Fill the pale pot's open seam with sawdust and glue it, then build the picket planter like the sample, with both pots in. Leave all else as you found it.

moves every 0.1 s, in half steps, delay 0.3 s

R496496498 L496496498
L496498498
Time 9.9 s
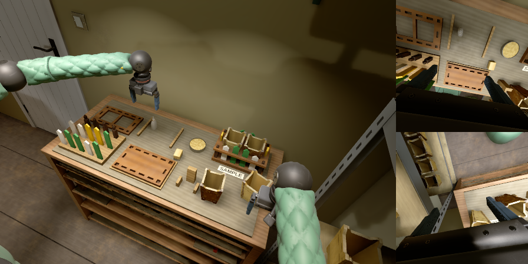C544 R564670330500600500408500539110e535633208 L450669463500600500592500461110e325627444

hold
R498498499e506474510 Le518500495
Re505466509 Le515494496
Re505460507 Le515490496
Re505462507 Le515492496
Re505460509 Le516492494
Re505450509 L498498499e516486494
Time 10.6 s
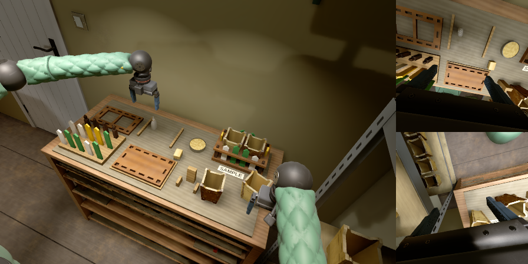C544 R565669330500600500408500539110e535631208 L450669463500600500592500461110e325625444

Re505444509 Le516484494
Re506442510 Le516482494
Re506444510 Le516484494
Re507446512 Le516486494
R496496498e507448512 Le517486493
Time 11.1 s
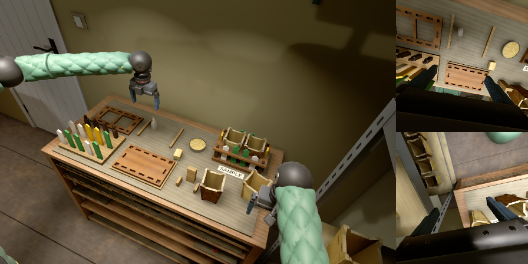C544 R564670330500600500408500539110e535623207 L450669463500600500592500461110e324621443

Re509442513 Le517484493
Re508438515 Le517484493
Re510436516 L496496498e517482493
R496494498e510442516 Le519484493
Re511450519 Le519490493
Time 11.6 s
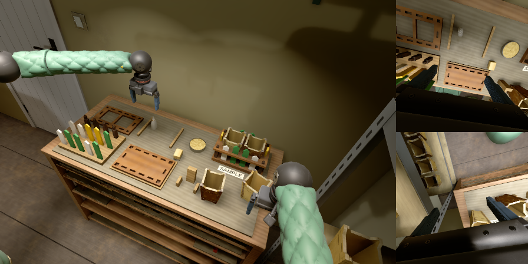C544 R564670330500600500408500539110e535612206 L450669463500600500592500461110e324615443

Re511458519 Le519494493
hold
R496494498e509470518 L498494499e518498495
Re510472516
L496494498
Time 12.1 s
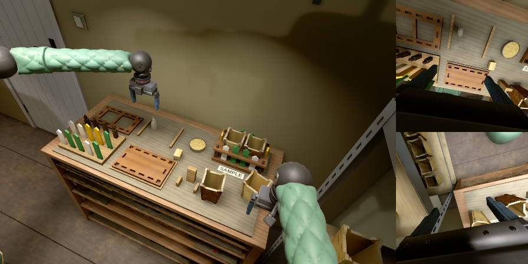C544 R564670330500600500408500539110e535603207 L450669463500600500592500461110e324611442

hold
hold
hold
hold
Re508490515
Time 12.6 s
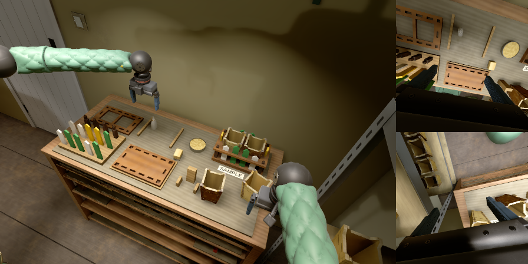C544 R564670330500600500408500539110e535601207 L450669463500600500592500461110e324610442

Re507502514
hold
Re507502514
Re506508516
Re506510516
Re506510516
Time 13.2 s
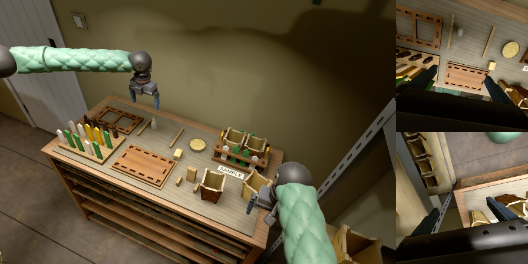C544 R564670330500600500408500539110e534604206 L450669463500600500592500461110e324610442

Re506510516
Re504516515
Re502520514
Re501526516
Re499532517
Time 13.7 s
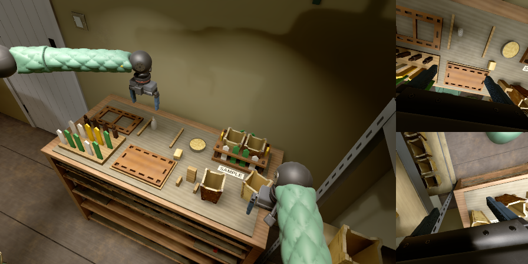C544 R564670330500600500408500539110e533613207 L450669463500600500592500461110e324610442

Re498536519
Re496542522
Re493548523
Re494542522
hold
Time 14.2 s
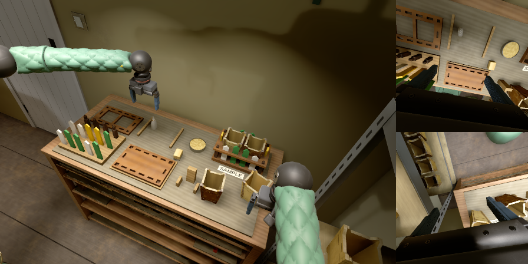C544 R565669330500600500408500539110e530625208 L450669463500600500592500461110e324610442

hold
hold
R496496500 L496496500
R496496503 L494496499 B500500499
R496496505 L493496501 B500501498
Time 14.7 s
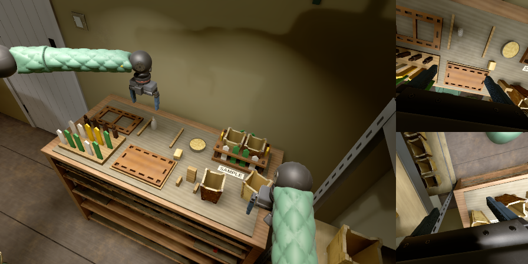C544 R564670330500600500408500539110e527634210 L450669463500600500592500461110e324610442

R497496507500498500500 L490498502500498500500 B500501496
R495496511 L485498504 B500501495
R496496513500498500500 L482496505500498500500 B501502494
R494496517500496500500 L481496507500496500500 B501503493
R492494521 L478496509 B500503492
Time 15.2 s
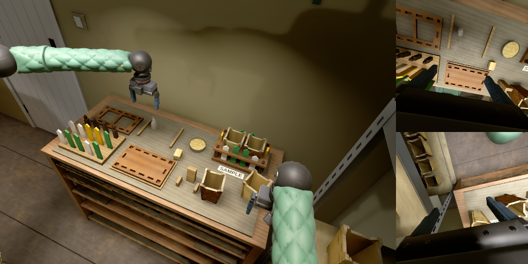C544 R564670330500600500408500539110e528633210 L450669463500600500592500461110e324610442

R491496523501496498500 L476498508501496498500 B500502491
R493496523501496498500 L474496508501496498500 B501503490
R494496526502496501500 L473496509500496500500 B501504488
R492496531502494501500 L470496512500494500500 B501504487
R491496533500494500500 L467498513500494500500 B501504487
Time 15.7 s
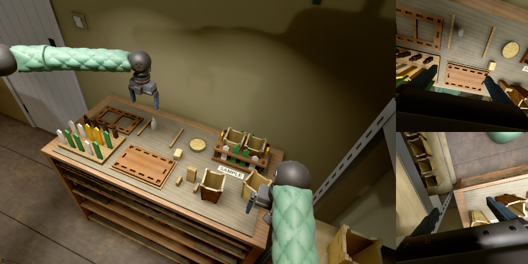C544 R564669331501600500408501539110e528630210 L450669463500600500592500461110e323610445

R493496534500494500500 L466498515500494500500 B501504486
R493496537500494500500 L464496514500494500500 B501504485
R493496539500494500500 L463496513500494500500 B501505484
R491496542500494500500 L459496516500494500500 B501505483
R488496543501494498500 L459496516500494500500 B501505483
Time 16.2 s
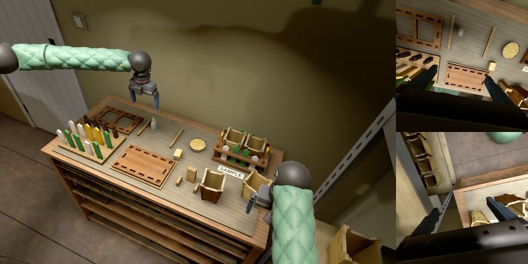C544 R564670331500600500408500539110e527629210 L450669464500600500592500461110e323610448

R489496546501492498500 L458496518500492500500 B501506482
R490496548502492501500 L456498519500492500500 B501506481
R491496551500492500500 L453498520500492500500 B501506480
R491496551500492500500 L453496520500492500500 B501506480
R490496553500492500500 L454496518500492500500 B501506479
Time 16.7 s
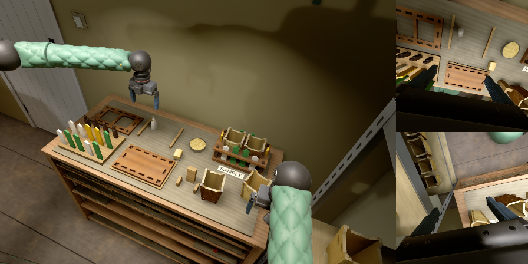C544 R564670331500600500408500539110e523635212 L450669463500600500592500461110e322610453

R490496553501492498500 L451496519500492500500 B501506479
R488498554501492498500 L450498521500492500500 B501506479
R488496554500492500500 L450498521498492499500 B502507479
R489496555500492500500 L450498521498490499500 B502507479
R490496557500490500500 L449498522500490500500 B501507479
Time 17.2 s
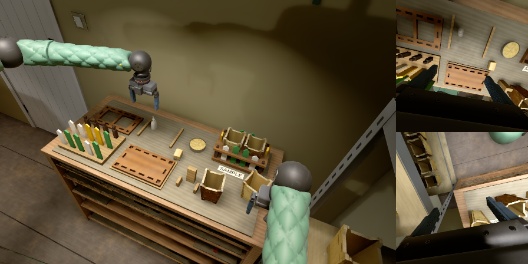C544 R564670330500600500408500539110e518643215 L450669463500600500592500461110e322610459

R489496555500490500500 L450498521500492500500 B501506479
R489496555501492498500 L450494521500492500500 B501506478
R490496553501492498500 L451496519500492500500 B501506478
R490496553502492501500 L451498519500492500500 B502507479
R489496555500492500500 L452498521500492500500 B502507480
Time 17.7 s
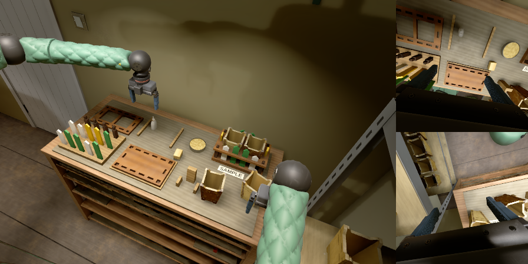C544 R564669331500600499408500539110e513648219 L449669464500600500592500461110e322610465

R488498557500492500500 L451498523500492500500 B501506479
R488496554500492500500 L452498521500492500500 B501506480
R490496548501492498500 L455494516500492500500 B501506480
R490496548501492498500 L456496517500492500500 B501506481
R491496547500492500500 L456498517500492500500 B501506482
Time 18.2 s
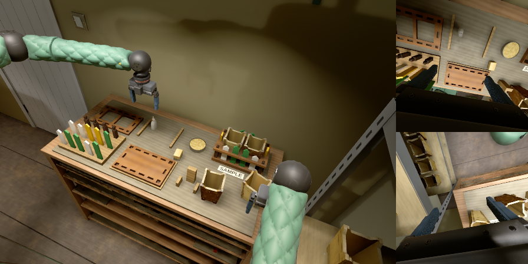C544 R564670331500600500408500539110e509651223 L449669464500600500592500461110e322609470

R491496547500494500500 L457498520500492500500 B501505482
R491496547500494500500 L460498519500494500500 B501505482
R493496543500494500500 L461496517500494500500 B501505483
R491498542500494500500 L462496515500494500500 B501505484
R491496538501494498500 L464498514500494500500 B501505485
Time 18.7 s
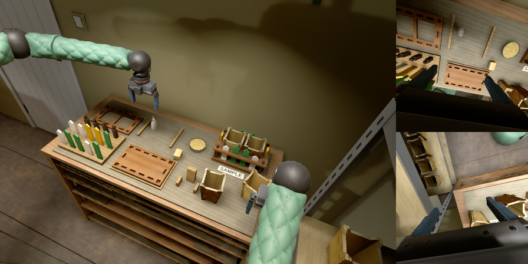C544 R564669330500600500408500539110e504652225 L450669463500600500592500461110e323608476

R492496536501494498500 L467498513500494500500 B501504486
R493496532500494500500 L469498514500494500500 B501504487
R494496531500494500500 L472496511500494500500 B501504488
R495496529 L475496510 B501504489
R495498524500496500500 L475498510500496500500 B501503490
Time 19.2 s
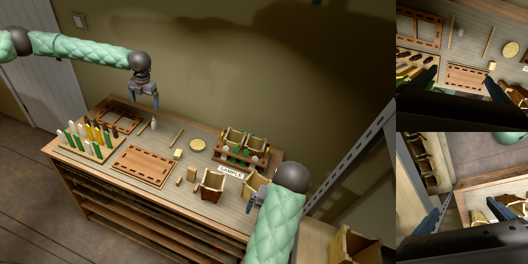C544 R564669330500600500408501539110e501653227 L449669464500600500592500461110e323608480

R494498522 L479498508500496500500 B500502491
R495496520 L482496505 B500502492
R495496515500498500500 L483496503500498500500 B500502493
R497496512500496500500 L485496504 B501502494
R497498510 L489498504500498500500 B500502496
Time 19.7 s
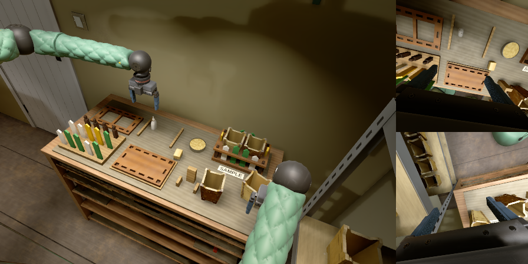C544 R564670331500600499408500539110e499653228 L450669464500600500592500461110e324607482

R497498507 L494498504 B500501497
R496498503 L493498501
R498496499
hold
hold
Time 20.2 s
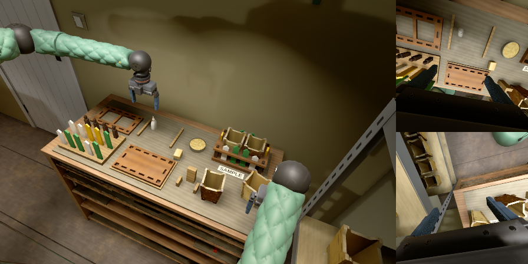C544 R564669330500600499408500539110e498653229 L450669464500600500592500461110e324607484

L505504494500484500500
L512514488500466500460
L521524484500448500460
L527528482500438500460
L527528482500434500465
L527530480501430498500
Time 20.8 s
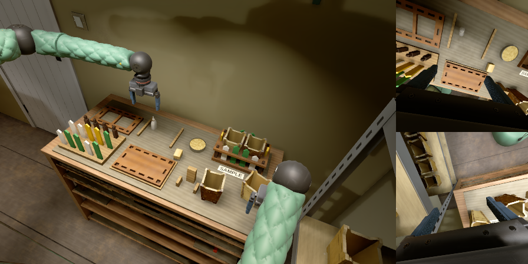C544 R564669330500600499408500539110e498653229 L451671463500600500596500472110e326608483

L527530480501432498500
L527528480500432500500
L527530480500432500500
L527532480500432500500
L527530480501432498500
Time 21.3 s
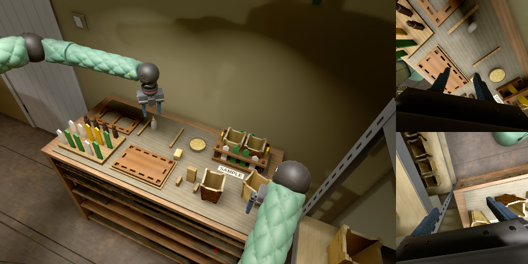C544 R564669331500600499408500539110e498653229 L459680458500600500594500533054e334615481

L527530482501432498500e544528483
L527530480500432500500
L527530482500432500500
L527530482500432500500
L527530482500432500500
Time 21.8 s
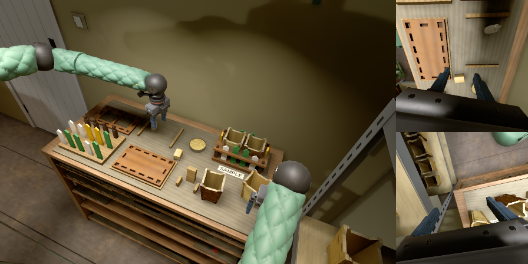C544 R564670330500600499408500539110e498653229 L467689453500600500556500583054e342623478

L527530480501432498500
L525530481503432499500
L525530481500432500500
L527530480500430500500
L527532482500432500500
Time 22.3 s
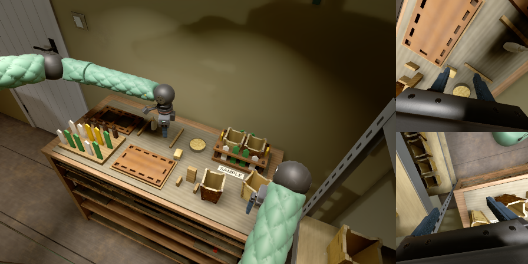C544 R564669330500600499408500539110e498653229 L475698448500600500495500600054e350631473

L528530482501432498500
L526530483501432498500
L525530481500434500500
L523528484500438500500
L520524485500446500500
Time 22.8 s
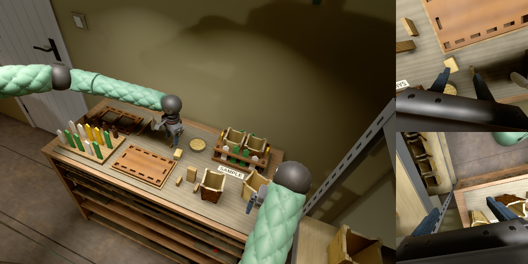C544 R564670330500600499408500539110e498653229 L483707443500600500436500577054e358640467

L516516490501460498500
L508510493501474498500
L501502498500486500500
hold
hold
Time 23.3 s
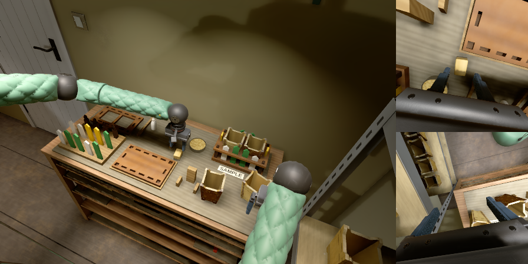C544 R564670330500600499408500539110e498653229 L489714439500600500406500534054e364647460

hold
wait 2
L496496500
L496494500
hold
hold
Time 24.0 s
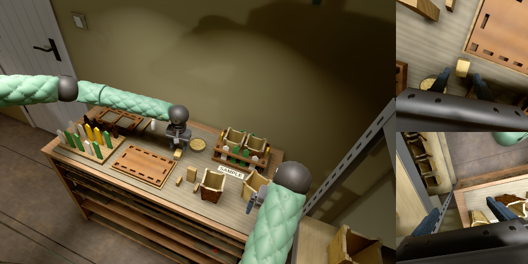C544 R564670330500600499408500539110e498653229 L490715439500600500404500528054e365648460

hold
R501504521500504500500e511486528 L497518501500502500500
R505514545500508500500e521472539 L496540503
R510522567500512500500e527464555 L496548503501502498500
R512528581500514500500e521478577 L496542503
R515528589501516498500e512494596 L496532500
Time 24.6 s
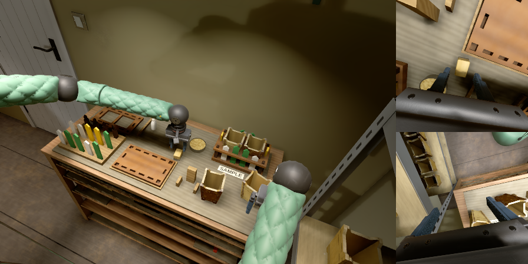C544 R564670332500600500408500540110e499652230 L489716439500600500404500529054e364648459

R515530589501516498500 L496524500500500500460
R515530589501516498500 L497510501500500500460
R513532588501516498500 L497500501500500500460
R513530593501516498500
R516528587501516498500 L496496498500500500467
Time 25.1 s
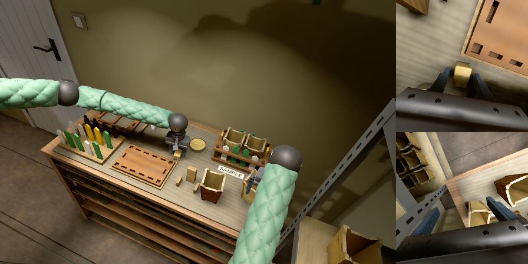C544 R569679353500600499415500552110e503648247 L489727439500600500404500530054e364652457

R513528579501514498500 L498496499
R510522567501512498500
R505514545500508500500
R504506529501506498500
R500502513
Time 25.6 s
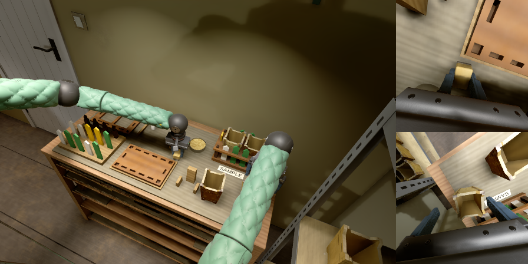C544 R574688377500600499423500564110e501647273 L489728439500600500405500530033e365652457

L499492497
L502476501500502500500
L510458507500504500500
L533452524500510500500
L556456540500516500500
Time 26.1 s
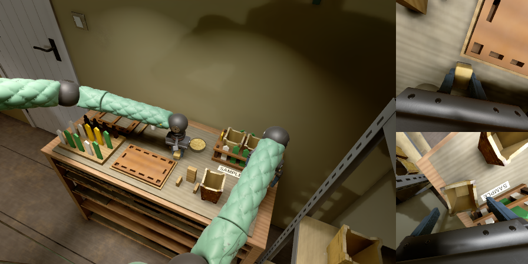C544 R575690384501600500426501567110e500646281 L489727439500600500404500530033e364652457

L573460551502518501500
L573470551503518499500
L566474547501518498500
L554476539501516498500
L536482526501512498500
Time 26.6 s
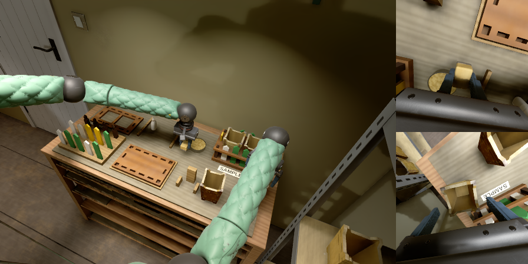C544 R575691385501600500426501567110e500646281 L500717447499600500408500540033e374645456

L523486517
L509492509500502500500
hold
hold
hold
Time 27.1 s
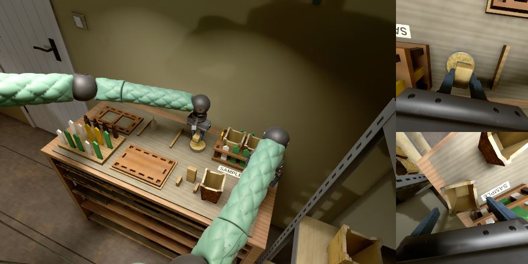C544 R575691384501600500426501567110e500646280 L514713457500600500414500550033e387639451

hold
R498496499
R496494498
hold
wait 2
R498512499
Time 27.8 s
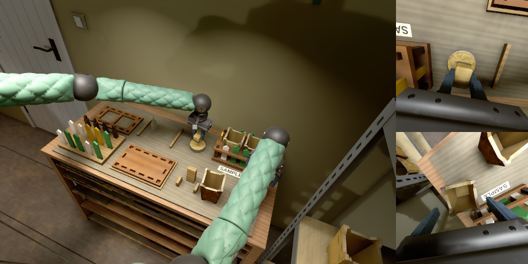C544 R575690384501600500426501567110e500646280 L514712457500600500414500551033e388639451

R498532499
R498546499
R500548500502502501500
R498542499
R496534498500500500500
R496522498
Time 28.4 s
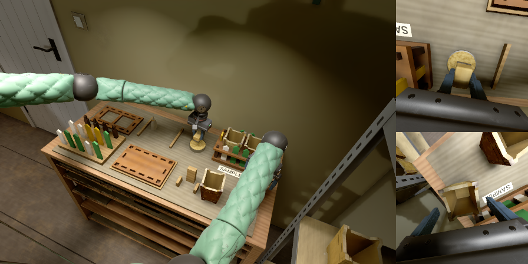C544 R575697384500600500426500567110e499648281 L514712457500600500414500551033e388639451

R498516499500500500460
R498508499500500500460
R498500499500500500460
hold
hold
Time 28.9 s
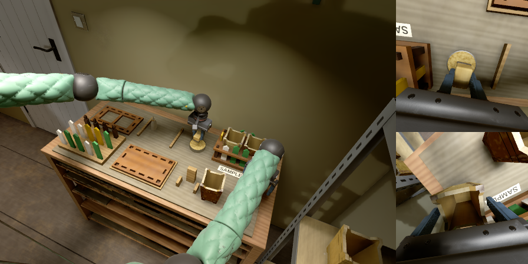C544 R575706384500600500427500568110e497651282 L514712457500600500414500551033e388639451

hold
R496496498500500500460
R496496498500500500490
R496496498500500500490
R498496499500500500490
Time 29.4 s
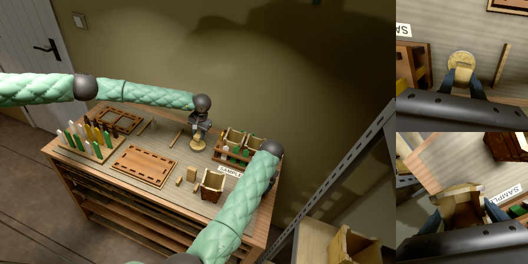C544 R575707384500600500427500568090e497651283 L514712457500600500414500551033e388639451

L498500499
L499516502
L500532500
L498536499
L498530499500500500500
R496496498 L497524501
R496492498 L498518499
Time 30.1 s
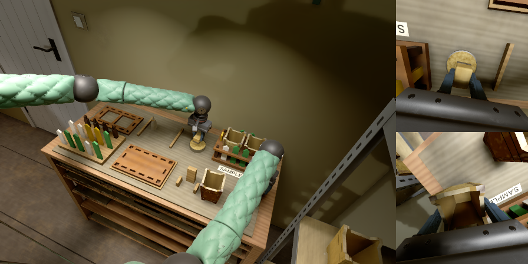C544 R575707384500600500426500568090e497651283 L515716458500600500414500551033e388640450

R489472499499496497500 L496508498
R482446500499490493500e509482504
R461430503499478484500e511488481
R438420504497464474500 L497498496
R425420504494458471500 L494480495
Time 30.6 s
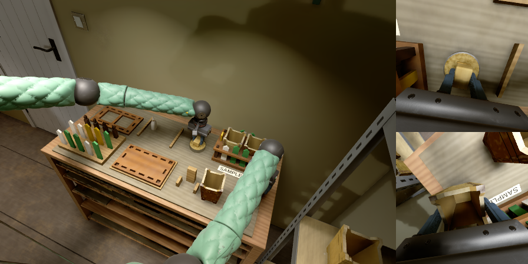C544 R574705384500600499426501567090e497651282 L515722458500600500414500551033e389642448

R424420506494458471500 L489454490496502500500
R421420507494458471500 L477428478489504499500
R419420508495456469500 L462414464483506499500
R416428509494452466500 L453412455479508499500
R410436512493448463500 L450410452476508500500
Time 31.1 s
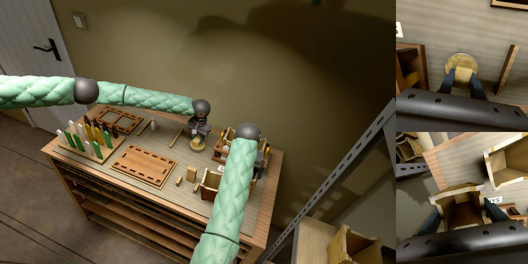C544 R559685385523597500411521541090e501650268 L514718457500600499414500551033e388641450

R405454512493448463500 L449412449475508501500
R404470512493448463500 L449412449477508502500
R403482513494446462500e508486479 L451416450477508502500
R403486513494446462500 L452414448475508501500
R401488512494446462500 L451412450476508500500
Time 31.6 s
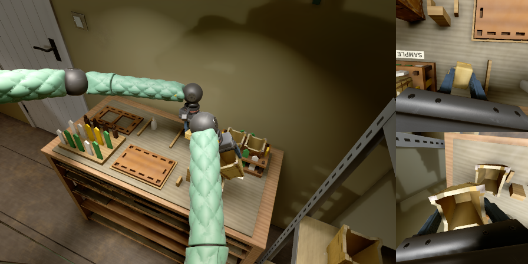C544 R536668388551585512414552499090e504645257 L502695446500598481418511556033e375638460

R396488513492446461500 L449410449476508500500
R394486514492446461500 L449410449475508501500
R397486515493448463500 L451410450477508502500
R407490513494452466500 L451412450478508500500
R418490510495456469500e506484496 L451412450476508500500
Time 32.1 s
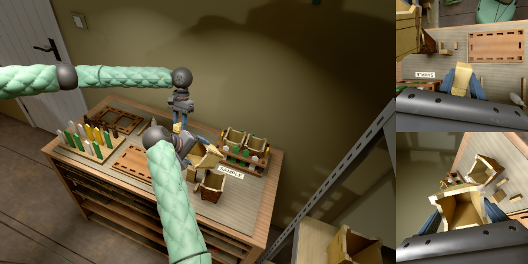C544 R510665392567564538450576459090e506642250 L489673433498592461422523558033e364637465

R439492506497468479500e505486498 L451414450476508500500
R460494505498480486500e504492502 L453420449478508500500
R479496501499490493500 L461454446482506500500
L472486447488504501500
L483508456493502501500
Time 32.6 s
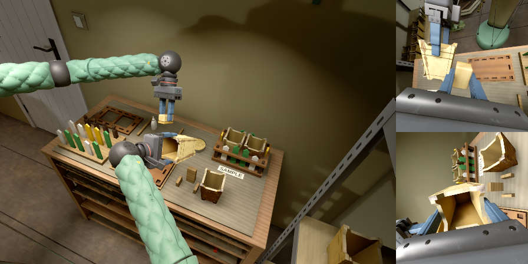C544 R487663395562548562495582442090e507639248 L476650420495582443426535557033e357635469

L492514470
L498510486
hold
hold
hold
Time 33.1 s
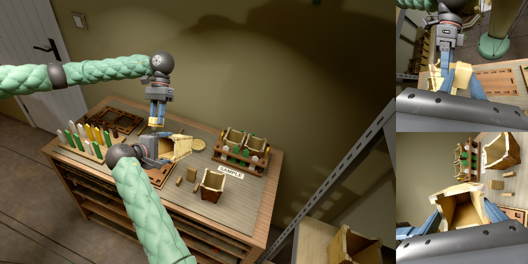C544 R484663395561546564500581442090e507638248 L470647408493576436428541556033e355639468

hold
R499496497
L500498496
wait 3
L496504489499500502500
L496510480
L498512481497500501500
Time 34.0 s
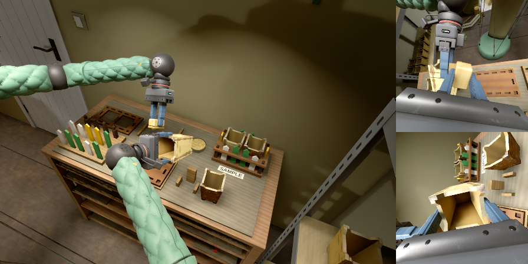C544 R484663395561546564500581442090e507638248 L470647408493576436428541556033e355639468

L499512484
L498510486
L497508488
hold
R498494499
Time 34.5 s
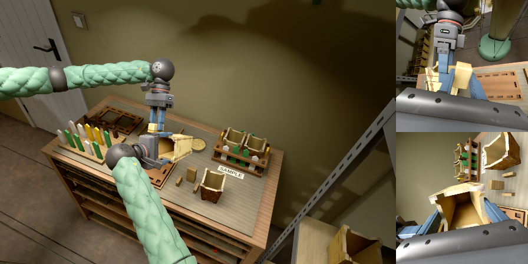C544 R484663395561546564500581442090e507638248 L470651404492575434427541555033e355641467

L498500495
hold
L500502496
L507506503
L515512510
L522516515
L522518515
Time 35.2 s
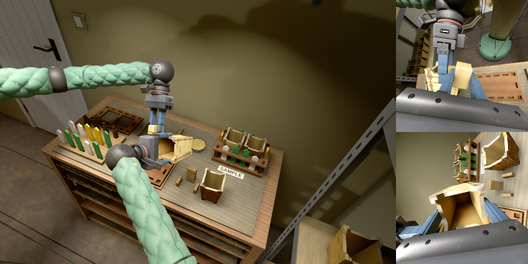C544 R484663395561547564500581441090e507638248 L470652404493575435427541555033e355642466

L522518515
L522516515
L523516513e530510483
L521516512
L520518514
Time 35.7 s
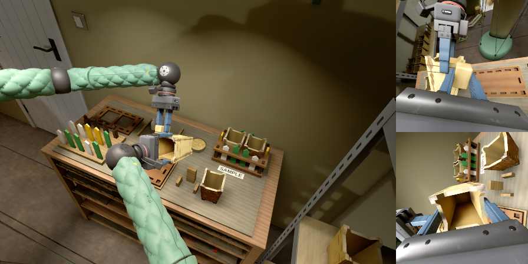C544 R485663395561547563499581441090e507638248 L476656409492575434427541555033e358642465

L522516515
L522518515
L522518515
L522518515
L522516515
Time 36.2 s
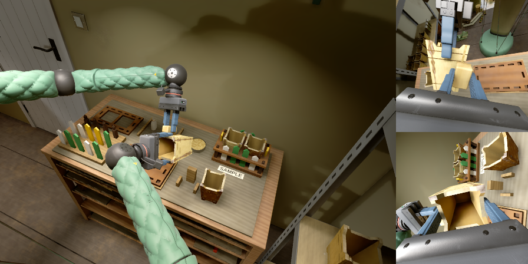C544 R484663395561548563499580441090e508638248 L482660413492575434427541555033e362643463

L520516514
L522516515
L522516515
L522514515
L520510518
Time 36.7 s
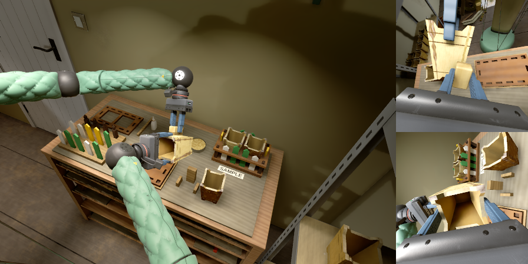C544 R484663395561548563499580440090e508638248 L488665418492575434427541555033e367643461

L519502520
L513488524
L507474528
L495468529504506500500
L482470529507516499500
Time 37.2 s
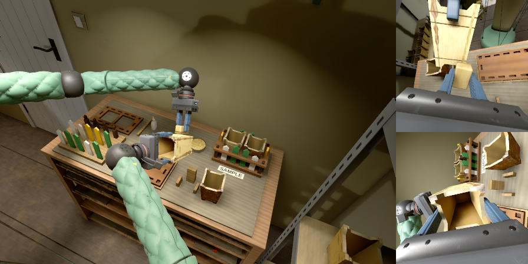C544 R484663395561546564500581442090e507638248 L494668423492575434427541555033e372642459

L454484522513526502500e502454519
L428500516517534501500e484440534
L421506513517536501500e477432538
L431508509513530502500e484436530
L448504506511522501500e493450519
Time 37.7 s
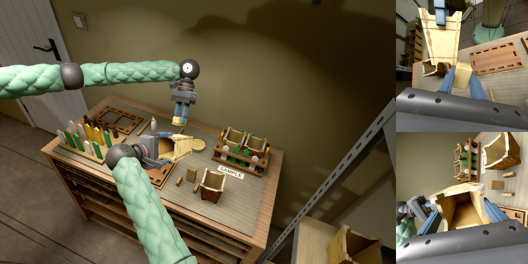C544 R485663395561546564500581442090e507638248 L488663430483579442436536568033e372634463

L467502504506514501500e503470508
L484500501
L496498500502502501500
hold
hold
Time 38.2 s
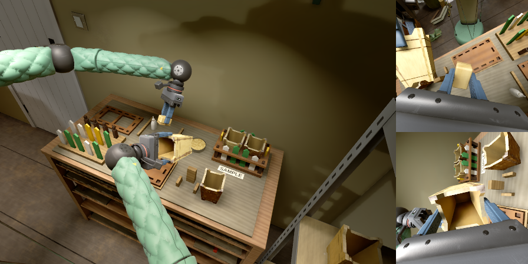C544 R484663395561546564500581442090e507638248 L474665433471584455452528583033e364619472

hold
R492504498513508504500
R488512501528518511500
R480522504539526516500
R478526505546532520500e451592514
R476532504551534522500e441598516
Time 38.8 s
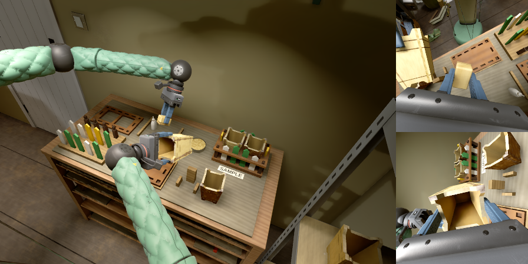C544 R484663395562545564497583445090e507640248 L474665433471585455452528583033e364619472

R478528505551534522500e437596516
R477530502551534522500e431594520
R475530501551536522500e427592523
R477530502551536522500e424586526
R477532502551534522500e420582528
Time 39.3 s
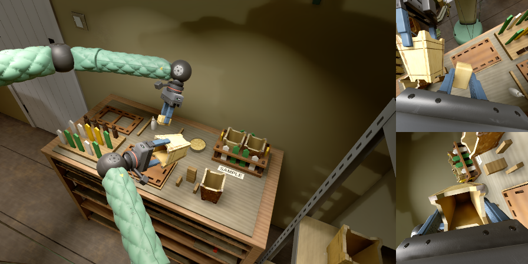C544 R479671397573532561469594488090e493664251 L474665433471584455452528583033e364619472

R475534501551534522500e418576527
R476532500551534522500e419570530
R479530499548532521500e422560529 L500496496
R480526499541528517500e433546528
R485518499529520514500e449532522
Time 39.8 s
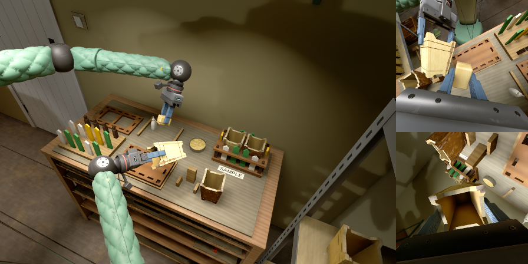C544 R473680398585523548455578543090e472688257 L474665433471584455452528583033e364619472

R490512497518512509500e468520516
R497502496510506503500
R499498497
R499496497500500500500
hold
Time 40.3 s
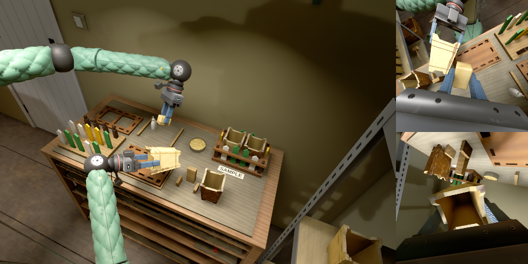C544 R468687399591523535459552575090e455700262 L474665433471584455452528583033e364619472

L499500497
L505518498505492498500
L513542502515482496500
L519568502522470495500
L524588505528462493500
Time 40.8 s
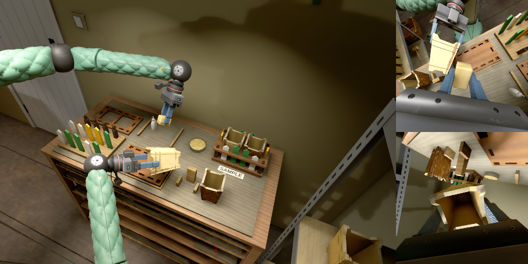C544 R468687399591523534459550576090e455700262 L474665433471585455452528583033e364619472

L528596507530460492500
L528596507532460493500
L528596507533458491500
L525596508533458491500
L524594509532458493500
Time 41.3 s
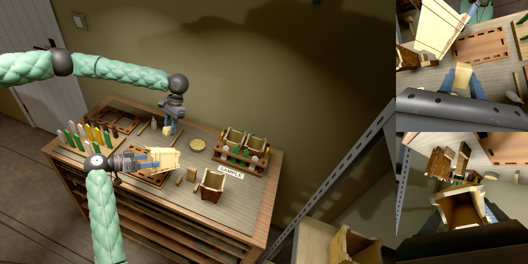C544 R468687399591523534459551576090e455700262 L480685435485593467432514572033e363624471

L524592509532460493500
L523586509529464494500
L517576506525470494500
L509556504515482496500
L501540498
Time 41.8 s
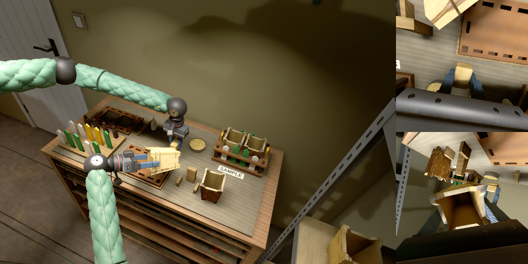C544 R468687399591523534459551576090e455700262 L487711438499600493410502543033e366632467

L498526499
L499518497
L499508497
hold
hold
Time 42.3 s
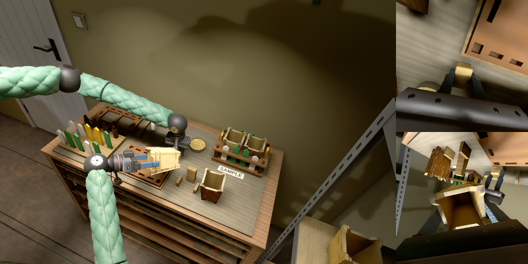C544 R468687399591523534459551576090e455700262 L489726439502600505405500530033e369638463

L499502497500500500521
hold
hold
hold
L500482496
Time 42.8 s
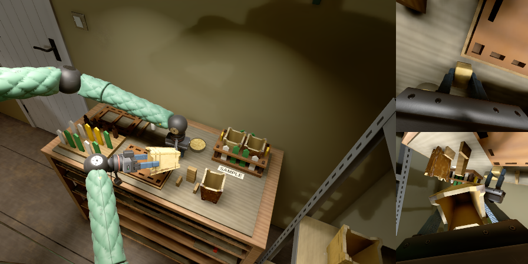C544 R468687399591523534459551576090e455700262 L489728439501600504405500530047e369639462

L500458496
L490442515506500496490
L477440549516500494500e479464525
L465450578526500492500e467460531
L460462592528500491500
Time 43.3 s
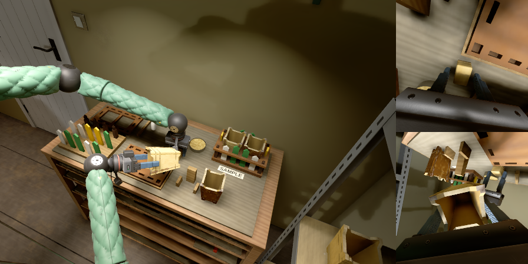C544 R468687399591523534459551576090e455700262 L490723439502600505405500530054e369637463

L459468600531500491500
L457470599531502491500
L454468596534502490500
L452464592536500489500e448476522
L436466578544502486500e439478522
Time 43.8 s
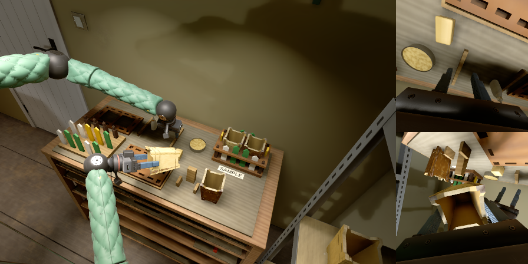C544 R468687399591523534459551576090e455700262 L480712462510595529405501530044e356628472

L418468552552502483500
L417478529550502484500
L437494516537500487500
L456510508527500491500e488502501
L464518505523500493500e521460508
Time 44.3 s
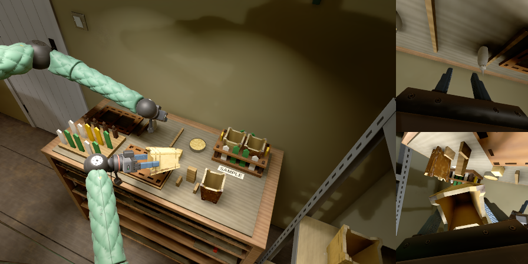C544 R468687399591523534459551576090e455700262 L462704483522575563405501532044e337621479

L474516503518500495500e553424510
L481514502512500497500e562426505
L488506501e539458501
hold
hold
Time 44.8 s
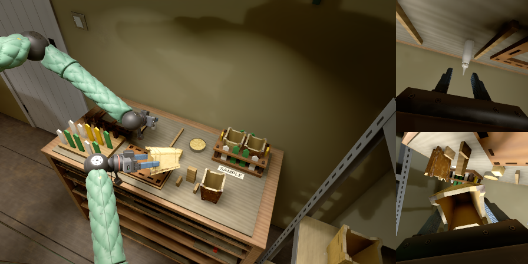C544 R469687399591523534459551576090e455700262 L452708485527557577406501533044e335613481

hold
hold
hold
hold
hold
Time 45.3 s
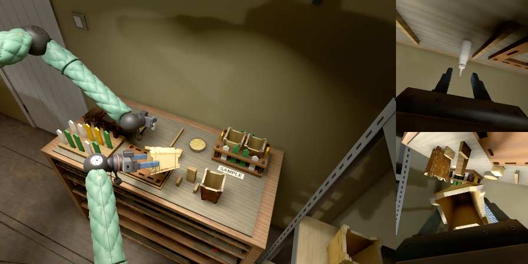C544 R468687399591523534459551576090e455700262 L451709486527556578405500533044e339607482

hold
L501496498
hold
hold
L499498497
L501512503
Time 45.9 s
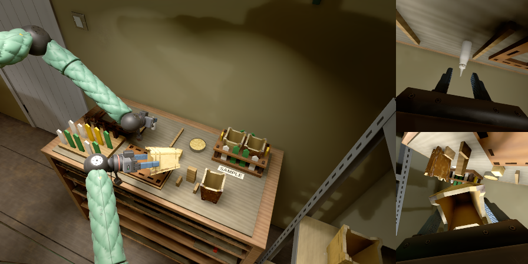C544 R468687399591523534459551576090e455700262 L451709486527556578405500533044e339607482

L503528508e528514491
L505540513e538512489
L507542517e541512489
L505538513500498500500e536516489
L502530510e529516490
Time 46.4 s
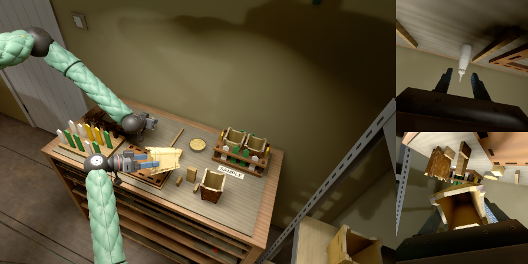C544 R468687399591523534459551576090e455700262 L452714487527556578405500533044e341608481

L502520505e524512492
L500514504502500501460e521510492
L501506503502500501460
L501498498500500500460
L500496496500500500460
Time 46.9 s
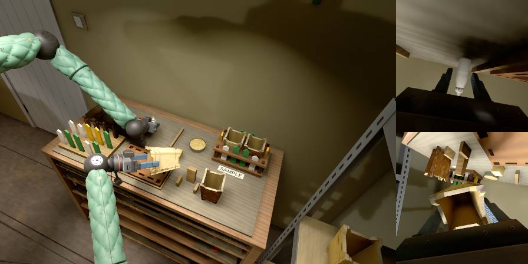C544 R468687399591523534459551576090e455700262 L453723491526556579405500532044e347610479

hold
L499496497
L501490498
L505470494497498501500
L515450487490496502500
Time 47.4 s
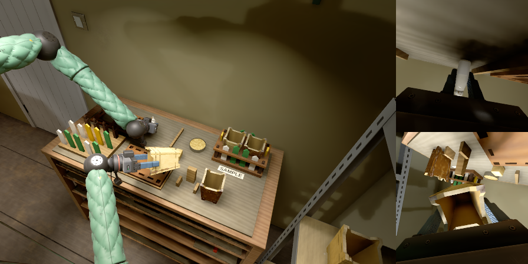C544 R468687399591523534459551576090e455700262 L453724491526556579405500532024e348610479

L541446469478488505500e531478495
L567454452466480506500e562480485
L584462440461476508500e580492476
L586470437457476511500e580502472
L587468435455476510500e584504467
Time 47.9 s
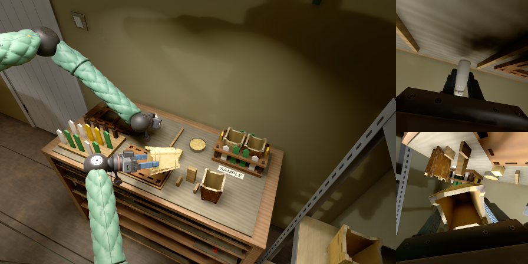C544 R468687399591523534459551576090e455700262 L460715487520565573403501526024e349606480

L584468436456476508500e579510465
L587464433455474507500e584518458
L586464430455474507500e587524453
L582464426454474509500e587528448
L577464417454474509500e587528444
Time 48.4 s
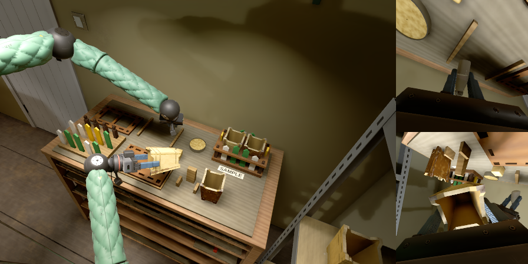C544 R469687399591523534459551576090e455700262 L483707471500590544400498503024e368604473

L565462407452474508500e577532446
L552456396451472510500
L536456388451472510500
L520458383452472508500
L509458380452474508500
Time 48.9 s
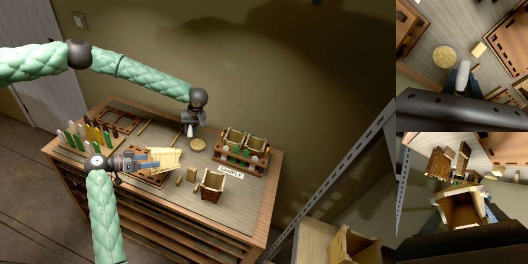C544 R469687399591523534459551576090e455700262 L504698450486599499403486481024e387609462

L498458379454474509500
L495458380455474510500
L497458381455476510500
L497458377454476509500
L495458380456474508500
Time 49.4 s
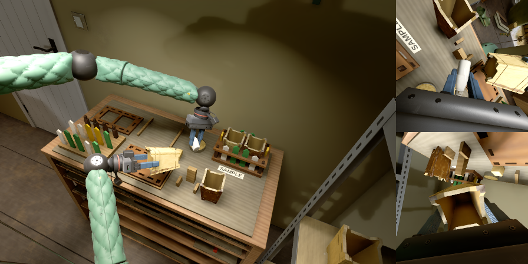C544 R468687399591523534459551576090e454700262 L508687419484587454411467467024e392617457

L496460387458476509500
L494464402461478508500
L485484439469482505500
L475502483479488503500
L472514511
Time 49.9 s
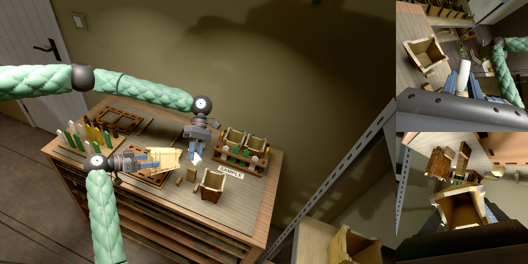C544 R468687399591523534459551576090e455700262 L508676388492561421423446466024e388630455

L477516520497498501500
L488506512
hold
L500498496
hold
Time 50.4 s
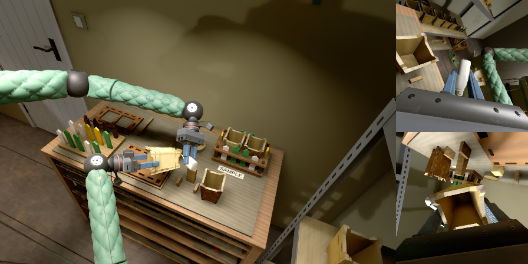C544 R468687399591523534459551576090e455700262 L502678387498550413427440468024e380638456

hold
hold
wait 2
L496498498
hold
hold
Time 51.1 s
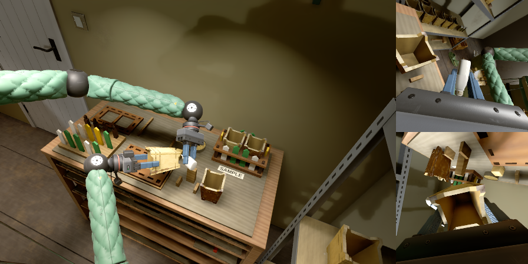C544 R468687399591523534459551576090e455700262 L502678387497550413426440468024e379639457

hold
L495504502
L492508507
L491508509499500502500
L493504505
L494502504
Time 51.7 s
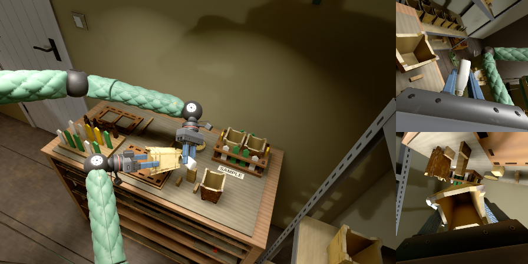C544 R468687399591523534459551576090e455700262 L502679387497550413426440468024e379639457

L495502502
L496500500
hold
hold
L497490501490500493500
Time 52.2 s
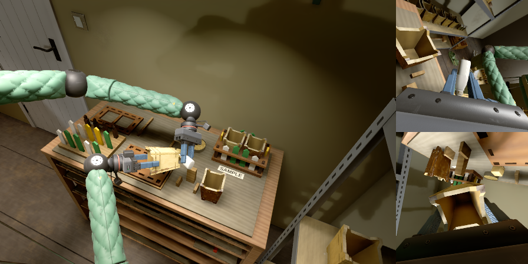C544 R468687399591523535459551576090e455700262 L500681389497549413427440468024e377639457

L496480505477500483500
L495476506470500479500
L494478504473500483500
L491484500484500488500
L487490494
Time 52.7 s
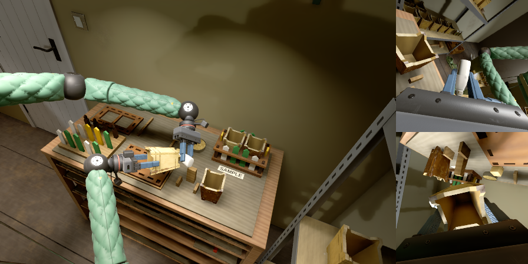C544 R468688399591523536458551575090e455700262 L499678390500540408422443474024e375643457

L486490493
L484492492
L484492492
L486492493
L486492493
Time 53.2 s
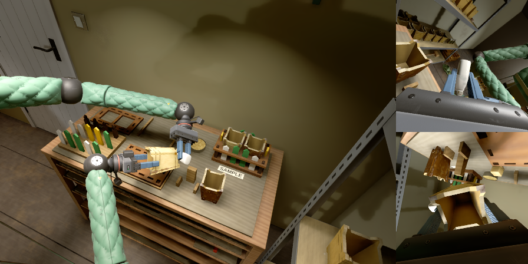C544 R468687399591523535458551575090e455700262 L497675390503531405418446480024e370648457

L486492493
L486492493
L484490492
L483490494
L485490495
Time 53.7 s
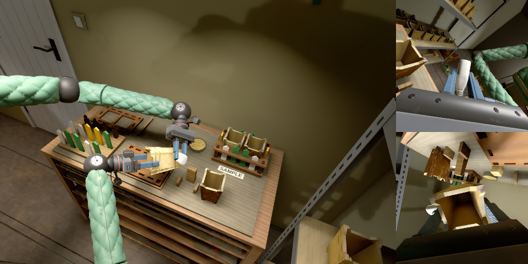C544 R468687399591523535458551575090e455700262 L493674388503530405418446480024e367648458

L486492493
L486492493
L484492492
L484490492
L486492493
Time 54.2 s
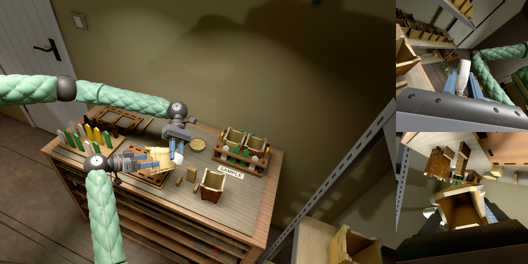C544 R468687399591523535458551575090e455700262 L490672387503530405418446480024e364648460

L486492493
L484492492
L484492492
L486492493
L485492495
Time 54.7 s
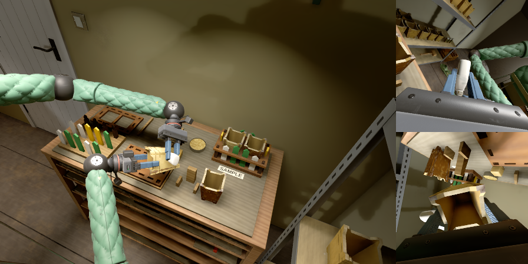C544 R468687399591523535458551575090e455700262 L486671385503530405418446480024e360648461

L485492495
L486492493
L484492492
L484492492
L484492492
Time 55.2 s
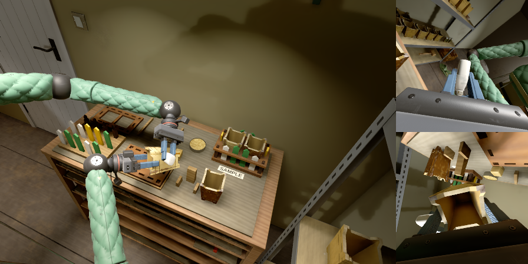C544 R468687399591523535459551575090e455700262 L482669384503530405418446480024e357647463

L484492492
L484492492
L485492495
L486492493
L486492493
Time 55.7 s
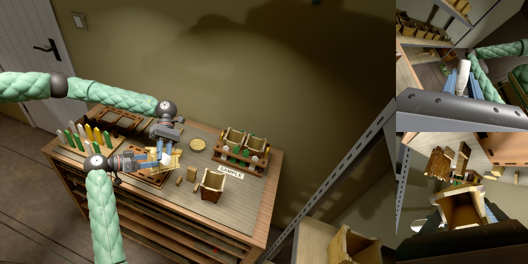C544 R468687399591523534459551576090e455700262 L478668382503531405418446480024e354647464

L484492492
L486492493501500503500
L492502494513500511500
L498512495525500517500
L503518495531500519500
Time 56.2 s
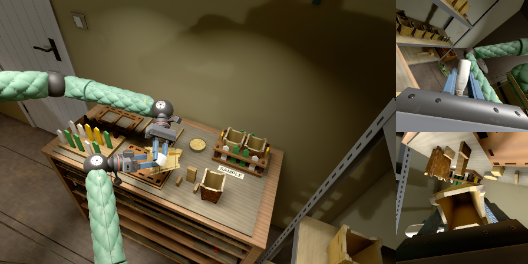C544 R468687399591523534459551576090e455700262 L475666380503530405418446480024e352647465

L503516495529500518500
L504506491520500514500
L506496487512500508500
L509492482511500505500
L512490479512500508500
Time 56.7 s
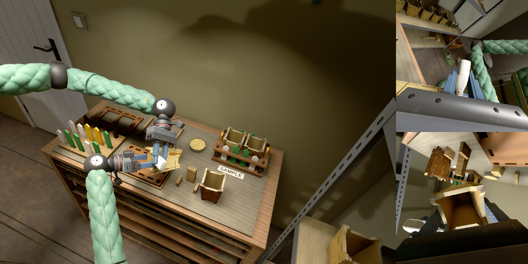C544 R468687399591523534459551576090e455700262 L475670379497549413427440468024e357638468

L514490476513502515500
L514488476514502518500
L509490482509502513500
hold
L496496498500500500500
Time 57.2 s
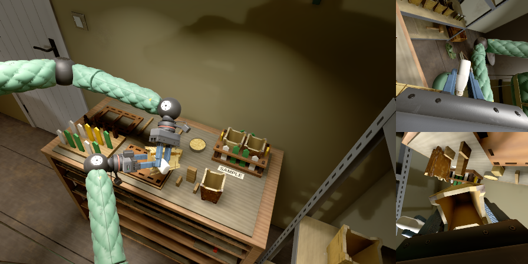C544 R468687399591523534459551576090e455700262 L478669375491557419432436463024e365632467

hold
hold
hold
L503498495
hold
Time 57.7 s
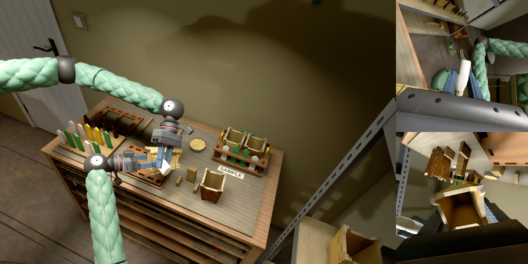C544 R468687399591523534459551576090e455700262 L479668374489559420435435461024e369629466

hold
hold
L501498494510502516500e536492486
L503500493521504535500
L505502494528506544500
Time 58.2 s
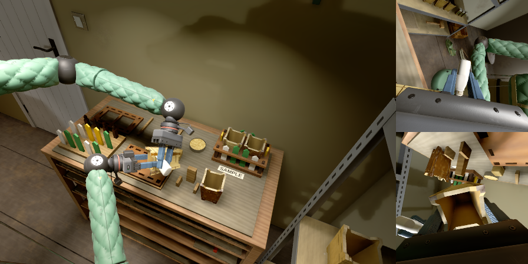C544 R469687399591523534459551576090e455700262 L479668373489559420435435461024e369629466

L503506499530506548500
L499506502528504542500
L497504501525504536500e570442469
L496502500521504535500e576398470
L497500501521504535500e589372458
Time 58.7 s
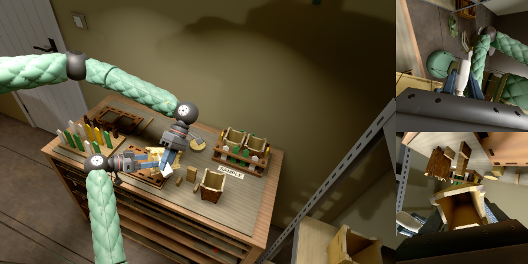C544 R469687399591523534459550576090e455700262 L480670373464566434457425449024e383621462

L501500503521504530500e585386447
L502498501517504524500e566420450
L500498500511502514500e541462464
hold
hold
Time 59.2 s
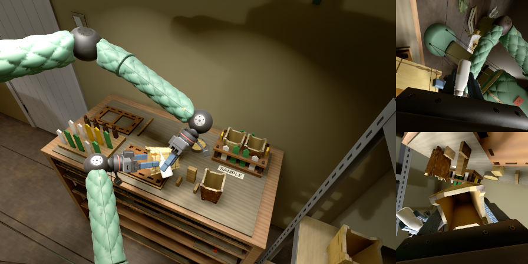C544 R468687399591523534459551576090e455700262 L480671374442563448478427436024e402594453

L496496500500500500500
hold
hold
hold
L508498497492498489500e504496495
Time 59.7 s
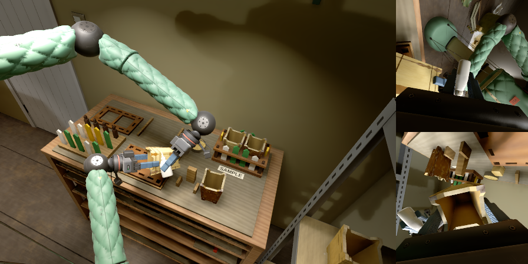C544 R468687399591523534459551576090e455700262 L480671374439562450481428433024e406588450

L517498497484498477500e496490503
L527496500476496462500e483510516
L534498499471494455500e460540532
L538494500466494451500e458558533
L539494501465494448500
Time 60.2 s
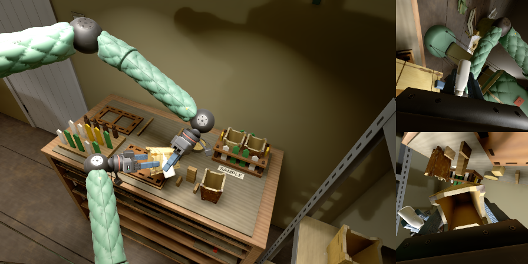C544 R469688398591523534459550576090e455700262 L482671374447564445473425439024e405585451

L539494501467492449500
L536494499467492449500
L528498502471494455500
L516504512475496464500e462584511
L502510523483496476500e463574509
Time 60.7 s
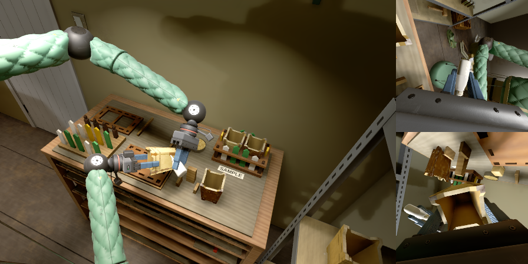C544 R468687399591523534459551576090e455700262 L493670374480561424442429459024e393597460

L489516528491498487500e471552506
L483516525496498494500
L485514517499500497500
L491506509
hold
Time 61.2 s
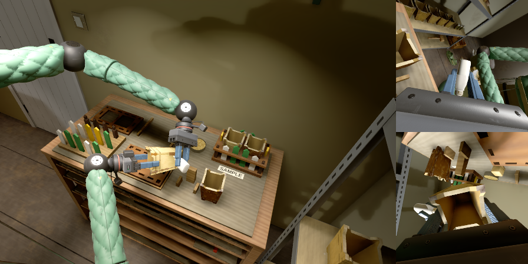C544 R468687399591523534459551576090e455700262 L495673380496550414427440468024e380613465

hold
hold
hold
hold
hold
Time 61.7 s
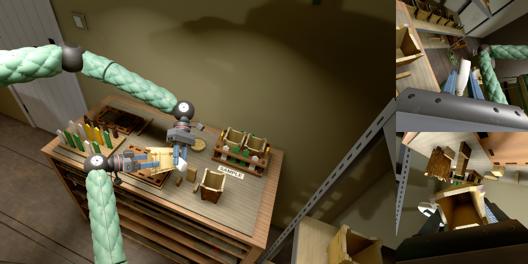C544 R468687399591523534459551576090e455700262 L493675382497550414426440468024e378615466

L494502504499500502500
L489508508
L489508508499498502500
L493504505
L494502504
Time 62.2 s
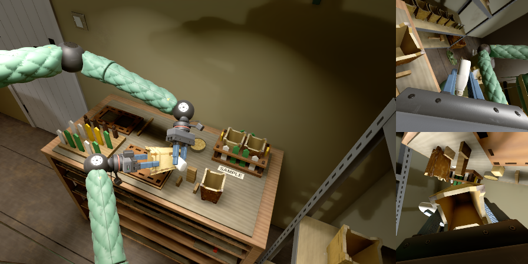C544 R468687399591523534459551576090e455700262 L492675383496550413427440468024e377615467

L495502502
L496502500
L498498499
hold
hold
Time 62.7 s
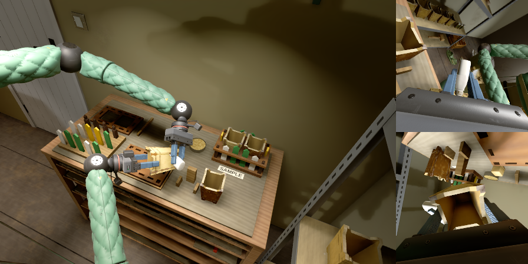C544 R468687399591523534459551576090e455700262 L491677385497549413427439468024e375616467

L498500499
L497500501
hold
hold
hold
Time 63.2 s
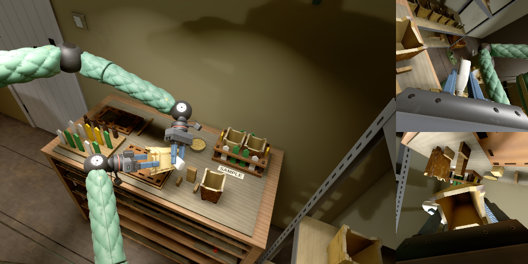C544 R468688399591523535458551575090e455700262 L491677385497549413428439468024e375616467

L493486501488500492500
L488474503476500484500
L481470502472500480500
L477470498474500481500
L472476493483500490500
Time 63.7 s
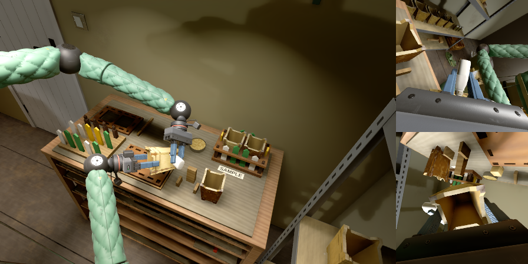C544 R468688399591523536458551575090e455700262 L490676386499545410425440471024e374618468

L470482488493500497500
L471484486
L471488486502502501500
L473494487512502508500
L477502487522500515500
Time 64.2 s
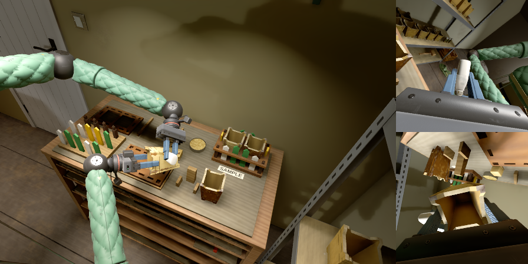C544 R468687399591523535458551575090e455700262 L484670385503530405419445480024e364626470

L483508490528500520500
L487512489530500521500
L497506488524500516500
L504496487514500509500
L509492482510500507500
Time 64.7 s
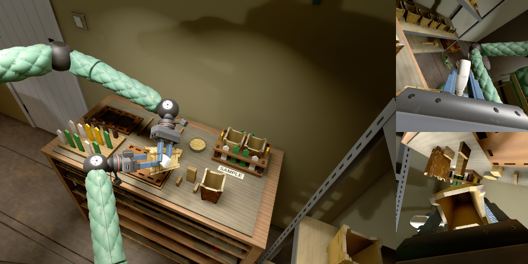C544 R468688399591523535459551575090e455700262 L479671381498544410425440472024e363618472

L512492479512502508500
L513490477514508507500
L512488479518518509500
L509498486527528513500
L505510498532536516500
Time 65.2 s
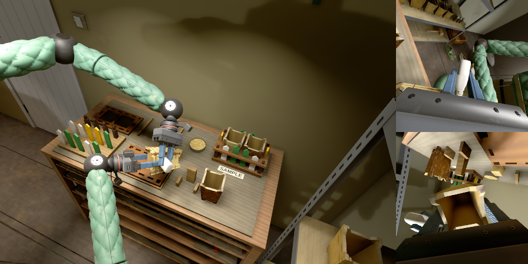C544 R468687399591523534459551576090e455700262 L480671378493555417430438465024e370609471

L503516512537542520500
L500520522539544521500
L500520524540546519500
L500520524540546519500
L502516523538542518500
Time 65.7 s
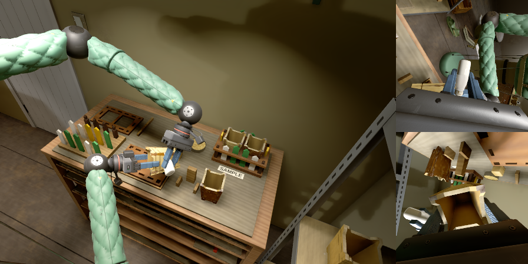C544 R469687399591523534459551576090e455700262 L482673378462571441429437469024e391597462

L502512519532534516500
L500508513523526511500
L497506510516518508500
L497502505
hold
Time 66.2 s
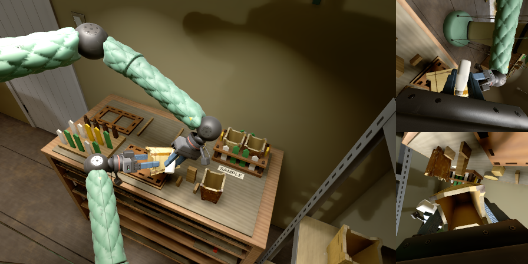C544 R469687398591523534459550576090e455700262 L483678384436575484429434474024e412587444

L497498501500500500500
hold
hold
hold
hold
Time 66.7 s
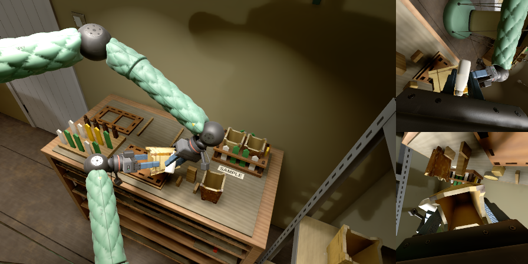C544 R469687398591523534459550576090e455700262 L483679385433574492430433475024e416586440

hold
L495496502
hold
hold
hold
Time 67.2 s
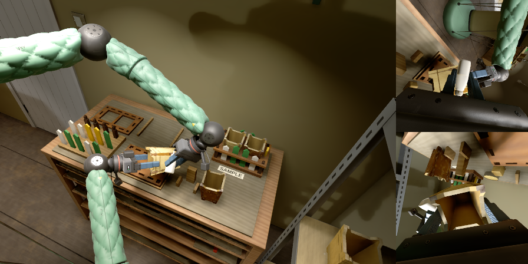C544 R469687398591523534459550576090e455700262 L483679385433574492430433475024e416586440

L498472499
L497444501
L493416510504502497500
L488408525504506495500
L480420557511514490500
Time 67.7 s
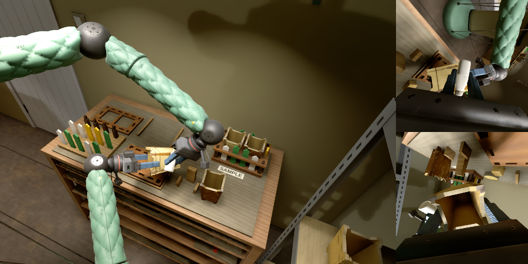C544 R469687399591523534459550576090e455700262 L483675386433574492430433475024e415585441

R500496500498498499500 L470446586519522484500
R518492504490490502500 L469458603522524482500
R538486509481480507500 L470462605525526481500
R561478511470468512500e575448478 L468466604525526481500e448444530
R576472512462460515500e596426475 L469468603523526480500
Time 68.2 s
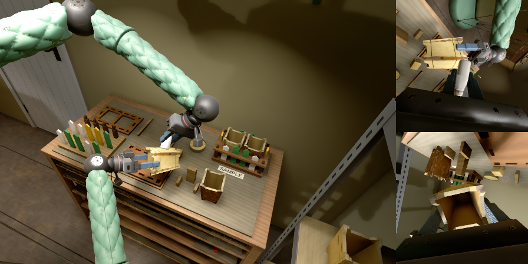C544 R469687399591523535458552574090e455700262 L478657400440580508421443478024e407568448

R583470511457456515500e602414478 L471476603523526480500
R582470510457456515500e599408483 L470490605526526479500
R580468509457456515500e596402490 L469510603525524481500
R582466510456456517500e590396497 L470530599523524480500
R580468509456456517500e579396507 L474552587519522483500
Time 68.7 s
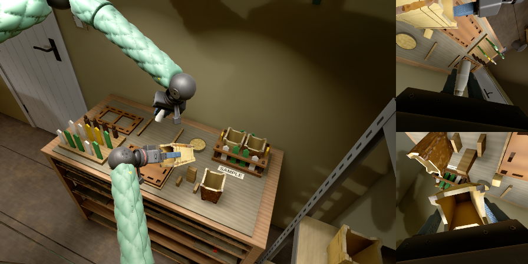C544 R488682402572548551432563537090e475685256 L471650429461584537408463488024e389552458

R579468507457456515500 L477566576519520484500e469552532
R582468504457456515500 L479580567518518486500e468586538
R583468502456456517500 L479586563515516487500e462610542
R581468503456456517500 L480584559513514486500e467598533
R581466501456456517500 L480586561515516487500e467592527
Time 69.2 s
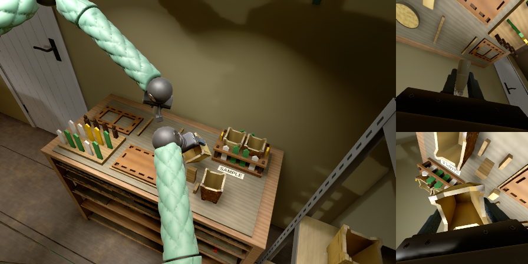C544 R509675405541578548419555480090e497658255 L464663453485579559402479502024e374553467

R578470500457456515500 L480584559515516487500e467592522
R579472498457456515500 L479586559515516487500e478580514
R572476499463460513500 L480584559515516487500e485560508
R564478495468466511500 L481584558515516487500
R545486495476476508500 L482582556513514486500
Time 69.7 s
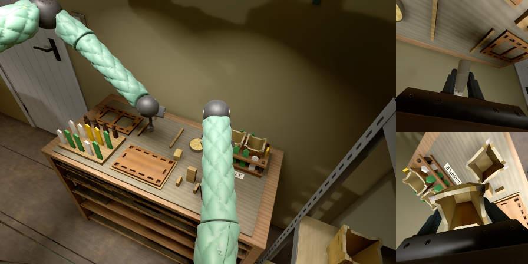C544 R532668406512597523432524431090e508634267 L459686470502572570402489514024e362577477

R529488496484484506500 L482582556513514486500e496558500
R513492495 L481578553514514489500e502556496
R504494495498498499500 L485572546513514491500e504554495
L492558527508508493500e512548493
L496548509e520542490
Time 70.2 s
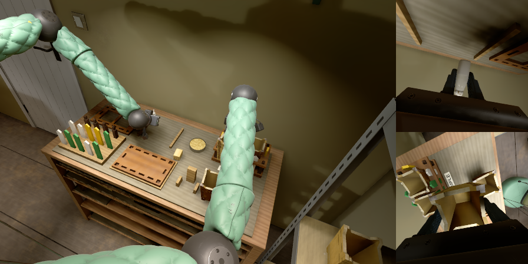C544 R545665406499600500450500414090e509621283 L455710486520561577404498527024e355590479

L499530502501502498500
L499522497
L498510499
hold
hold
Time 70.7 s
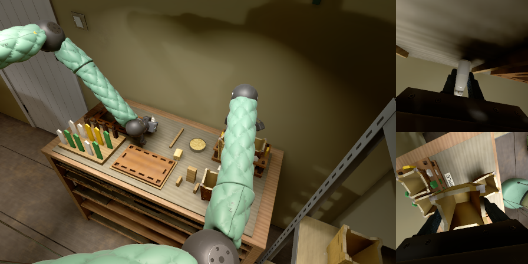C544 R545665406500600500450500414090e509620284 L453724492527556578405501532024e355600479

hold
hold
hold
L497502496500498500519
hold
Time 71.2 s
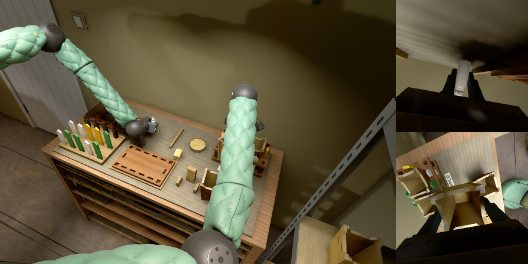C544 R545665406500600500450500414090e509620284 L453724492527556578405501533024e355601478

hold
hold
L499494497
hold
L497482492
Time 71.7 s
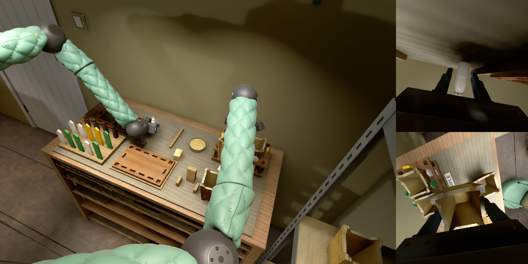C544 R545665406500600500450500414090e509620284 L453725492527556579405500532043e356601478

L494460484
L491432478e496468505
L490408475e488452507
L472412471486502507488e463446513
L436442463464504514500e428444521
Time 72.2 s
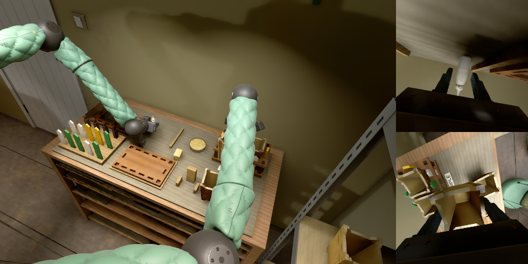C544 R545665406500600500450500414090e509620284 L452720490527556579405501532043e354599479

Re493506523 L408468456450504521500e401456521
L395478450442504523500e373492519
L394482447438504523500e361520513
L393484446438506523500e368536503
L399484447440506523500e393526497
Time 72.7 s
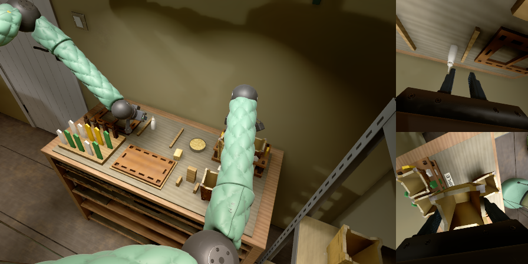C544 R545665406500600500450500414090e509621284 L437704481521578560406499534031e335584484

L408488452446504521500e425506495
L427496458456504517500
L450502470470502512500
L471506482481500507500
L488500492492500503500
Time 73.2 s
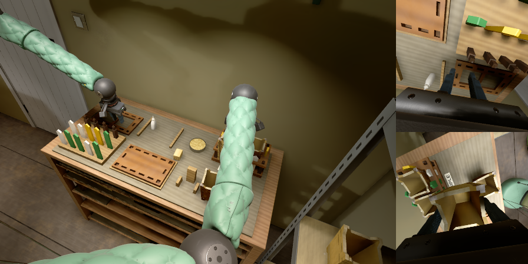C544 R545664406500600500450500414090e509620284 L411700468505599512408500539031e299587485

L495498497
hold
hold
hold
hold
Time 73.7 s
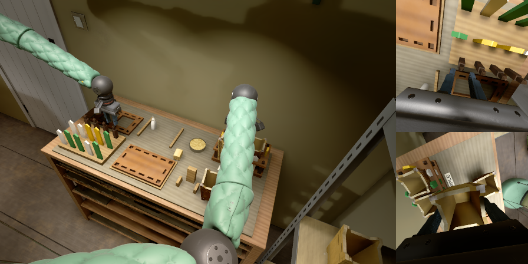C544 R545665406500600500450500414090e509620284 L405701465500600500408500539031e294588484

hold
L500496496
L502496496
hold
hold
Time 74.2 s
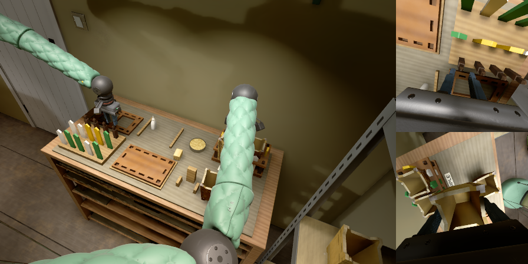C544 R545665406500600500450500414090e509620284 L405701465500600500408500539031e294588484

hold
L498514495
L501530494
L501536494
L500530496
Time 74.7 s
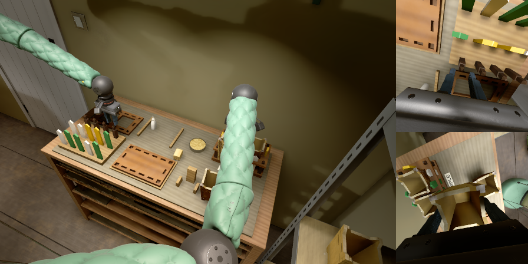C544 R545665406500600500450500414090e509620284 L406701465500600500408500539031e294588484

L500526496499502502500e536510504
L499518497499502502468e531504504
L499506497500500500500
hold
hold
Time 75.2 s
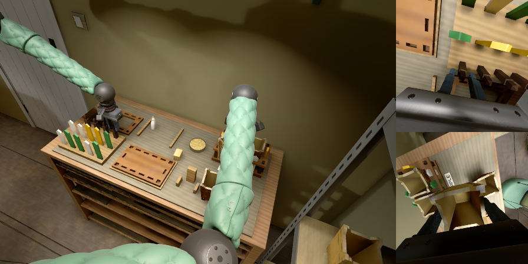C544 R545665406500600500450500414090e509620284 L406711464500600499408500540031e298591485

L499494497
L499474497
L503452493502504501500
L522442473502516501500
L545446448500532500500e559486506
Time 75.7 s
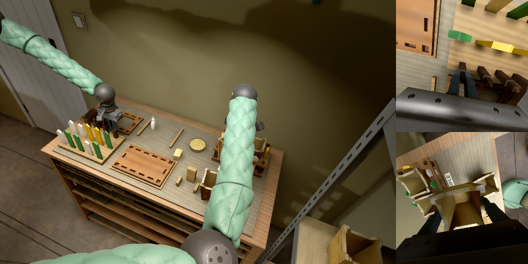C544 R545665406500600500450500414090e509620284 L406711464500600500408500540011e299591485

L563464433500544500500e592488506
L570486423500550500500e607498504
L574494420500552500500e613504501
L572496419500552500500e614500497
L568496422498550499500e613500492
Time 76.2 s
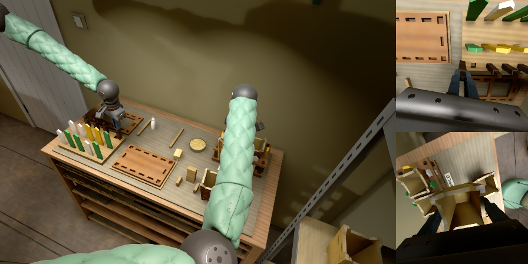C544 R545665406500600500450500414090e509621284 L416700453500600500421500562011e306587485

L567496421498550499500e612502487
L570494418500552500500
L571494421500552500500
L574494420500552500500
L571496421501550498500e610504469
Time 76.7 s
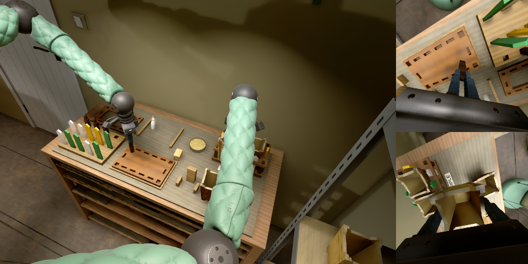C544 R545665406500600500450500414090e509620284 L436700433499600500459500591011e333586484

L569496420501550498500
R497496496 L571494421500552500500
L568496422498550499500
L567498425498548499500e598510454
Re493504523 L548508445500536500500e577514459
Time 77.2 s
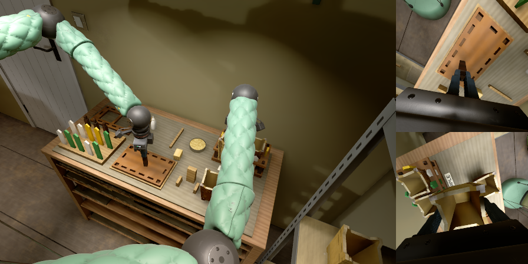C544 R545665406500600500450500414090e509620284 L456699412500600500506500600011e361586477

L531518464501524498500e551524471
L513524482
L503522495
L498510499500500500500
L496502498
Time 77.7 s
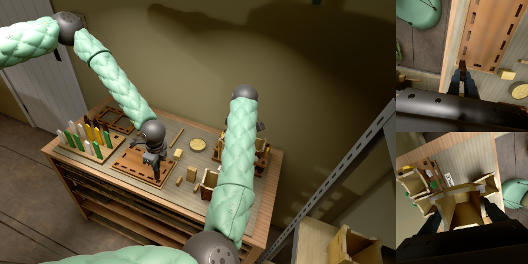C544 R546665406500600500450500414090e509621284 L469702397500600500539500592011e381588468

hold
hold
hold
hold
hold
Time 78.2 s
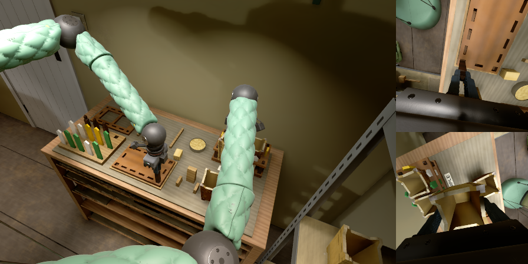C544 R545665406500600500450500414090e509621284 L469705397500600500540500592011e382590467

L496498500
hold
L497496501
L498496499
hold
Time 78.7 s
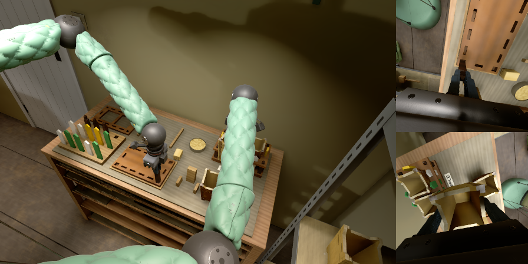C544 R545665406500600500450500414090e509621284 L469705397500600500540500592011e382590467

L499500497
L500508500
L500516500
L500520500
L500520500
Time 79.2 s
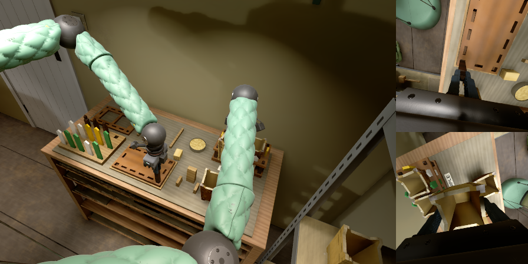C544 R545665406500600500450500414090e509621284 L469705397500600500540500592011e382590467

L498524499
L498532499
L498536499
L498536499
hold
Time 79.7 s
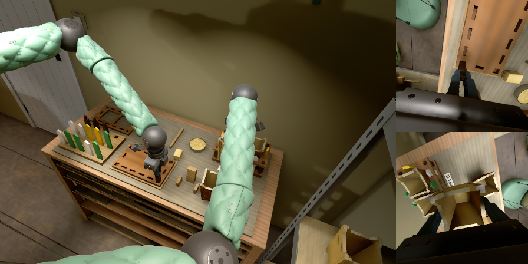C544 R545665406500600500450500414090e509621284 L469709397500600500540500592011e383593467

L496532500
hold
hold
hold
hold
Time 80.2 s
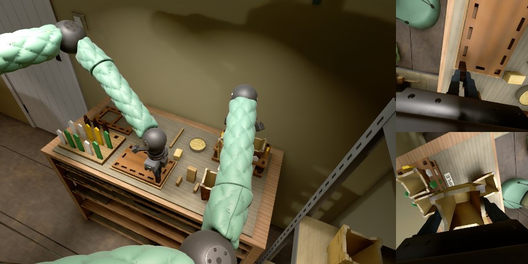C544 R545665406500600500450500414090e509621284 L470711397500600500540500592011e383595466

L496514500e507512495
L496502500500500500521e506500496
L496498498e506502496
L496498498
hold
L495492497
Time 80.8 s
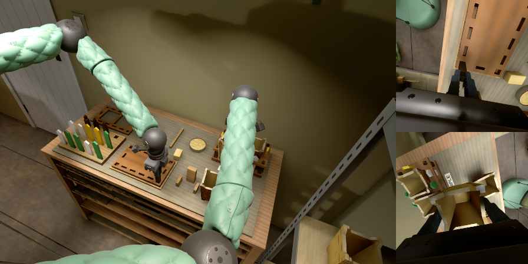C544 R546665406500600500450500414090e509621284 L470711397499600500540500592011e384594466

L496468498
L495446502500502500500
L474440523500516500500
L448446548500530500500
L429466566500540500500e424474539
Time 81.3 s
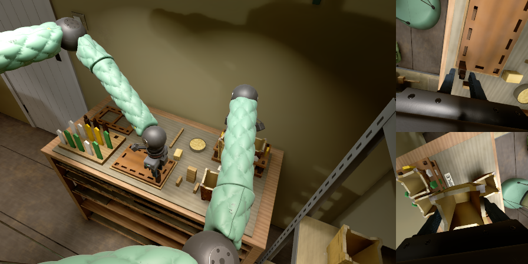C544 R545665406500600500450500414090e509621284 L469707398500600500540500592032e383592467

L418478574500546500500e416476537
L415486577500548500500e407484537
L417490576500546500500e410494530
L419486577500546500500e410488526
L418486574501548503500e409488523
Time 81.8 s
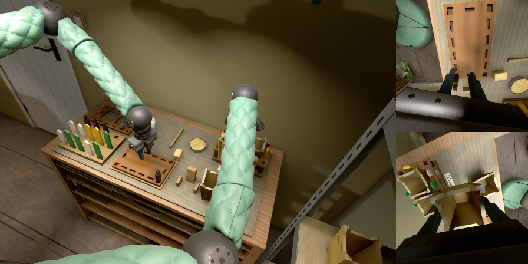C544 R545665406500600500450500414090e509620284 L453697413500600500567500574032e364582476

L418486574501548503500e406492520
L418488574500548500500e395514516
L418488574500548500500e385528514
L417488576502548501500e395518507
L418492574502548501500e409502501
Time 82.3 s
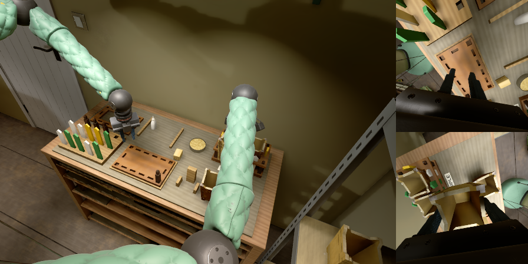C544 R545665406500600500450500414090e509621284 L431694434500600500592500538032e335578484

Re494502522 L419504572500548500500e406520497
L421516573499548502500e403538494
L423522572502546501500e420526491
L430526564502542501500e442514492
L437526557502536501500e455508492
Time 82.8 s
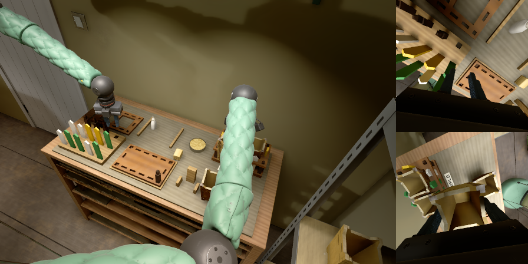C544 R545665406500600500450500414090e509621284 L409694454501600499600499494032e302582485

L454520540500526500500
L471512524500518500500
L484504510
hold
hold
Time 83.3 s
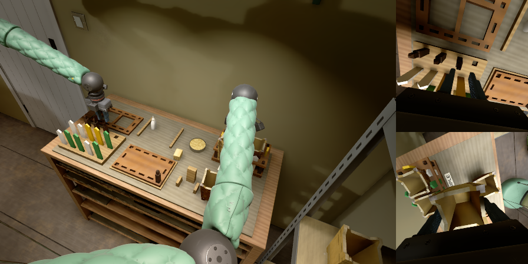C544 R545665406500600500450500414090e509621284 L393700469501600499593499463032e282586482

hold
hold
hold
L500496496
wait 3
L500512496e524512505
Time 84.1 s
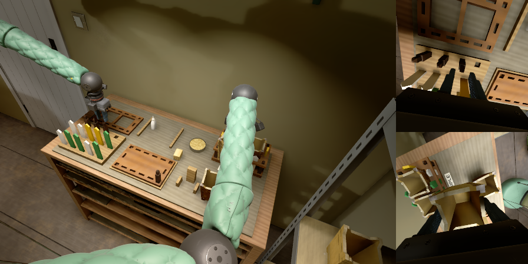C544 R545665406500600500450500414090e509621284 L392701470500600500592500461032e280586481

L500530496502500501500e526524506
L500536496e528524507
L500530496
L500524496
L499518497
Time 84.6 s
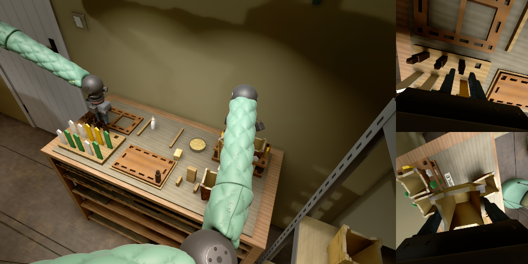C544 R545665406500600500450500414090e509621284 L392706470500600500592500460032e281589482

L499508497
hold
hold
L499496497500500500468
hold
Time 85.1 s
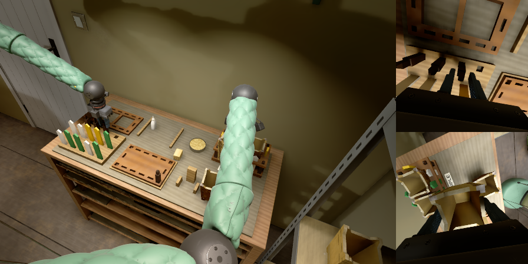C544 R545665406500600500450500414090e509620284 L392711470500600500592500461032e284591482

hold
hold
L499492497
L500470496
L506448492
L535442479
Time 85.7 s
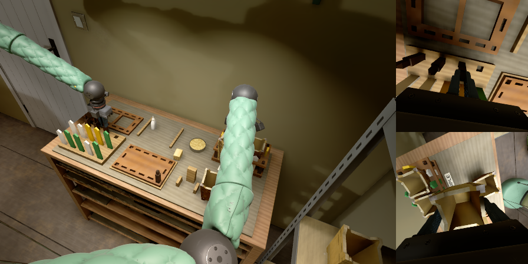C544 R545665406500600500450500414090e509620284 L392711470500600500592500461011e284591482

L566450463
L587470453e606490520
L596488448
L601494446
L597496446
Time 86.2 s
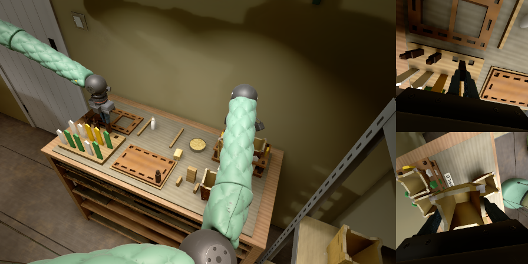C544 R545664406500600500450500414090e509620284 L400700466500600500592500460011e288589483

L595494446e622508501
L597492445e629504495
L597496445
L597496445
L599494445
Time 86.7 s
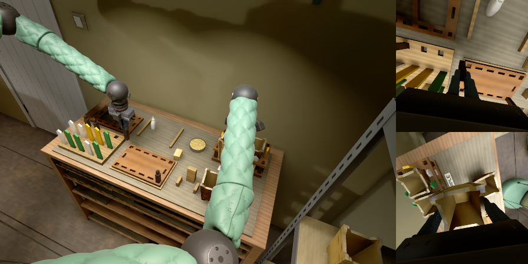C544 R545665406500600500450500414090e509620284 L426699453499600500592501461011e317589486

L598496447e621510474
L596496448
L596492448
L597494446
L591498448
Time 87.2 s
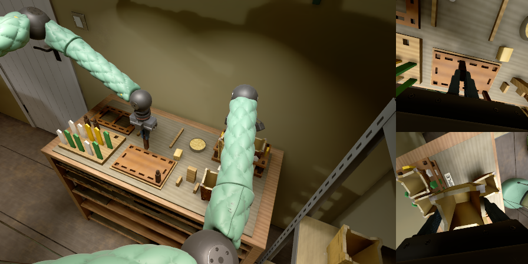C544 R545665406500600500450500414090e509621284 L453699439499600500592501461011e347590482

L573508459
L550518470
L523524484
L504522495
L498510499
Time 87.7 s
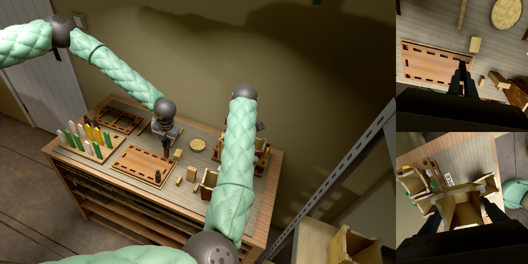C544 R545665406500600500450500414090e509621284 L478700426499600500592501461011e372593473

hold
hold
hold
hold
L498498499
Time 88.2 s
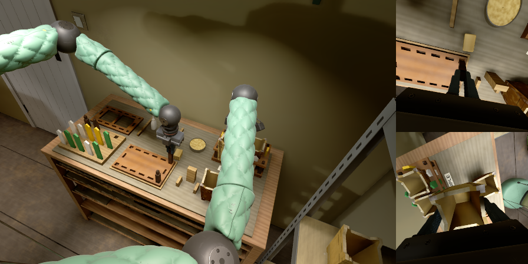C544 R545665406500600500450500414090e509621284 L481705424500600500592500461011e375596471

hold
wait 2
L495506502
L494516504
L495522502
L498522499
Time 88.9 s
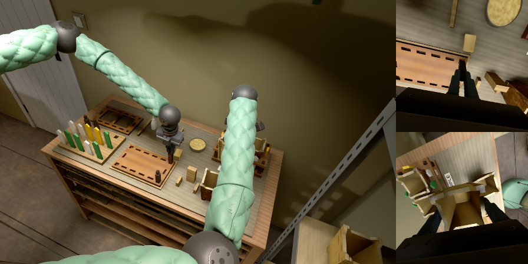C544 R545665406500600500450500414090e509621284 L481705425500600500592500461011e375596471

L498526499500500500500
L496530498
L496534498
L496534498
L496532500
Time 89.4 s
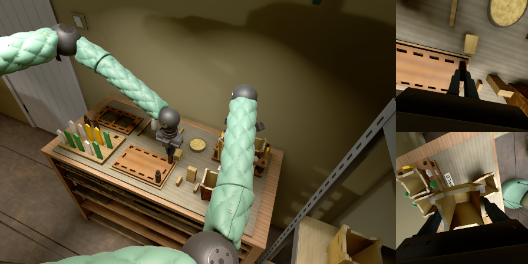C544 R545665406500600500450500414090e509621284 L481710425500600500592500461011e375599471

hold
hold
L496514500
L496500500500502500521
L496498500
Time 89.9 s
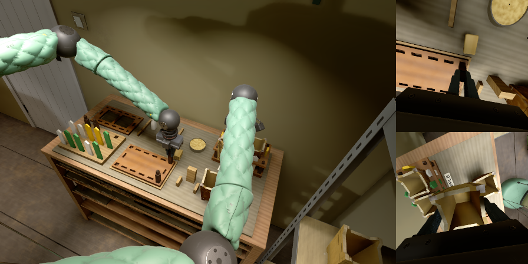C544 R545665406500600500450500414090e509621284 L481711425500600500592500461011e376601470

hold
hold
L495488496
L498468495
L494448499
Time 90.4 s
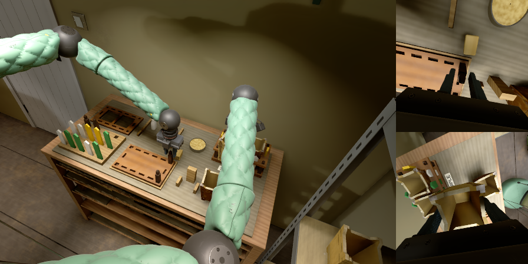C544 R546665406500600500450500414090e509621284 L481712426500600500592500460032e375601471

L470444512e481474511
L440452529
L417472540
L404490547
L402498548
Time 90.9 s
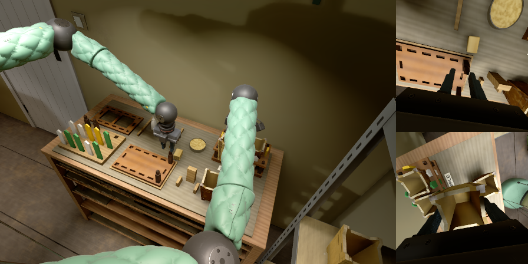C544 R545665406500600500450500414090e509621284 L476702427500600500592500460032e371595473

L402498548
L402500546e420498519
L405500546e422498516
L405498546e413498514
L401498546e411500511
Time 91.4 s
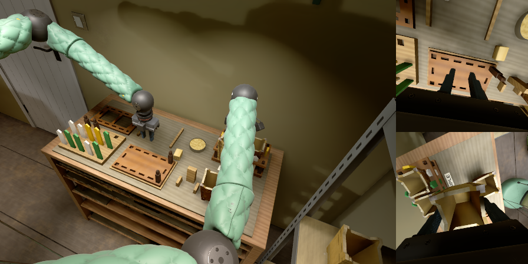C544 R545665406500600500450500414090e509621284 L451699440501600500592499460032e345592482

L402496546
L400500547
L402498546
L405498546
L402498546e416500491
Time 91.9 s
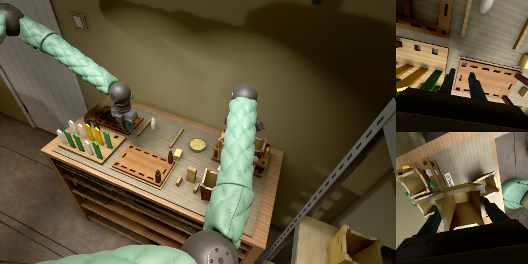C544 R545665406500600500450500414090e509621284 L425700453501600500592499460032e317590486

L403498545e415494488
L407496546
L405498546
L411498542
L425500535
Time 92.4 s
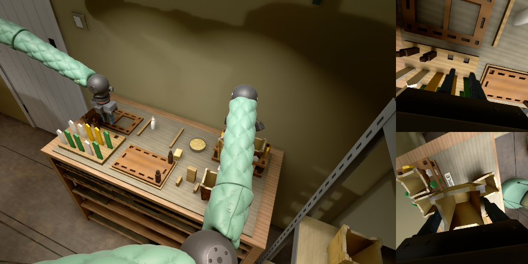C544 R545665406500600500450500414090e509621284 L399700466501600500592499460032e288589483

L446502525
L466504515
L484502506
hold
hold
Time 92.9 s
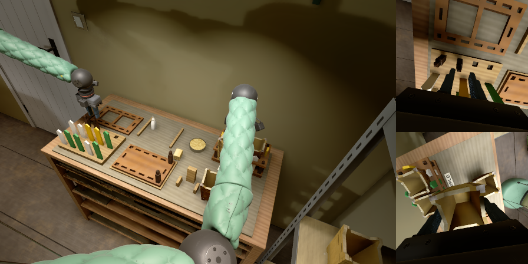C544 R545665406500600500450500414090e509621284 L379701476501600500592499460032e265591476

hold
hold
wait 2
L500494496
hold
hold
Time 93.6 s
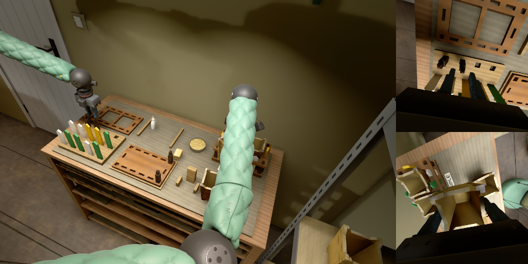C544 R545665406500600500450500414090e509621284 L378701477500600500592500460032e263591476

hold
L499514493502498501500
L500530491
L502534492
L500528496
L499526497e536500513
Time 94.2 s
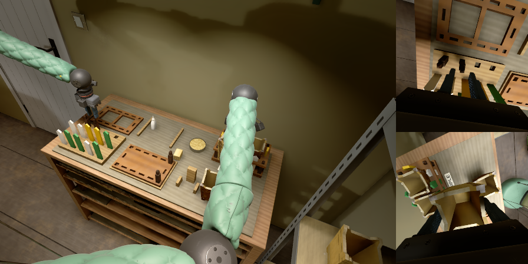C544 R545665406500600500450500414090e509621284 L378702476500600500592500460032e264591476

L499518497e532500511
L499508497500500500500
hold
hold
L499496497500500500468
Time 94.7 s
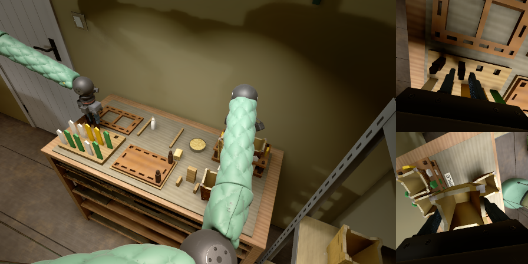C544 R545665406500600500450500414090e509621284 L379711476500600501592500461032e269592478

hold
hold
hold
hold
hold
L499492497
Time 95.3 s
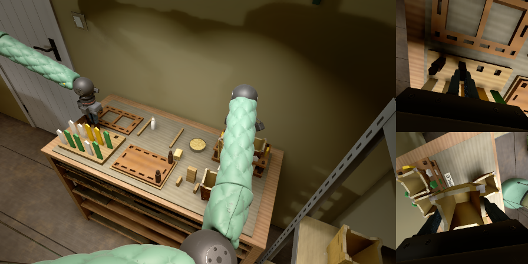C544 R545665406500600500450500414090e509621284 L379711476500600500592500461011e269592478

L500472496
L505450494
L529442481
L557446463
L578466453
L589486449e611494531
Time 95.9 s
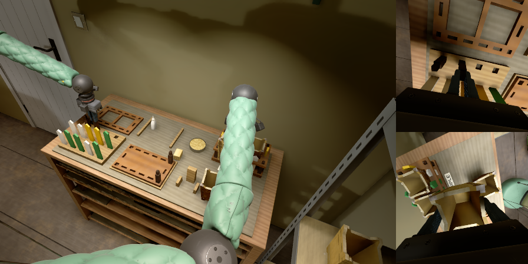C544 R545665406500600500450500414090e509621284 L379706476500600500592501461011e267591477

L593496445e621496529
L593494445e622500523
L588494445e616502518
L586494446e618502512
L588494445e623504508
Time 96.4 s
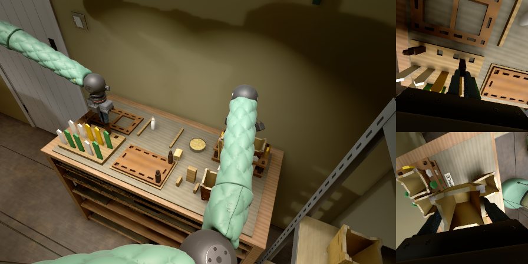C544 R546665406500600500450500414090e509621284 L400699464499600500592501461011e287589483

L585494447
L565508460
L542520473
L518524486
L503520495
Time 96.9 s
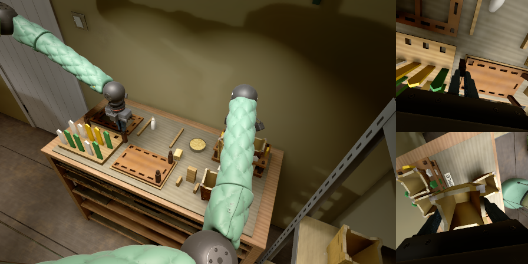C544 R545665406500600500450500414090e509622284 L423699450499600500592501461011e315589486

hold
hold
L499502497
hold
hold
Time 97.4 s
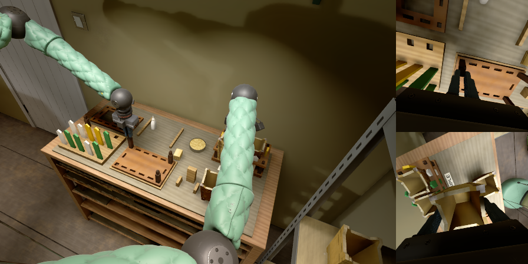C544 R545665406500600500450500414090e509622284 L429704447500600500592500461011e322592485

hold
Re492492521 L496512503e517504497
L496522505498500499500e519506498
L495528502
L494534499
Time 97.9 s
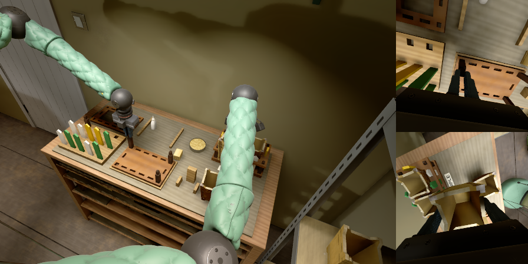C544 R545665406500600500450500414090e509622284 L430704447500600500592500461011e323592485

L496532498
L496538498
L496542498
L496540498
L496532498
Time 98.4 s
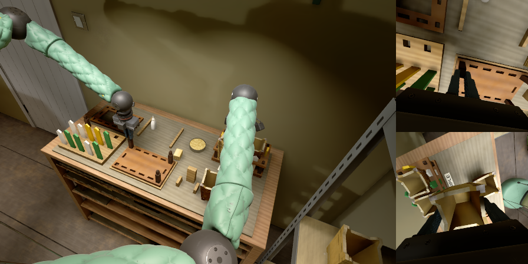C544 R545665406500600500450500414090e509621284 L429708448500600500592500461012e324593485

L496532500
hold
hold
hold
hold
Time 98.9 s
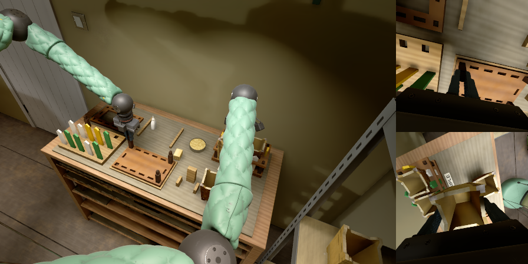C544 R545665406500600500450500414090e509621285 L429711448500600499592500461011e325594485

L496518500
L496504500501500498521
L496502498
hold
hold
L497490496
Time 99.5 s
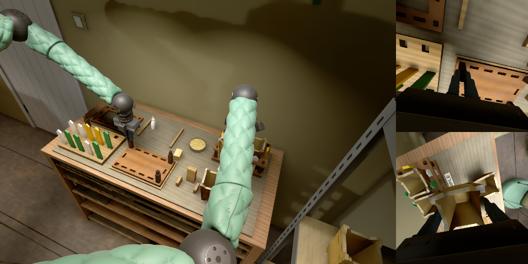C544 R545665406500600500450500414090e509621285 L429711448500600499592500460011e324595485

L497470496
L494452499
L475444510
L451450523e457476502
L427470536
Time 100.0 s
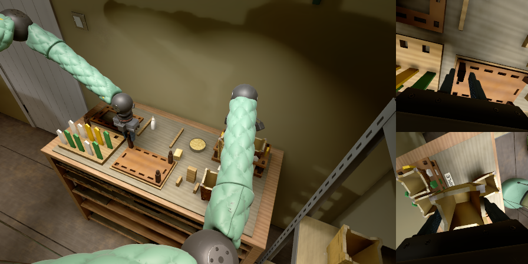C544 R545665406500600500450500414090e509621284 L429709448501600499592499461032e323594485

L416488542
L408498545
L408498545501500503500
L410500545
L410500545e423498485
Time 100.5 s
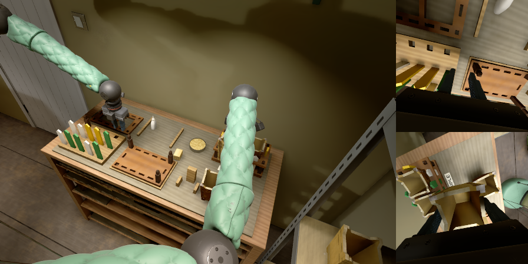C544 R545665406500600500450500414090e509621284 L415700455501600499592499461032e304589485

L413498543e426498483
L412498544e424500479
L408500545
L410498545
L418500541
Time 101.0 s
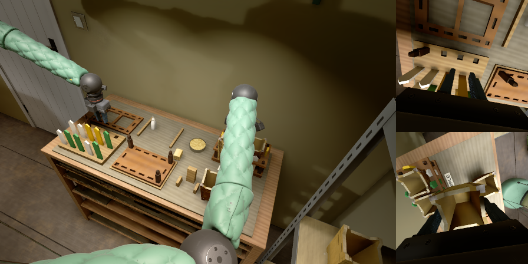C544 R545665406500600500450500414090e509621284 L391700468500600500592500460032e277589480

L432500532
L452502521
L469502514
L488500506
hold
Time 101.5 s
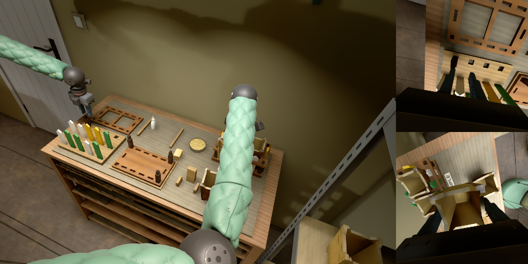C544 R545665406500600500450500414090e509621284 L369701480500600500592500460032e254590472

hold
hold
L497496496
hold
L499500497
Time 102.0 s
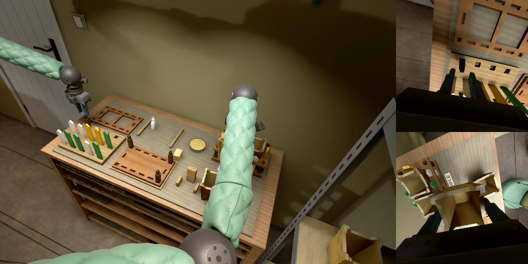C544 R545665406500600500450500414090e509621284 L365702482500600500592500461032e251590470

L500512496
L500526496
L502532496
L501530498
L498524499
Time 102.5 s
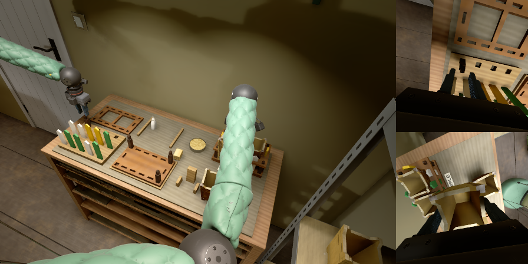C544 R545665406500600500450500414090e509621284 L364704482500600500592500461032e252590470

L497518496501500498468
L498508495
hold
hold
hold
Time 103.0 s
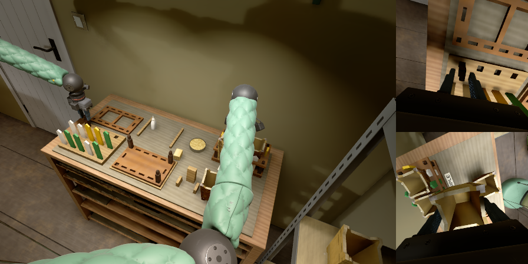C544 R545665406500600500450500414090e509621284 L364711482500600500592500461030e255591472

hold
L499492497
L499472497
L501446494
L510422483500510500500
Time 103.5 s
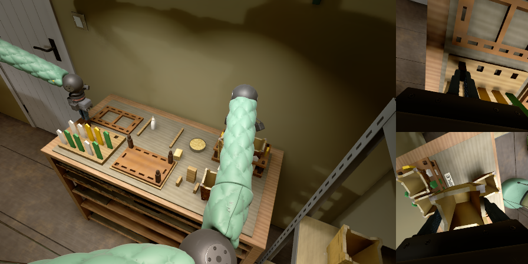C544 R545665406500600500450500414090e509621284 L365711482500600500592500460011e255591472

L521408470500520500500
L533408458502528501500
L540416448501534503500
Re494500522 L547420443499540502500e542484523
L550424442500542500500
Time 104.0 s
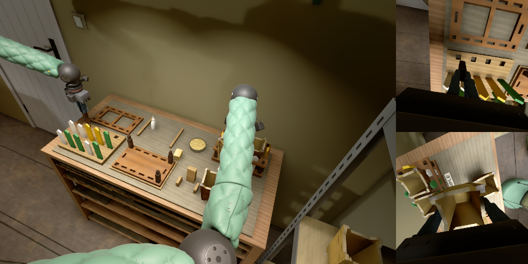C544 R545665406500600500450500414090e509621284 L368694478501600500588500452011e251590470

L554434433500546500500
L557452423500552500500
L566470418500556500500
L569488416500558500500e608482538
L569500416500560500500e615482537
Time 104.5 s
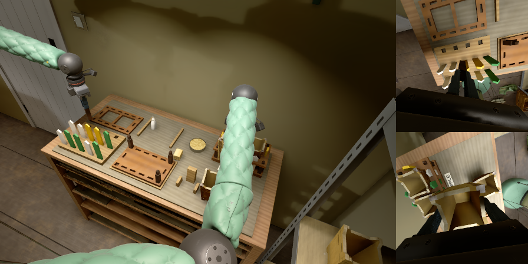C544 R545665406500600500450500414090e509621284 L381675462500600501562500422011e258586473

L565506420500558500500e619486530
L563522419500556500500
L560538426500550500500
L553556430498548499500
L548570437498542499500e619522510
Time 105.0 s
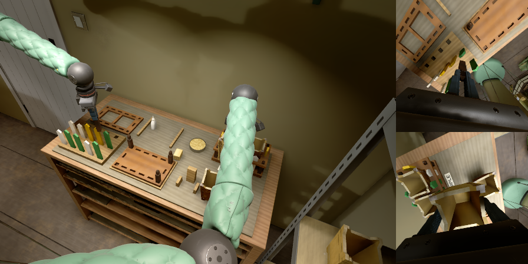C544 R545665406500600500450500414090e509621284 L400675441500600501513501401011e283582482

L545574444500540500500e618524503
L543572447500538500500e611528500
L531564459500526500500
L517554473501516498500
L506536487501508498500
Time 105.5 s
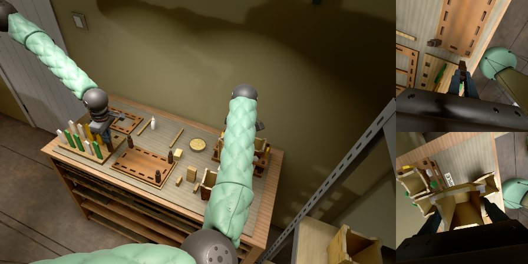C544 R545665406500600500450500414090e509620284 L414692424500600500471500404011e313586486

L498524495
L499510497
hold
hold
hold
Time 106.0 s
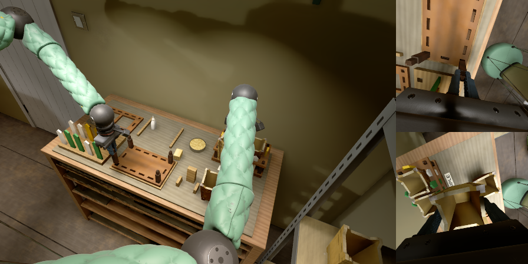C544 R545665406500600500450500414090e509621284 L417704420500600500461500408011e325592485

hold
hold
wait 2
L498498499
hold
hold
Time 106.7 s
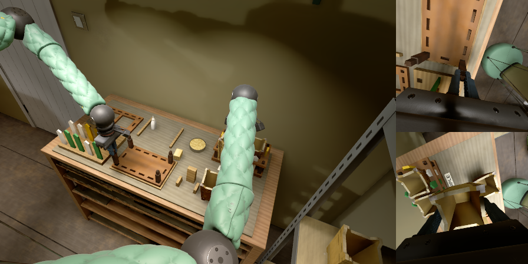C544 R545665406500600500450500414090e509621284 L418705420500600500461500408011e325593485

hold
L497508496
L496518498
L496522498
L497520496
L497524496499500502500
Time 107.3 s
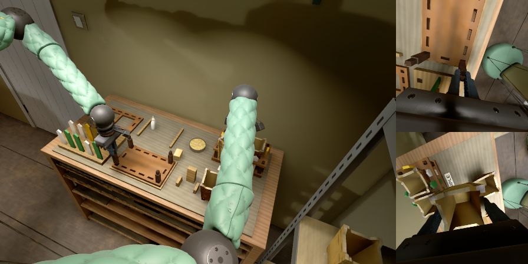C544 R545665406500600500450500414090e509621284 L417705420500600500461500408011e325593485

L498532499499500502500
L498536499
L496534498
L496532498
hold
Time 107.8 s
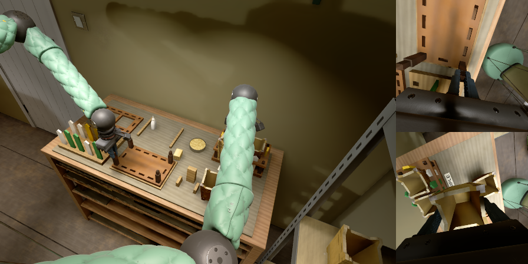C544 R545665406500600500450500414090e509621284 L417710420500600500461500408011e326596485

hold
hold
L496532498
hold
L496530498
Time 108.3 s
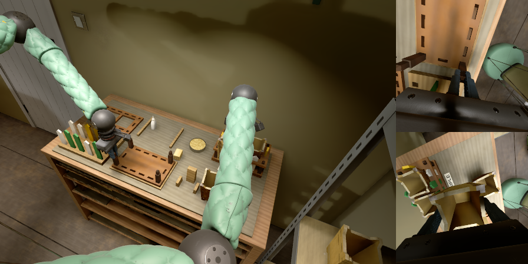C544 R545665406500600500450500414090e509621285 L417711420500600500461500408011e327596485

L496516498e514506498
L496500498500500500521e510500498
L496498498e510500498
L496498498
hold
L498488495
L498470495
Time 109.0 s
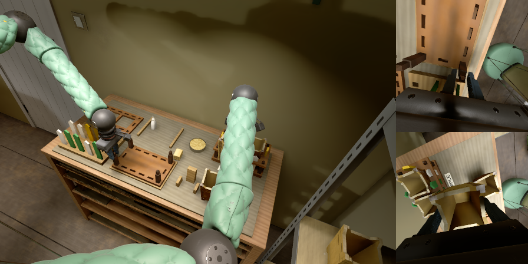C544 R546665406500600500450500414090e509621284 L417711420500600499461499408032e327596485

L499448502500496500504
L493436528500484500500
L486432558500468500500
Re494502522 L479440581500454500500e430474502
L474454592500448500500e432482499
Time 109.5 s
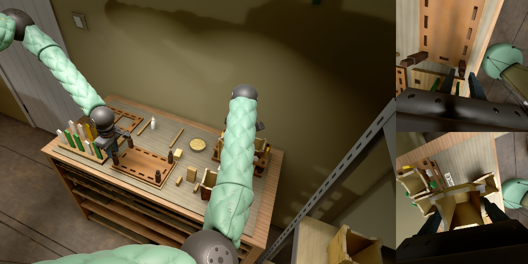C544 R545665406500600500450500414090e509620284 L417705420500600500462500408033e324593485

L475472599500444500500e435492498
L475490599500444500500e449500496
L477508600501444503500e461504497
L476522602502444501500
L477534595502448501500
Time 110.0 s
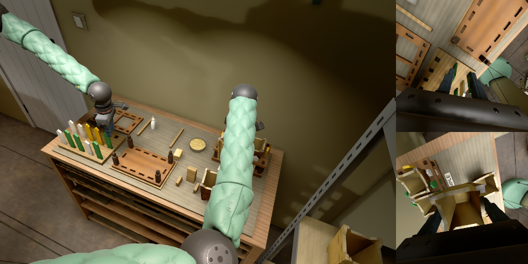C544 R545664406500600500450500414090e509620284 L412692442501600499502499400036e303587485

L476542593500448500500
L478546593500448500500
L477544591502448501500e506514501
L476544593503448499500e513512502
L477544591503450499500
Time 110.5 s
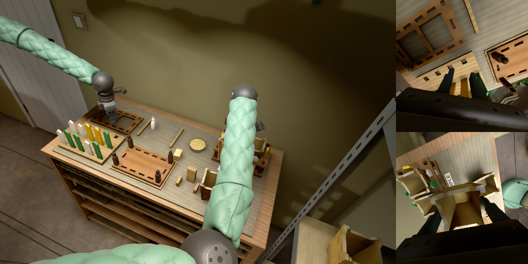C544 R545665406500600500450500414090e509620284 L405699469500600499551499414036e291589484

L478540583502454501500
L482532569500460500500
L487522549501470498500
L491514533503480499500
L495502515
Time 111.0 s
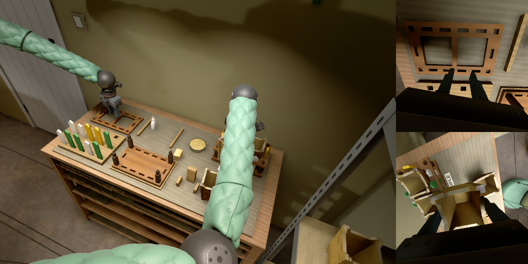C544 R545665406500600500450500414090e509621284 L399712495500600499585500447036e289593483

L497498501500498500500
L499496497
hold
hold
hold
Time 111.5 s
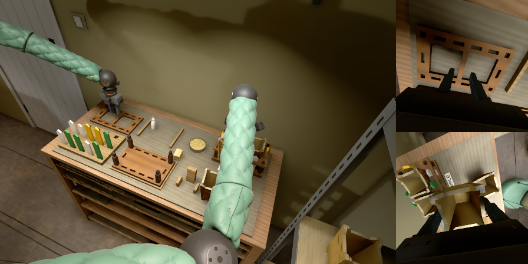C544 R545665406500600500450500414090e509621283 L397716503500600500592500461036e289594483

L499518497502500501500
L502540496
L502550496e550520506
L501544498
L501534498
L497526496502500501500
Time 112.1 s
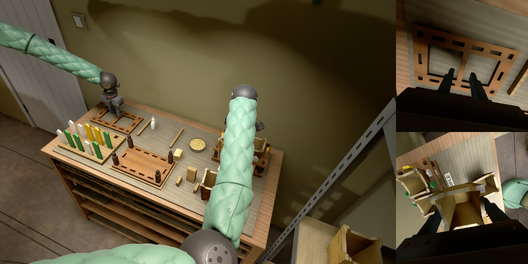C544 R545665406500600500450500414090e509621284 L397721503500600500592500461036e292596483

L499510497
hold
hold
L499496497500500500464
hold
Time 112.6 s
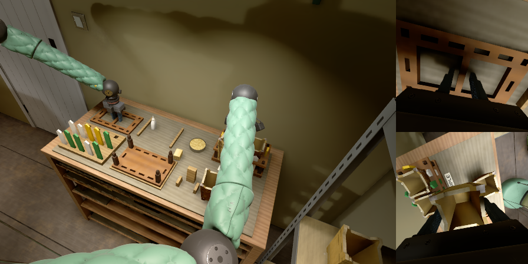C544 R545665406500600500450500414090e509621284 L397730503499600500592501461036e296599484

hold
hold
hold
hold
L500492496
L502470492
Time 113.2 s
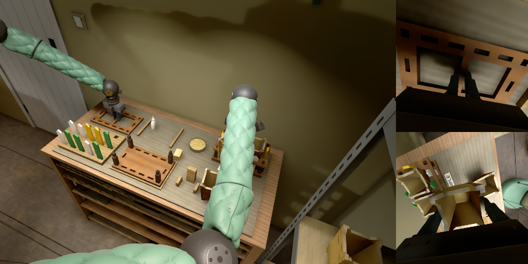C544 R545665406500600500450500414090e509621284 L398730503500600500592501461014e296599484

L506442487
L518420467
L530412446
L538412434e524478505
L545416429e531480506
L547426425e541484506
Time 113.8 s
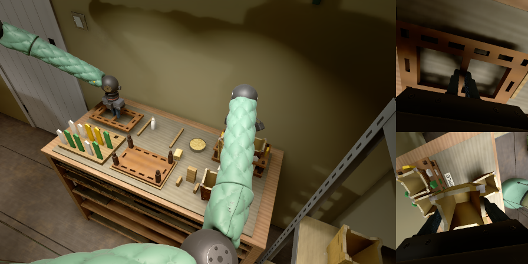C544 R545665406500600500450500414090e509621283 L400720500500600500592500461014e293596484

L549434421e546488506
L551444416e556486507
L555454409
L556462405
L558468406
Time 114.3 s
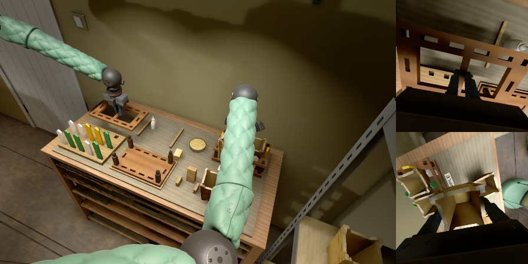C544 R545665406500600500450500414090e509621284 L412700481499600501592501461014e297590484

L559474404e592496502
L559478404e596498499
L561480401e599500496
L560482402e601502493
L559482404
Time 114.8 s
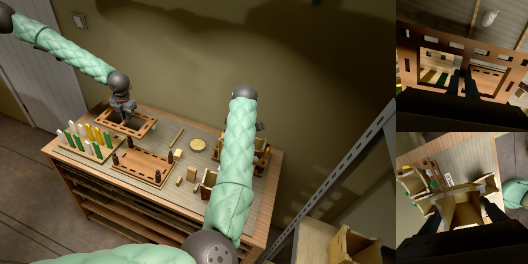C544 R545665406500600500450500414090e509620284 L427692457499600501592501461014e313587486

L556486405
L550506413
L540528430
L524548458e561532485
L507558486501502498500e536534489
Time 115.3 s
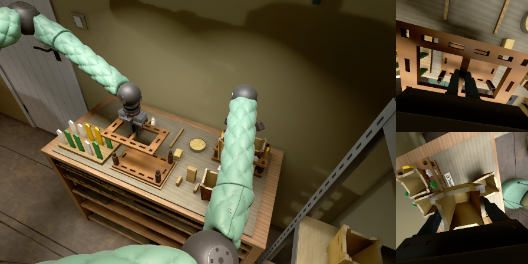C544 R545665406500600500450500414090e509621284 L444688432499600501592501461014e338587484

L499550497e524530492
L496534500
L498510499
hold
hold
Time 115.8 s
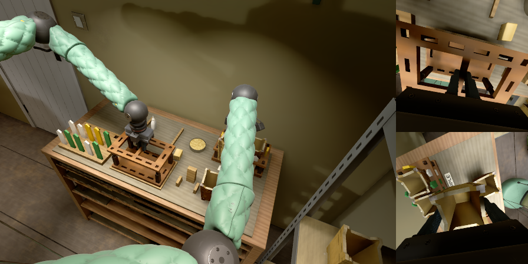C544 R545665406500600500450500414090e509620284 L449701422500600501592501460014e350594481

hold
hold
hold
L498504499
L498514499499498502500
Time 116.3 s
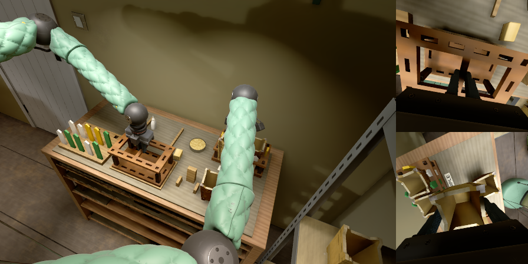C544 R545665406500600500450500414090e509620284 L450702422500600501592500460014e350595481

L498518499
L499516497
L499514497
L499514497500500500500
hold
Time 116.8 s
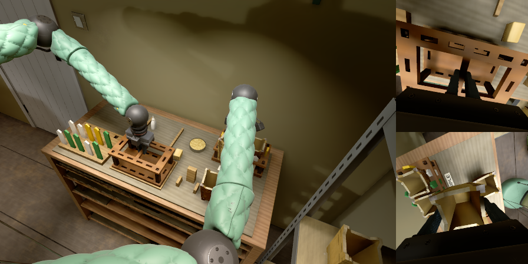C544 R545665406500600500450500414090e509620284 L449706423499600500592501461014e350596480

L499502497
hold
hold
L499500497502500496512
hold
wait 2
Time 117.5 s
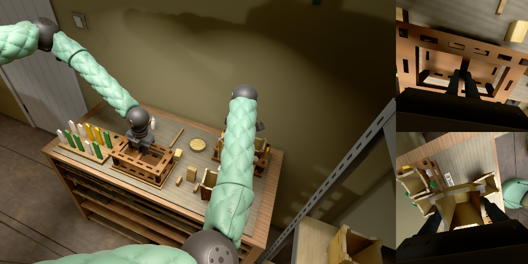C544 R545665406500600500450500414090e509620284 L449708423498600500592502461014e351598480

L500488496
L500474496500500500500
L499460497
L499454497
L499458497e507484499
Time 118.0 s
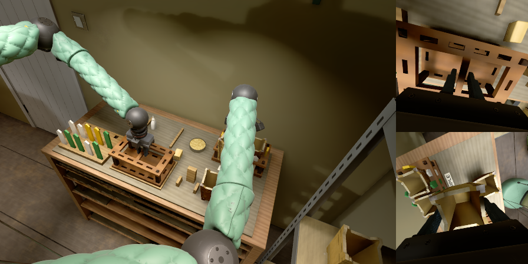C544 R545665406500600500450500414090e509620284 L449708423500600500592500461026e351598480

L499468497e510488498
L499480497e510494498
hold
hold
hold
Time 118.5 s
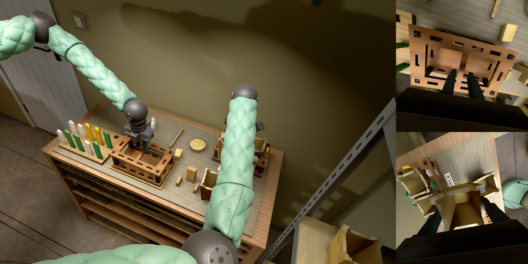C544 R545665406500600500450500414090e509620284 L449698423500600500592500461026e349593481

hold
L471498495500500500495
L444498493
L424500492
L416500491
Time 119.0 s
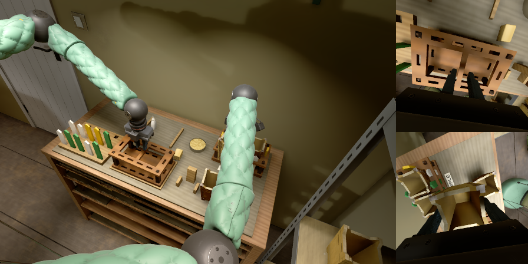C544 R545665406500600500450500414090e509620284 L449698423500600500592500461026e349592481

L412502489
L417502489500502500500e445500509
L425506491
L442510492
L465520494
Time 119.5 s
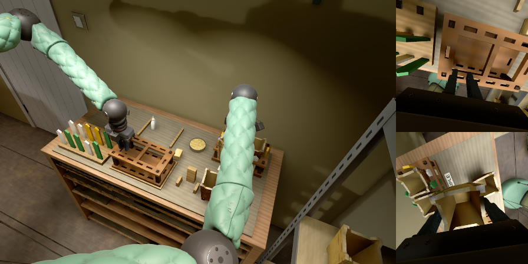C544 R545665406500600500450500414090e509620284 L428698421500600500592500461021e333593484

L487528496
L497530496
L501526498
L499528497
L499530497
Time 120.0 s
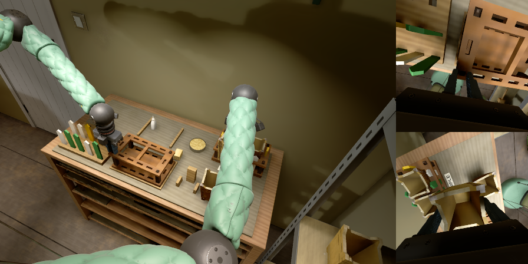C544 R545665406500600500450500414090e509621284 L417704420500600500592500460021e323595485

L499530497
L498534499
L498536499
hold
hold
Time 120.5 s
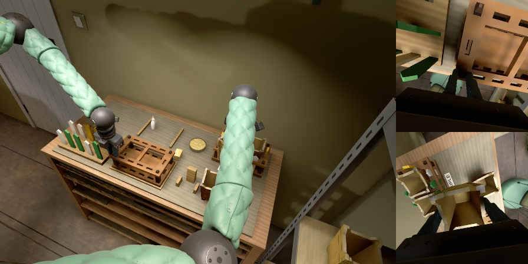C544 R545664406500600500450500414090e509621284 L417708420500600500592500460020e324598485

hold
hold
hold
L498516499e517506497
L498496499e509494500
L498474499e504488500
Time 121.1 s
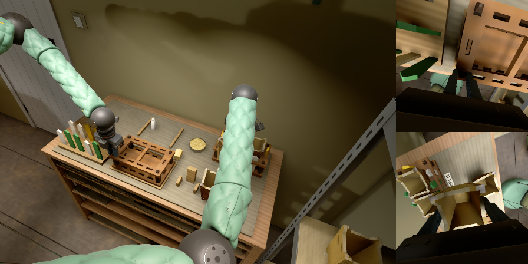C544 R545665406500600500450500414090e509621285 L417708420500600500592500460020e324598485

L499454497e499480502
L498450495
L496460494
L498478495
hold
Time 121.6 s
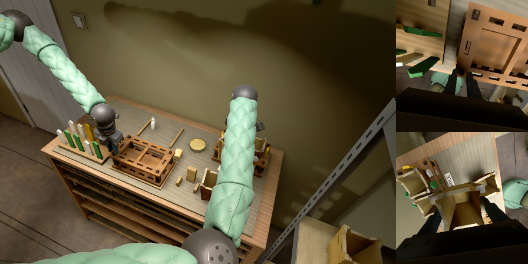C544 R546665406500600500450500414090e509621284 L418702420500600500592500460021e323595485

hold
hold
hold
hold
L492494503500486500500
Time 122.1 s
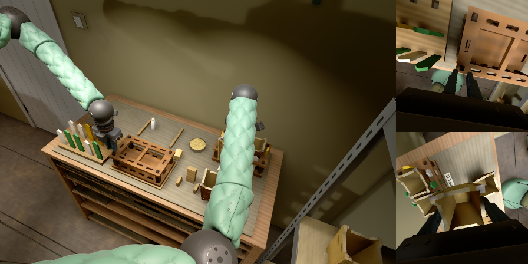C544 R545665406500600500450500414090e509620284 L418699420500600500592500460021e322593485

L487492514500468500507
L484490524500452500500
L484488530500444500500e471502501
L480488533500438500500e469500501
L480488533500438500500e467502500
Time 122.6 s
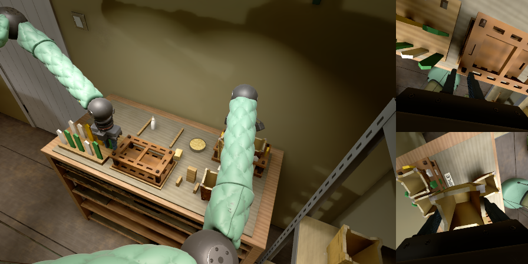C544 R545665406500600500450500414090e509620284 L416698422500600500597500475028e319593485

L480488533502436501500e470506499
L480488533502436501500e471500500
L478488532500436500500
L478488532500438500500
L480488533502436501500
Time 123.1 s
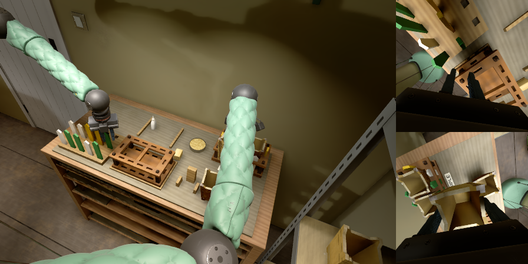C544 R545665406500600500450500414090e509620284 L411695432500600500594500533028e307593485

L481488531502438501500
L482492529501444498500e479500497
L483500525501452498500e486500498
L490504517500464500500
L491508509500476500500
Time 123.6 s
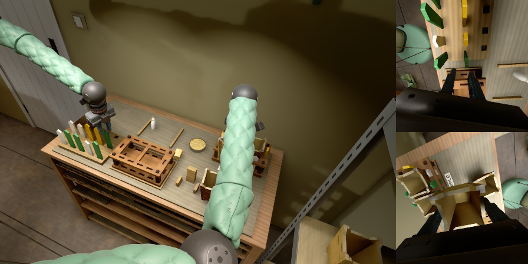C544 R545665406500600500450500414090e509621284 L405693441500600500560500580028e296593484

L496504503
L498500499502498501500
hold
hold
hold
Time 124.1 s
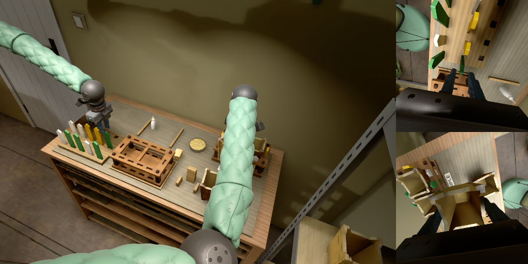C544 R545665406500600500450500414090e509621284 L403695445500600500539500592028e291593483

L499518497
L499540497
L500550496
L502546496
L499534497
L497524496e521506503
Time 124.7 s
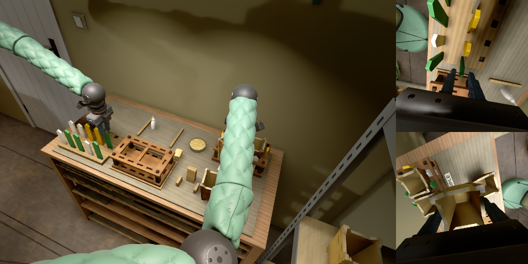C544 R545665406500600500450500414090e509621284 L403699445500600500539500592028e293595484

L497512496
hold
hold
L499496497500500500472
hold
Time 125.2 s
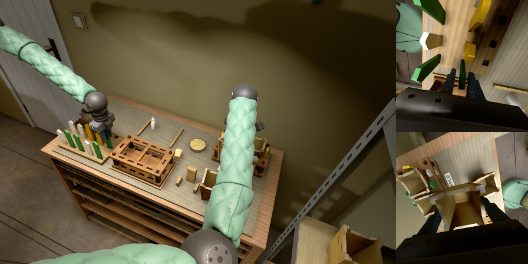C544 R545665406500600500450500414090e509620284 L403708445500600500539500592028e296598484

hold
hold
L499494497
L499474497
L502448496
L512422494
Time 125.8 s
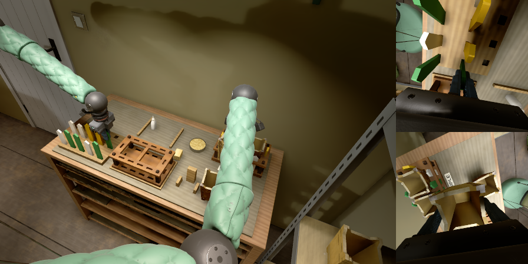C544 R545665406500600500450500414090e509621284 L403708445500600500539500592007e296598484

L524408492
L544414488e543474507
L565422485e571474509
L585442481
L594462479
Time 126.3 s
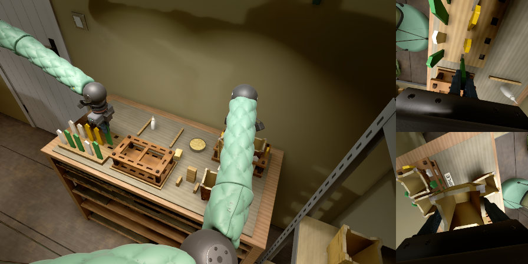C544 R545665406500600500450500414090e509621284 L406694444500600500539500592007e294594484

L599476479
L597482478
L597484478e614498493
L598486476
L599486479
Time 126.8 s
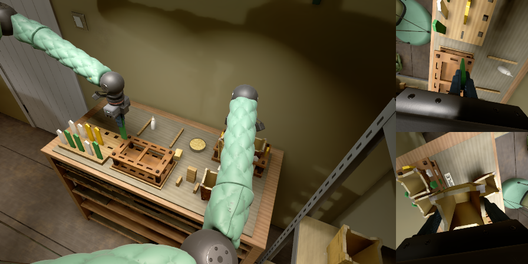C544 R546665406500600500450500414090e509621284 L428681440499600500539500592007e316590486

L594488479
L570504483
L542518487
L517522493
L504518497
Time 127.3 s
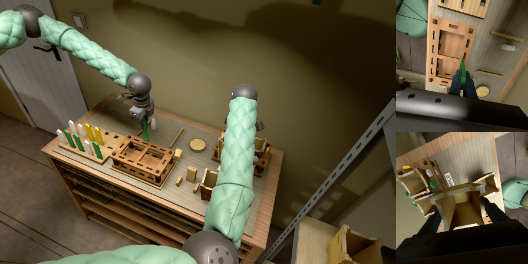C544 R545665406500600500450500414090e509621284 L455678435499600500539500592007e342589483

L498510499
hold
hold
hold
L500496496
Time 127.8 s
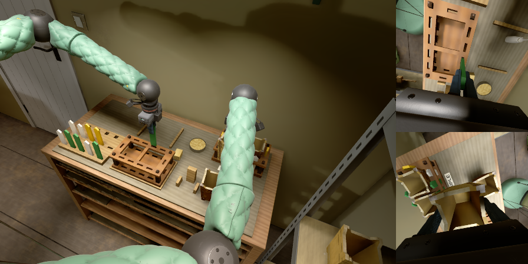C544 R545665406500600500450500414090e509621284 L461683434500600500539500592007e348592481

hold
hold
hold
L499508497498500499500
L499522497e513516495
L496540498e519520493
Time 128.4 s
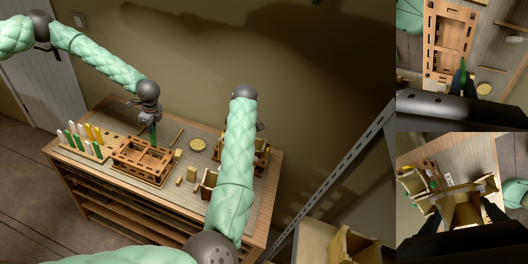C544 R545665406500600500450500414090e509621284 L461683434500600500540500592007e348592481

L499552497501500498500
L500562496
L499560497
L499552497
L499538497
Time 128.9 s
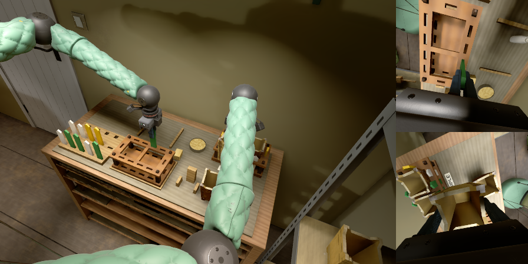C544 R545665406500600500450500414090e509621284 L461692434501600499540501592007e349595481

L500528496
L498524495
L499512497
hold
hold
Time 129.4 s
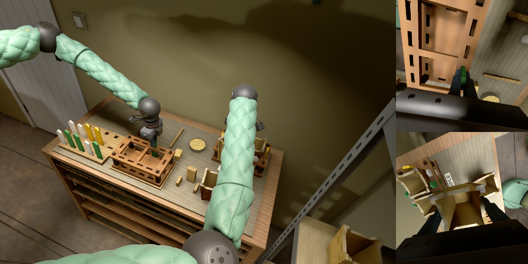C544 R545665406500600500450500414090e509621284 L461705434501600499539501592007e351602479

hold
L499496497500500500519
hold
hold
hold
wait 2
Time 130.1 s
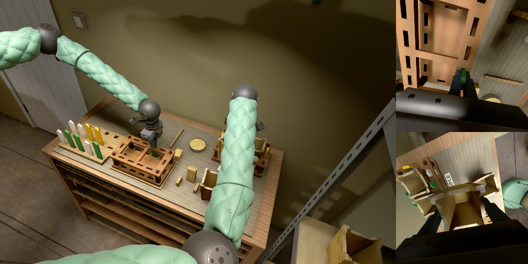C544 R545665406500600500450500414090e509621284 L461707434501600499540501592015e352603479

L499482497
L499458497e510486498
L491432496500500500503e498470504
L474416494
L446432492
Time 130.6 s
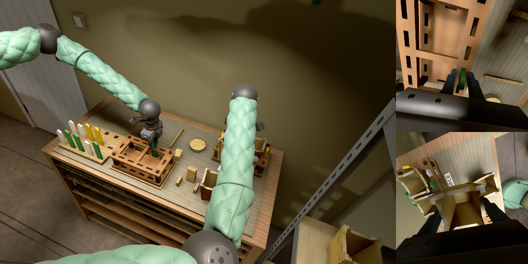C544 R545665406500600500450500414090e509621284 L461706434501600499540501592026e351603479

L414462490
L392492488
L386502488e423498512
L386502488501500503500
L391498488
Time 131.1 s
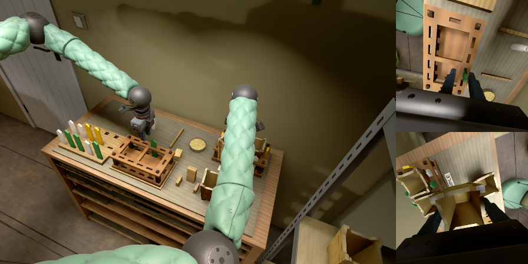C544 R545665406500600500450500414090e509620284 L450690433501600499540500592029e339595483

L389500487
L390500485
L395502488e419496497
L403504489502500501500
L426506491
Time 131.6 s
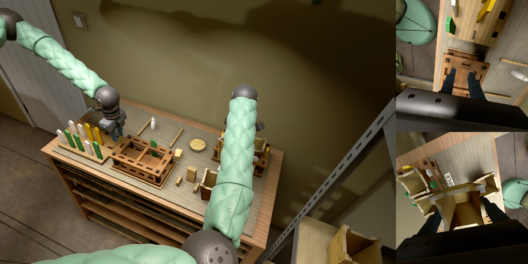C544 R545665406500600500450500414090e509621284 L419691430501600500540500592029e313594485

L451512492
L474510494
L491504496
hold
hold
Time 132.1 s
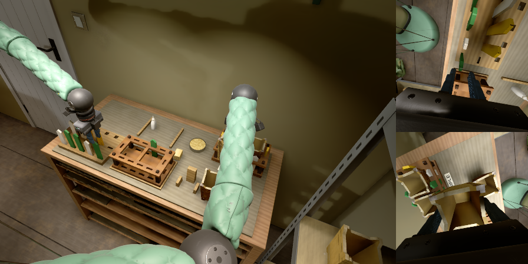C544 R545665406500600500450500414090e509621284 L397693428501600500540499592029e293594484

hold
L499520497
L499542497
L498550499
L498546499
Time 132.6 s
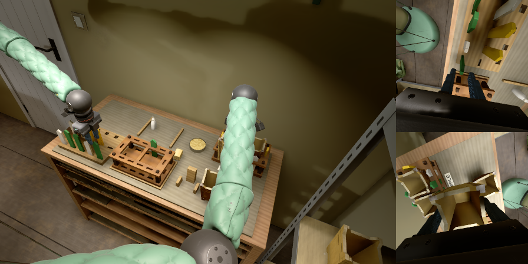C544 R545665406500600500450500414090e509621284 L396694428500600500539500592029e292595483

L501536498e528512502
L500526496
L499510497
L497502496
hold
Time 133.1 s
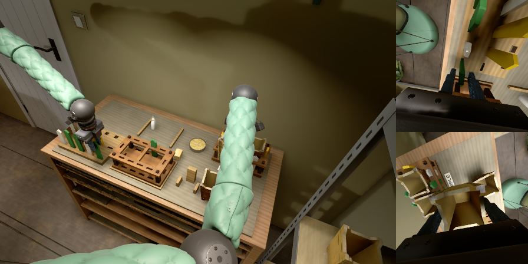C544 R545665406500600500450500414090e509621284 L396707428500600500539500592029e295599484

L499496497500500500471
hold
hold
hold
hold
hold
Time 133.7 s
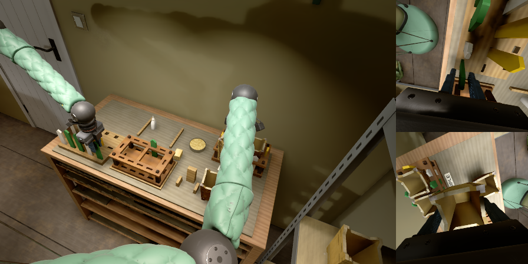C544 R545665406500600500450500414090e509621284 L396708428500600500540500592029e296600484

hold
hold
L499494497
L499474497
L502450496
L511424492
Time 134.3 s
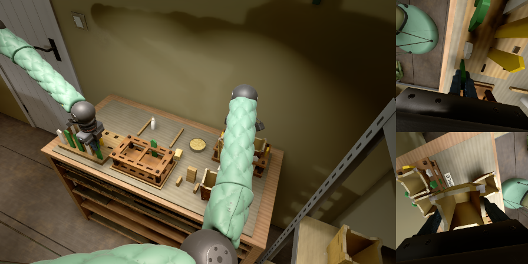C544 R545665406500600500450500414090e509621284 L396708428500600500540500592007e296600484

L521408488e518470504
L540408481e546470506
L557418474e565478509
L571434467e590484507
L581450465e607486504
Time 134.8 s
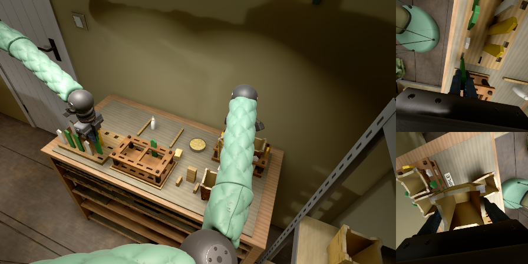C544 R545665406500600500450500414090e509621284 L399691427500600500540500592007e294595484

L590468461e617496501
L593484458e622500496
L591494457e622504490
L594494456e623508483
L592492460e614510479
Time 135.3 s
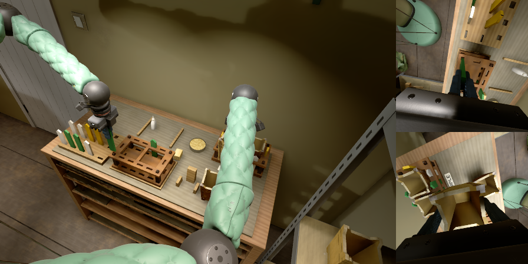C544 R546665406500600500450500414090e509620284 L421678418499600500540500592007e317590486

L588496460e606510478
L567510468e583514480
L540522481
L518526491
L504520495
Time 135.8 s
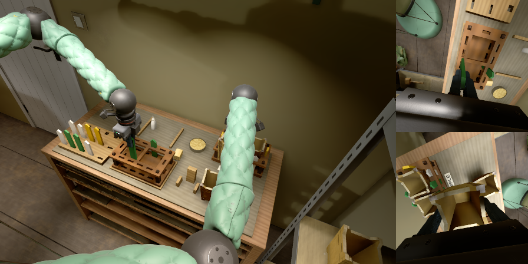C544 R545665406500600500450500414090e509621284 L445678408500600500540500592007e346590482

L499510497
hold
hold
hold
hold
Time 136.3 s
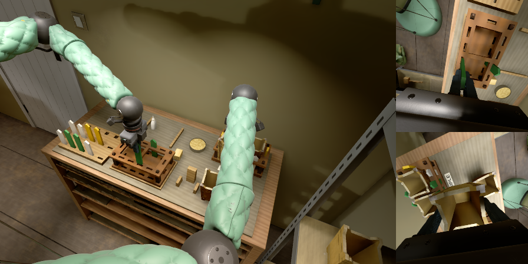C544 R545665406500600500450500414090e509620284 L449683406500600500540500592007e352593480

hold
L498498499
hold
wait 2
L497510496
L495524496
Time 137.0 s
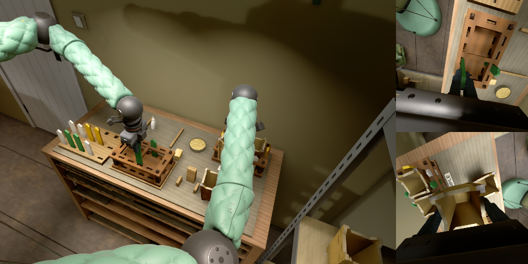C544 R545665406500600500450500414090e509620284 L449683407500600500540500592007e352593480

L495538496
L497550496
L499560497e517534493
L499564497e517532493
L499554497
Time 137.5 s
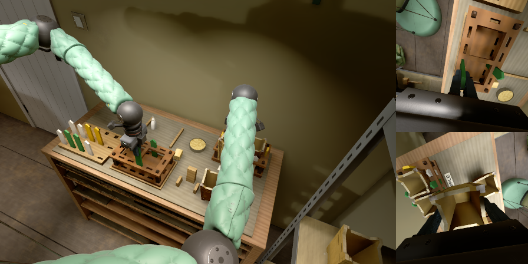C544 R545665406500600500450500414090e509620284 L449690406500600500540500592007e352596480

L499538497
L497530496
L499524497
L499514497
hold
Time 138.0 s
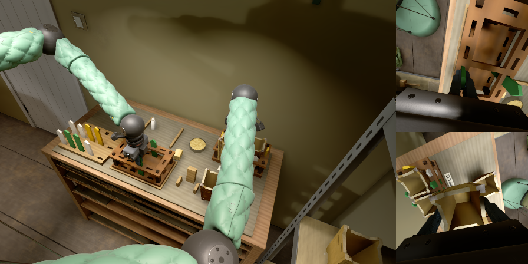C544 R545665406500600500450500414090e509620284 L449705407500600500540500592007e355604478

hold
L499500497500498500519
hold
hold
hold
hold
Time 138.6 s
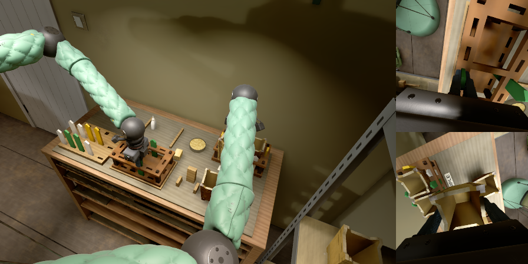C544 R545665406500600500450500414090e509620284 L449707407500600500539500592007e355606478

hold
L499482497
L499458497
L495434502
L483418507e481460511
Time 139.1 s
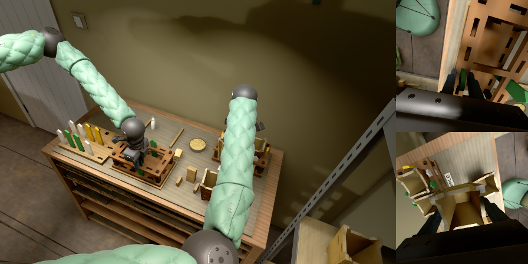C544 R545665406500600500450500414090e509620284 L449708406500600500539500592026e355606478

L462428524e456458519
L436460545
L419492559
L412500564
L413500562e401494512
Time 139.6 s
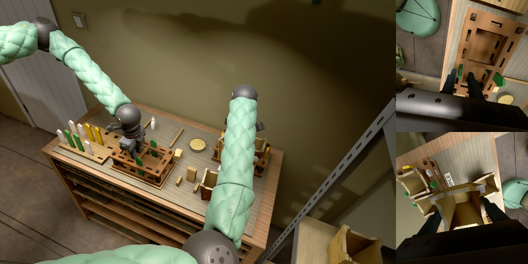C544 R545665406500600500450500414090e509621284 L445692409500600500539500592026e348597481

L414500563e401492508
L416498560e401492504
L413498561e401490499
L415498561
L414498563
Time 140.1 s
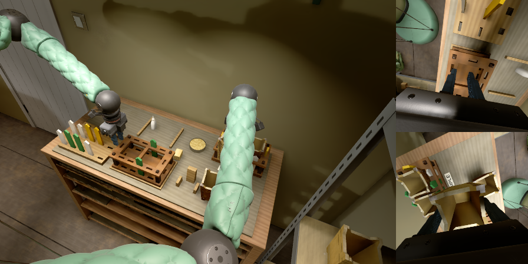C544 R545665406500600500450500414090e509620284 L422691426500600500539500592026e318594485

L416500560
L427504551
L446508539
L463510527
L481508513
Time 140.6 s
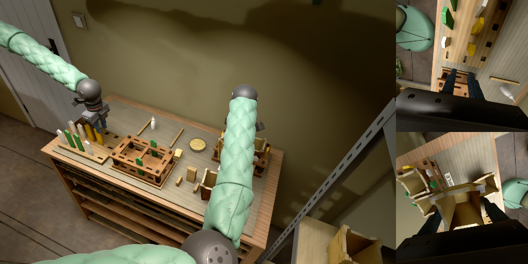C544 R545665406500600500450500414090e509621284 L399692444500600500539500592026e287592483

L494502504502500501500
L499498497
hold
hold
hold
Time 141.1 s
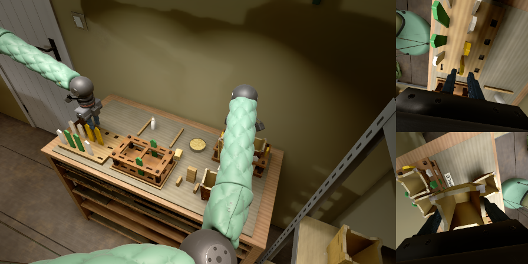C544 R545665406500600500450500414090e509621284 L390694451500600500539500592026e276593480

L500520496e525502508
L500542496500502500500e536510508
L502548496e536516508
L501546498e534516507
L499536497
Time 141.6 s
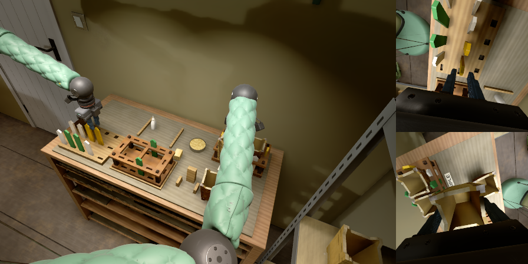C544 R545665406500600500450500414090e509621284 L390696450500600500539500592026e277593480

L499524497500500500474
L497510496
hold
L499496497
L499494497
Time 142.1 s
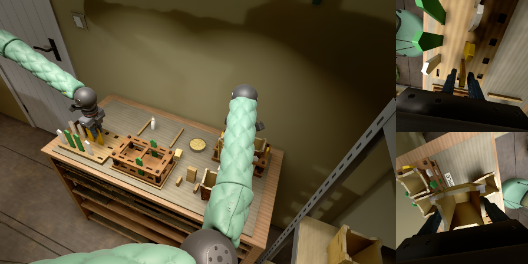C544 R545665406500600500450500414090e509621284 L391708450500600500540500592025e282596481

L501472498
L504444497500502500500
L519422487500512500500
L541414475500524500500
L567424466502536501500e580480518
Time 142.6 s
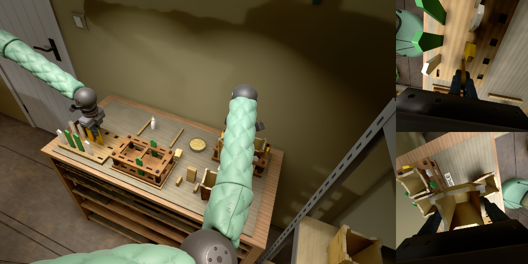C544 R545665406500600500450500414090e509621284 L391706450500600500540500592007e281595481

L584442458502544501500e605480521
L593454454500548500500
L594462452500550500500
L597470451500552500500
L597476451500554500500e630494502
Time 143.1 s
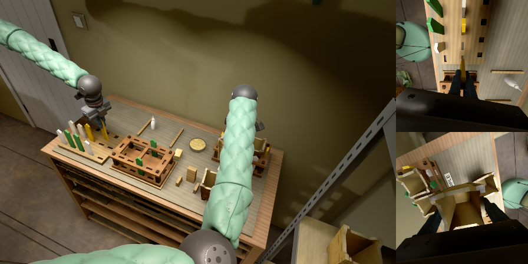C544 R545665406500600500450500414090e509621284 L404687444500600501561500579007e292590484

Re494498522 L599482450498554499500e632492497
L600486448498554499500e633492490
L599490450500554500500
L601488451501554498500
L598488452501552498500
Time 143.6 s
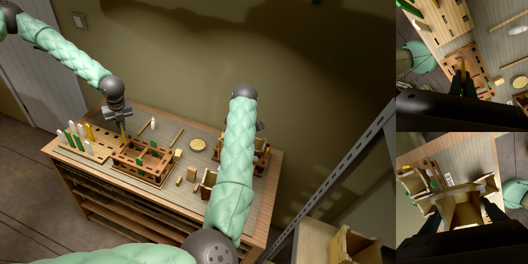C544 R545665406500600500450500414090e509620284 L430681432499600500591501541007e323587485

L597490449500552500500
L597490449500554500500e617500463
L591492453501550498500
L574502460501540498500
L549518472500528500500
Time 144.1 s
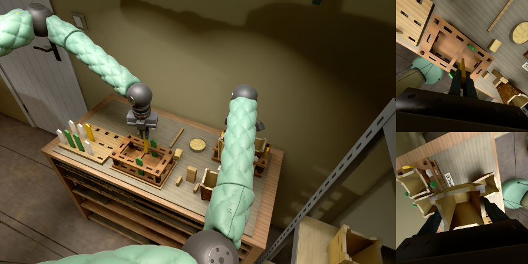C544 R545665406500600500450500414090e509621284 L458679419499600500600501491007e353586480

L526522488
L506522496501504498500
L496512498
hold
hold
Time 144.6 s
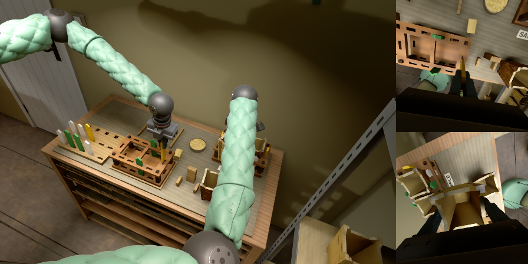C544 R545665406500600500450500414090e509620284 L475681411499600500592501460007e372587473

hold
L499510502498500499500
L498524504
L496538503498498499500
L498548499
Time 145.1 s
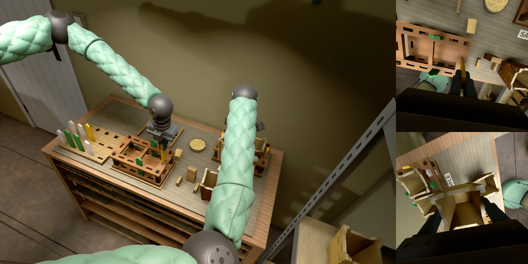C544 R545665406500600500450500414090e509620284 L475683411500600500592500460007e372588473

L496562498e522540486
L499564497
L499554497
L499542497501500498500
L497532496
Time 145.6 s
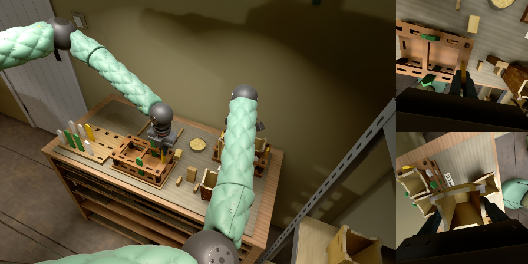C544 R545665406500600500450500414090e509620284 L475695412500600499592500461007e372595472

L496526498
L498512499
hold
hold
L499500497500500500519
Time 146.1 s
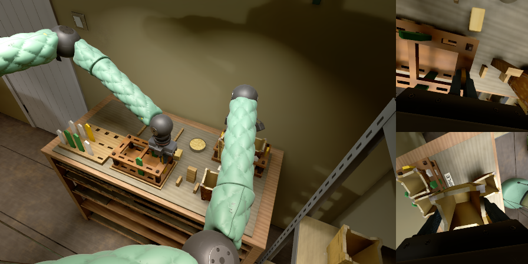C544 R545665406500600500450500414090e509620284 L475707412501600499592499461007e374601471

hold
hold
hold
L498492499
L498472499
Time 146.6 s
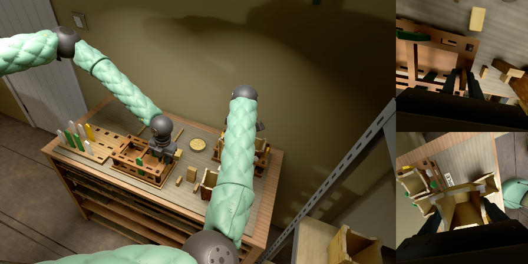C544 R545665406500600500450500414090e509620284 L475708411501600499592499461026e374602471

L496448498
L489426499500496500500
L474418503500488500500e481462513
L441444512500472500500
L411478519499458502500
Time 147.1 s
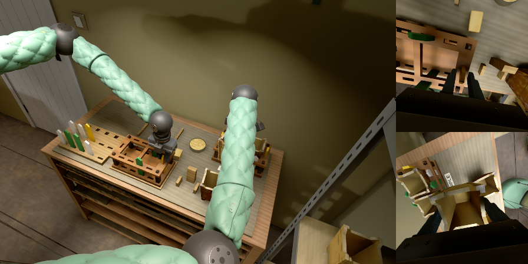C544 R545665406500600500450500414090e509620284 L475700412501600499592499461026e373599472

L395498525499450502500
L395502525500450500500
L396502523500448500500
L394502522499448502500e410506521
L399502521501450503500e417506516
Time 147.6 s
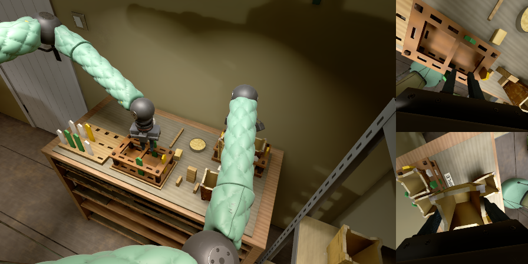C544 R545665406500600500450500414090e509620284 L455691416501600499600499493026e356593479

L397504522501450503500e409506514
L397502520499452502500e410508508
L394502522500450500500e397506506
L396502523500448500500
L396502523499448502500
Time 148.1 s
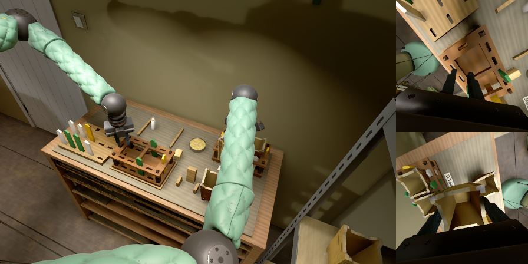C544 R545665406500600500450500414090e509620284 L427693423501600500592500540026e329594485

L397502522501450503500
L399502521502452501500
L407500518500456500500
L424500515499462502500
L444500511501472503500
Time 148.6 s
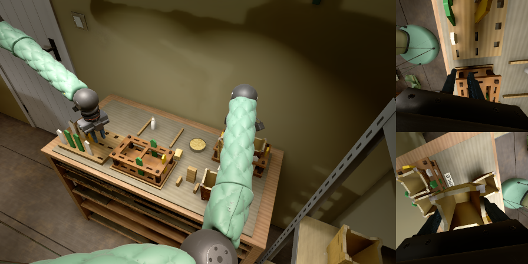C544 R545665406500600500450500414090e509620284 L399694430500600500563500577026e297595484

L463500507502482501500
L483498503500492500500
hold
hold
hold
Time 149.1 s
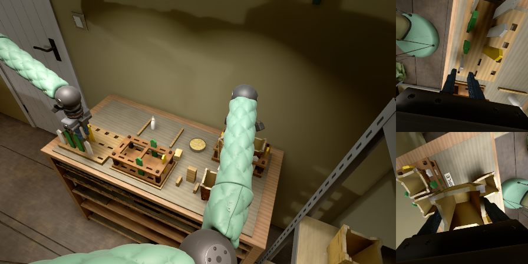C544 R545665406500600500450500414090e509620284 L383694433500600500540500592026e275595480

hold
L497518496e526502506
L498542495
L500548496502498501500
L500546496
L499536497
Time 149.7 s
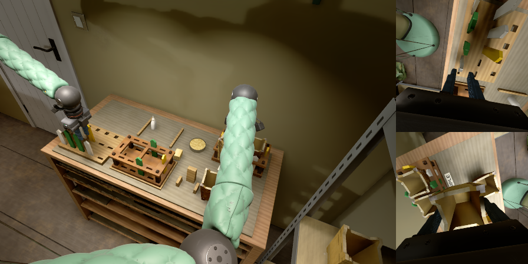C544 R545665406500600500450500414090e509621284 L383696433500600500540500592026e275594479

L499524497
L500510496
L499502497
hold
L499496497500500500474
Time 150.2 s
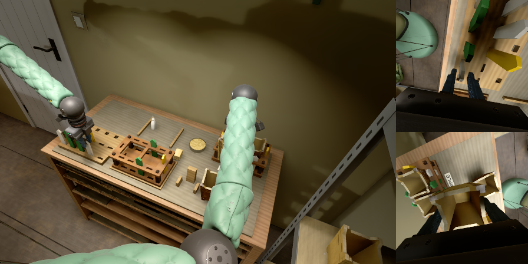C544 R545665406500600500450500414090e509621284 L383708433500600500539500592026e279598481

hold
L499498497
hold
hold
hold
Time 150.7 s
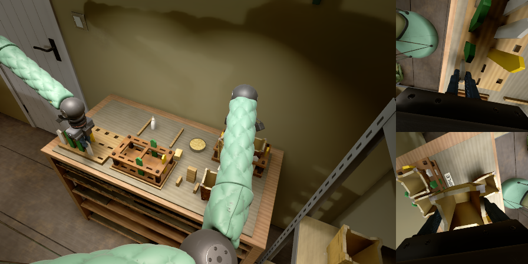C544 R545665406500600500450500414090e509621284 L383708433500600500539500592007e280598481

L499494497
L499472497
L502446496
L519422489
L538412481e534478512
L561422469e573480519
L579438465e601488521
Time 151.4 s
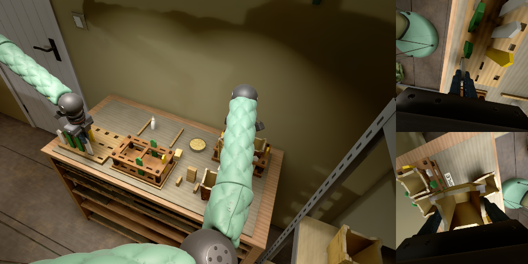C544 R545665406500600500450500414090e509621284 L384701433500600500539500592007e278597480

L589446463e610494520
L590448461e615490515
L591450457e619490510
L590456456e619488506
L594460456
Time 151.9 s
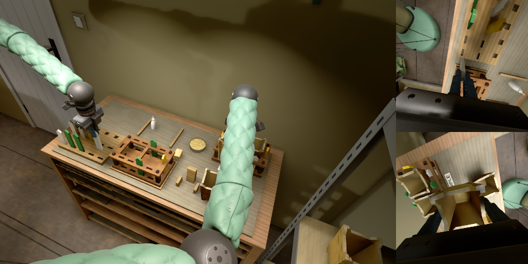C544 R546665406500600500450500414090e509620284 L403683425499600500539500592007e295592484

L594468456
L596470457
L599474456
L599480456e619496477
L599488456e620498471
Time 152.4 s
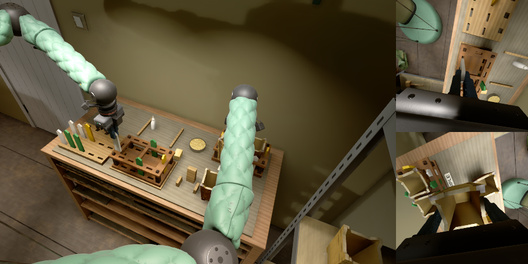C544 R545665406500600500450500414090e509621284 L428673415499600500539500592007e325589485

L591506459
L581526461
L552544474
L523556489
L504548495
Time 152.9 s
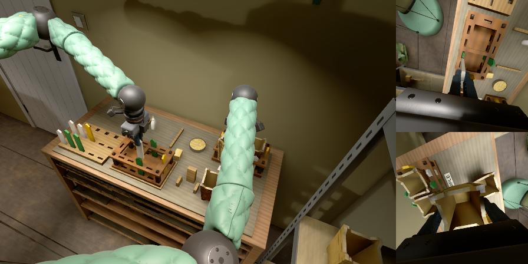C544 R545665406500600500450500414090e509621284 L455672404499600500539500592007e355588480

L498528499
L496512498
hold
hold
hold
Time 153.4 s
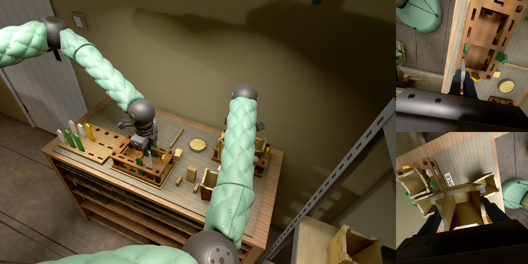C544 R545665406500600500450500414090e509621284 L460683402499600500539500592007e363595476

L498510499501502498500
L497524501499502497500e506512496
L498540499e510524494
L498550499e513534491
L499562497e517542488
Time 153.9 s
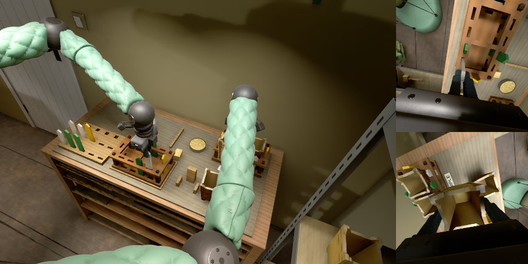C544 R545665406500600500450500414090e509621284 L460685402500600500540500592007e363596476

L499560497e514540489
L499552497e514536489
L497542496e514530489
L499530497
L499526497
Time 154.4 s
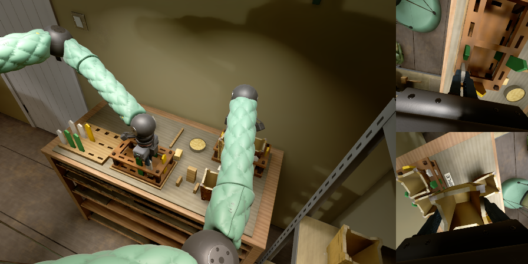C544 R545665406500600500450500414090e509620284 L460700402500600499540500592007e364603475

L499514497
hold
hold
L498500499500500500519
hold
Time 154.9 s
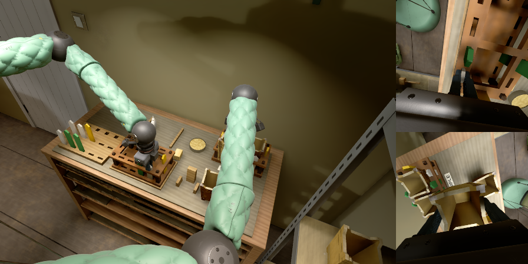C544 R545665406500600500450500414090e509620284 L460707402501600500540500592007e365608474

hold
hold
L499496497
hold
L499482497
L499458497
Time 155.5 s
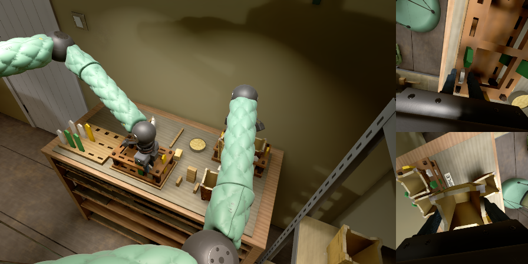C544 R545665406500600500450500414090e509620284 L460708402501600499540500592026e365608474

L493434501
L480416508
L459430525e459462520
L433460543
L412490555
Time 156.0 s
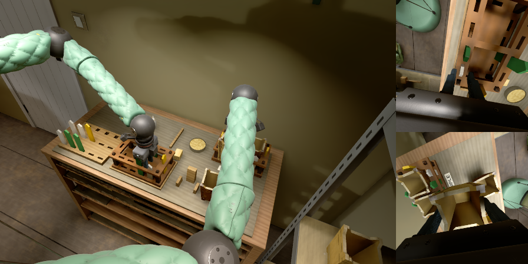C544 R545665406500600500450500414090e509620284 L459698403501600500540500592026e364604475

L404500561
L407500560e401494521
L411500557e406492515
L410498559e399494512
L409498556e397496506
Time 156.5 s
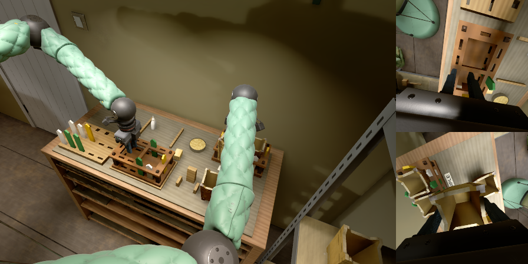C544 R545665406500600500450500414090e509620284 L439691416501600499540500592026e341598482

L406500557e397492502
L408500558502500501500
L410498559
L408498558
L409498556
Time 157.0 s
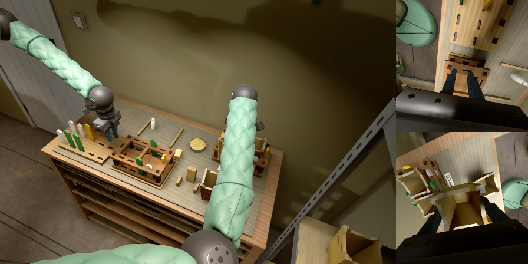C544 R545665406500600500450500414090e509620284 L414691432501600499540500592026e310594485

L411498557
L414500554e414490476
L421502549e427490476
L441504536
L460510523
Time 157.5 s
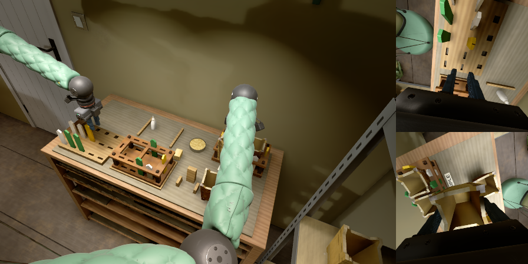C544 R545665406500600500450500414090e509620284 L390692448501600500540500592026e278593480

L479510512
L494504504
hold
hold
hold
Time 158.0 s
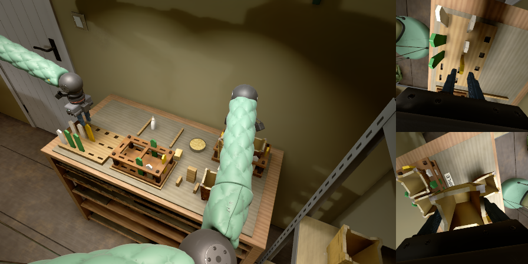C544 R545665406500600500450500414090e509621284 L378694456501600500540500592026e262591475

hold
hold
L499518497
L500540496501500503500
L498550495
L500546496500498500500
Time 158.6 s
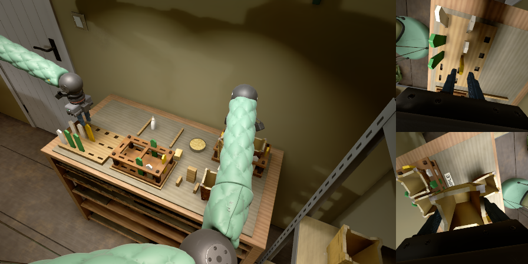C544 R545665406500600500450500414090e509621284 L378694456501600500540500592026e262591475

L497536496
L497522496500500500474
L497510496
L499502497
hold
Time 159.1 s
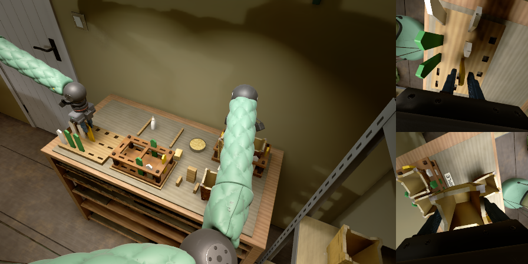C544 R545665406500600500450500414090e509621284 L378706456500600500539500592026e266594477

hold
hold
L500492496
L500470496
L503444495500504500500
L519426487500520500500
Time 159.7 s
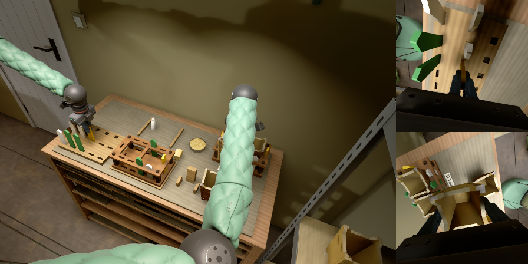C544 R545665406500600500450500414090e509621284 L378708456499600500539500592007e267595477

L539422479500538500500e540484515
L557440469500554500500
L565460467500564500500
L568472464500568500500
L568472464500568500500
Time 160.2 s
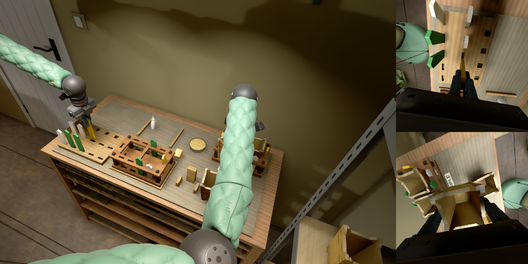C544 R545665406500600500450500414090e509621284 L382694454500600500552500585007e267592477

L566470463500568500500e592490522
L566470463500568500500e595488519
L564470464500566500500e591492514
L566470463500566500500e594492512
L566470463500566500500e593490509
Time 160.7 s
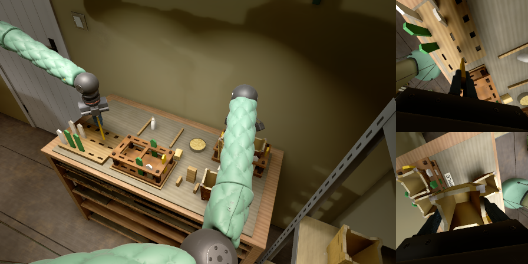C544 R545665406500600500450500414090e509620284 L400686445500600500592500538007e287590483

L566476465500566500500e592490506
L553490472500554500500e581492503
L537506478500538500500e562506501
L518516486501520498500e540512499
L503520495
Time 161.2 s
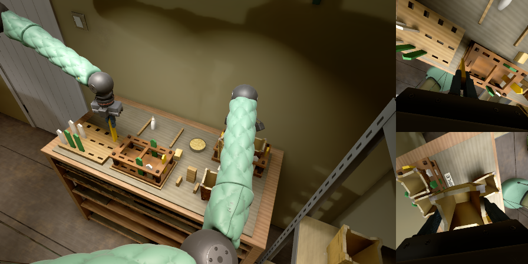C544 R545665406500600500450500414090e509620284 L418679436499600500597501478007e308586486

L496510498
hold
hold
L502498496
hold
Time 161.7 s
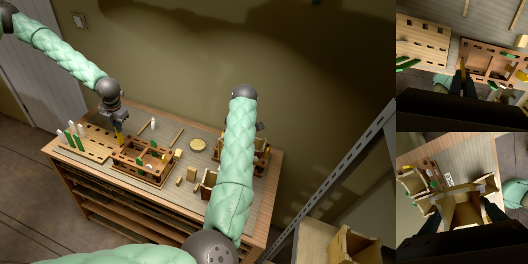C544 R545665406500600500450500414090e509620284 L423683434500600501592500461007e315587486

hold
L498508499497500501500
L497522501
L498540499498500499500
L499552497
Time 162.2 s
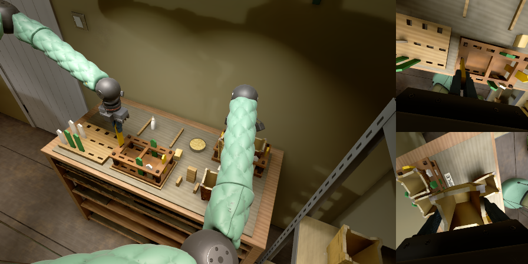C544 R545665406500600500450500414090e509620284 L424683434500600501592500461007e316588486

L499560497
L499562497e530530497
L500552496e530524497
L500540496e528518498
L497532496
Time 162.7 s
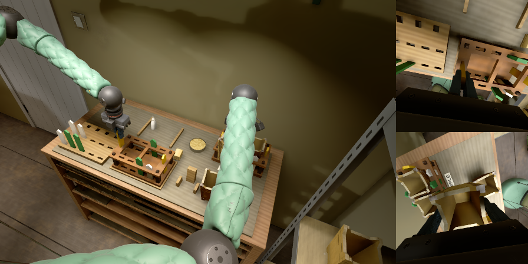C544 R545665406500600500450500414090e509620284 L423695434500600499592500461007e317593485

L497524496
L499512497
hold
hold
hold
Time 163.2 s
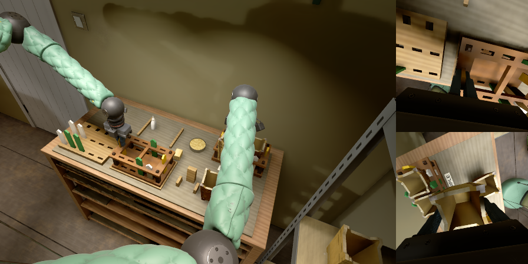C544 R545665406500600500450500414090e509621284 L423707434500600499592500461007e320597485

L499500497500500500519
hold
hold
hold
L499492497
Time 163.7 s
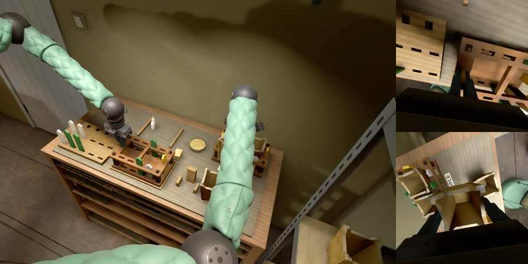C544 R545665406500600500450500414090e509621284 L423707434500600499592500461012e321598485

L499470497
L499446497500498500500
L489424499500492500503
L474418499500480500500
L453446502499460502500e455484501
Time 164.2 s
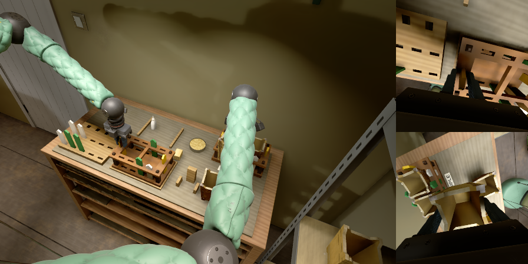C544 R545665406500600500450500414090e509621284 L423705434500600499592499461026e320597485

L432478503501444503500e447492499
L423496503502436501500
L425500504500436500500
L425500504500436500500
L424500506502434501500
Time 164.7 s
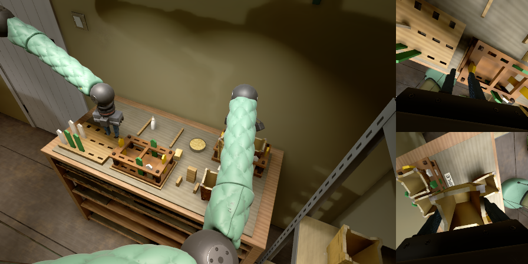C544 R545665406500600500450500414090e509620284 L414691435500600499599500488029e306591485

L423500503501434503500
L423498503499436502500e430498484
L423498503500436500500e427496481
L423500503502436501500e430496480
L429504504502440501500
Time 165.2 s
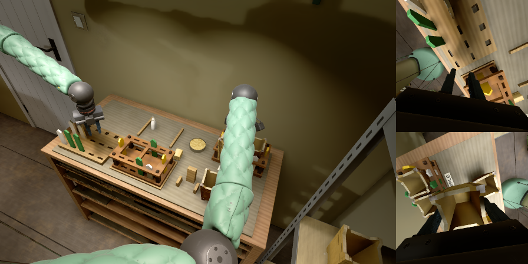C544 R545665406500600500450500414090e509621284 L393691437500600500588500548029e283593482

L441504503500448500500
L455508501500462500500
L471510500500476500500
L487506498
hold
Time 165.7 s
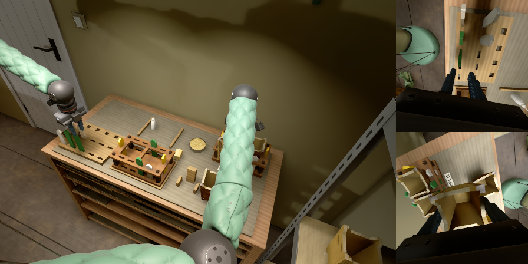C544 R545665406500600500450500414090e509621284 L374692438500600500549500587029e262592475

hold
hold
hold
L497520496502498501500
L498542499
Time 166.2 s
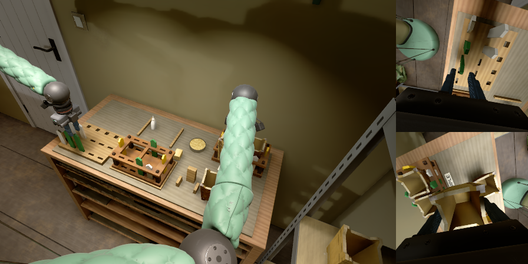C544 R545665406500600500450500414090e509621284 L371694439500600500540500592029e258592473

L500550500
L499546497
L499536497
L498524495
L499510497
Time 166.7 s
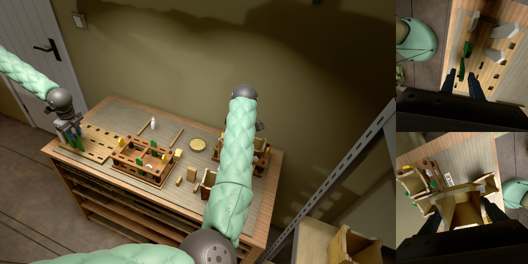C544 R545665406500600500450500414090e509621284 L371703439499600500539500592029e262594475

L499500497
hold
L499498497500500500471
hold
hold
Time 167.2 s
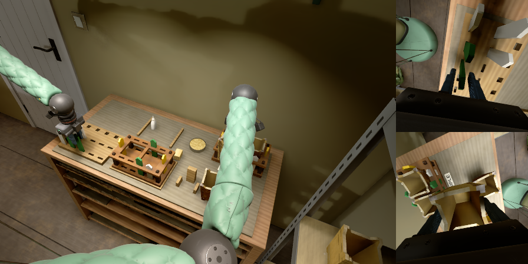C544 R545665406500600500450500414090e509621284 L370708439500600500539500592029e264596476

hold
hold
hold
L499492497
L499472497
L502450496
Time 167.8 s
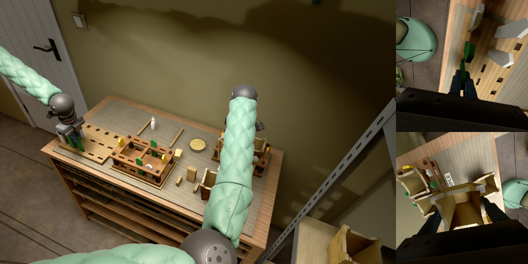C544 R545665406500600500450500414090e509621284 L371708439500600500539500592007e264596476

L516430490e509486504
L536420480e535484515
L562430472
L582448464
L590460461
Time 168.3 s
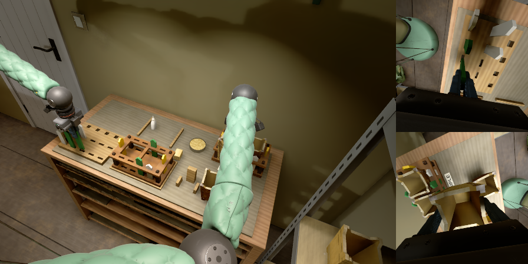C544 R545665406500600500450500414090e509621284 L373697438500600500539500592007e262594475

L591462459
L587462462
L588462460e622496518
L589466458e624492515
L589472458e623498508
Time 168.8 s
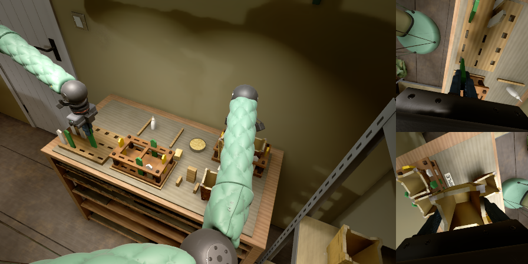C544 R546665406500600500450500414090e509621284 L395685429499600500539500592007e285593482

L591482459e621504502
L595486459e623506497
L595492459e624506491
L588496460e615506486
L566510469
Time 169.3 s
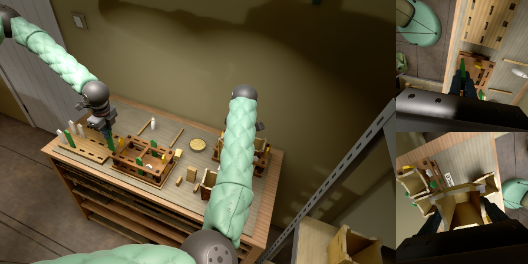C544 R545665406500600500450500414090e509620284 L420678419499600500539500592007e315591486

L540520481
L517524488
L503520495
L497512496
hold
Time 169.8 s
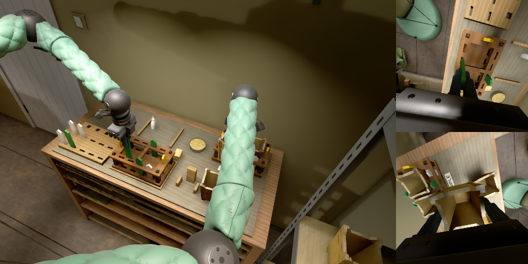C544 R545665406500600500450500414090e509620284 L438681411499600500539500592007e339593483

hold
hold
hold
L499508497
L498524499
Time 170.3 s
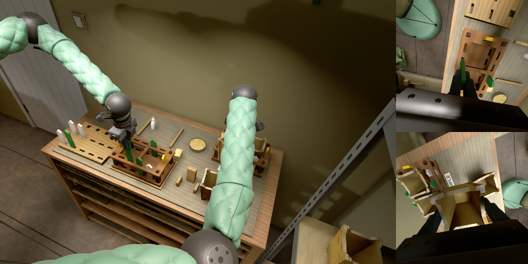C544 R545665406500600500450500414090e509620284 L438684411500600500539500592007e340595483

L498542499
L499552497
L499560497e519530493
L497562496e519528493
L499552497
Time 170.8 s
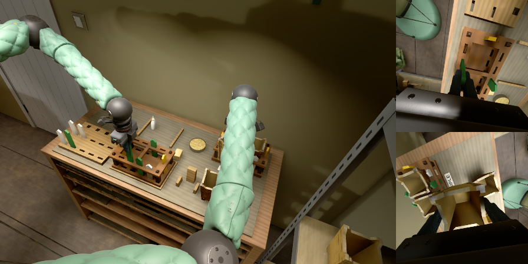C544 R545665406500600500450500414090e509620284 L438690411499600500539500592007e340598483

L500538496
L497528496501500498500
L499524497
L499512497
L499502497
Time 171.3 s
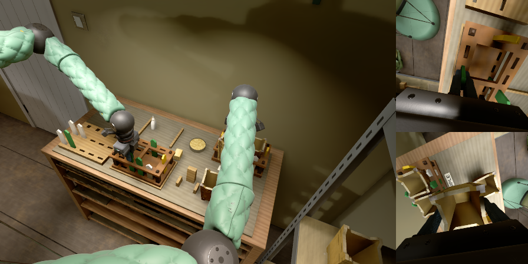C544 R545665406500600500450500414090e509620284 L438705411500600500539500592007e343605481

hold
hold
L499498497500500500519
hold
hold
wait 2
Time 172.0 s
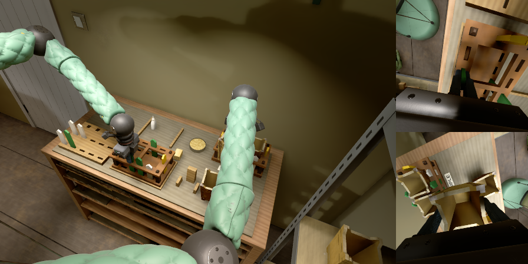C544 R545665406500600500450500414090e509620284 L438707411500600500539500592007e343607481

hold
L499482497
L499458497
L493434501500500500503
L480418508e480460508
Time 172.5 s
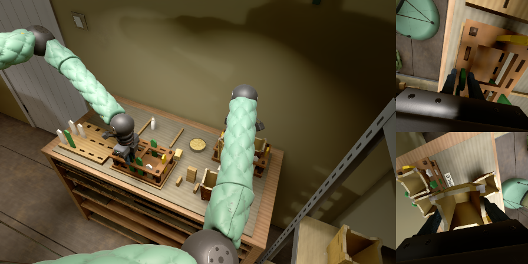C544 R545665406500600500450500414090e509620284 L438707411500600500539500592026e343607481

L459426525
L433462543
L412490558500500500503
L406498562e393492506
L409500561e397486502
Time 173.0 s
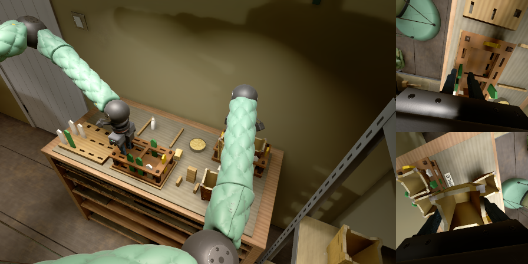C544 R545665406500600500450500414090e509620284 L434692414500600500539500592026e335598484

L409500561
L409502561501500503500
L410502559
L409504561
L409504561
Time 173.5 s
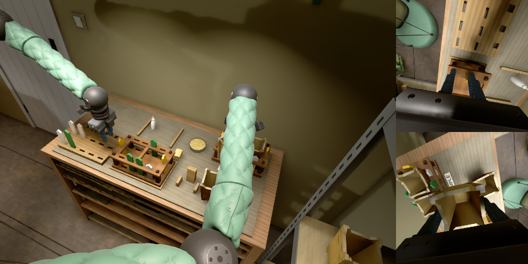C544 R545665406500600500450500414090e509620284 L410691431501600500539500592029e302595485

L409504561
L409504561
L412502558
L423500550
L439502540502500501500
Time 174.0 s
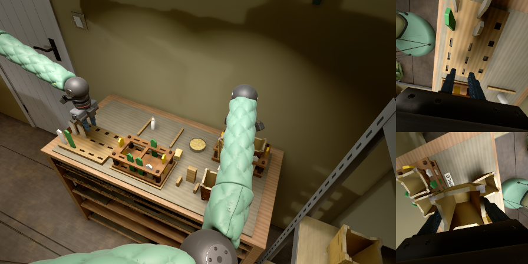C544 R545665406500600500450500414090e509620284 L385693448500600500539500592029e270593478

L458502527
L478500514
L489498504
hold
hold
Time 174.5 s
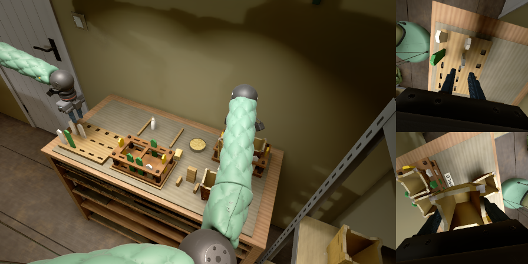C544 R545665406500600500450500414090e509620284 L367694460500600500540500592029e250591469

hold
hold
L499518497
L502542496
L502550496
L499546497
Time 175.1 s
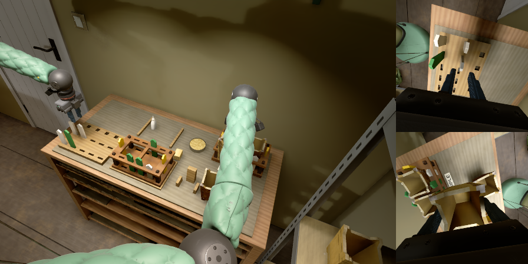C544 R545665406500600500450500414090e509620284 L365694461500600500539500592029e248590468

L499534497501500498500
L497524496e524502514
L497510496
L501500498
L499498497
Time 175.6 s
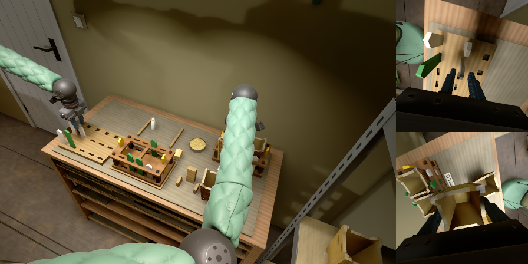C544 R545665406500600500450500414090e509620284 L366706461500600500539500592029e253593471

L499496497500500500471
L499496497
hold
hold
hold
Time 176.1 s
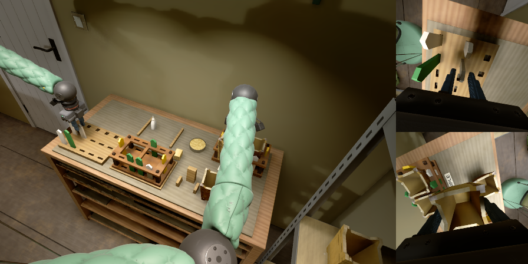C544 R545665406500600500450500414090e509621284 L365708461500600500539500592029e254592471

hold
L499492497
L499470497
L504446497
L523428489
L550422479
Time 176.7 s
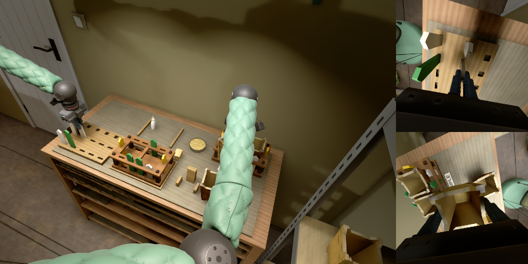C544 R545665406500600500450500414090e509621284 L365708461500600500539500592007e254592471

L577436473
L594458470
L602468467
L603468465e622498541
L599466465
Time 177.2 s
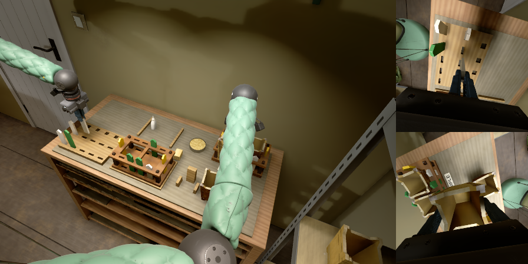C544 R545665406500600500450500414090e509621284 L375691458500600501539499592007e258591473

L599464465
L599464465
L599466465
L600468466e625490513
L602468467
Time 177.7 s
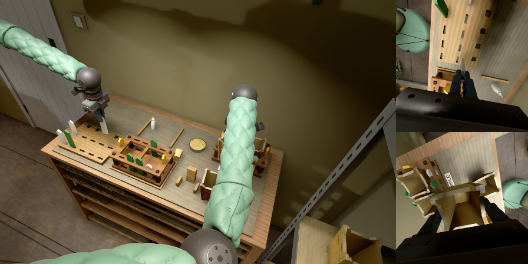C544 R545665406500600500450500414090e509621284 L403683450500600500539500592007e286590483

L602466467
L601466464
L599468465
L601470464
L603480465e620496482
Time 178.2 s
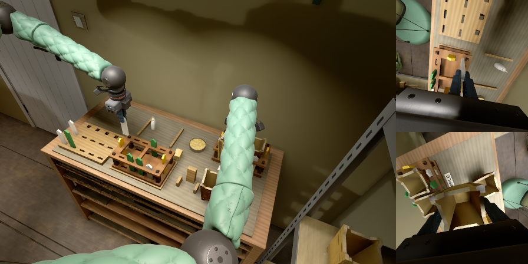C544 R545665406500600500450500414090e509621284 L431675442500600500539500592007e316588486

L603490465
L600506466
L588524469
L556544480
L527556491
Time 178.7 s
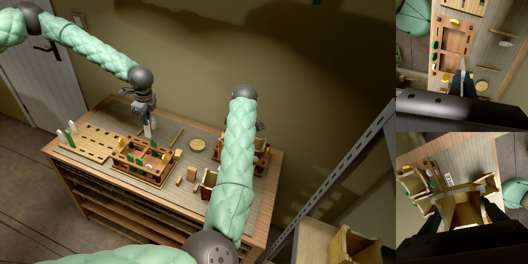C544 R545665406500600500450500414090e509621284 L458670433500600500539500592007e345586482

L504546497
L496530498
hold
L499502497
hold
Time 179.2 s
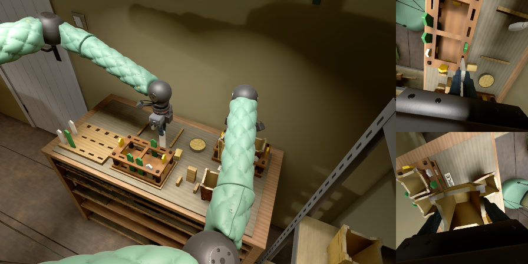C544 R545665406500600500450500414090e509621284 L472681429500600500539500592007e359593478

hold
hold
hold
L496508500498500499500
L495522502497500501500e514514493
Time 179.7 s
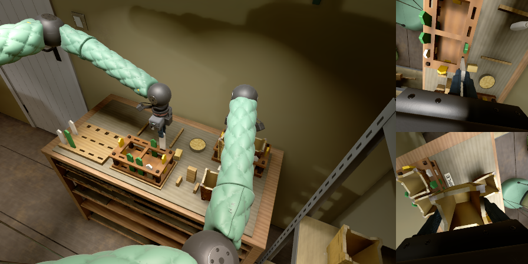C544 R545665406500600500450500414090e509621284 L472683429500600500540500592007e359594478

L497538501
L501548498
L498562495
L500564496
L499556497
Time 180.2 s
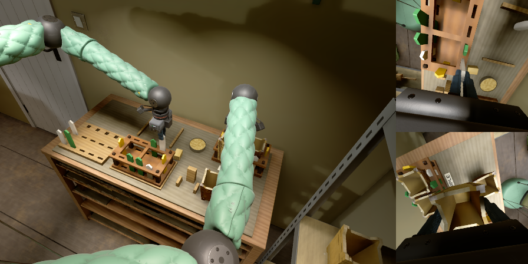C544 R545665406500600500450500414090e509620284 L472689430500600499539501592007e360595477

L497542496
L499530497
L499524497
L499514497
hold
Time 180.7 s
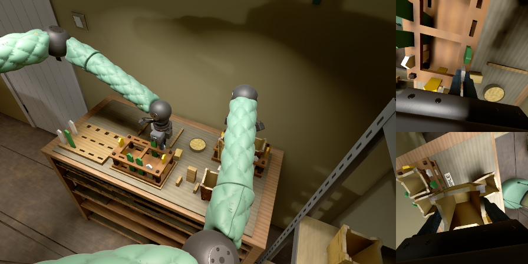C544 R545665406500600500450500414090e509620284 L472704429500600499540501592007e362604476

hold
L499500497500500500519
hold
hold
hold
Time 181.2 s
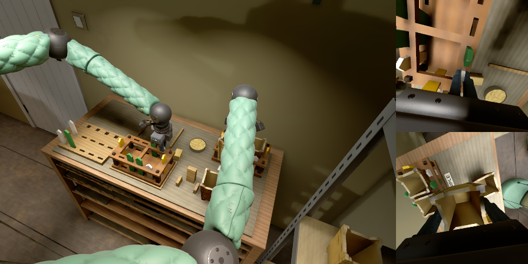C544 R545665406500600500450500414090e509620284 L472707430500600499539501592007e362606475

L499480497
L497454496
L490430497e497470505
L475418501e484464510
L446430505500500500503e458470518
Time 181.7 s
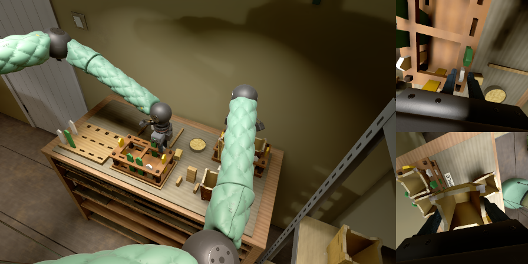C544 R545665406500600500450500414090e509620284 L472705430500600499539501592026e362605475

L413462510
L393494511
L387500515
L385500514
L388498511e412494513
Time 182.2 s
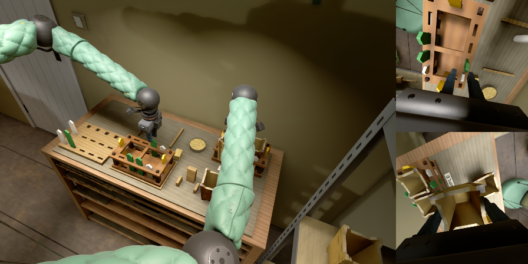C544 R545665406500600500450500414090e509620284 L458691431500600499539501592029e350596480

L387500510
L390498512502500501500
L389498514
L388498513
L388500511e400494492
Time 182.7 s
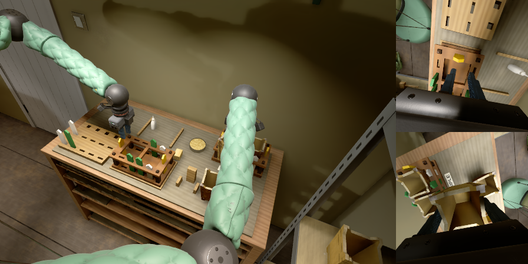C544 R545665406500600500450500414090e509621284 L427691435500600499539501592029e321595485

L386500512
L388498513
L386498512
L390498512
L388498513
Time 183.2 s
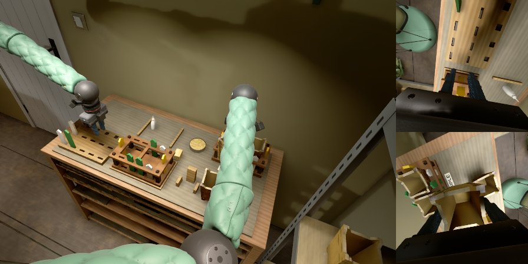C544 R545665406500600500450500414090e509620284 L397691439500600500539500592029e289593483

L392500513
L404502510
L424506506
L452510504502500501500
L474510503
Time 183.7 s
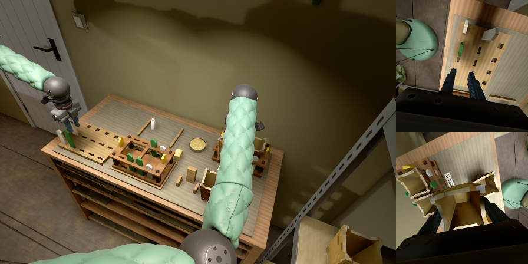C544 R545665406500600500450500414090e509621284 L367692443500600500539500592029e255592472

L489506499
hold
hold
hold
L500518496
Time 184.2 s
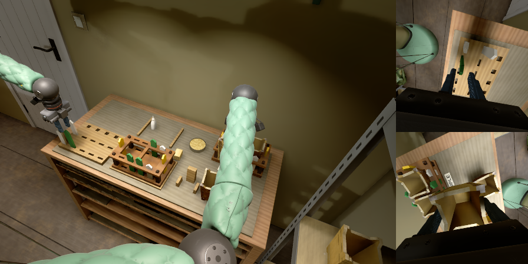C544 R545665406500600500450500414090e509621284 L358694444500600500539500592029e243590465

L500540496
L500550496
L500546496
L499536497
L499524497
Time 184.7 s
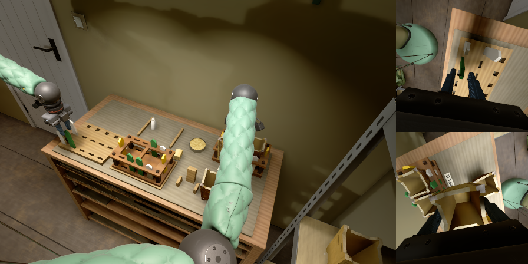C544 R545665406500600500450500414090e509621284 L358700444500600500539500592029e245591467

L499512497
hold
hold
L499496497500500500471
hold
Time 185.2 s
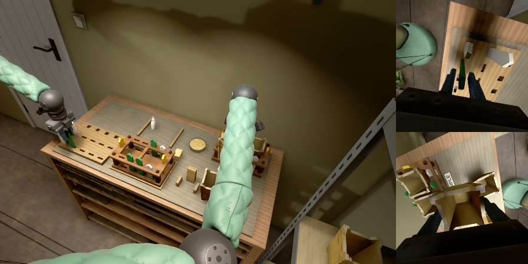C544 R545665406500600500450500414090e509621284 L358708444500600500539500592029e249593469

hold
hold
hold
hold
L499492497
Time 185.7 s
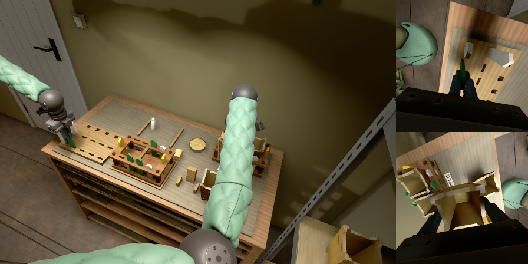C544 R545665406500600500450500414090e509621284 L358708444500600500539500592007e249593469

L499470497
L504444495
L525424494
L552416494
L579428491e574498540
L597446491e606496551
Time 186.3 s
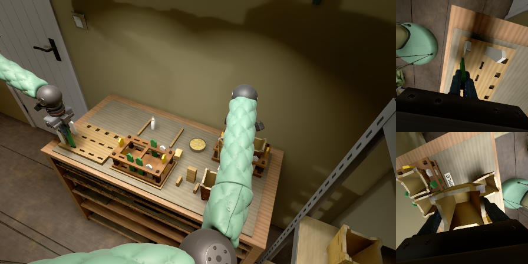C544 R545665406500600500450500414090e509621284 L359700444500600500539500592007e247592468

L605454493
L604456490
L603456489
L601454488
L603452489e619486528
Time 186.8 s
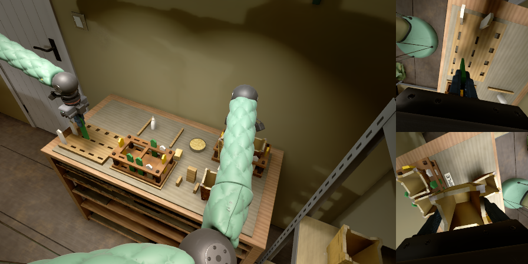C544 R546665406500600500450500414090e509621284 L383685443500600500539500592007e265590476

L604454490
L606458491
L604464490
L607482489
L607502489e626502500
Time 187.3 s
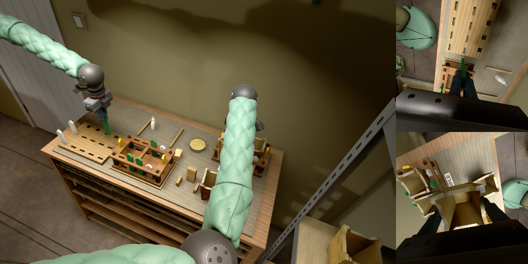C544 R545665406500600500450500414090e509621284 L411673441500600500539500592007e293588484

L604520490
L602530491
L579540491
L552542494
L524536496
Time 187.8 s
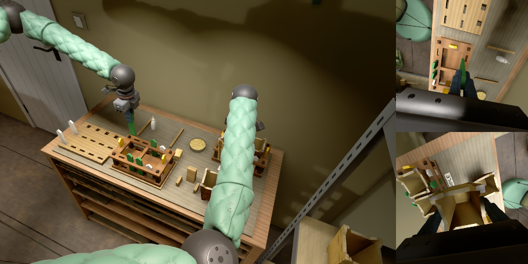C544 R545665406500600500450500414090e509620284 L440673439499600500539501592007e323587485

L504526497
L496512498
hold
hold
hold
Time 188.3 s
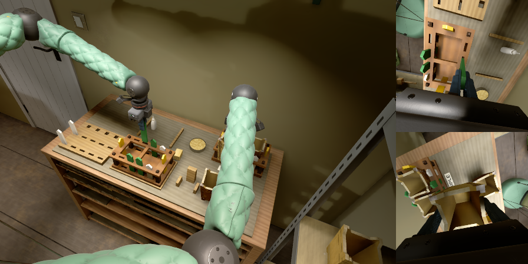C544 R545665406500600500450500414090e509620284 L450683439500600500539500592007e336592484

L498510499
L496524503498500499500e512514497
L496538500e515520496
L498546499e520528494
L500558496e526536492
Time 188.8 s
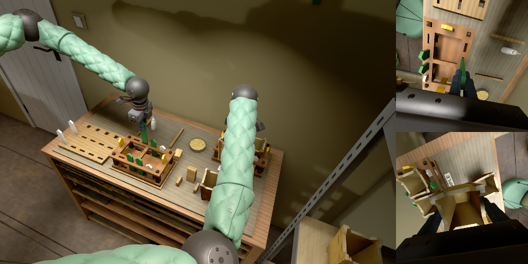C544 R545665406500600500450500414090e509620284 L450685439500600500539500592007e337593484

L500564496e526534492
L500556496
L501542498
L499532497
L497526496
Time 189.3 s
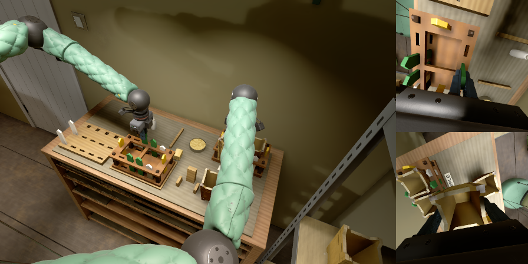C544 R545665406500600500450500414090e509620284 L449700439500600499539501592007e339599483

L499512497
hold
hold
hold
L499500497500500500519
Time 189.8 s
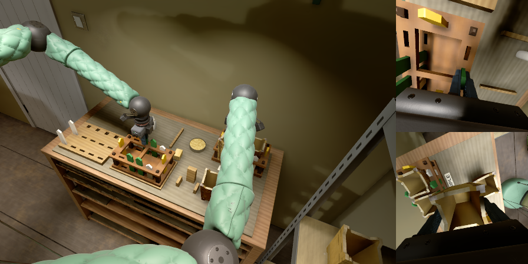C544 R545665406500600500450500414090e509620284 L450707439500600499539501592007e340603482

hold
hold
hold
L499482497
L499458497
L491432500
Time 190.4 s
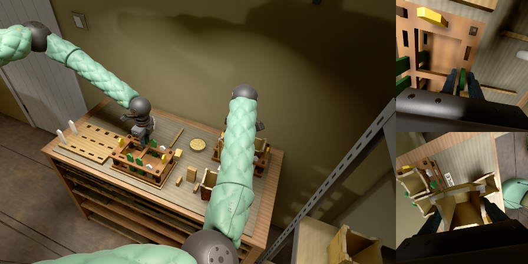C544 R545665406500600500450500414090e509620284 L450708439500600499539501592026e340603482

L477416502500500500503e479466508
L451430510e457466511
L419464521
L398490529
L395498530
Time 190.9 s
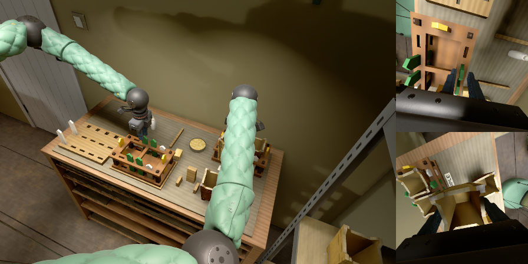C544 R545665406500600500450500414090e509620284 L447695440500600499539501592026e335597483

L393500529
L394500527e404496496
L395502525502500501500e406490493
L391502528
L394502527
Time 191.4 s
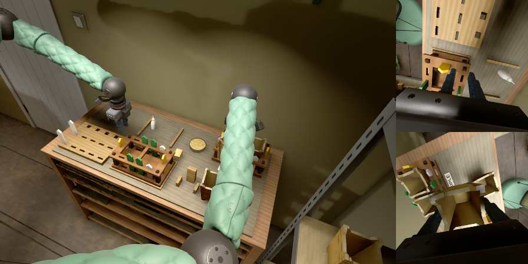C544 R545665406500600500450500414090e509621284 L422691447501600499539501592029e308594485

L393502529
L395502530
L392504531
L391504528
L391502528
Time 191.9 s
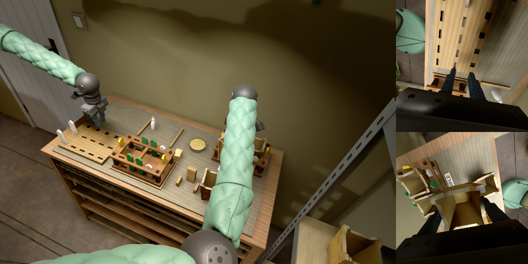C544 R545665406500600500450500414090e509620284 L393692455501600500539500592029e277592480

L397500526
L409500523502500501500
L426500520
L452500512
L472500507
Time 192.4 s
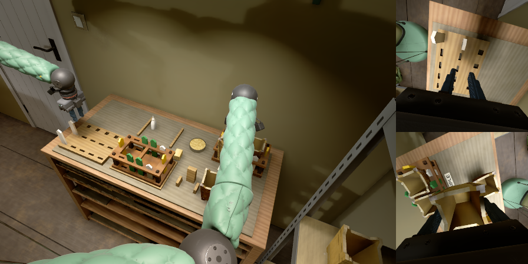C544 R545665406500600500450500414090e509620284 L365694463501600500540500592029e247590468

L488498501
hold
hold
hold
L499518497
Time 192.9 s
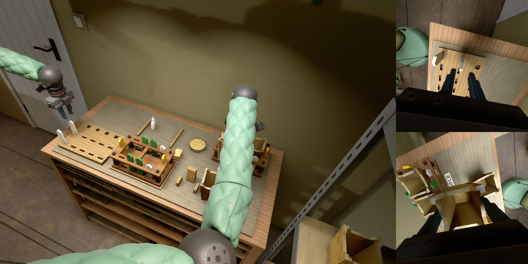C544 R545665406500600500450500414090e509620284 L353694467500600500540500592029e236588461

L500540496
L500548496
L499544497
L497536496
L500524496500500500500
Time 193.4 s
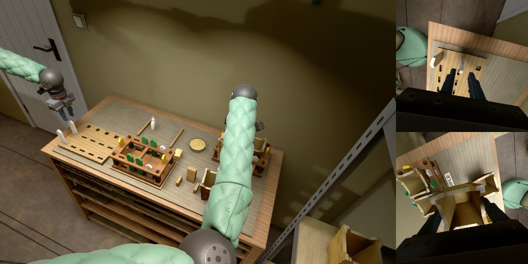C544 R545665406500600500450500414090e509620284 L353699467500600500539500592029e238589462

L498510495
L499500497
hold
L499496497500500500471
hold
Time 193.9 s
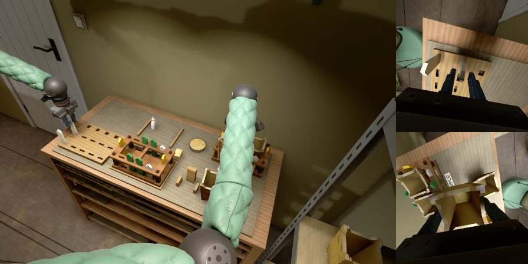C544 R545665406500600500450500414090e509620284 L353708467500600500539500592029e242590465

hold
hold
L499492497
L499472497
L504448497
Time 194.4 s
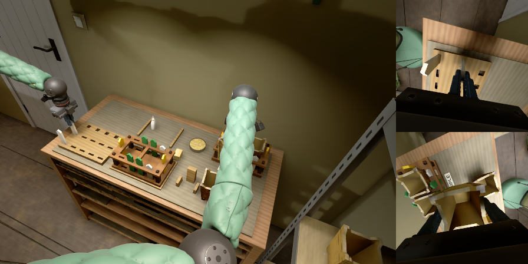C544 R545665406500600500450500414090e509620284 L353708467500600500539500592007e242590465

L522430491
L545426484
L573440477
L593462473
L599474470e606508557
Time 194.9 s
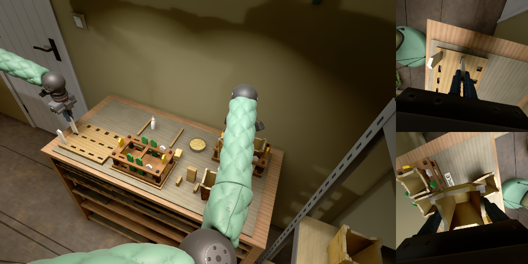C544 R545665406500600500450500414090e509620284 L355699466500600500539500592007e240589463

L601474469e612502553
L603468470e618498550
L602470467
L598472467
L600472468
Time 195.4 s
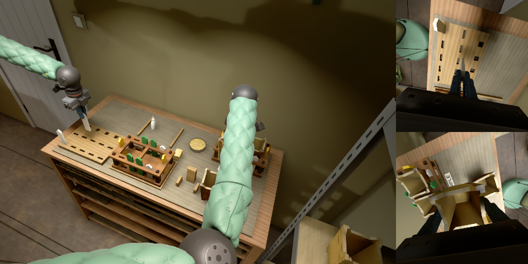C544 R545665406500600500450500414090e509621284 L378688460500600500539500592007e259590474

L598472471
L597474469e623496521
L599476470e623492517
L599478470
L596482471
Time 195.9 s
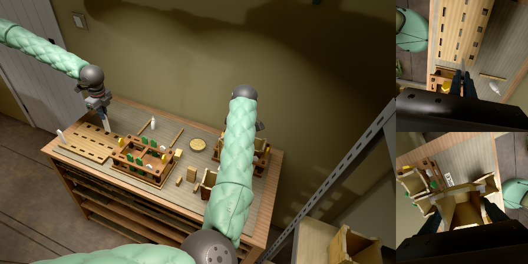C544 R545665406500600500450500414090e509620284 L405682452499600500539500592007e288590483

L592490471
L574504475
L551520482
L522526491
L504520495
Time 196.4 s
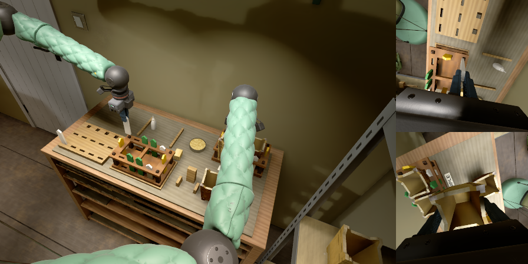C544 R545665406500600500450500414090e509620284 L432677445499600500539500592007e317589486

L496510498
hold
hold
hold
L498508499500502500500
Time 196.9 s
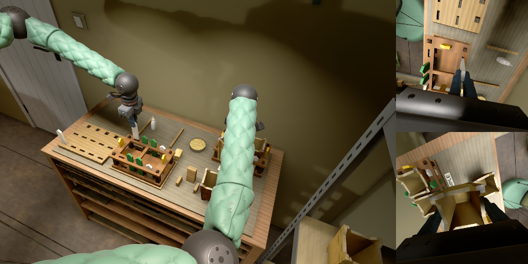C544 R545665406500600500450500414090e509620284 L439683443500600500539500592007e324592485

L495522502498502499500e512508499
L495538502
L498546499
L499560497
L500566496
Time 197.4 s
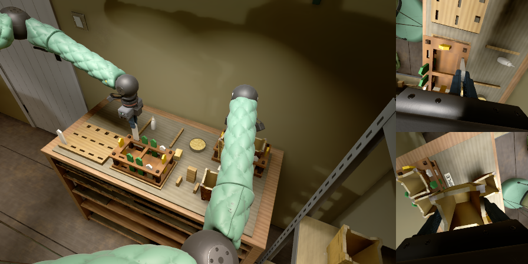C544 R545665406500600500450500414090e509621284 L438686444500600499540501592007e324592485

L500554496
L499542497
L497532496501500498500
L497524496
L499512497e520510496
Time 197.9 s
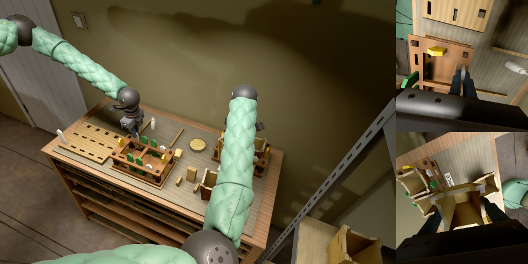C544 R545665406500600500450500414090e509621284 L438701444500600499540501592007e327600484

Le521502497
hold
hold
L499502497500500500519
hold
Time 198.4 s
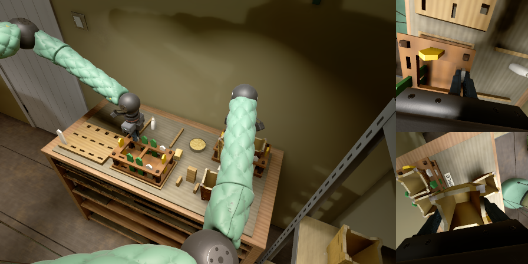C544 R545665406500600500450500414090e509620284 L438707444501600499540500592007e328601484

hold
L499496497
L499492497
L499472497
L497448496
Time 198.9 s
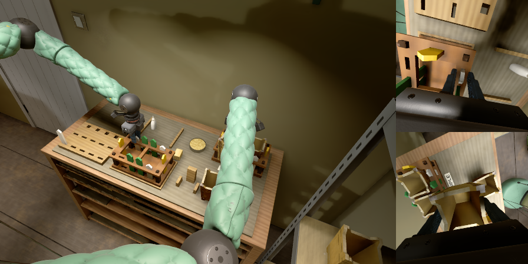C544 R545665406500600500450500414090e509620284 L438708444501600499540501592026e328602484

L486426498500500500503
L471420500
L440444500
L411474502e430488502
L395496505e416494500
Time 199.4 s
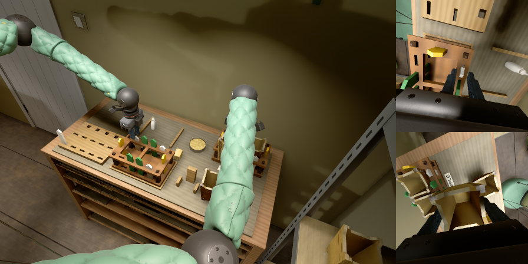C544 R545665406500600500450500414090e509620284 L437698444501600499540500592026e325598485

L397500506e416500495
L396502504501500503500e419498492
L396502504
L398502504
L396502504
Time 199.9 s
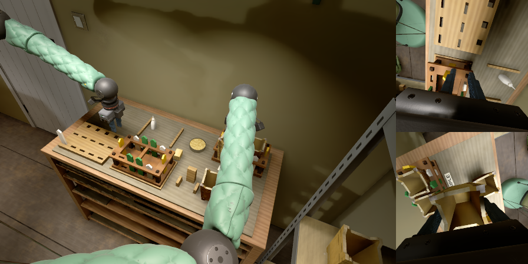C544 R545665406500600500450500414090e509620284 L415691445501600499540500592029e301594485

L394502505
L396502504
L395502505
L396500504502500501500
L395500505
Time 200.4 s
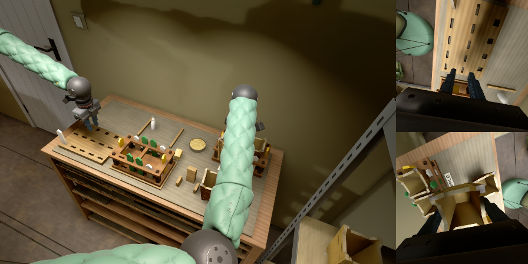C544 R545665406500600500450500414090e509620284 L387693447500600499540500591029e272593479

L400502505
L405502503
L423500503
L444498502
L462500500e476502482
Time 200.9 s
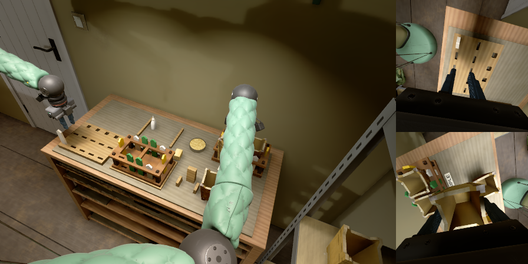C544 R545665406500600500450500414090e509621284 L359694449500600500540500592029e243590465

L483498499
hold
hold
hold
hold
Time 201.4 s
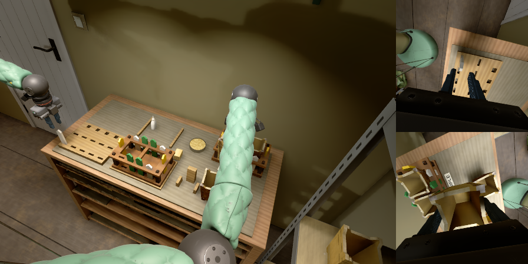C544 R545665406500600500450500414090e509621284 L345694450500600500540500591029e230588456

hold
L497520496500498500500
L498542495
L500550496
L500544496
L499536497
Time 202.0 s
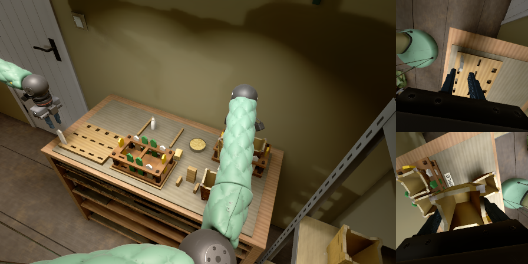C544 R545665406500600500450500414090e509621284 L345696450500600500540500592029e230588456

L499524497
L497512496
hold
hold
L501496498500498500471
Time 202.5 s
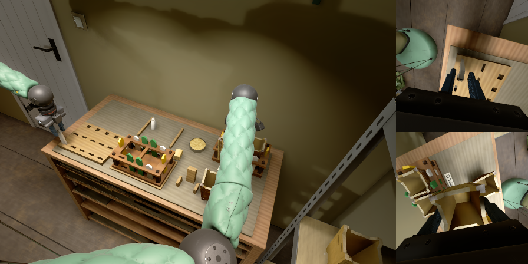C544 R545665406500600500450500414090e509621284 L345708450500600500539500592029e236590460

hold
hold
hold
hold
hold
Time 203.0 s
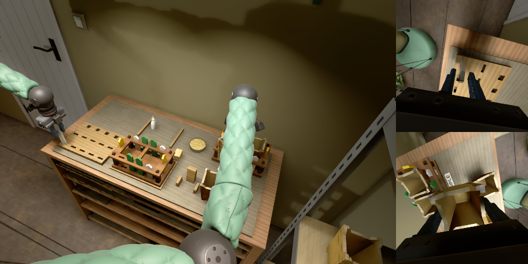C544 R545665406500600500450500414090e509621284 L345708450500600500539500592021e236590461

L500492496
L499472497
L502450496
L519430487
L542424478
L568440468
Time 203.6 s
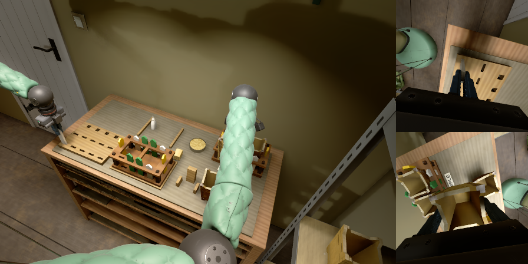C544 R545665406500600500450500414090e509621284 L345706450500600500539500592007e235589460

L589460463e597514562
L598472458e618512572
L598474458
L599472454
L598468452
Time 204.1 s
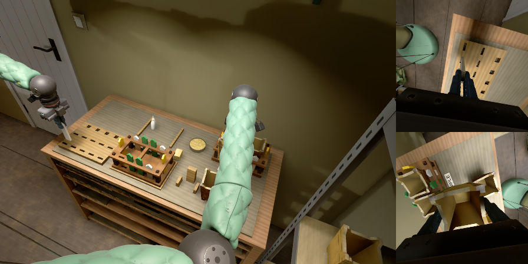C544 R545665406500600500450500414090e509621284 L359691444500600500539500592007e243590465

L595472454
L594472456
L593474458e631498532
L592474460
L596474457
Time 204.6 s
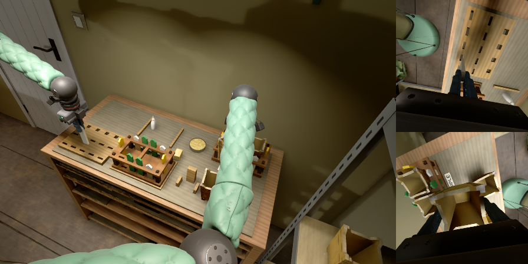C544 R545665406500600500450500414090e509620284 L385684433500600500539500592007e274592479

L593478458
L594484456501502498500e628498506
L589492458
L568506468
L543520479500500500500
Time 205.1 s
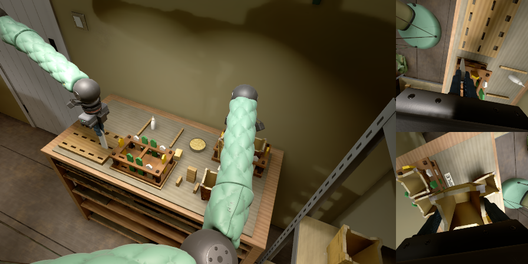C544 R545665406500600500450500414090e509621284 L411679423500600500539500592007e306591485

L519522489
L504520495
L499512497
hold
hold
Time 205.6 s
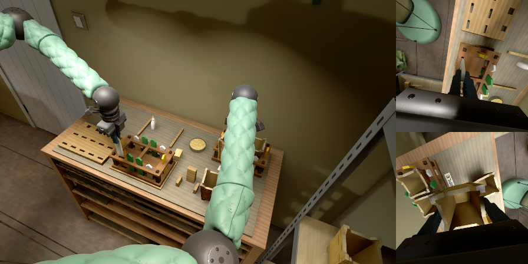C544 R545665406500600500450500414090e509620284 L427681416500600500539500592007e326593485

hold
hold
hold
L496508498
L494522499498500499500
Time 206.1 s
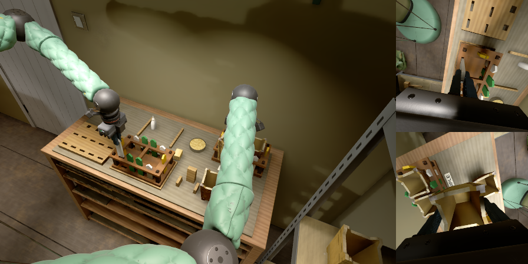C544 R545665406500600500450500414090e509620284 L427683416500600500540500592007e327594485

L496540498
L499552497
L499562497e522528495
L499562497
L500552496
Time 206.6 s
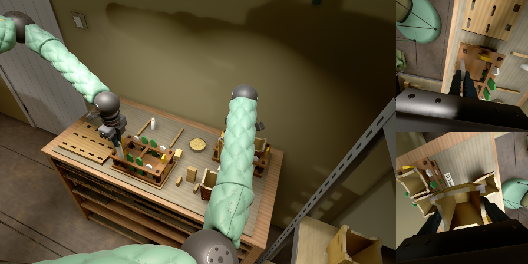C544 R545665406500600500450500414090e509620284 L426688416500600499539501592007e326597485

L499540497
L499530497
L499524497501500498500
L499514497
hold
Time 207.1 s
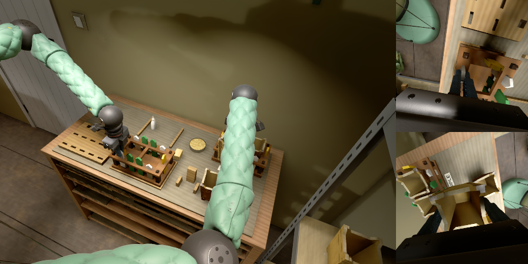C544 R545665406500600500450500414090e509620284 L426704416500600499539501592007e329603484

L499498497
hold
L499498497500500500519
hold
hold
hold
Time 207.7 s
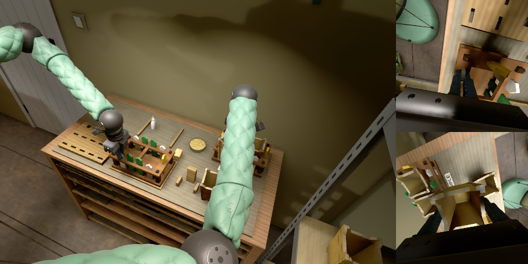C544 R545665406500600500450500414090e509620284 L426707416501600499540500592007e330606483

hold
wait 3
R495496497
R472496502
R446498507500498500500 L499494497
R418498514500496500500 L499472497
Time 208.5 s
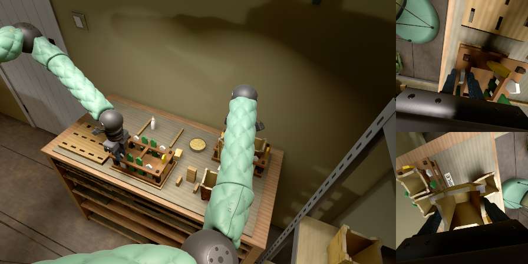C544 R545665406500600500450500414090e509620284 L426707416501600499540500592026e329606483

R398498518 L497446501e504476502
R389498520499496502500 L490424511e483462507
R386498521499496502500 L480418528500498500500e463462507
R388498522500496500500 L463442555500496500500e437470506
R386498521500496500500 L449468580499496502500e416480504
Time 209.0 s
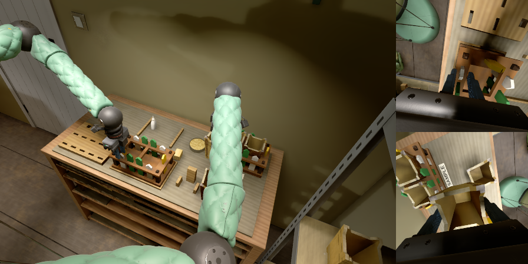C544 R529665409500600500451500413090e508624284 L426702416501600499539500592026e328603484

R387498519500496500500 L443482592500494500500e409482501
R390498521499496502500 L445486591500494500500
R389500520499496502500 L444486593502496501500
R391498519500496500500 L445486591502496501500
R392500517500496500500 L454486591500494500500
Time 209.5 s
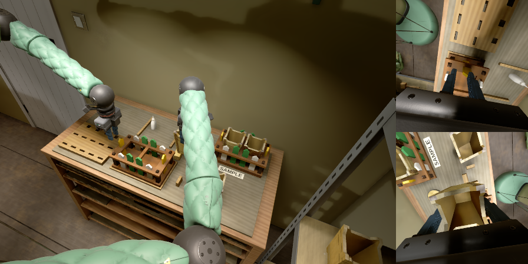C544 R499666415501600500454500411090e505629290 L416689433501600499536501593026e307594485

R389498518502496501500e480492550 L470484594500494500500e457488493
R391498519502496501500e486474553 L507482588502494501500
R393496520500496500500e479484559 L548480576502492501500
R393502520499496502500e468506562 L582482550502494501500
R398500518 L600482528502494501500
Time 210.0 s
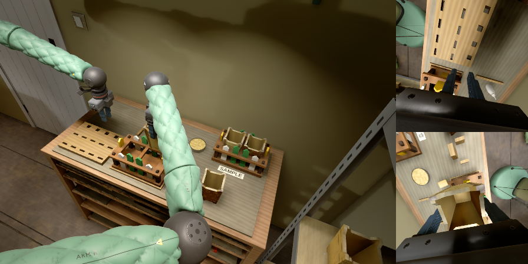C544 R469667421500600500458500409090e499632300 L404686459501600499532501595026e285591482

R416508513500498500500 L609484512
R439518506500498500500 L609486508500496500500
R469522501 L606486506501496498500e616500502
R490520497 L605484508501496498500
R497512496 L609482508503496499500
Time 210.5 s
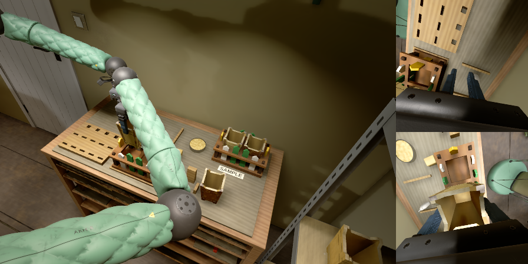C544 R441668427500600499460499408090e493632313 L425683473500600499527501596026e304590485

L605486508502496501500
L594488507501496498500
L585488507501496498500
L559490506
L535492501
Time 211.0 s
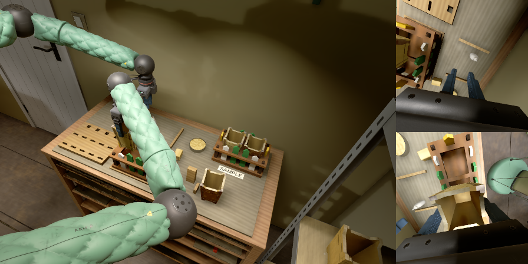C544 R438673428500600499461499408090e491635315 L454680476500600499523501597026e331590485

L516494499
hold
hold
hold
hold
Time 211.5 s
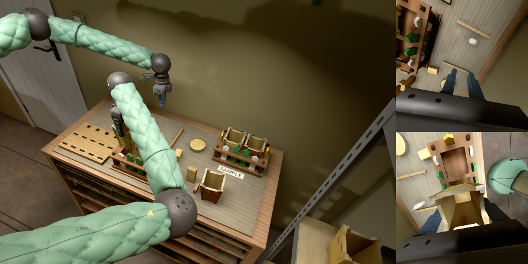C544 R437673428500600499461499408090e491635315 L468678478500600499521501598026e344591482

hold
R502496496
hold
hold
hold
R499516497502500501500
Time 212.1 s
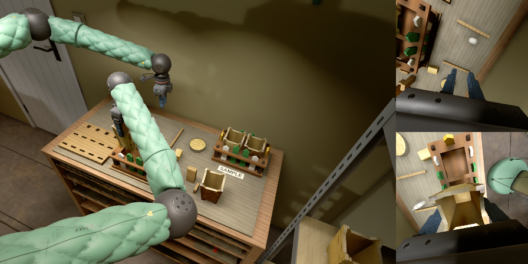C544 R438673428500600499461499408090e491635315 L469678478501600499521500598026e345591482

R499540497
R499560497
R501562498
R499558497
R499550497 L499496497
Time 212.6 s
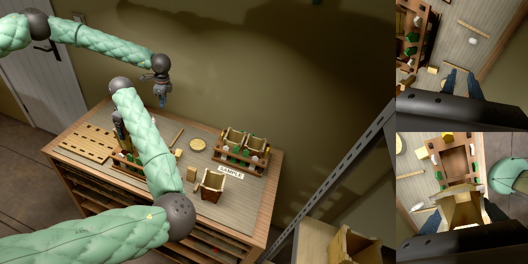C544 R438679428500600500461500408090e490638314 L468678478501600500521500598026e345591482

R497544496
R500538496
R499534497
R499530497
R499524497
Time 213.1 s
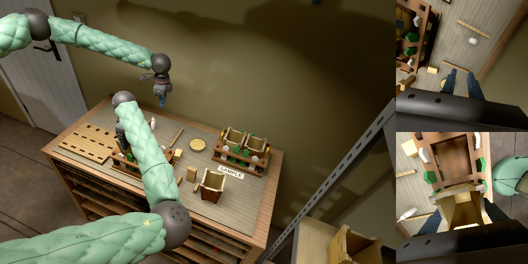C544 R438695428500600500461500408090e488645312 L469678478501600500521500598026e345591482

R499516497
R499506497
hold
hold
R502502496502500501512
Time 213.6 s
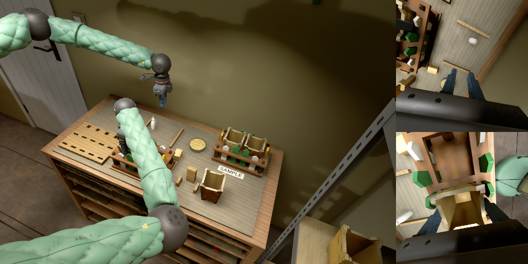C544 R438702428500600500461500408090e486648311 L469678478501600500521500598026e345591482

hold
hold
R499496497
R497490496
R497468496
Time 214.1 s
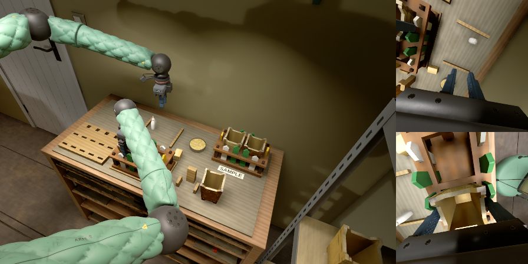C544 R438702428500600500461500408102e486649310 L469678478501600499521500598026e345591482

R502444496
R513424491e516462508
R530418483500500500508
R561446469500498500500
R583486456
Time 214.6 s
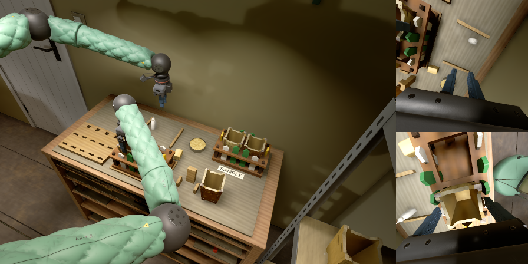C544 R438695428500600501461500408102e487646311 L469678478501600500521500598026e345591482

R599502450500496500500
R602502449500496500500
R602502449500496500500
R597504451500496500500
R599504450498496499500
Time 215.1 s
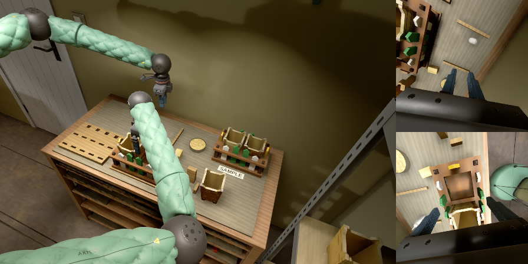C544 R459687418500600501463501407110e497639300 L469678478501600500521500598026e345591482

R601504451499496497500
R601502451501496498500e520482450
R600502448500496500500
R599502450500496500500
R599504450
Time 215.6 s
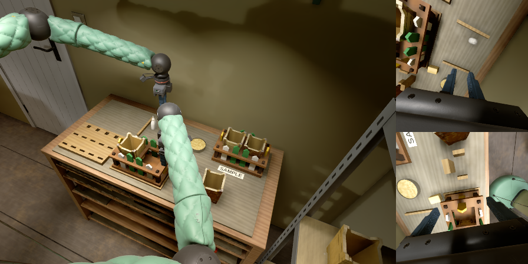C544 R486688406500600500467500406110e504636282 L468678478501600499521500598026e344591482

R597504451501496498500
R597504451
R590502455500496500500
R579502460
R559500470500498500500
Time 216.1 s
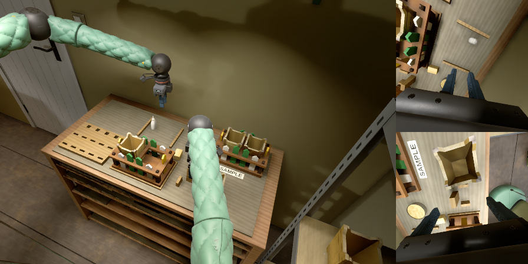C544 R513690393500600500470500405110e509632266 L469678478501600500521500598026e344591482

R537498478e503492504
R517498488
hold
hold
R498496499
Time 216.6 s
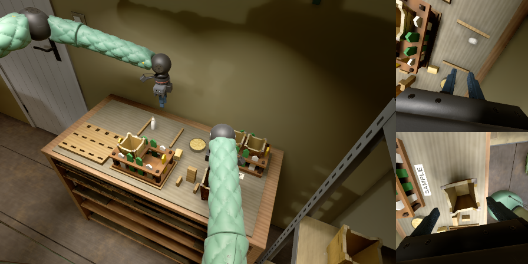C544 R529691385500600500472500404110e511629259 L469678478501600500521500598026e344591482

hold
hold
R499514497
R499532497
R497546496
R497548496501500498500
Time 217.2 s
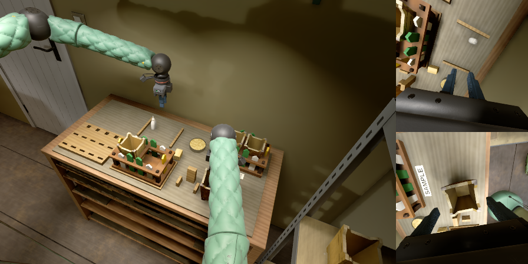C544 R530691385500600500472500404110e511628259 L469678478501600499521500598026e344591482

R497544496
R499532497
R499524497
R499518497
R499508497
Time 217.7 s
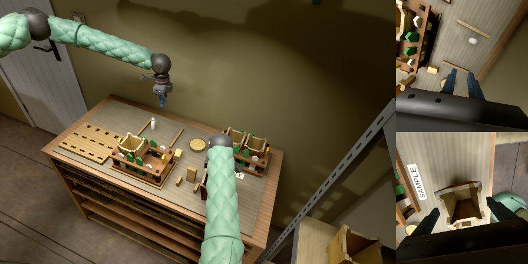C544 R529702385501600500472501404110e509634259 L469678478501600500521500598026e344591482

hold
hold
R500496496500500500460
R500496496500500500460
R501496498500500500460
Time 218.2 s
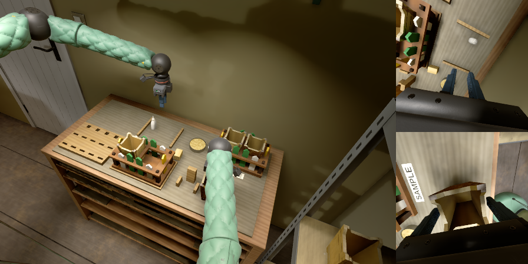C544 R529707385501600500472501404110e508636260 L469678478501600500521500598026e344591482

R501496498500500500460
R499496497500500500490
R499496497500500500490
R497482496500500500490
R496458498
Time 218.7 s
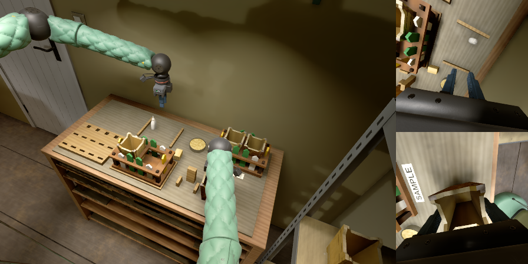C544 R529707385501600500472500404090e508636260 L469678478501600500521500598026e344591482

R488432503
R471412510500502500500e510470520
R450408521e509470528
R435412529500502500500e505474540
R425428533499504502500
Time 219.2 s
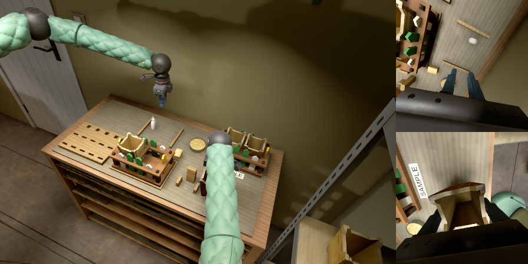C544 R527697386501600500472500404090e509633260 L469678478501600500521500598026e344591482

R417442538502504501500
R411450542502504501500
R410454539500506500500
R407456542
R405462541500504500500
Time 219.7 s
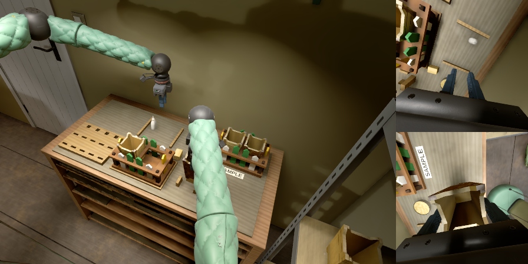C544 R508678395501600501469501405090e511627266 L469678478501600499521500598026e344591482

R407470542499504502500
R402478542499506502500e480504575
R401484544502506501500
R404490543502504501500
R418500536500504500500
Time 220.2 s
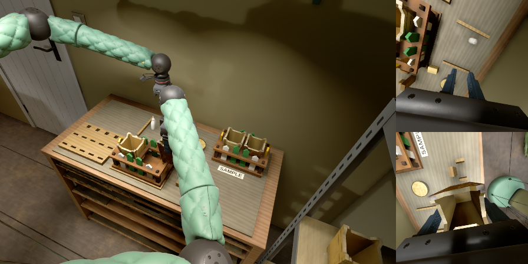C544 R483669407500600500464500407090e508627281 L469678478501600500521500598026e344591482

R439512526
R464522514
R485524504
R497516496
hold
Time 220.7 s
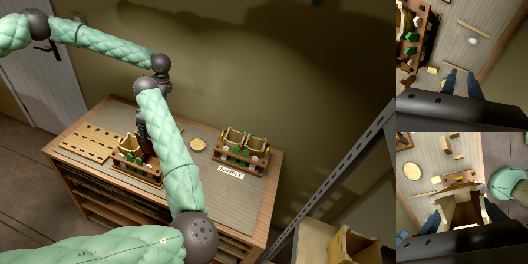C544 R462670417501600500461500408090e502629297 L469678478501600499521500598026e345591482

hold
hold
hold
hold
R499518497500502500500
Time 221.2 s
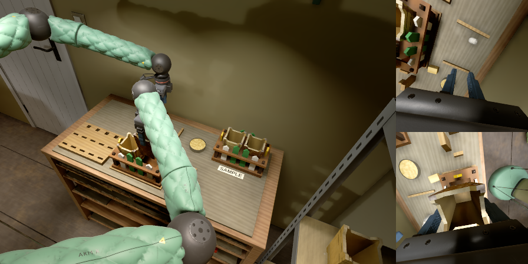C544 R461673417501600500461500408090e501631298 L469678478501600500521500598026e345591482

R498540499
R498558499
R498562499
R497558496
R499550497
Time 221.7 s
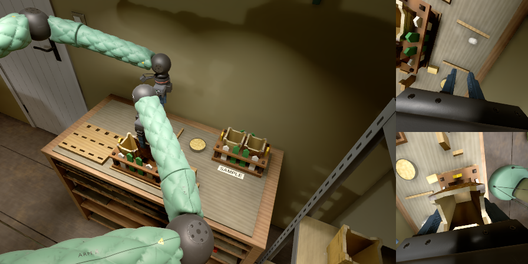C544 R461679418501600500460500408090e500634298 L469678478501600500521500598026e345591482

R499544497
R499538497
R497534496
R500530496e492510507
R499522497
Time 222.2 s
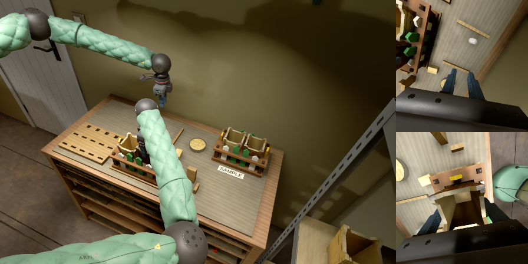C544 R461695418501600500460500408090e497641297 L469678478501600500521500598026e344591482

R501516498
R499508497
hold
hold
R499500497500500500512
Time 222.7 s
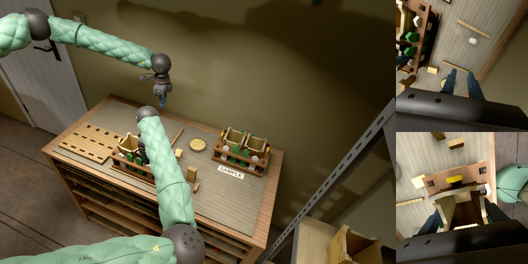C544 R461702418500600500460500408090e496644296 L469678478501600500521500598026e345591482

hold
hold
hold
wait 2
R497492496
R500470496
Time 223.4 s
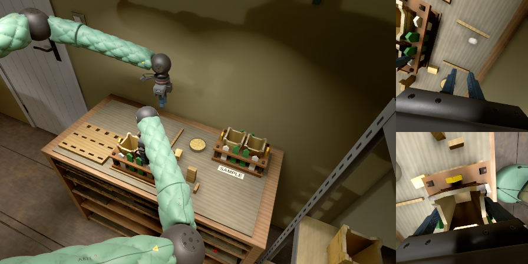C544 R461702418501600500460500408102e496644296 L469678478501600499521500598026e345591482

R500442496
R503414490
R504398482
R510398460
R515404441
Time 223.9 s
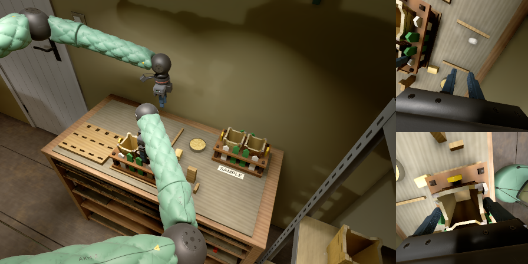C544 R461697418501600500460500408102e497642296 L469678478501600500521500598026e345591482

R518414435
R514422442e524466465
R509444458e517474475
R506464474
R502482486
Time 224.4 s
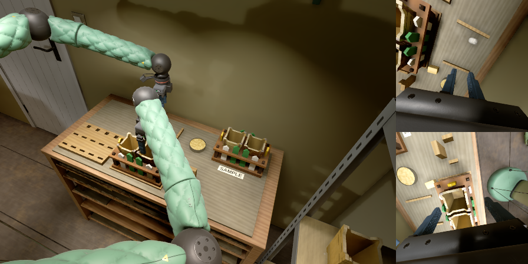C544 R464672407501600501460501408102e504632288 L469678478501600500521500598026e345591482

hold
hold
hold
hold
hold
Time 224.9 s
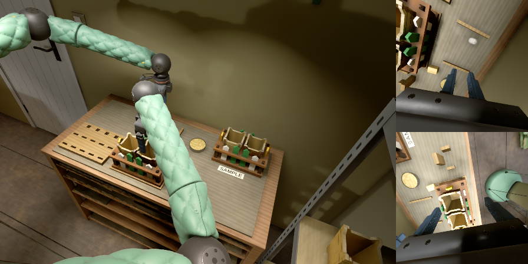C544 R466663401501600500460500408102e507627283 L468678478501600499521500598026e344591482

L499496497500498500540
L499496497500498500540
L499496497500500500540
L499496497500500500540
L499496497500500500540
L499496497500500500540
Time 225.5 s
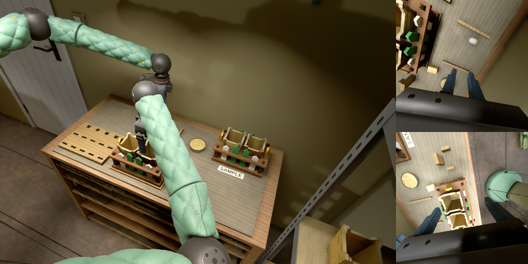C544 R466663401501600500460500408102e507627283 L469678478501600499520500598026e345591482

L500496496500500500540
L500496496500500500540
L499496497500500500540
L499496497502500501523
hold
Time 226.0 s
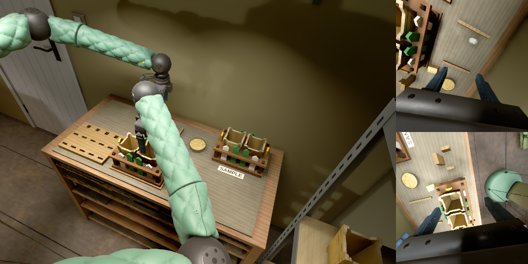C544 R466663401501600500460500408102e507627283 L469678478501600499520501598076e345591482

hold
hold
hold
hold
hold
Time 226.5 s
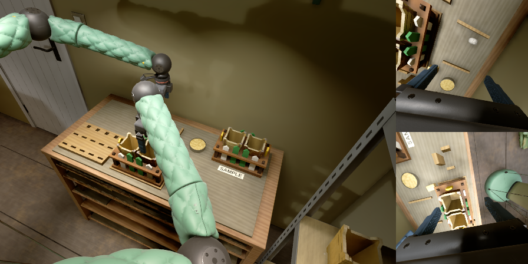C544 R466663401500600500460500408102e507627283 L469678478500600500520500598110e345591482

hold
hold
hold
hold
hold
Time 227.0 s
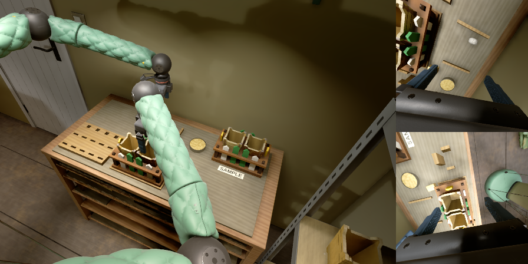C544 R466663401501600500460500408102e507627283 L469678478500600500520500598110e345591482

done
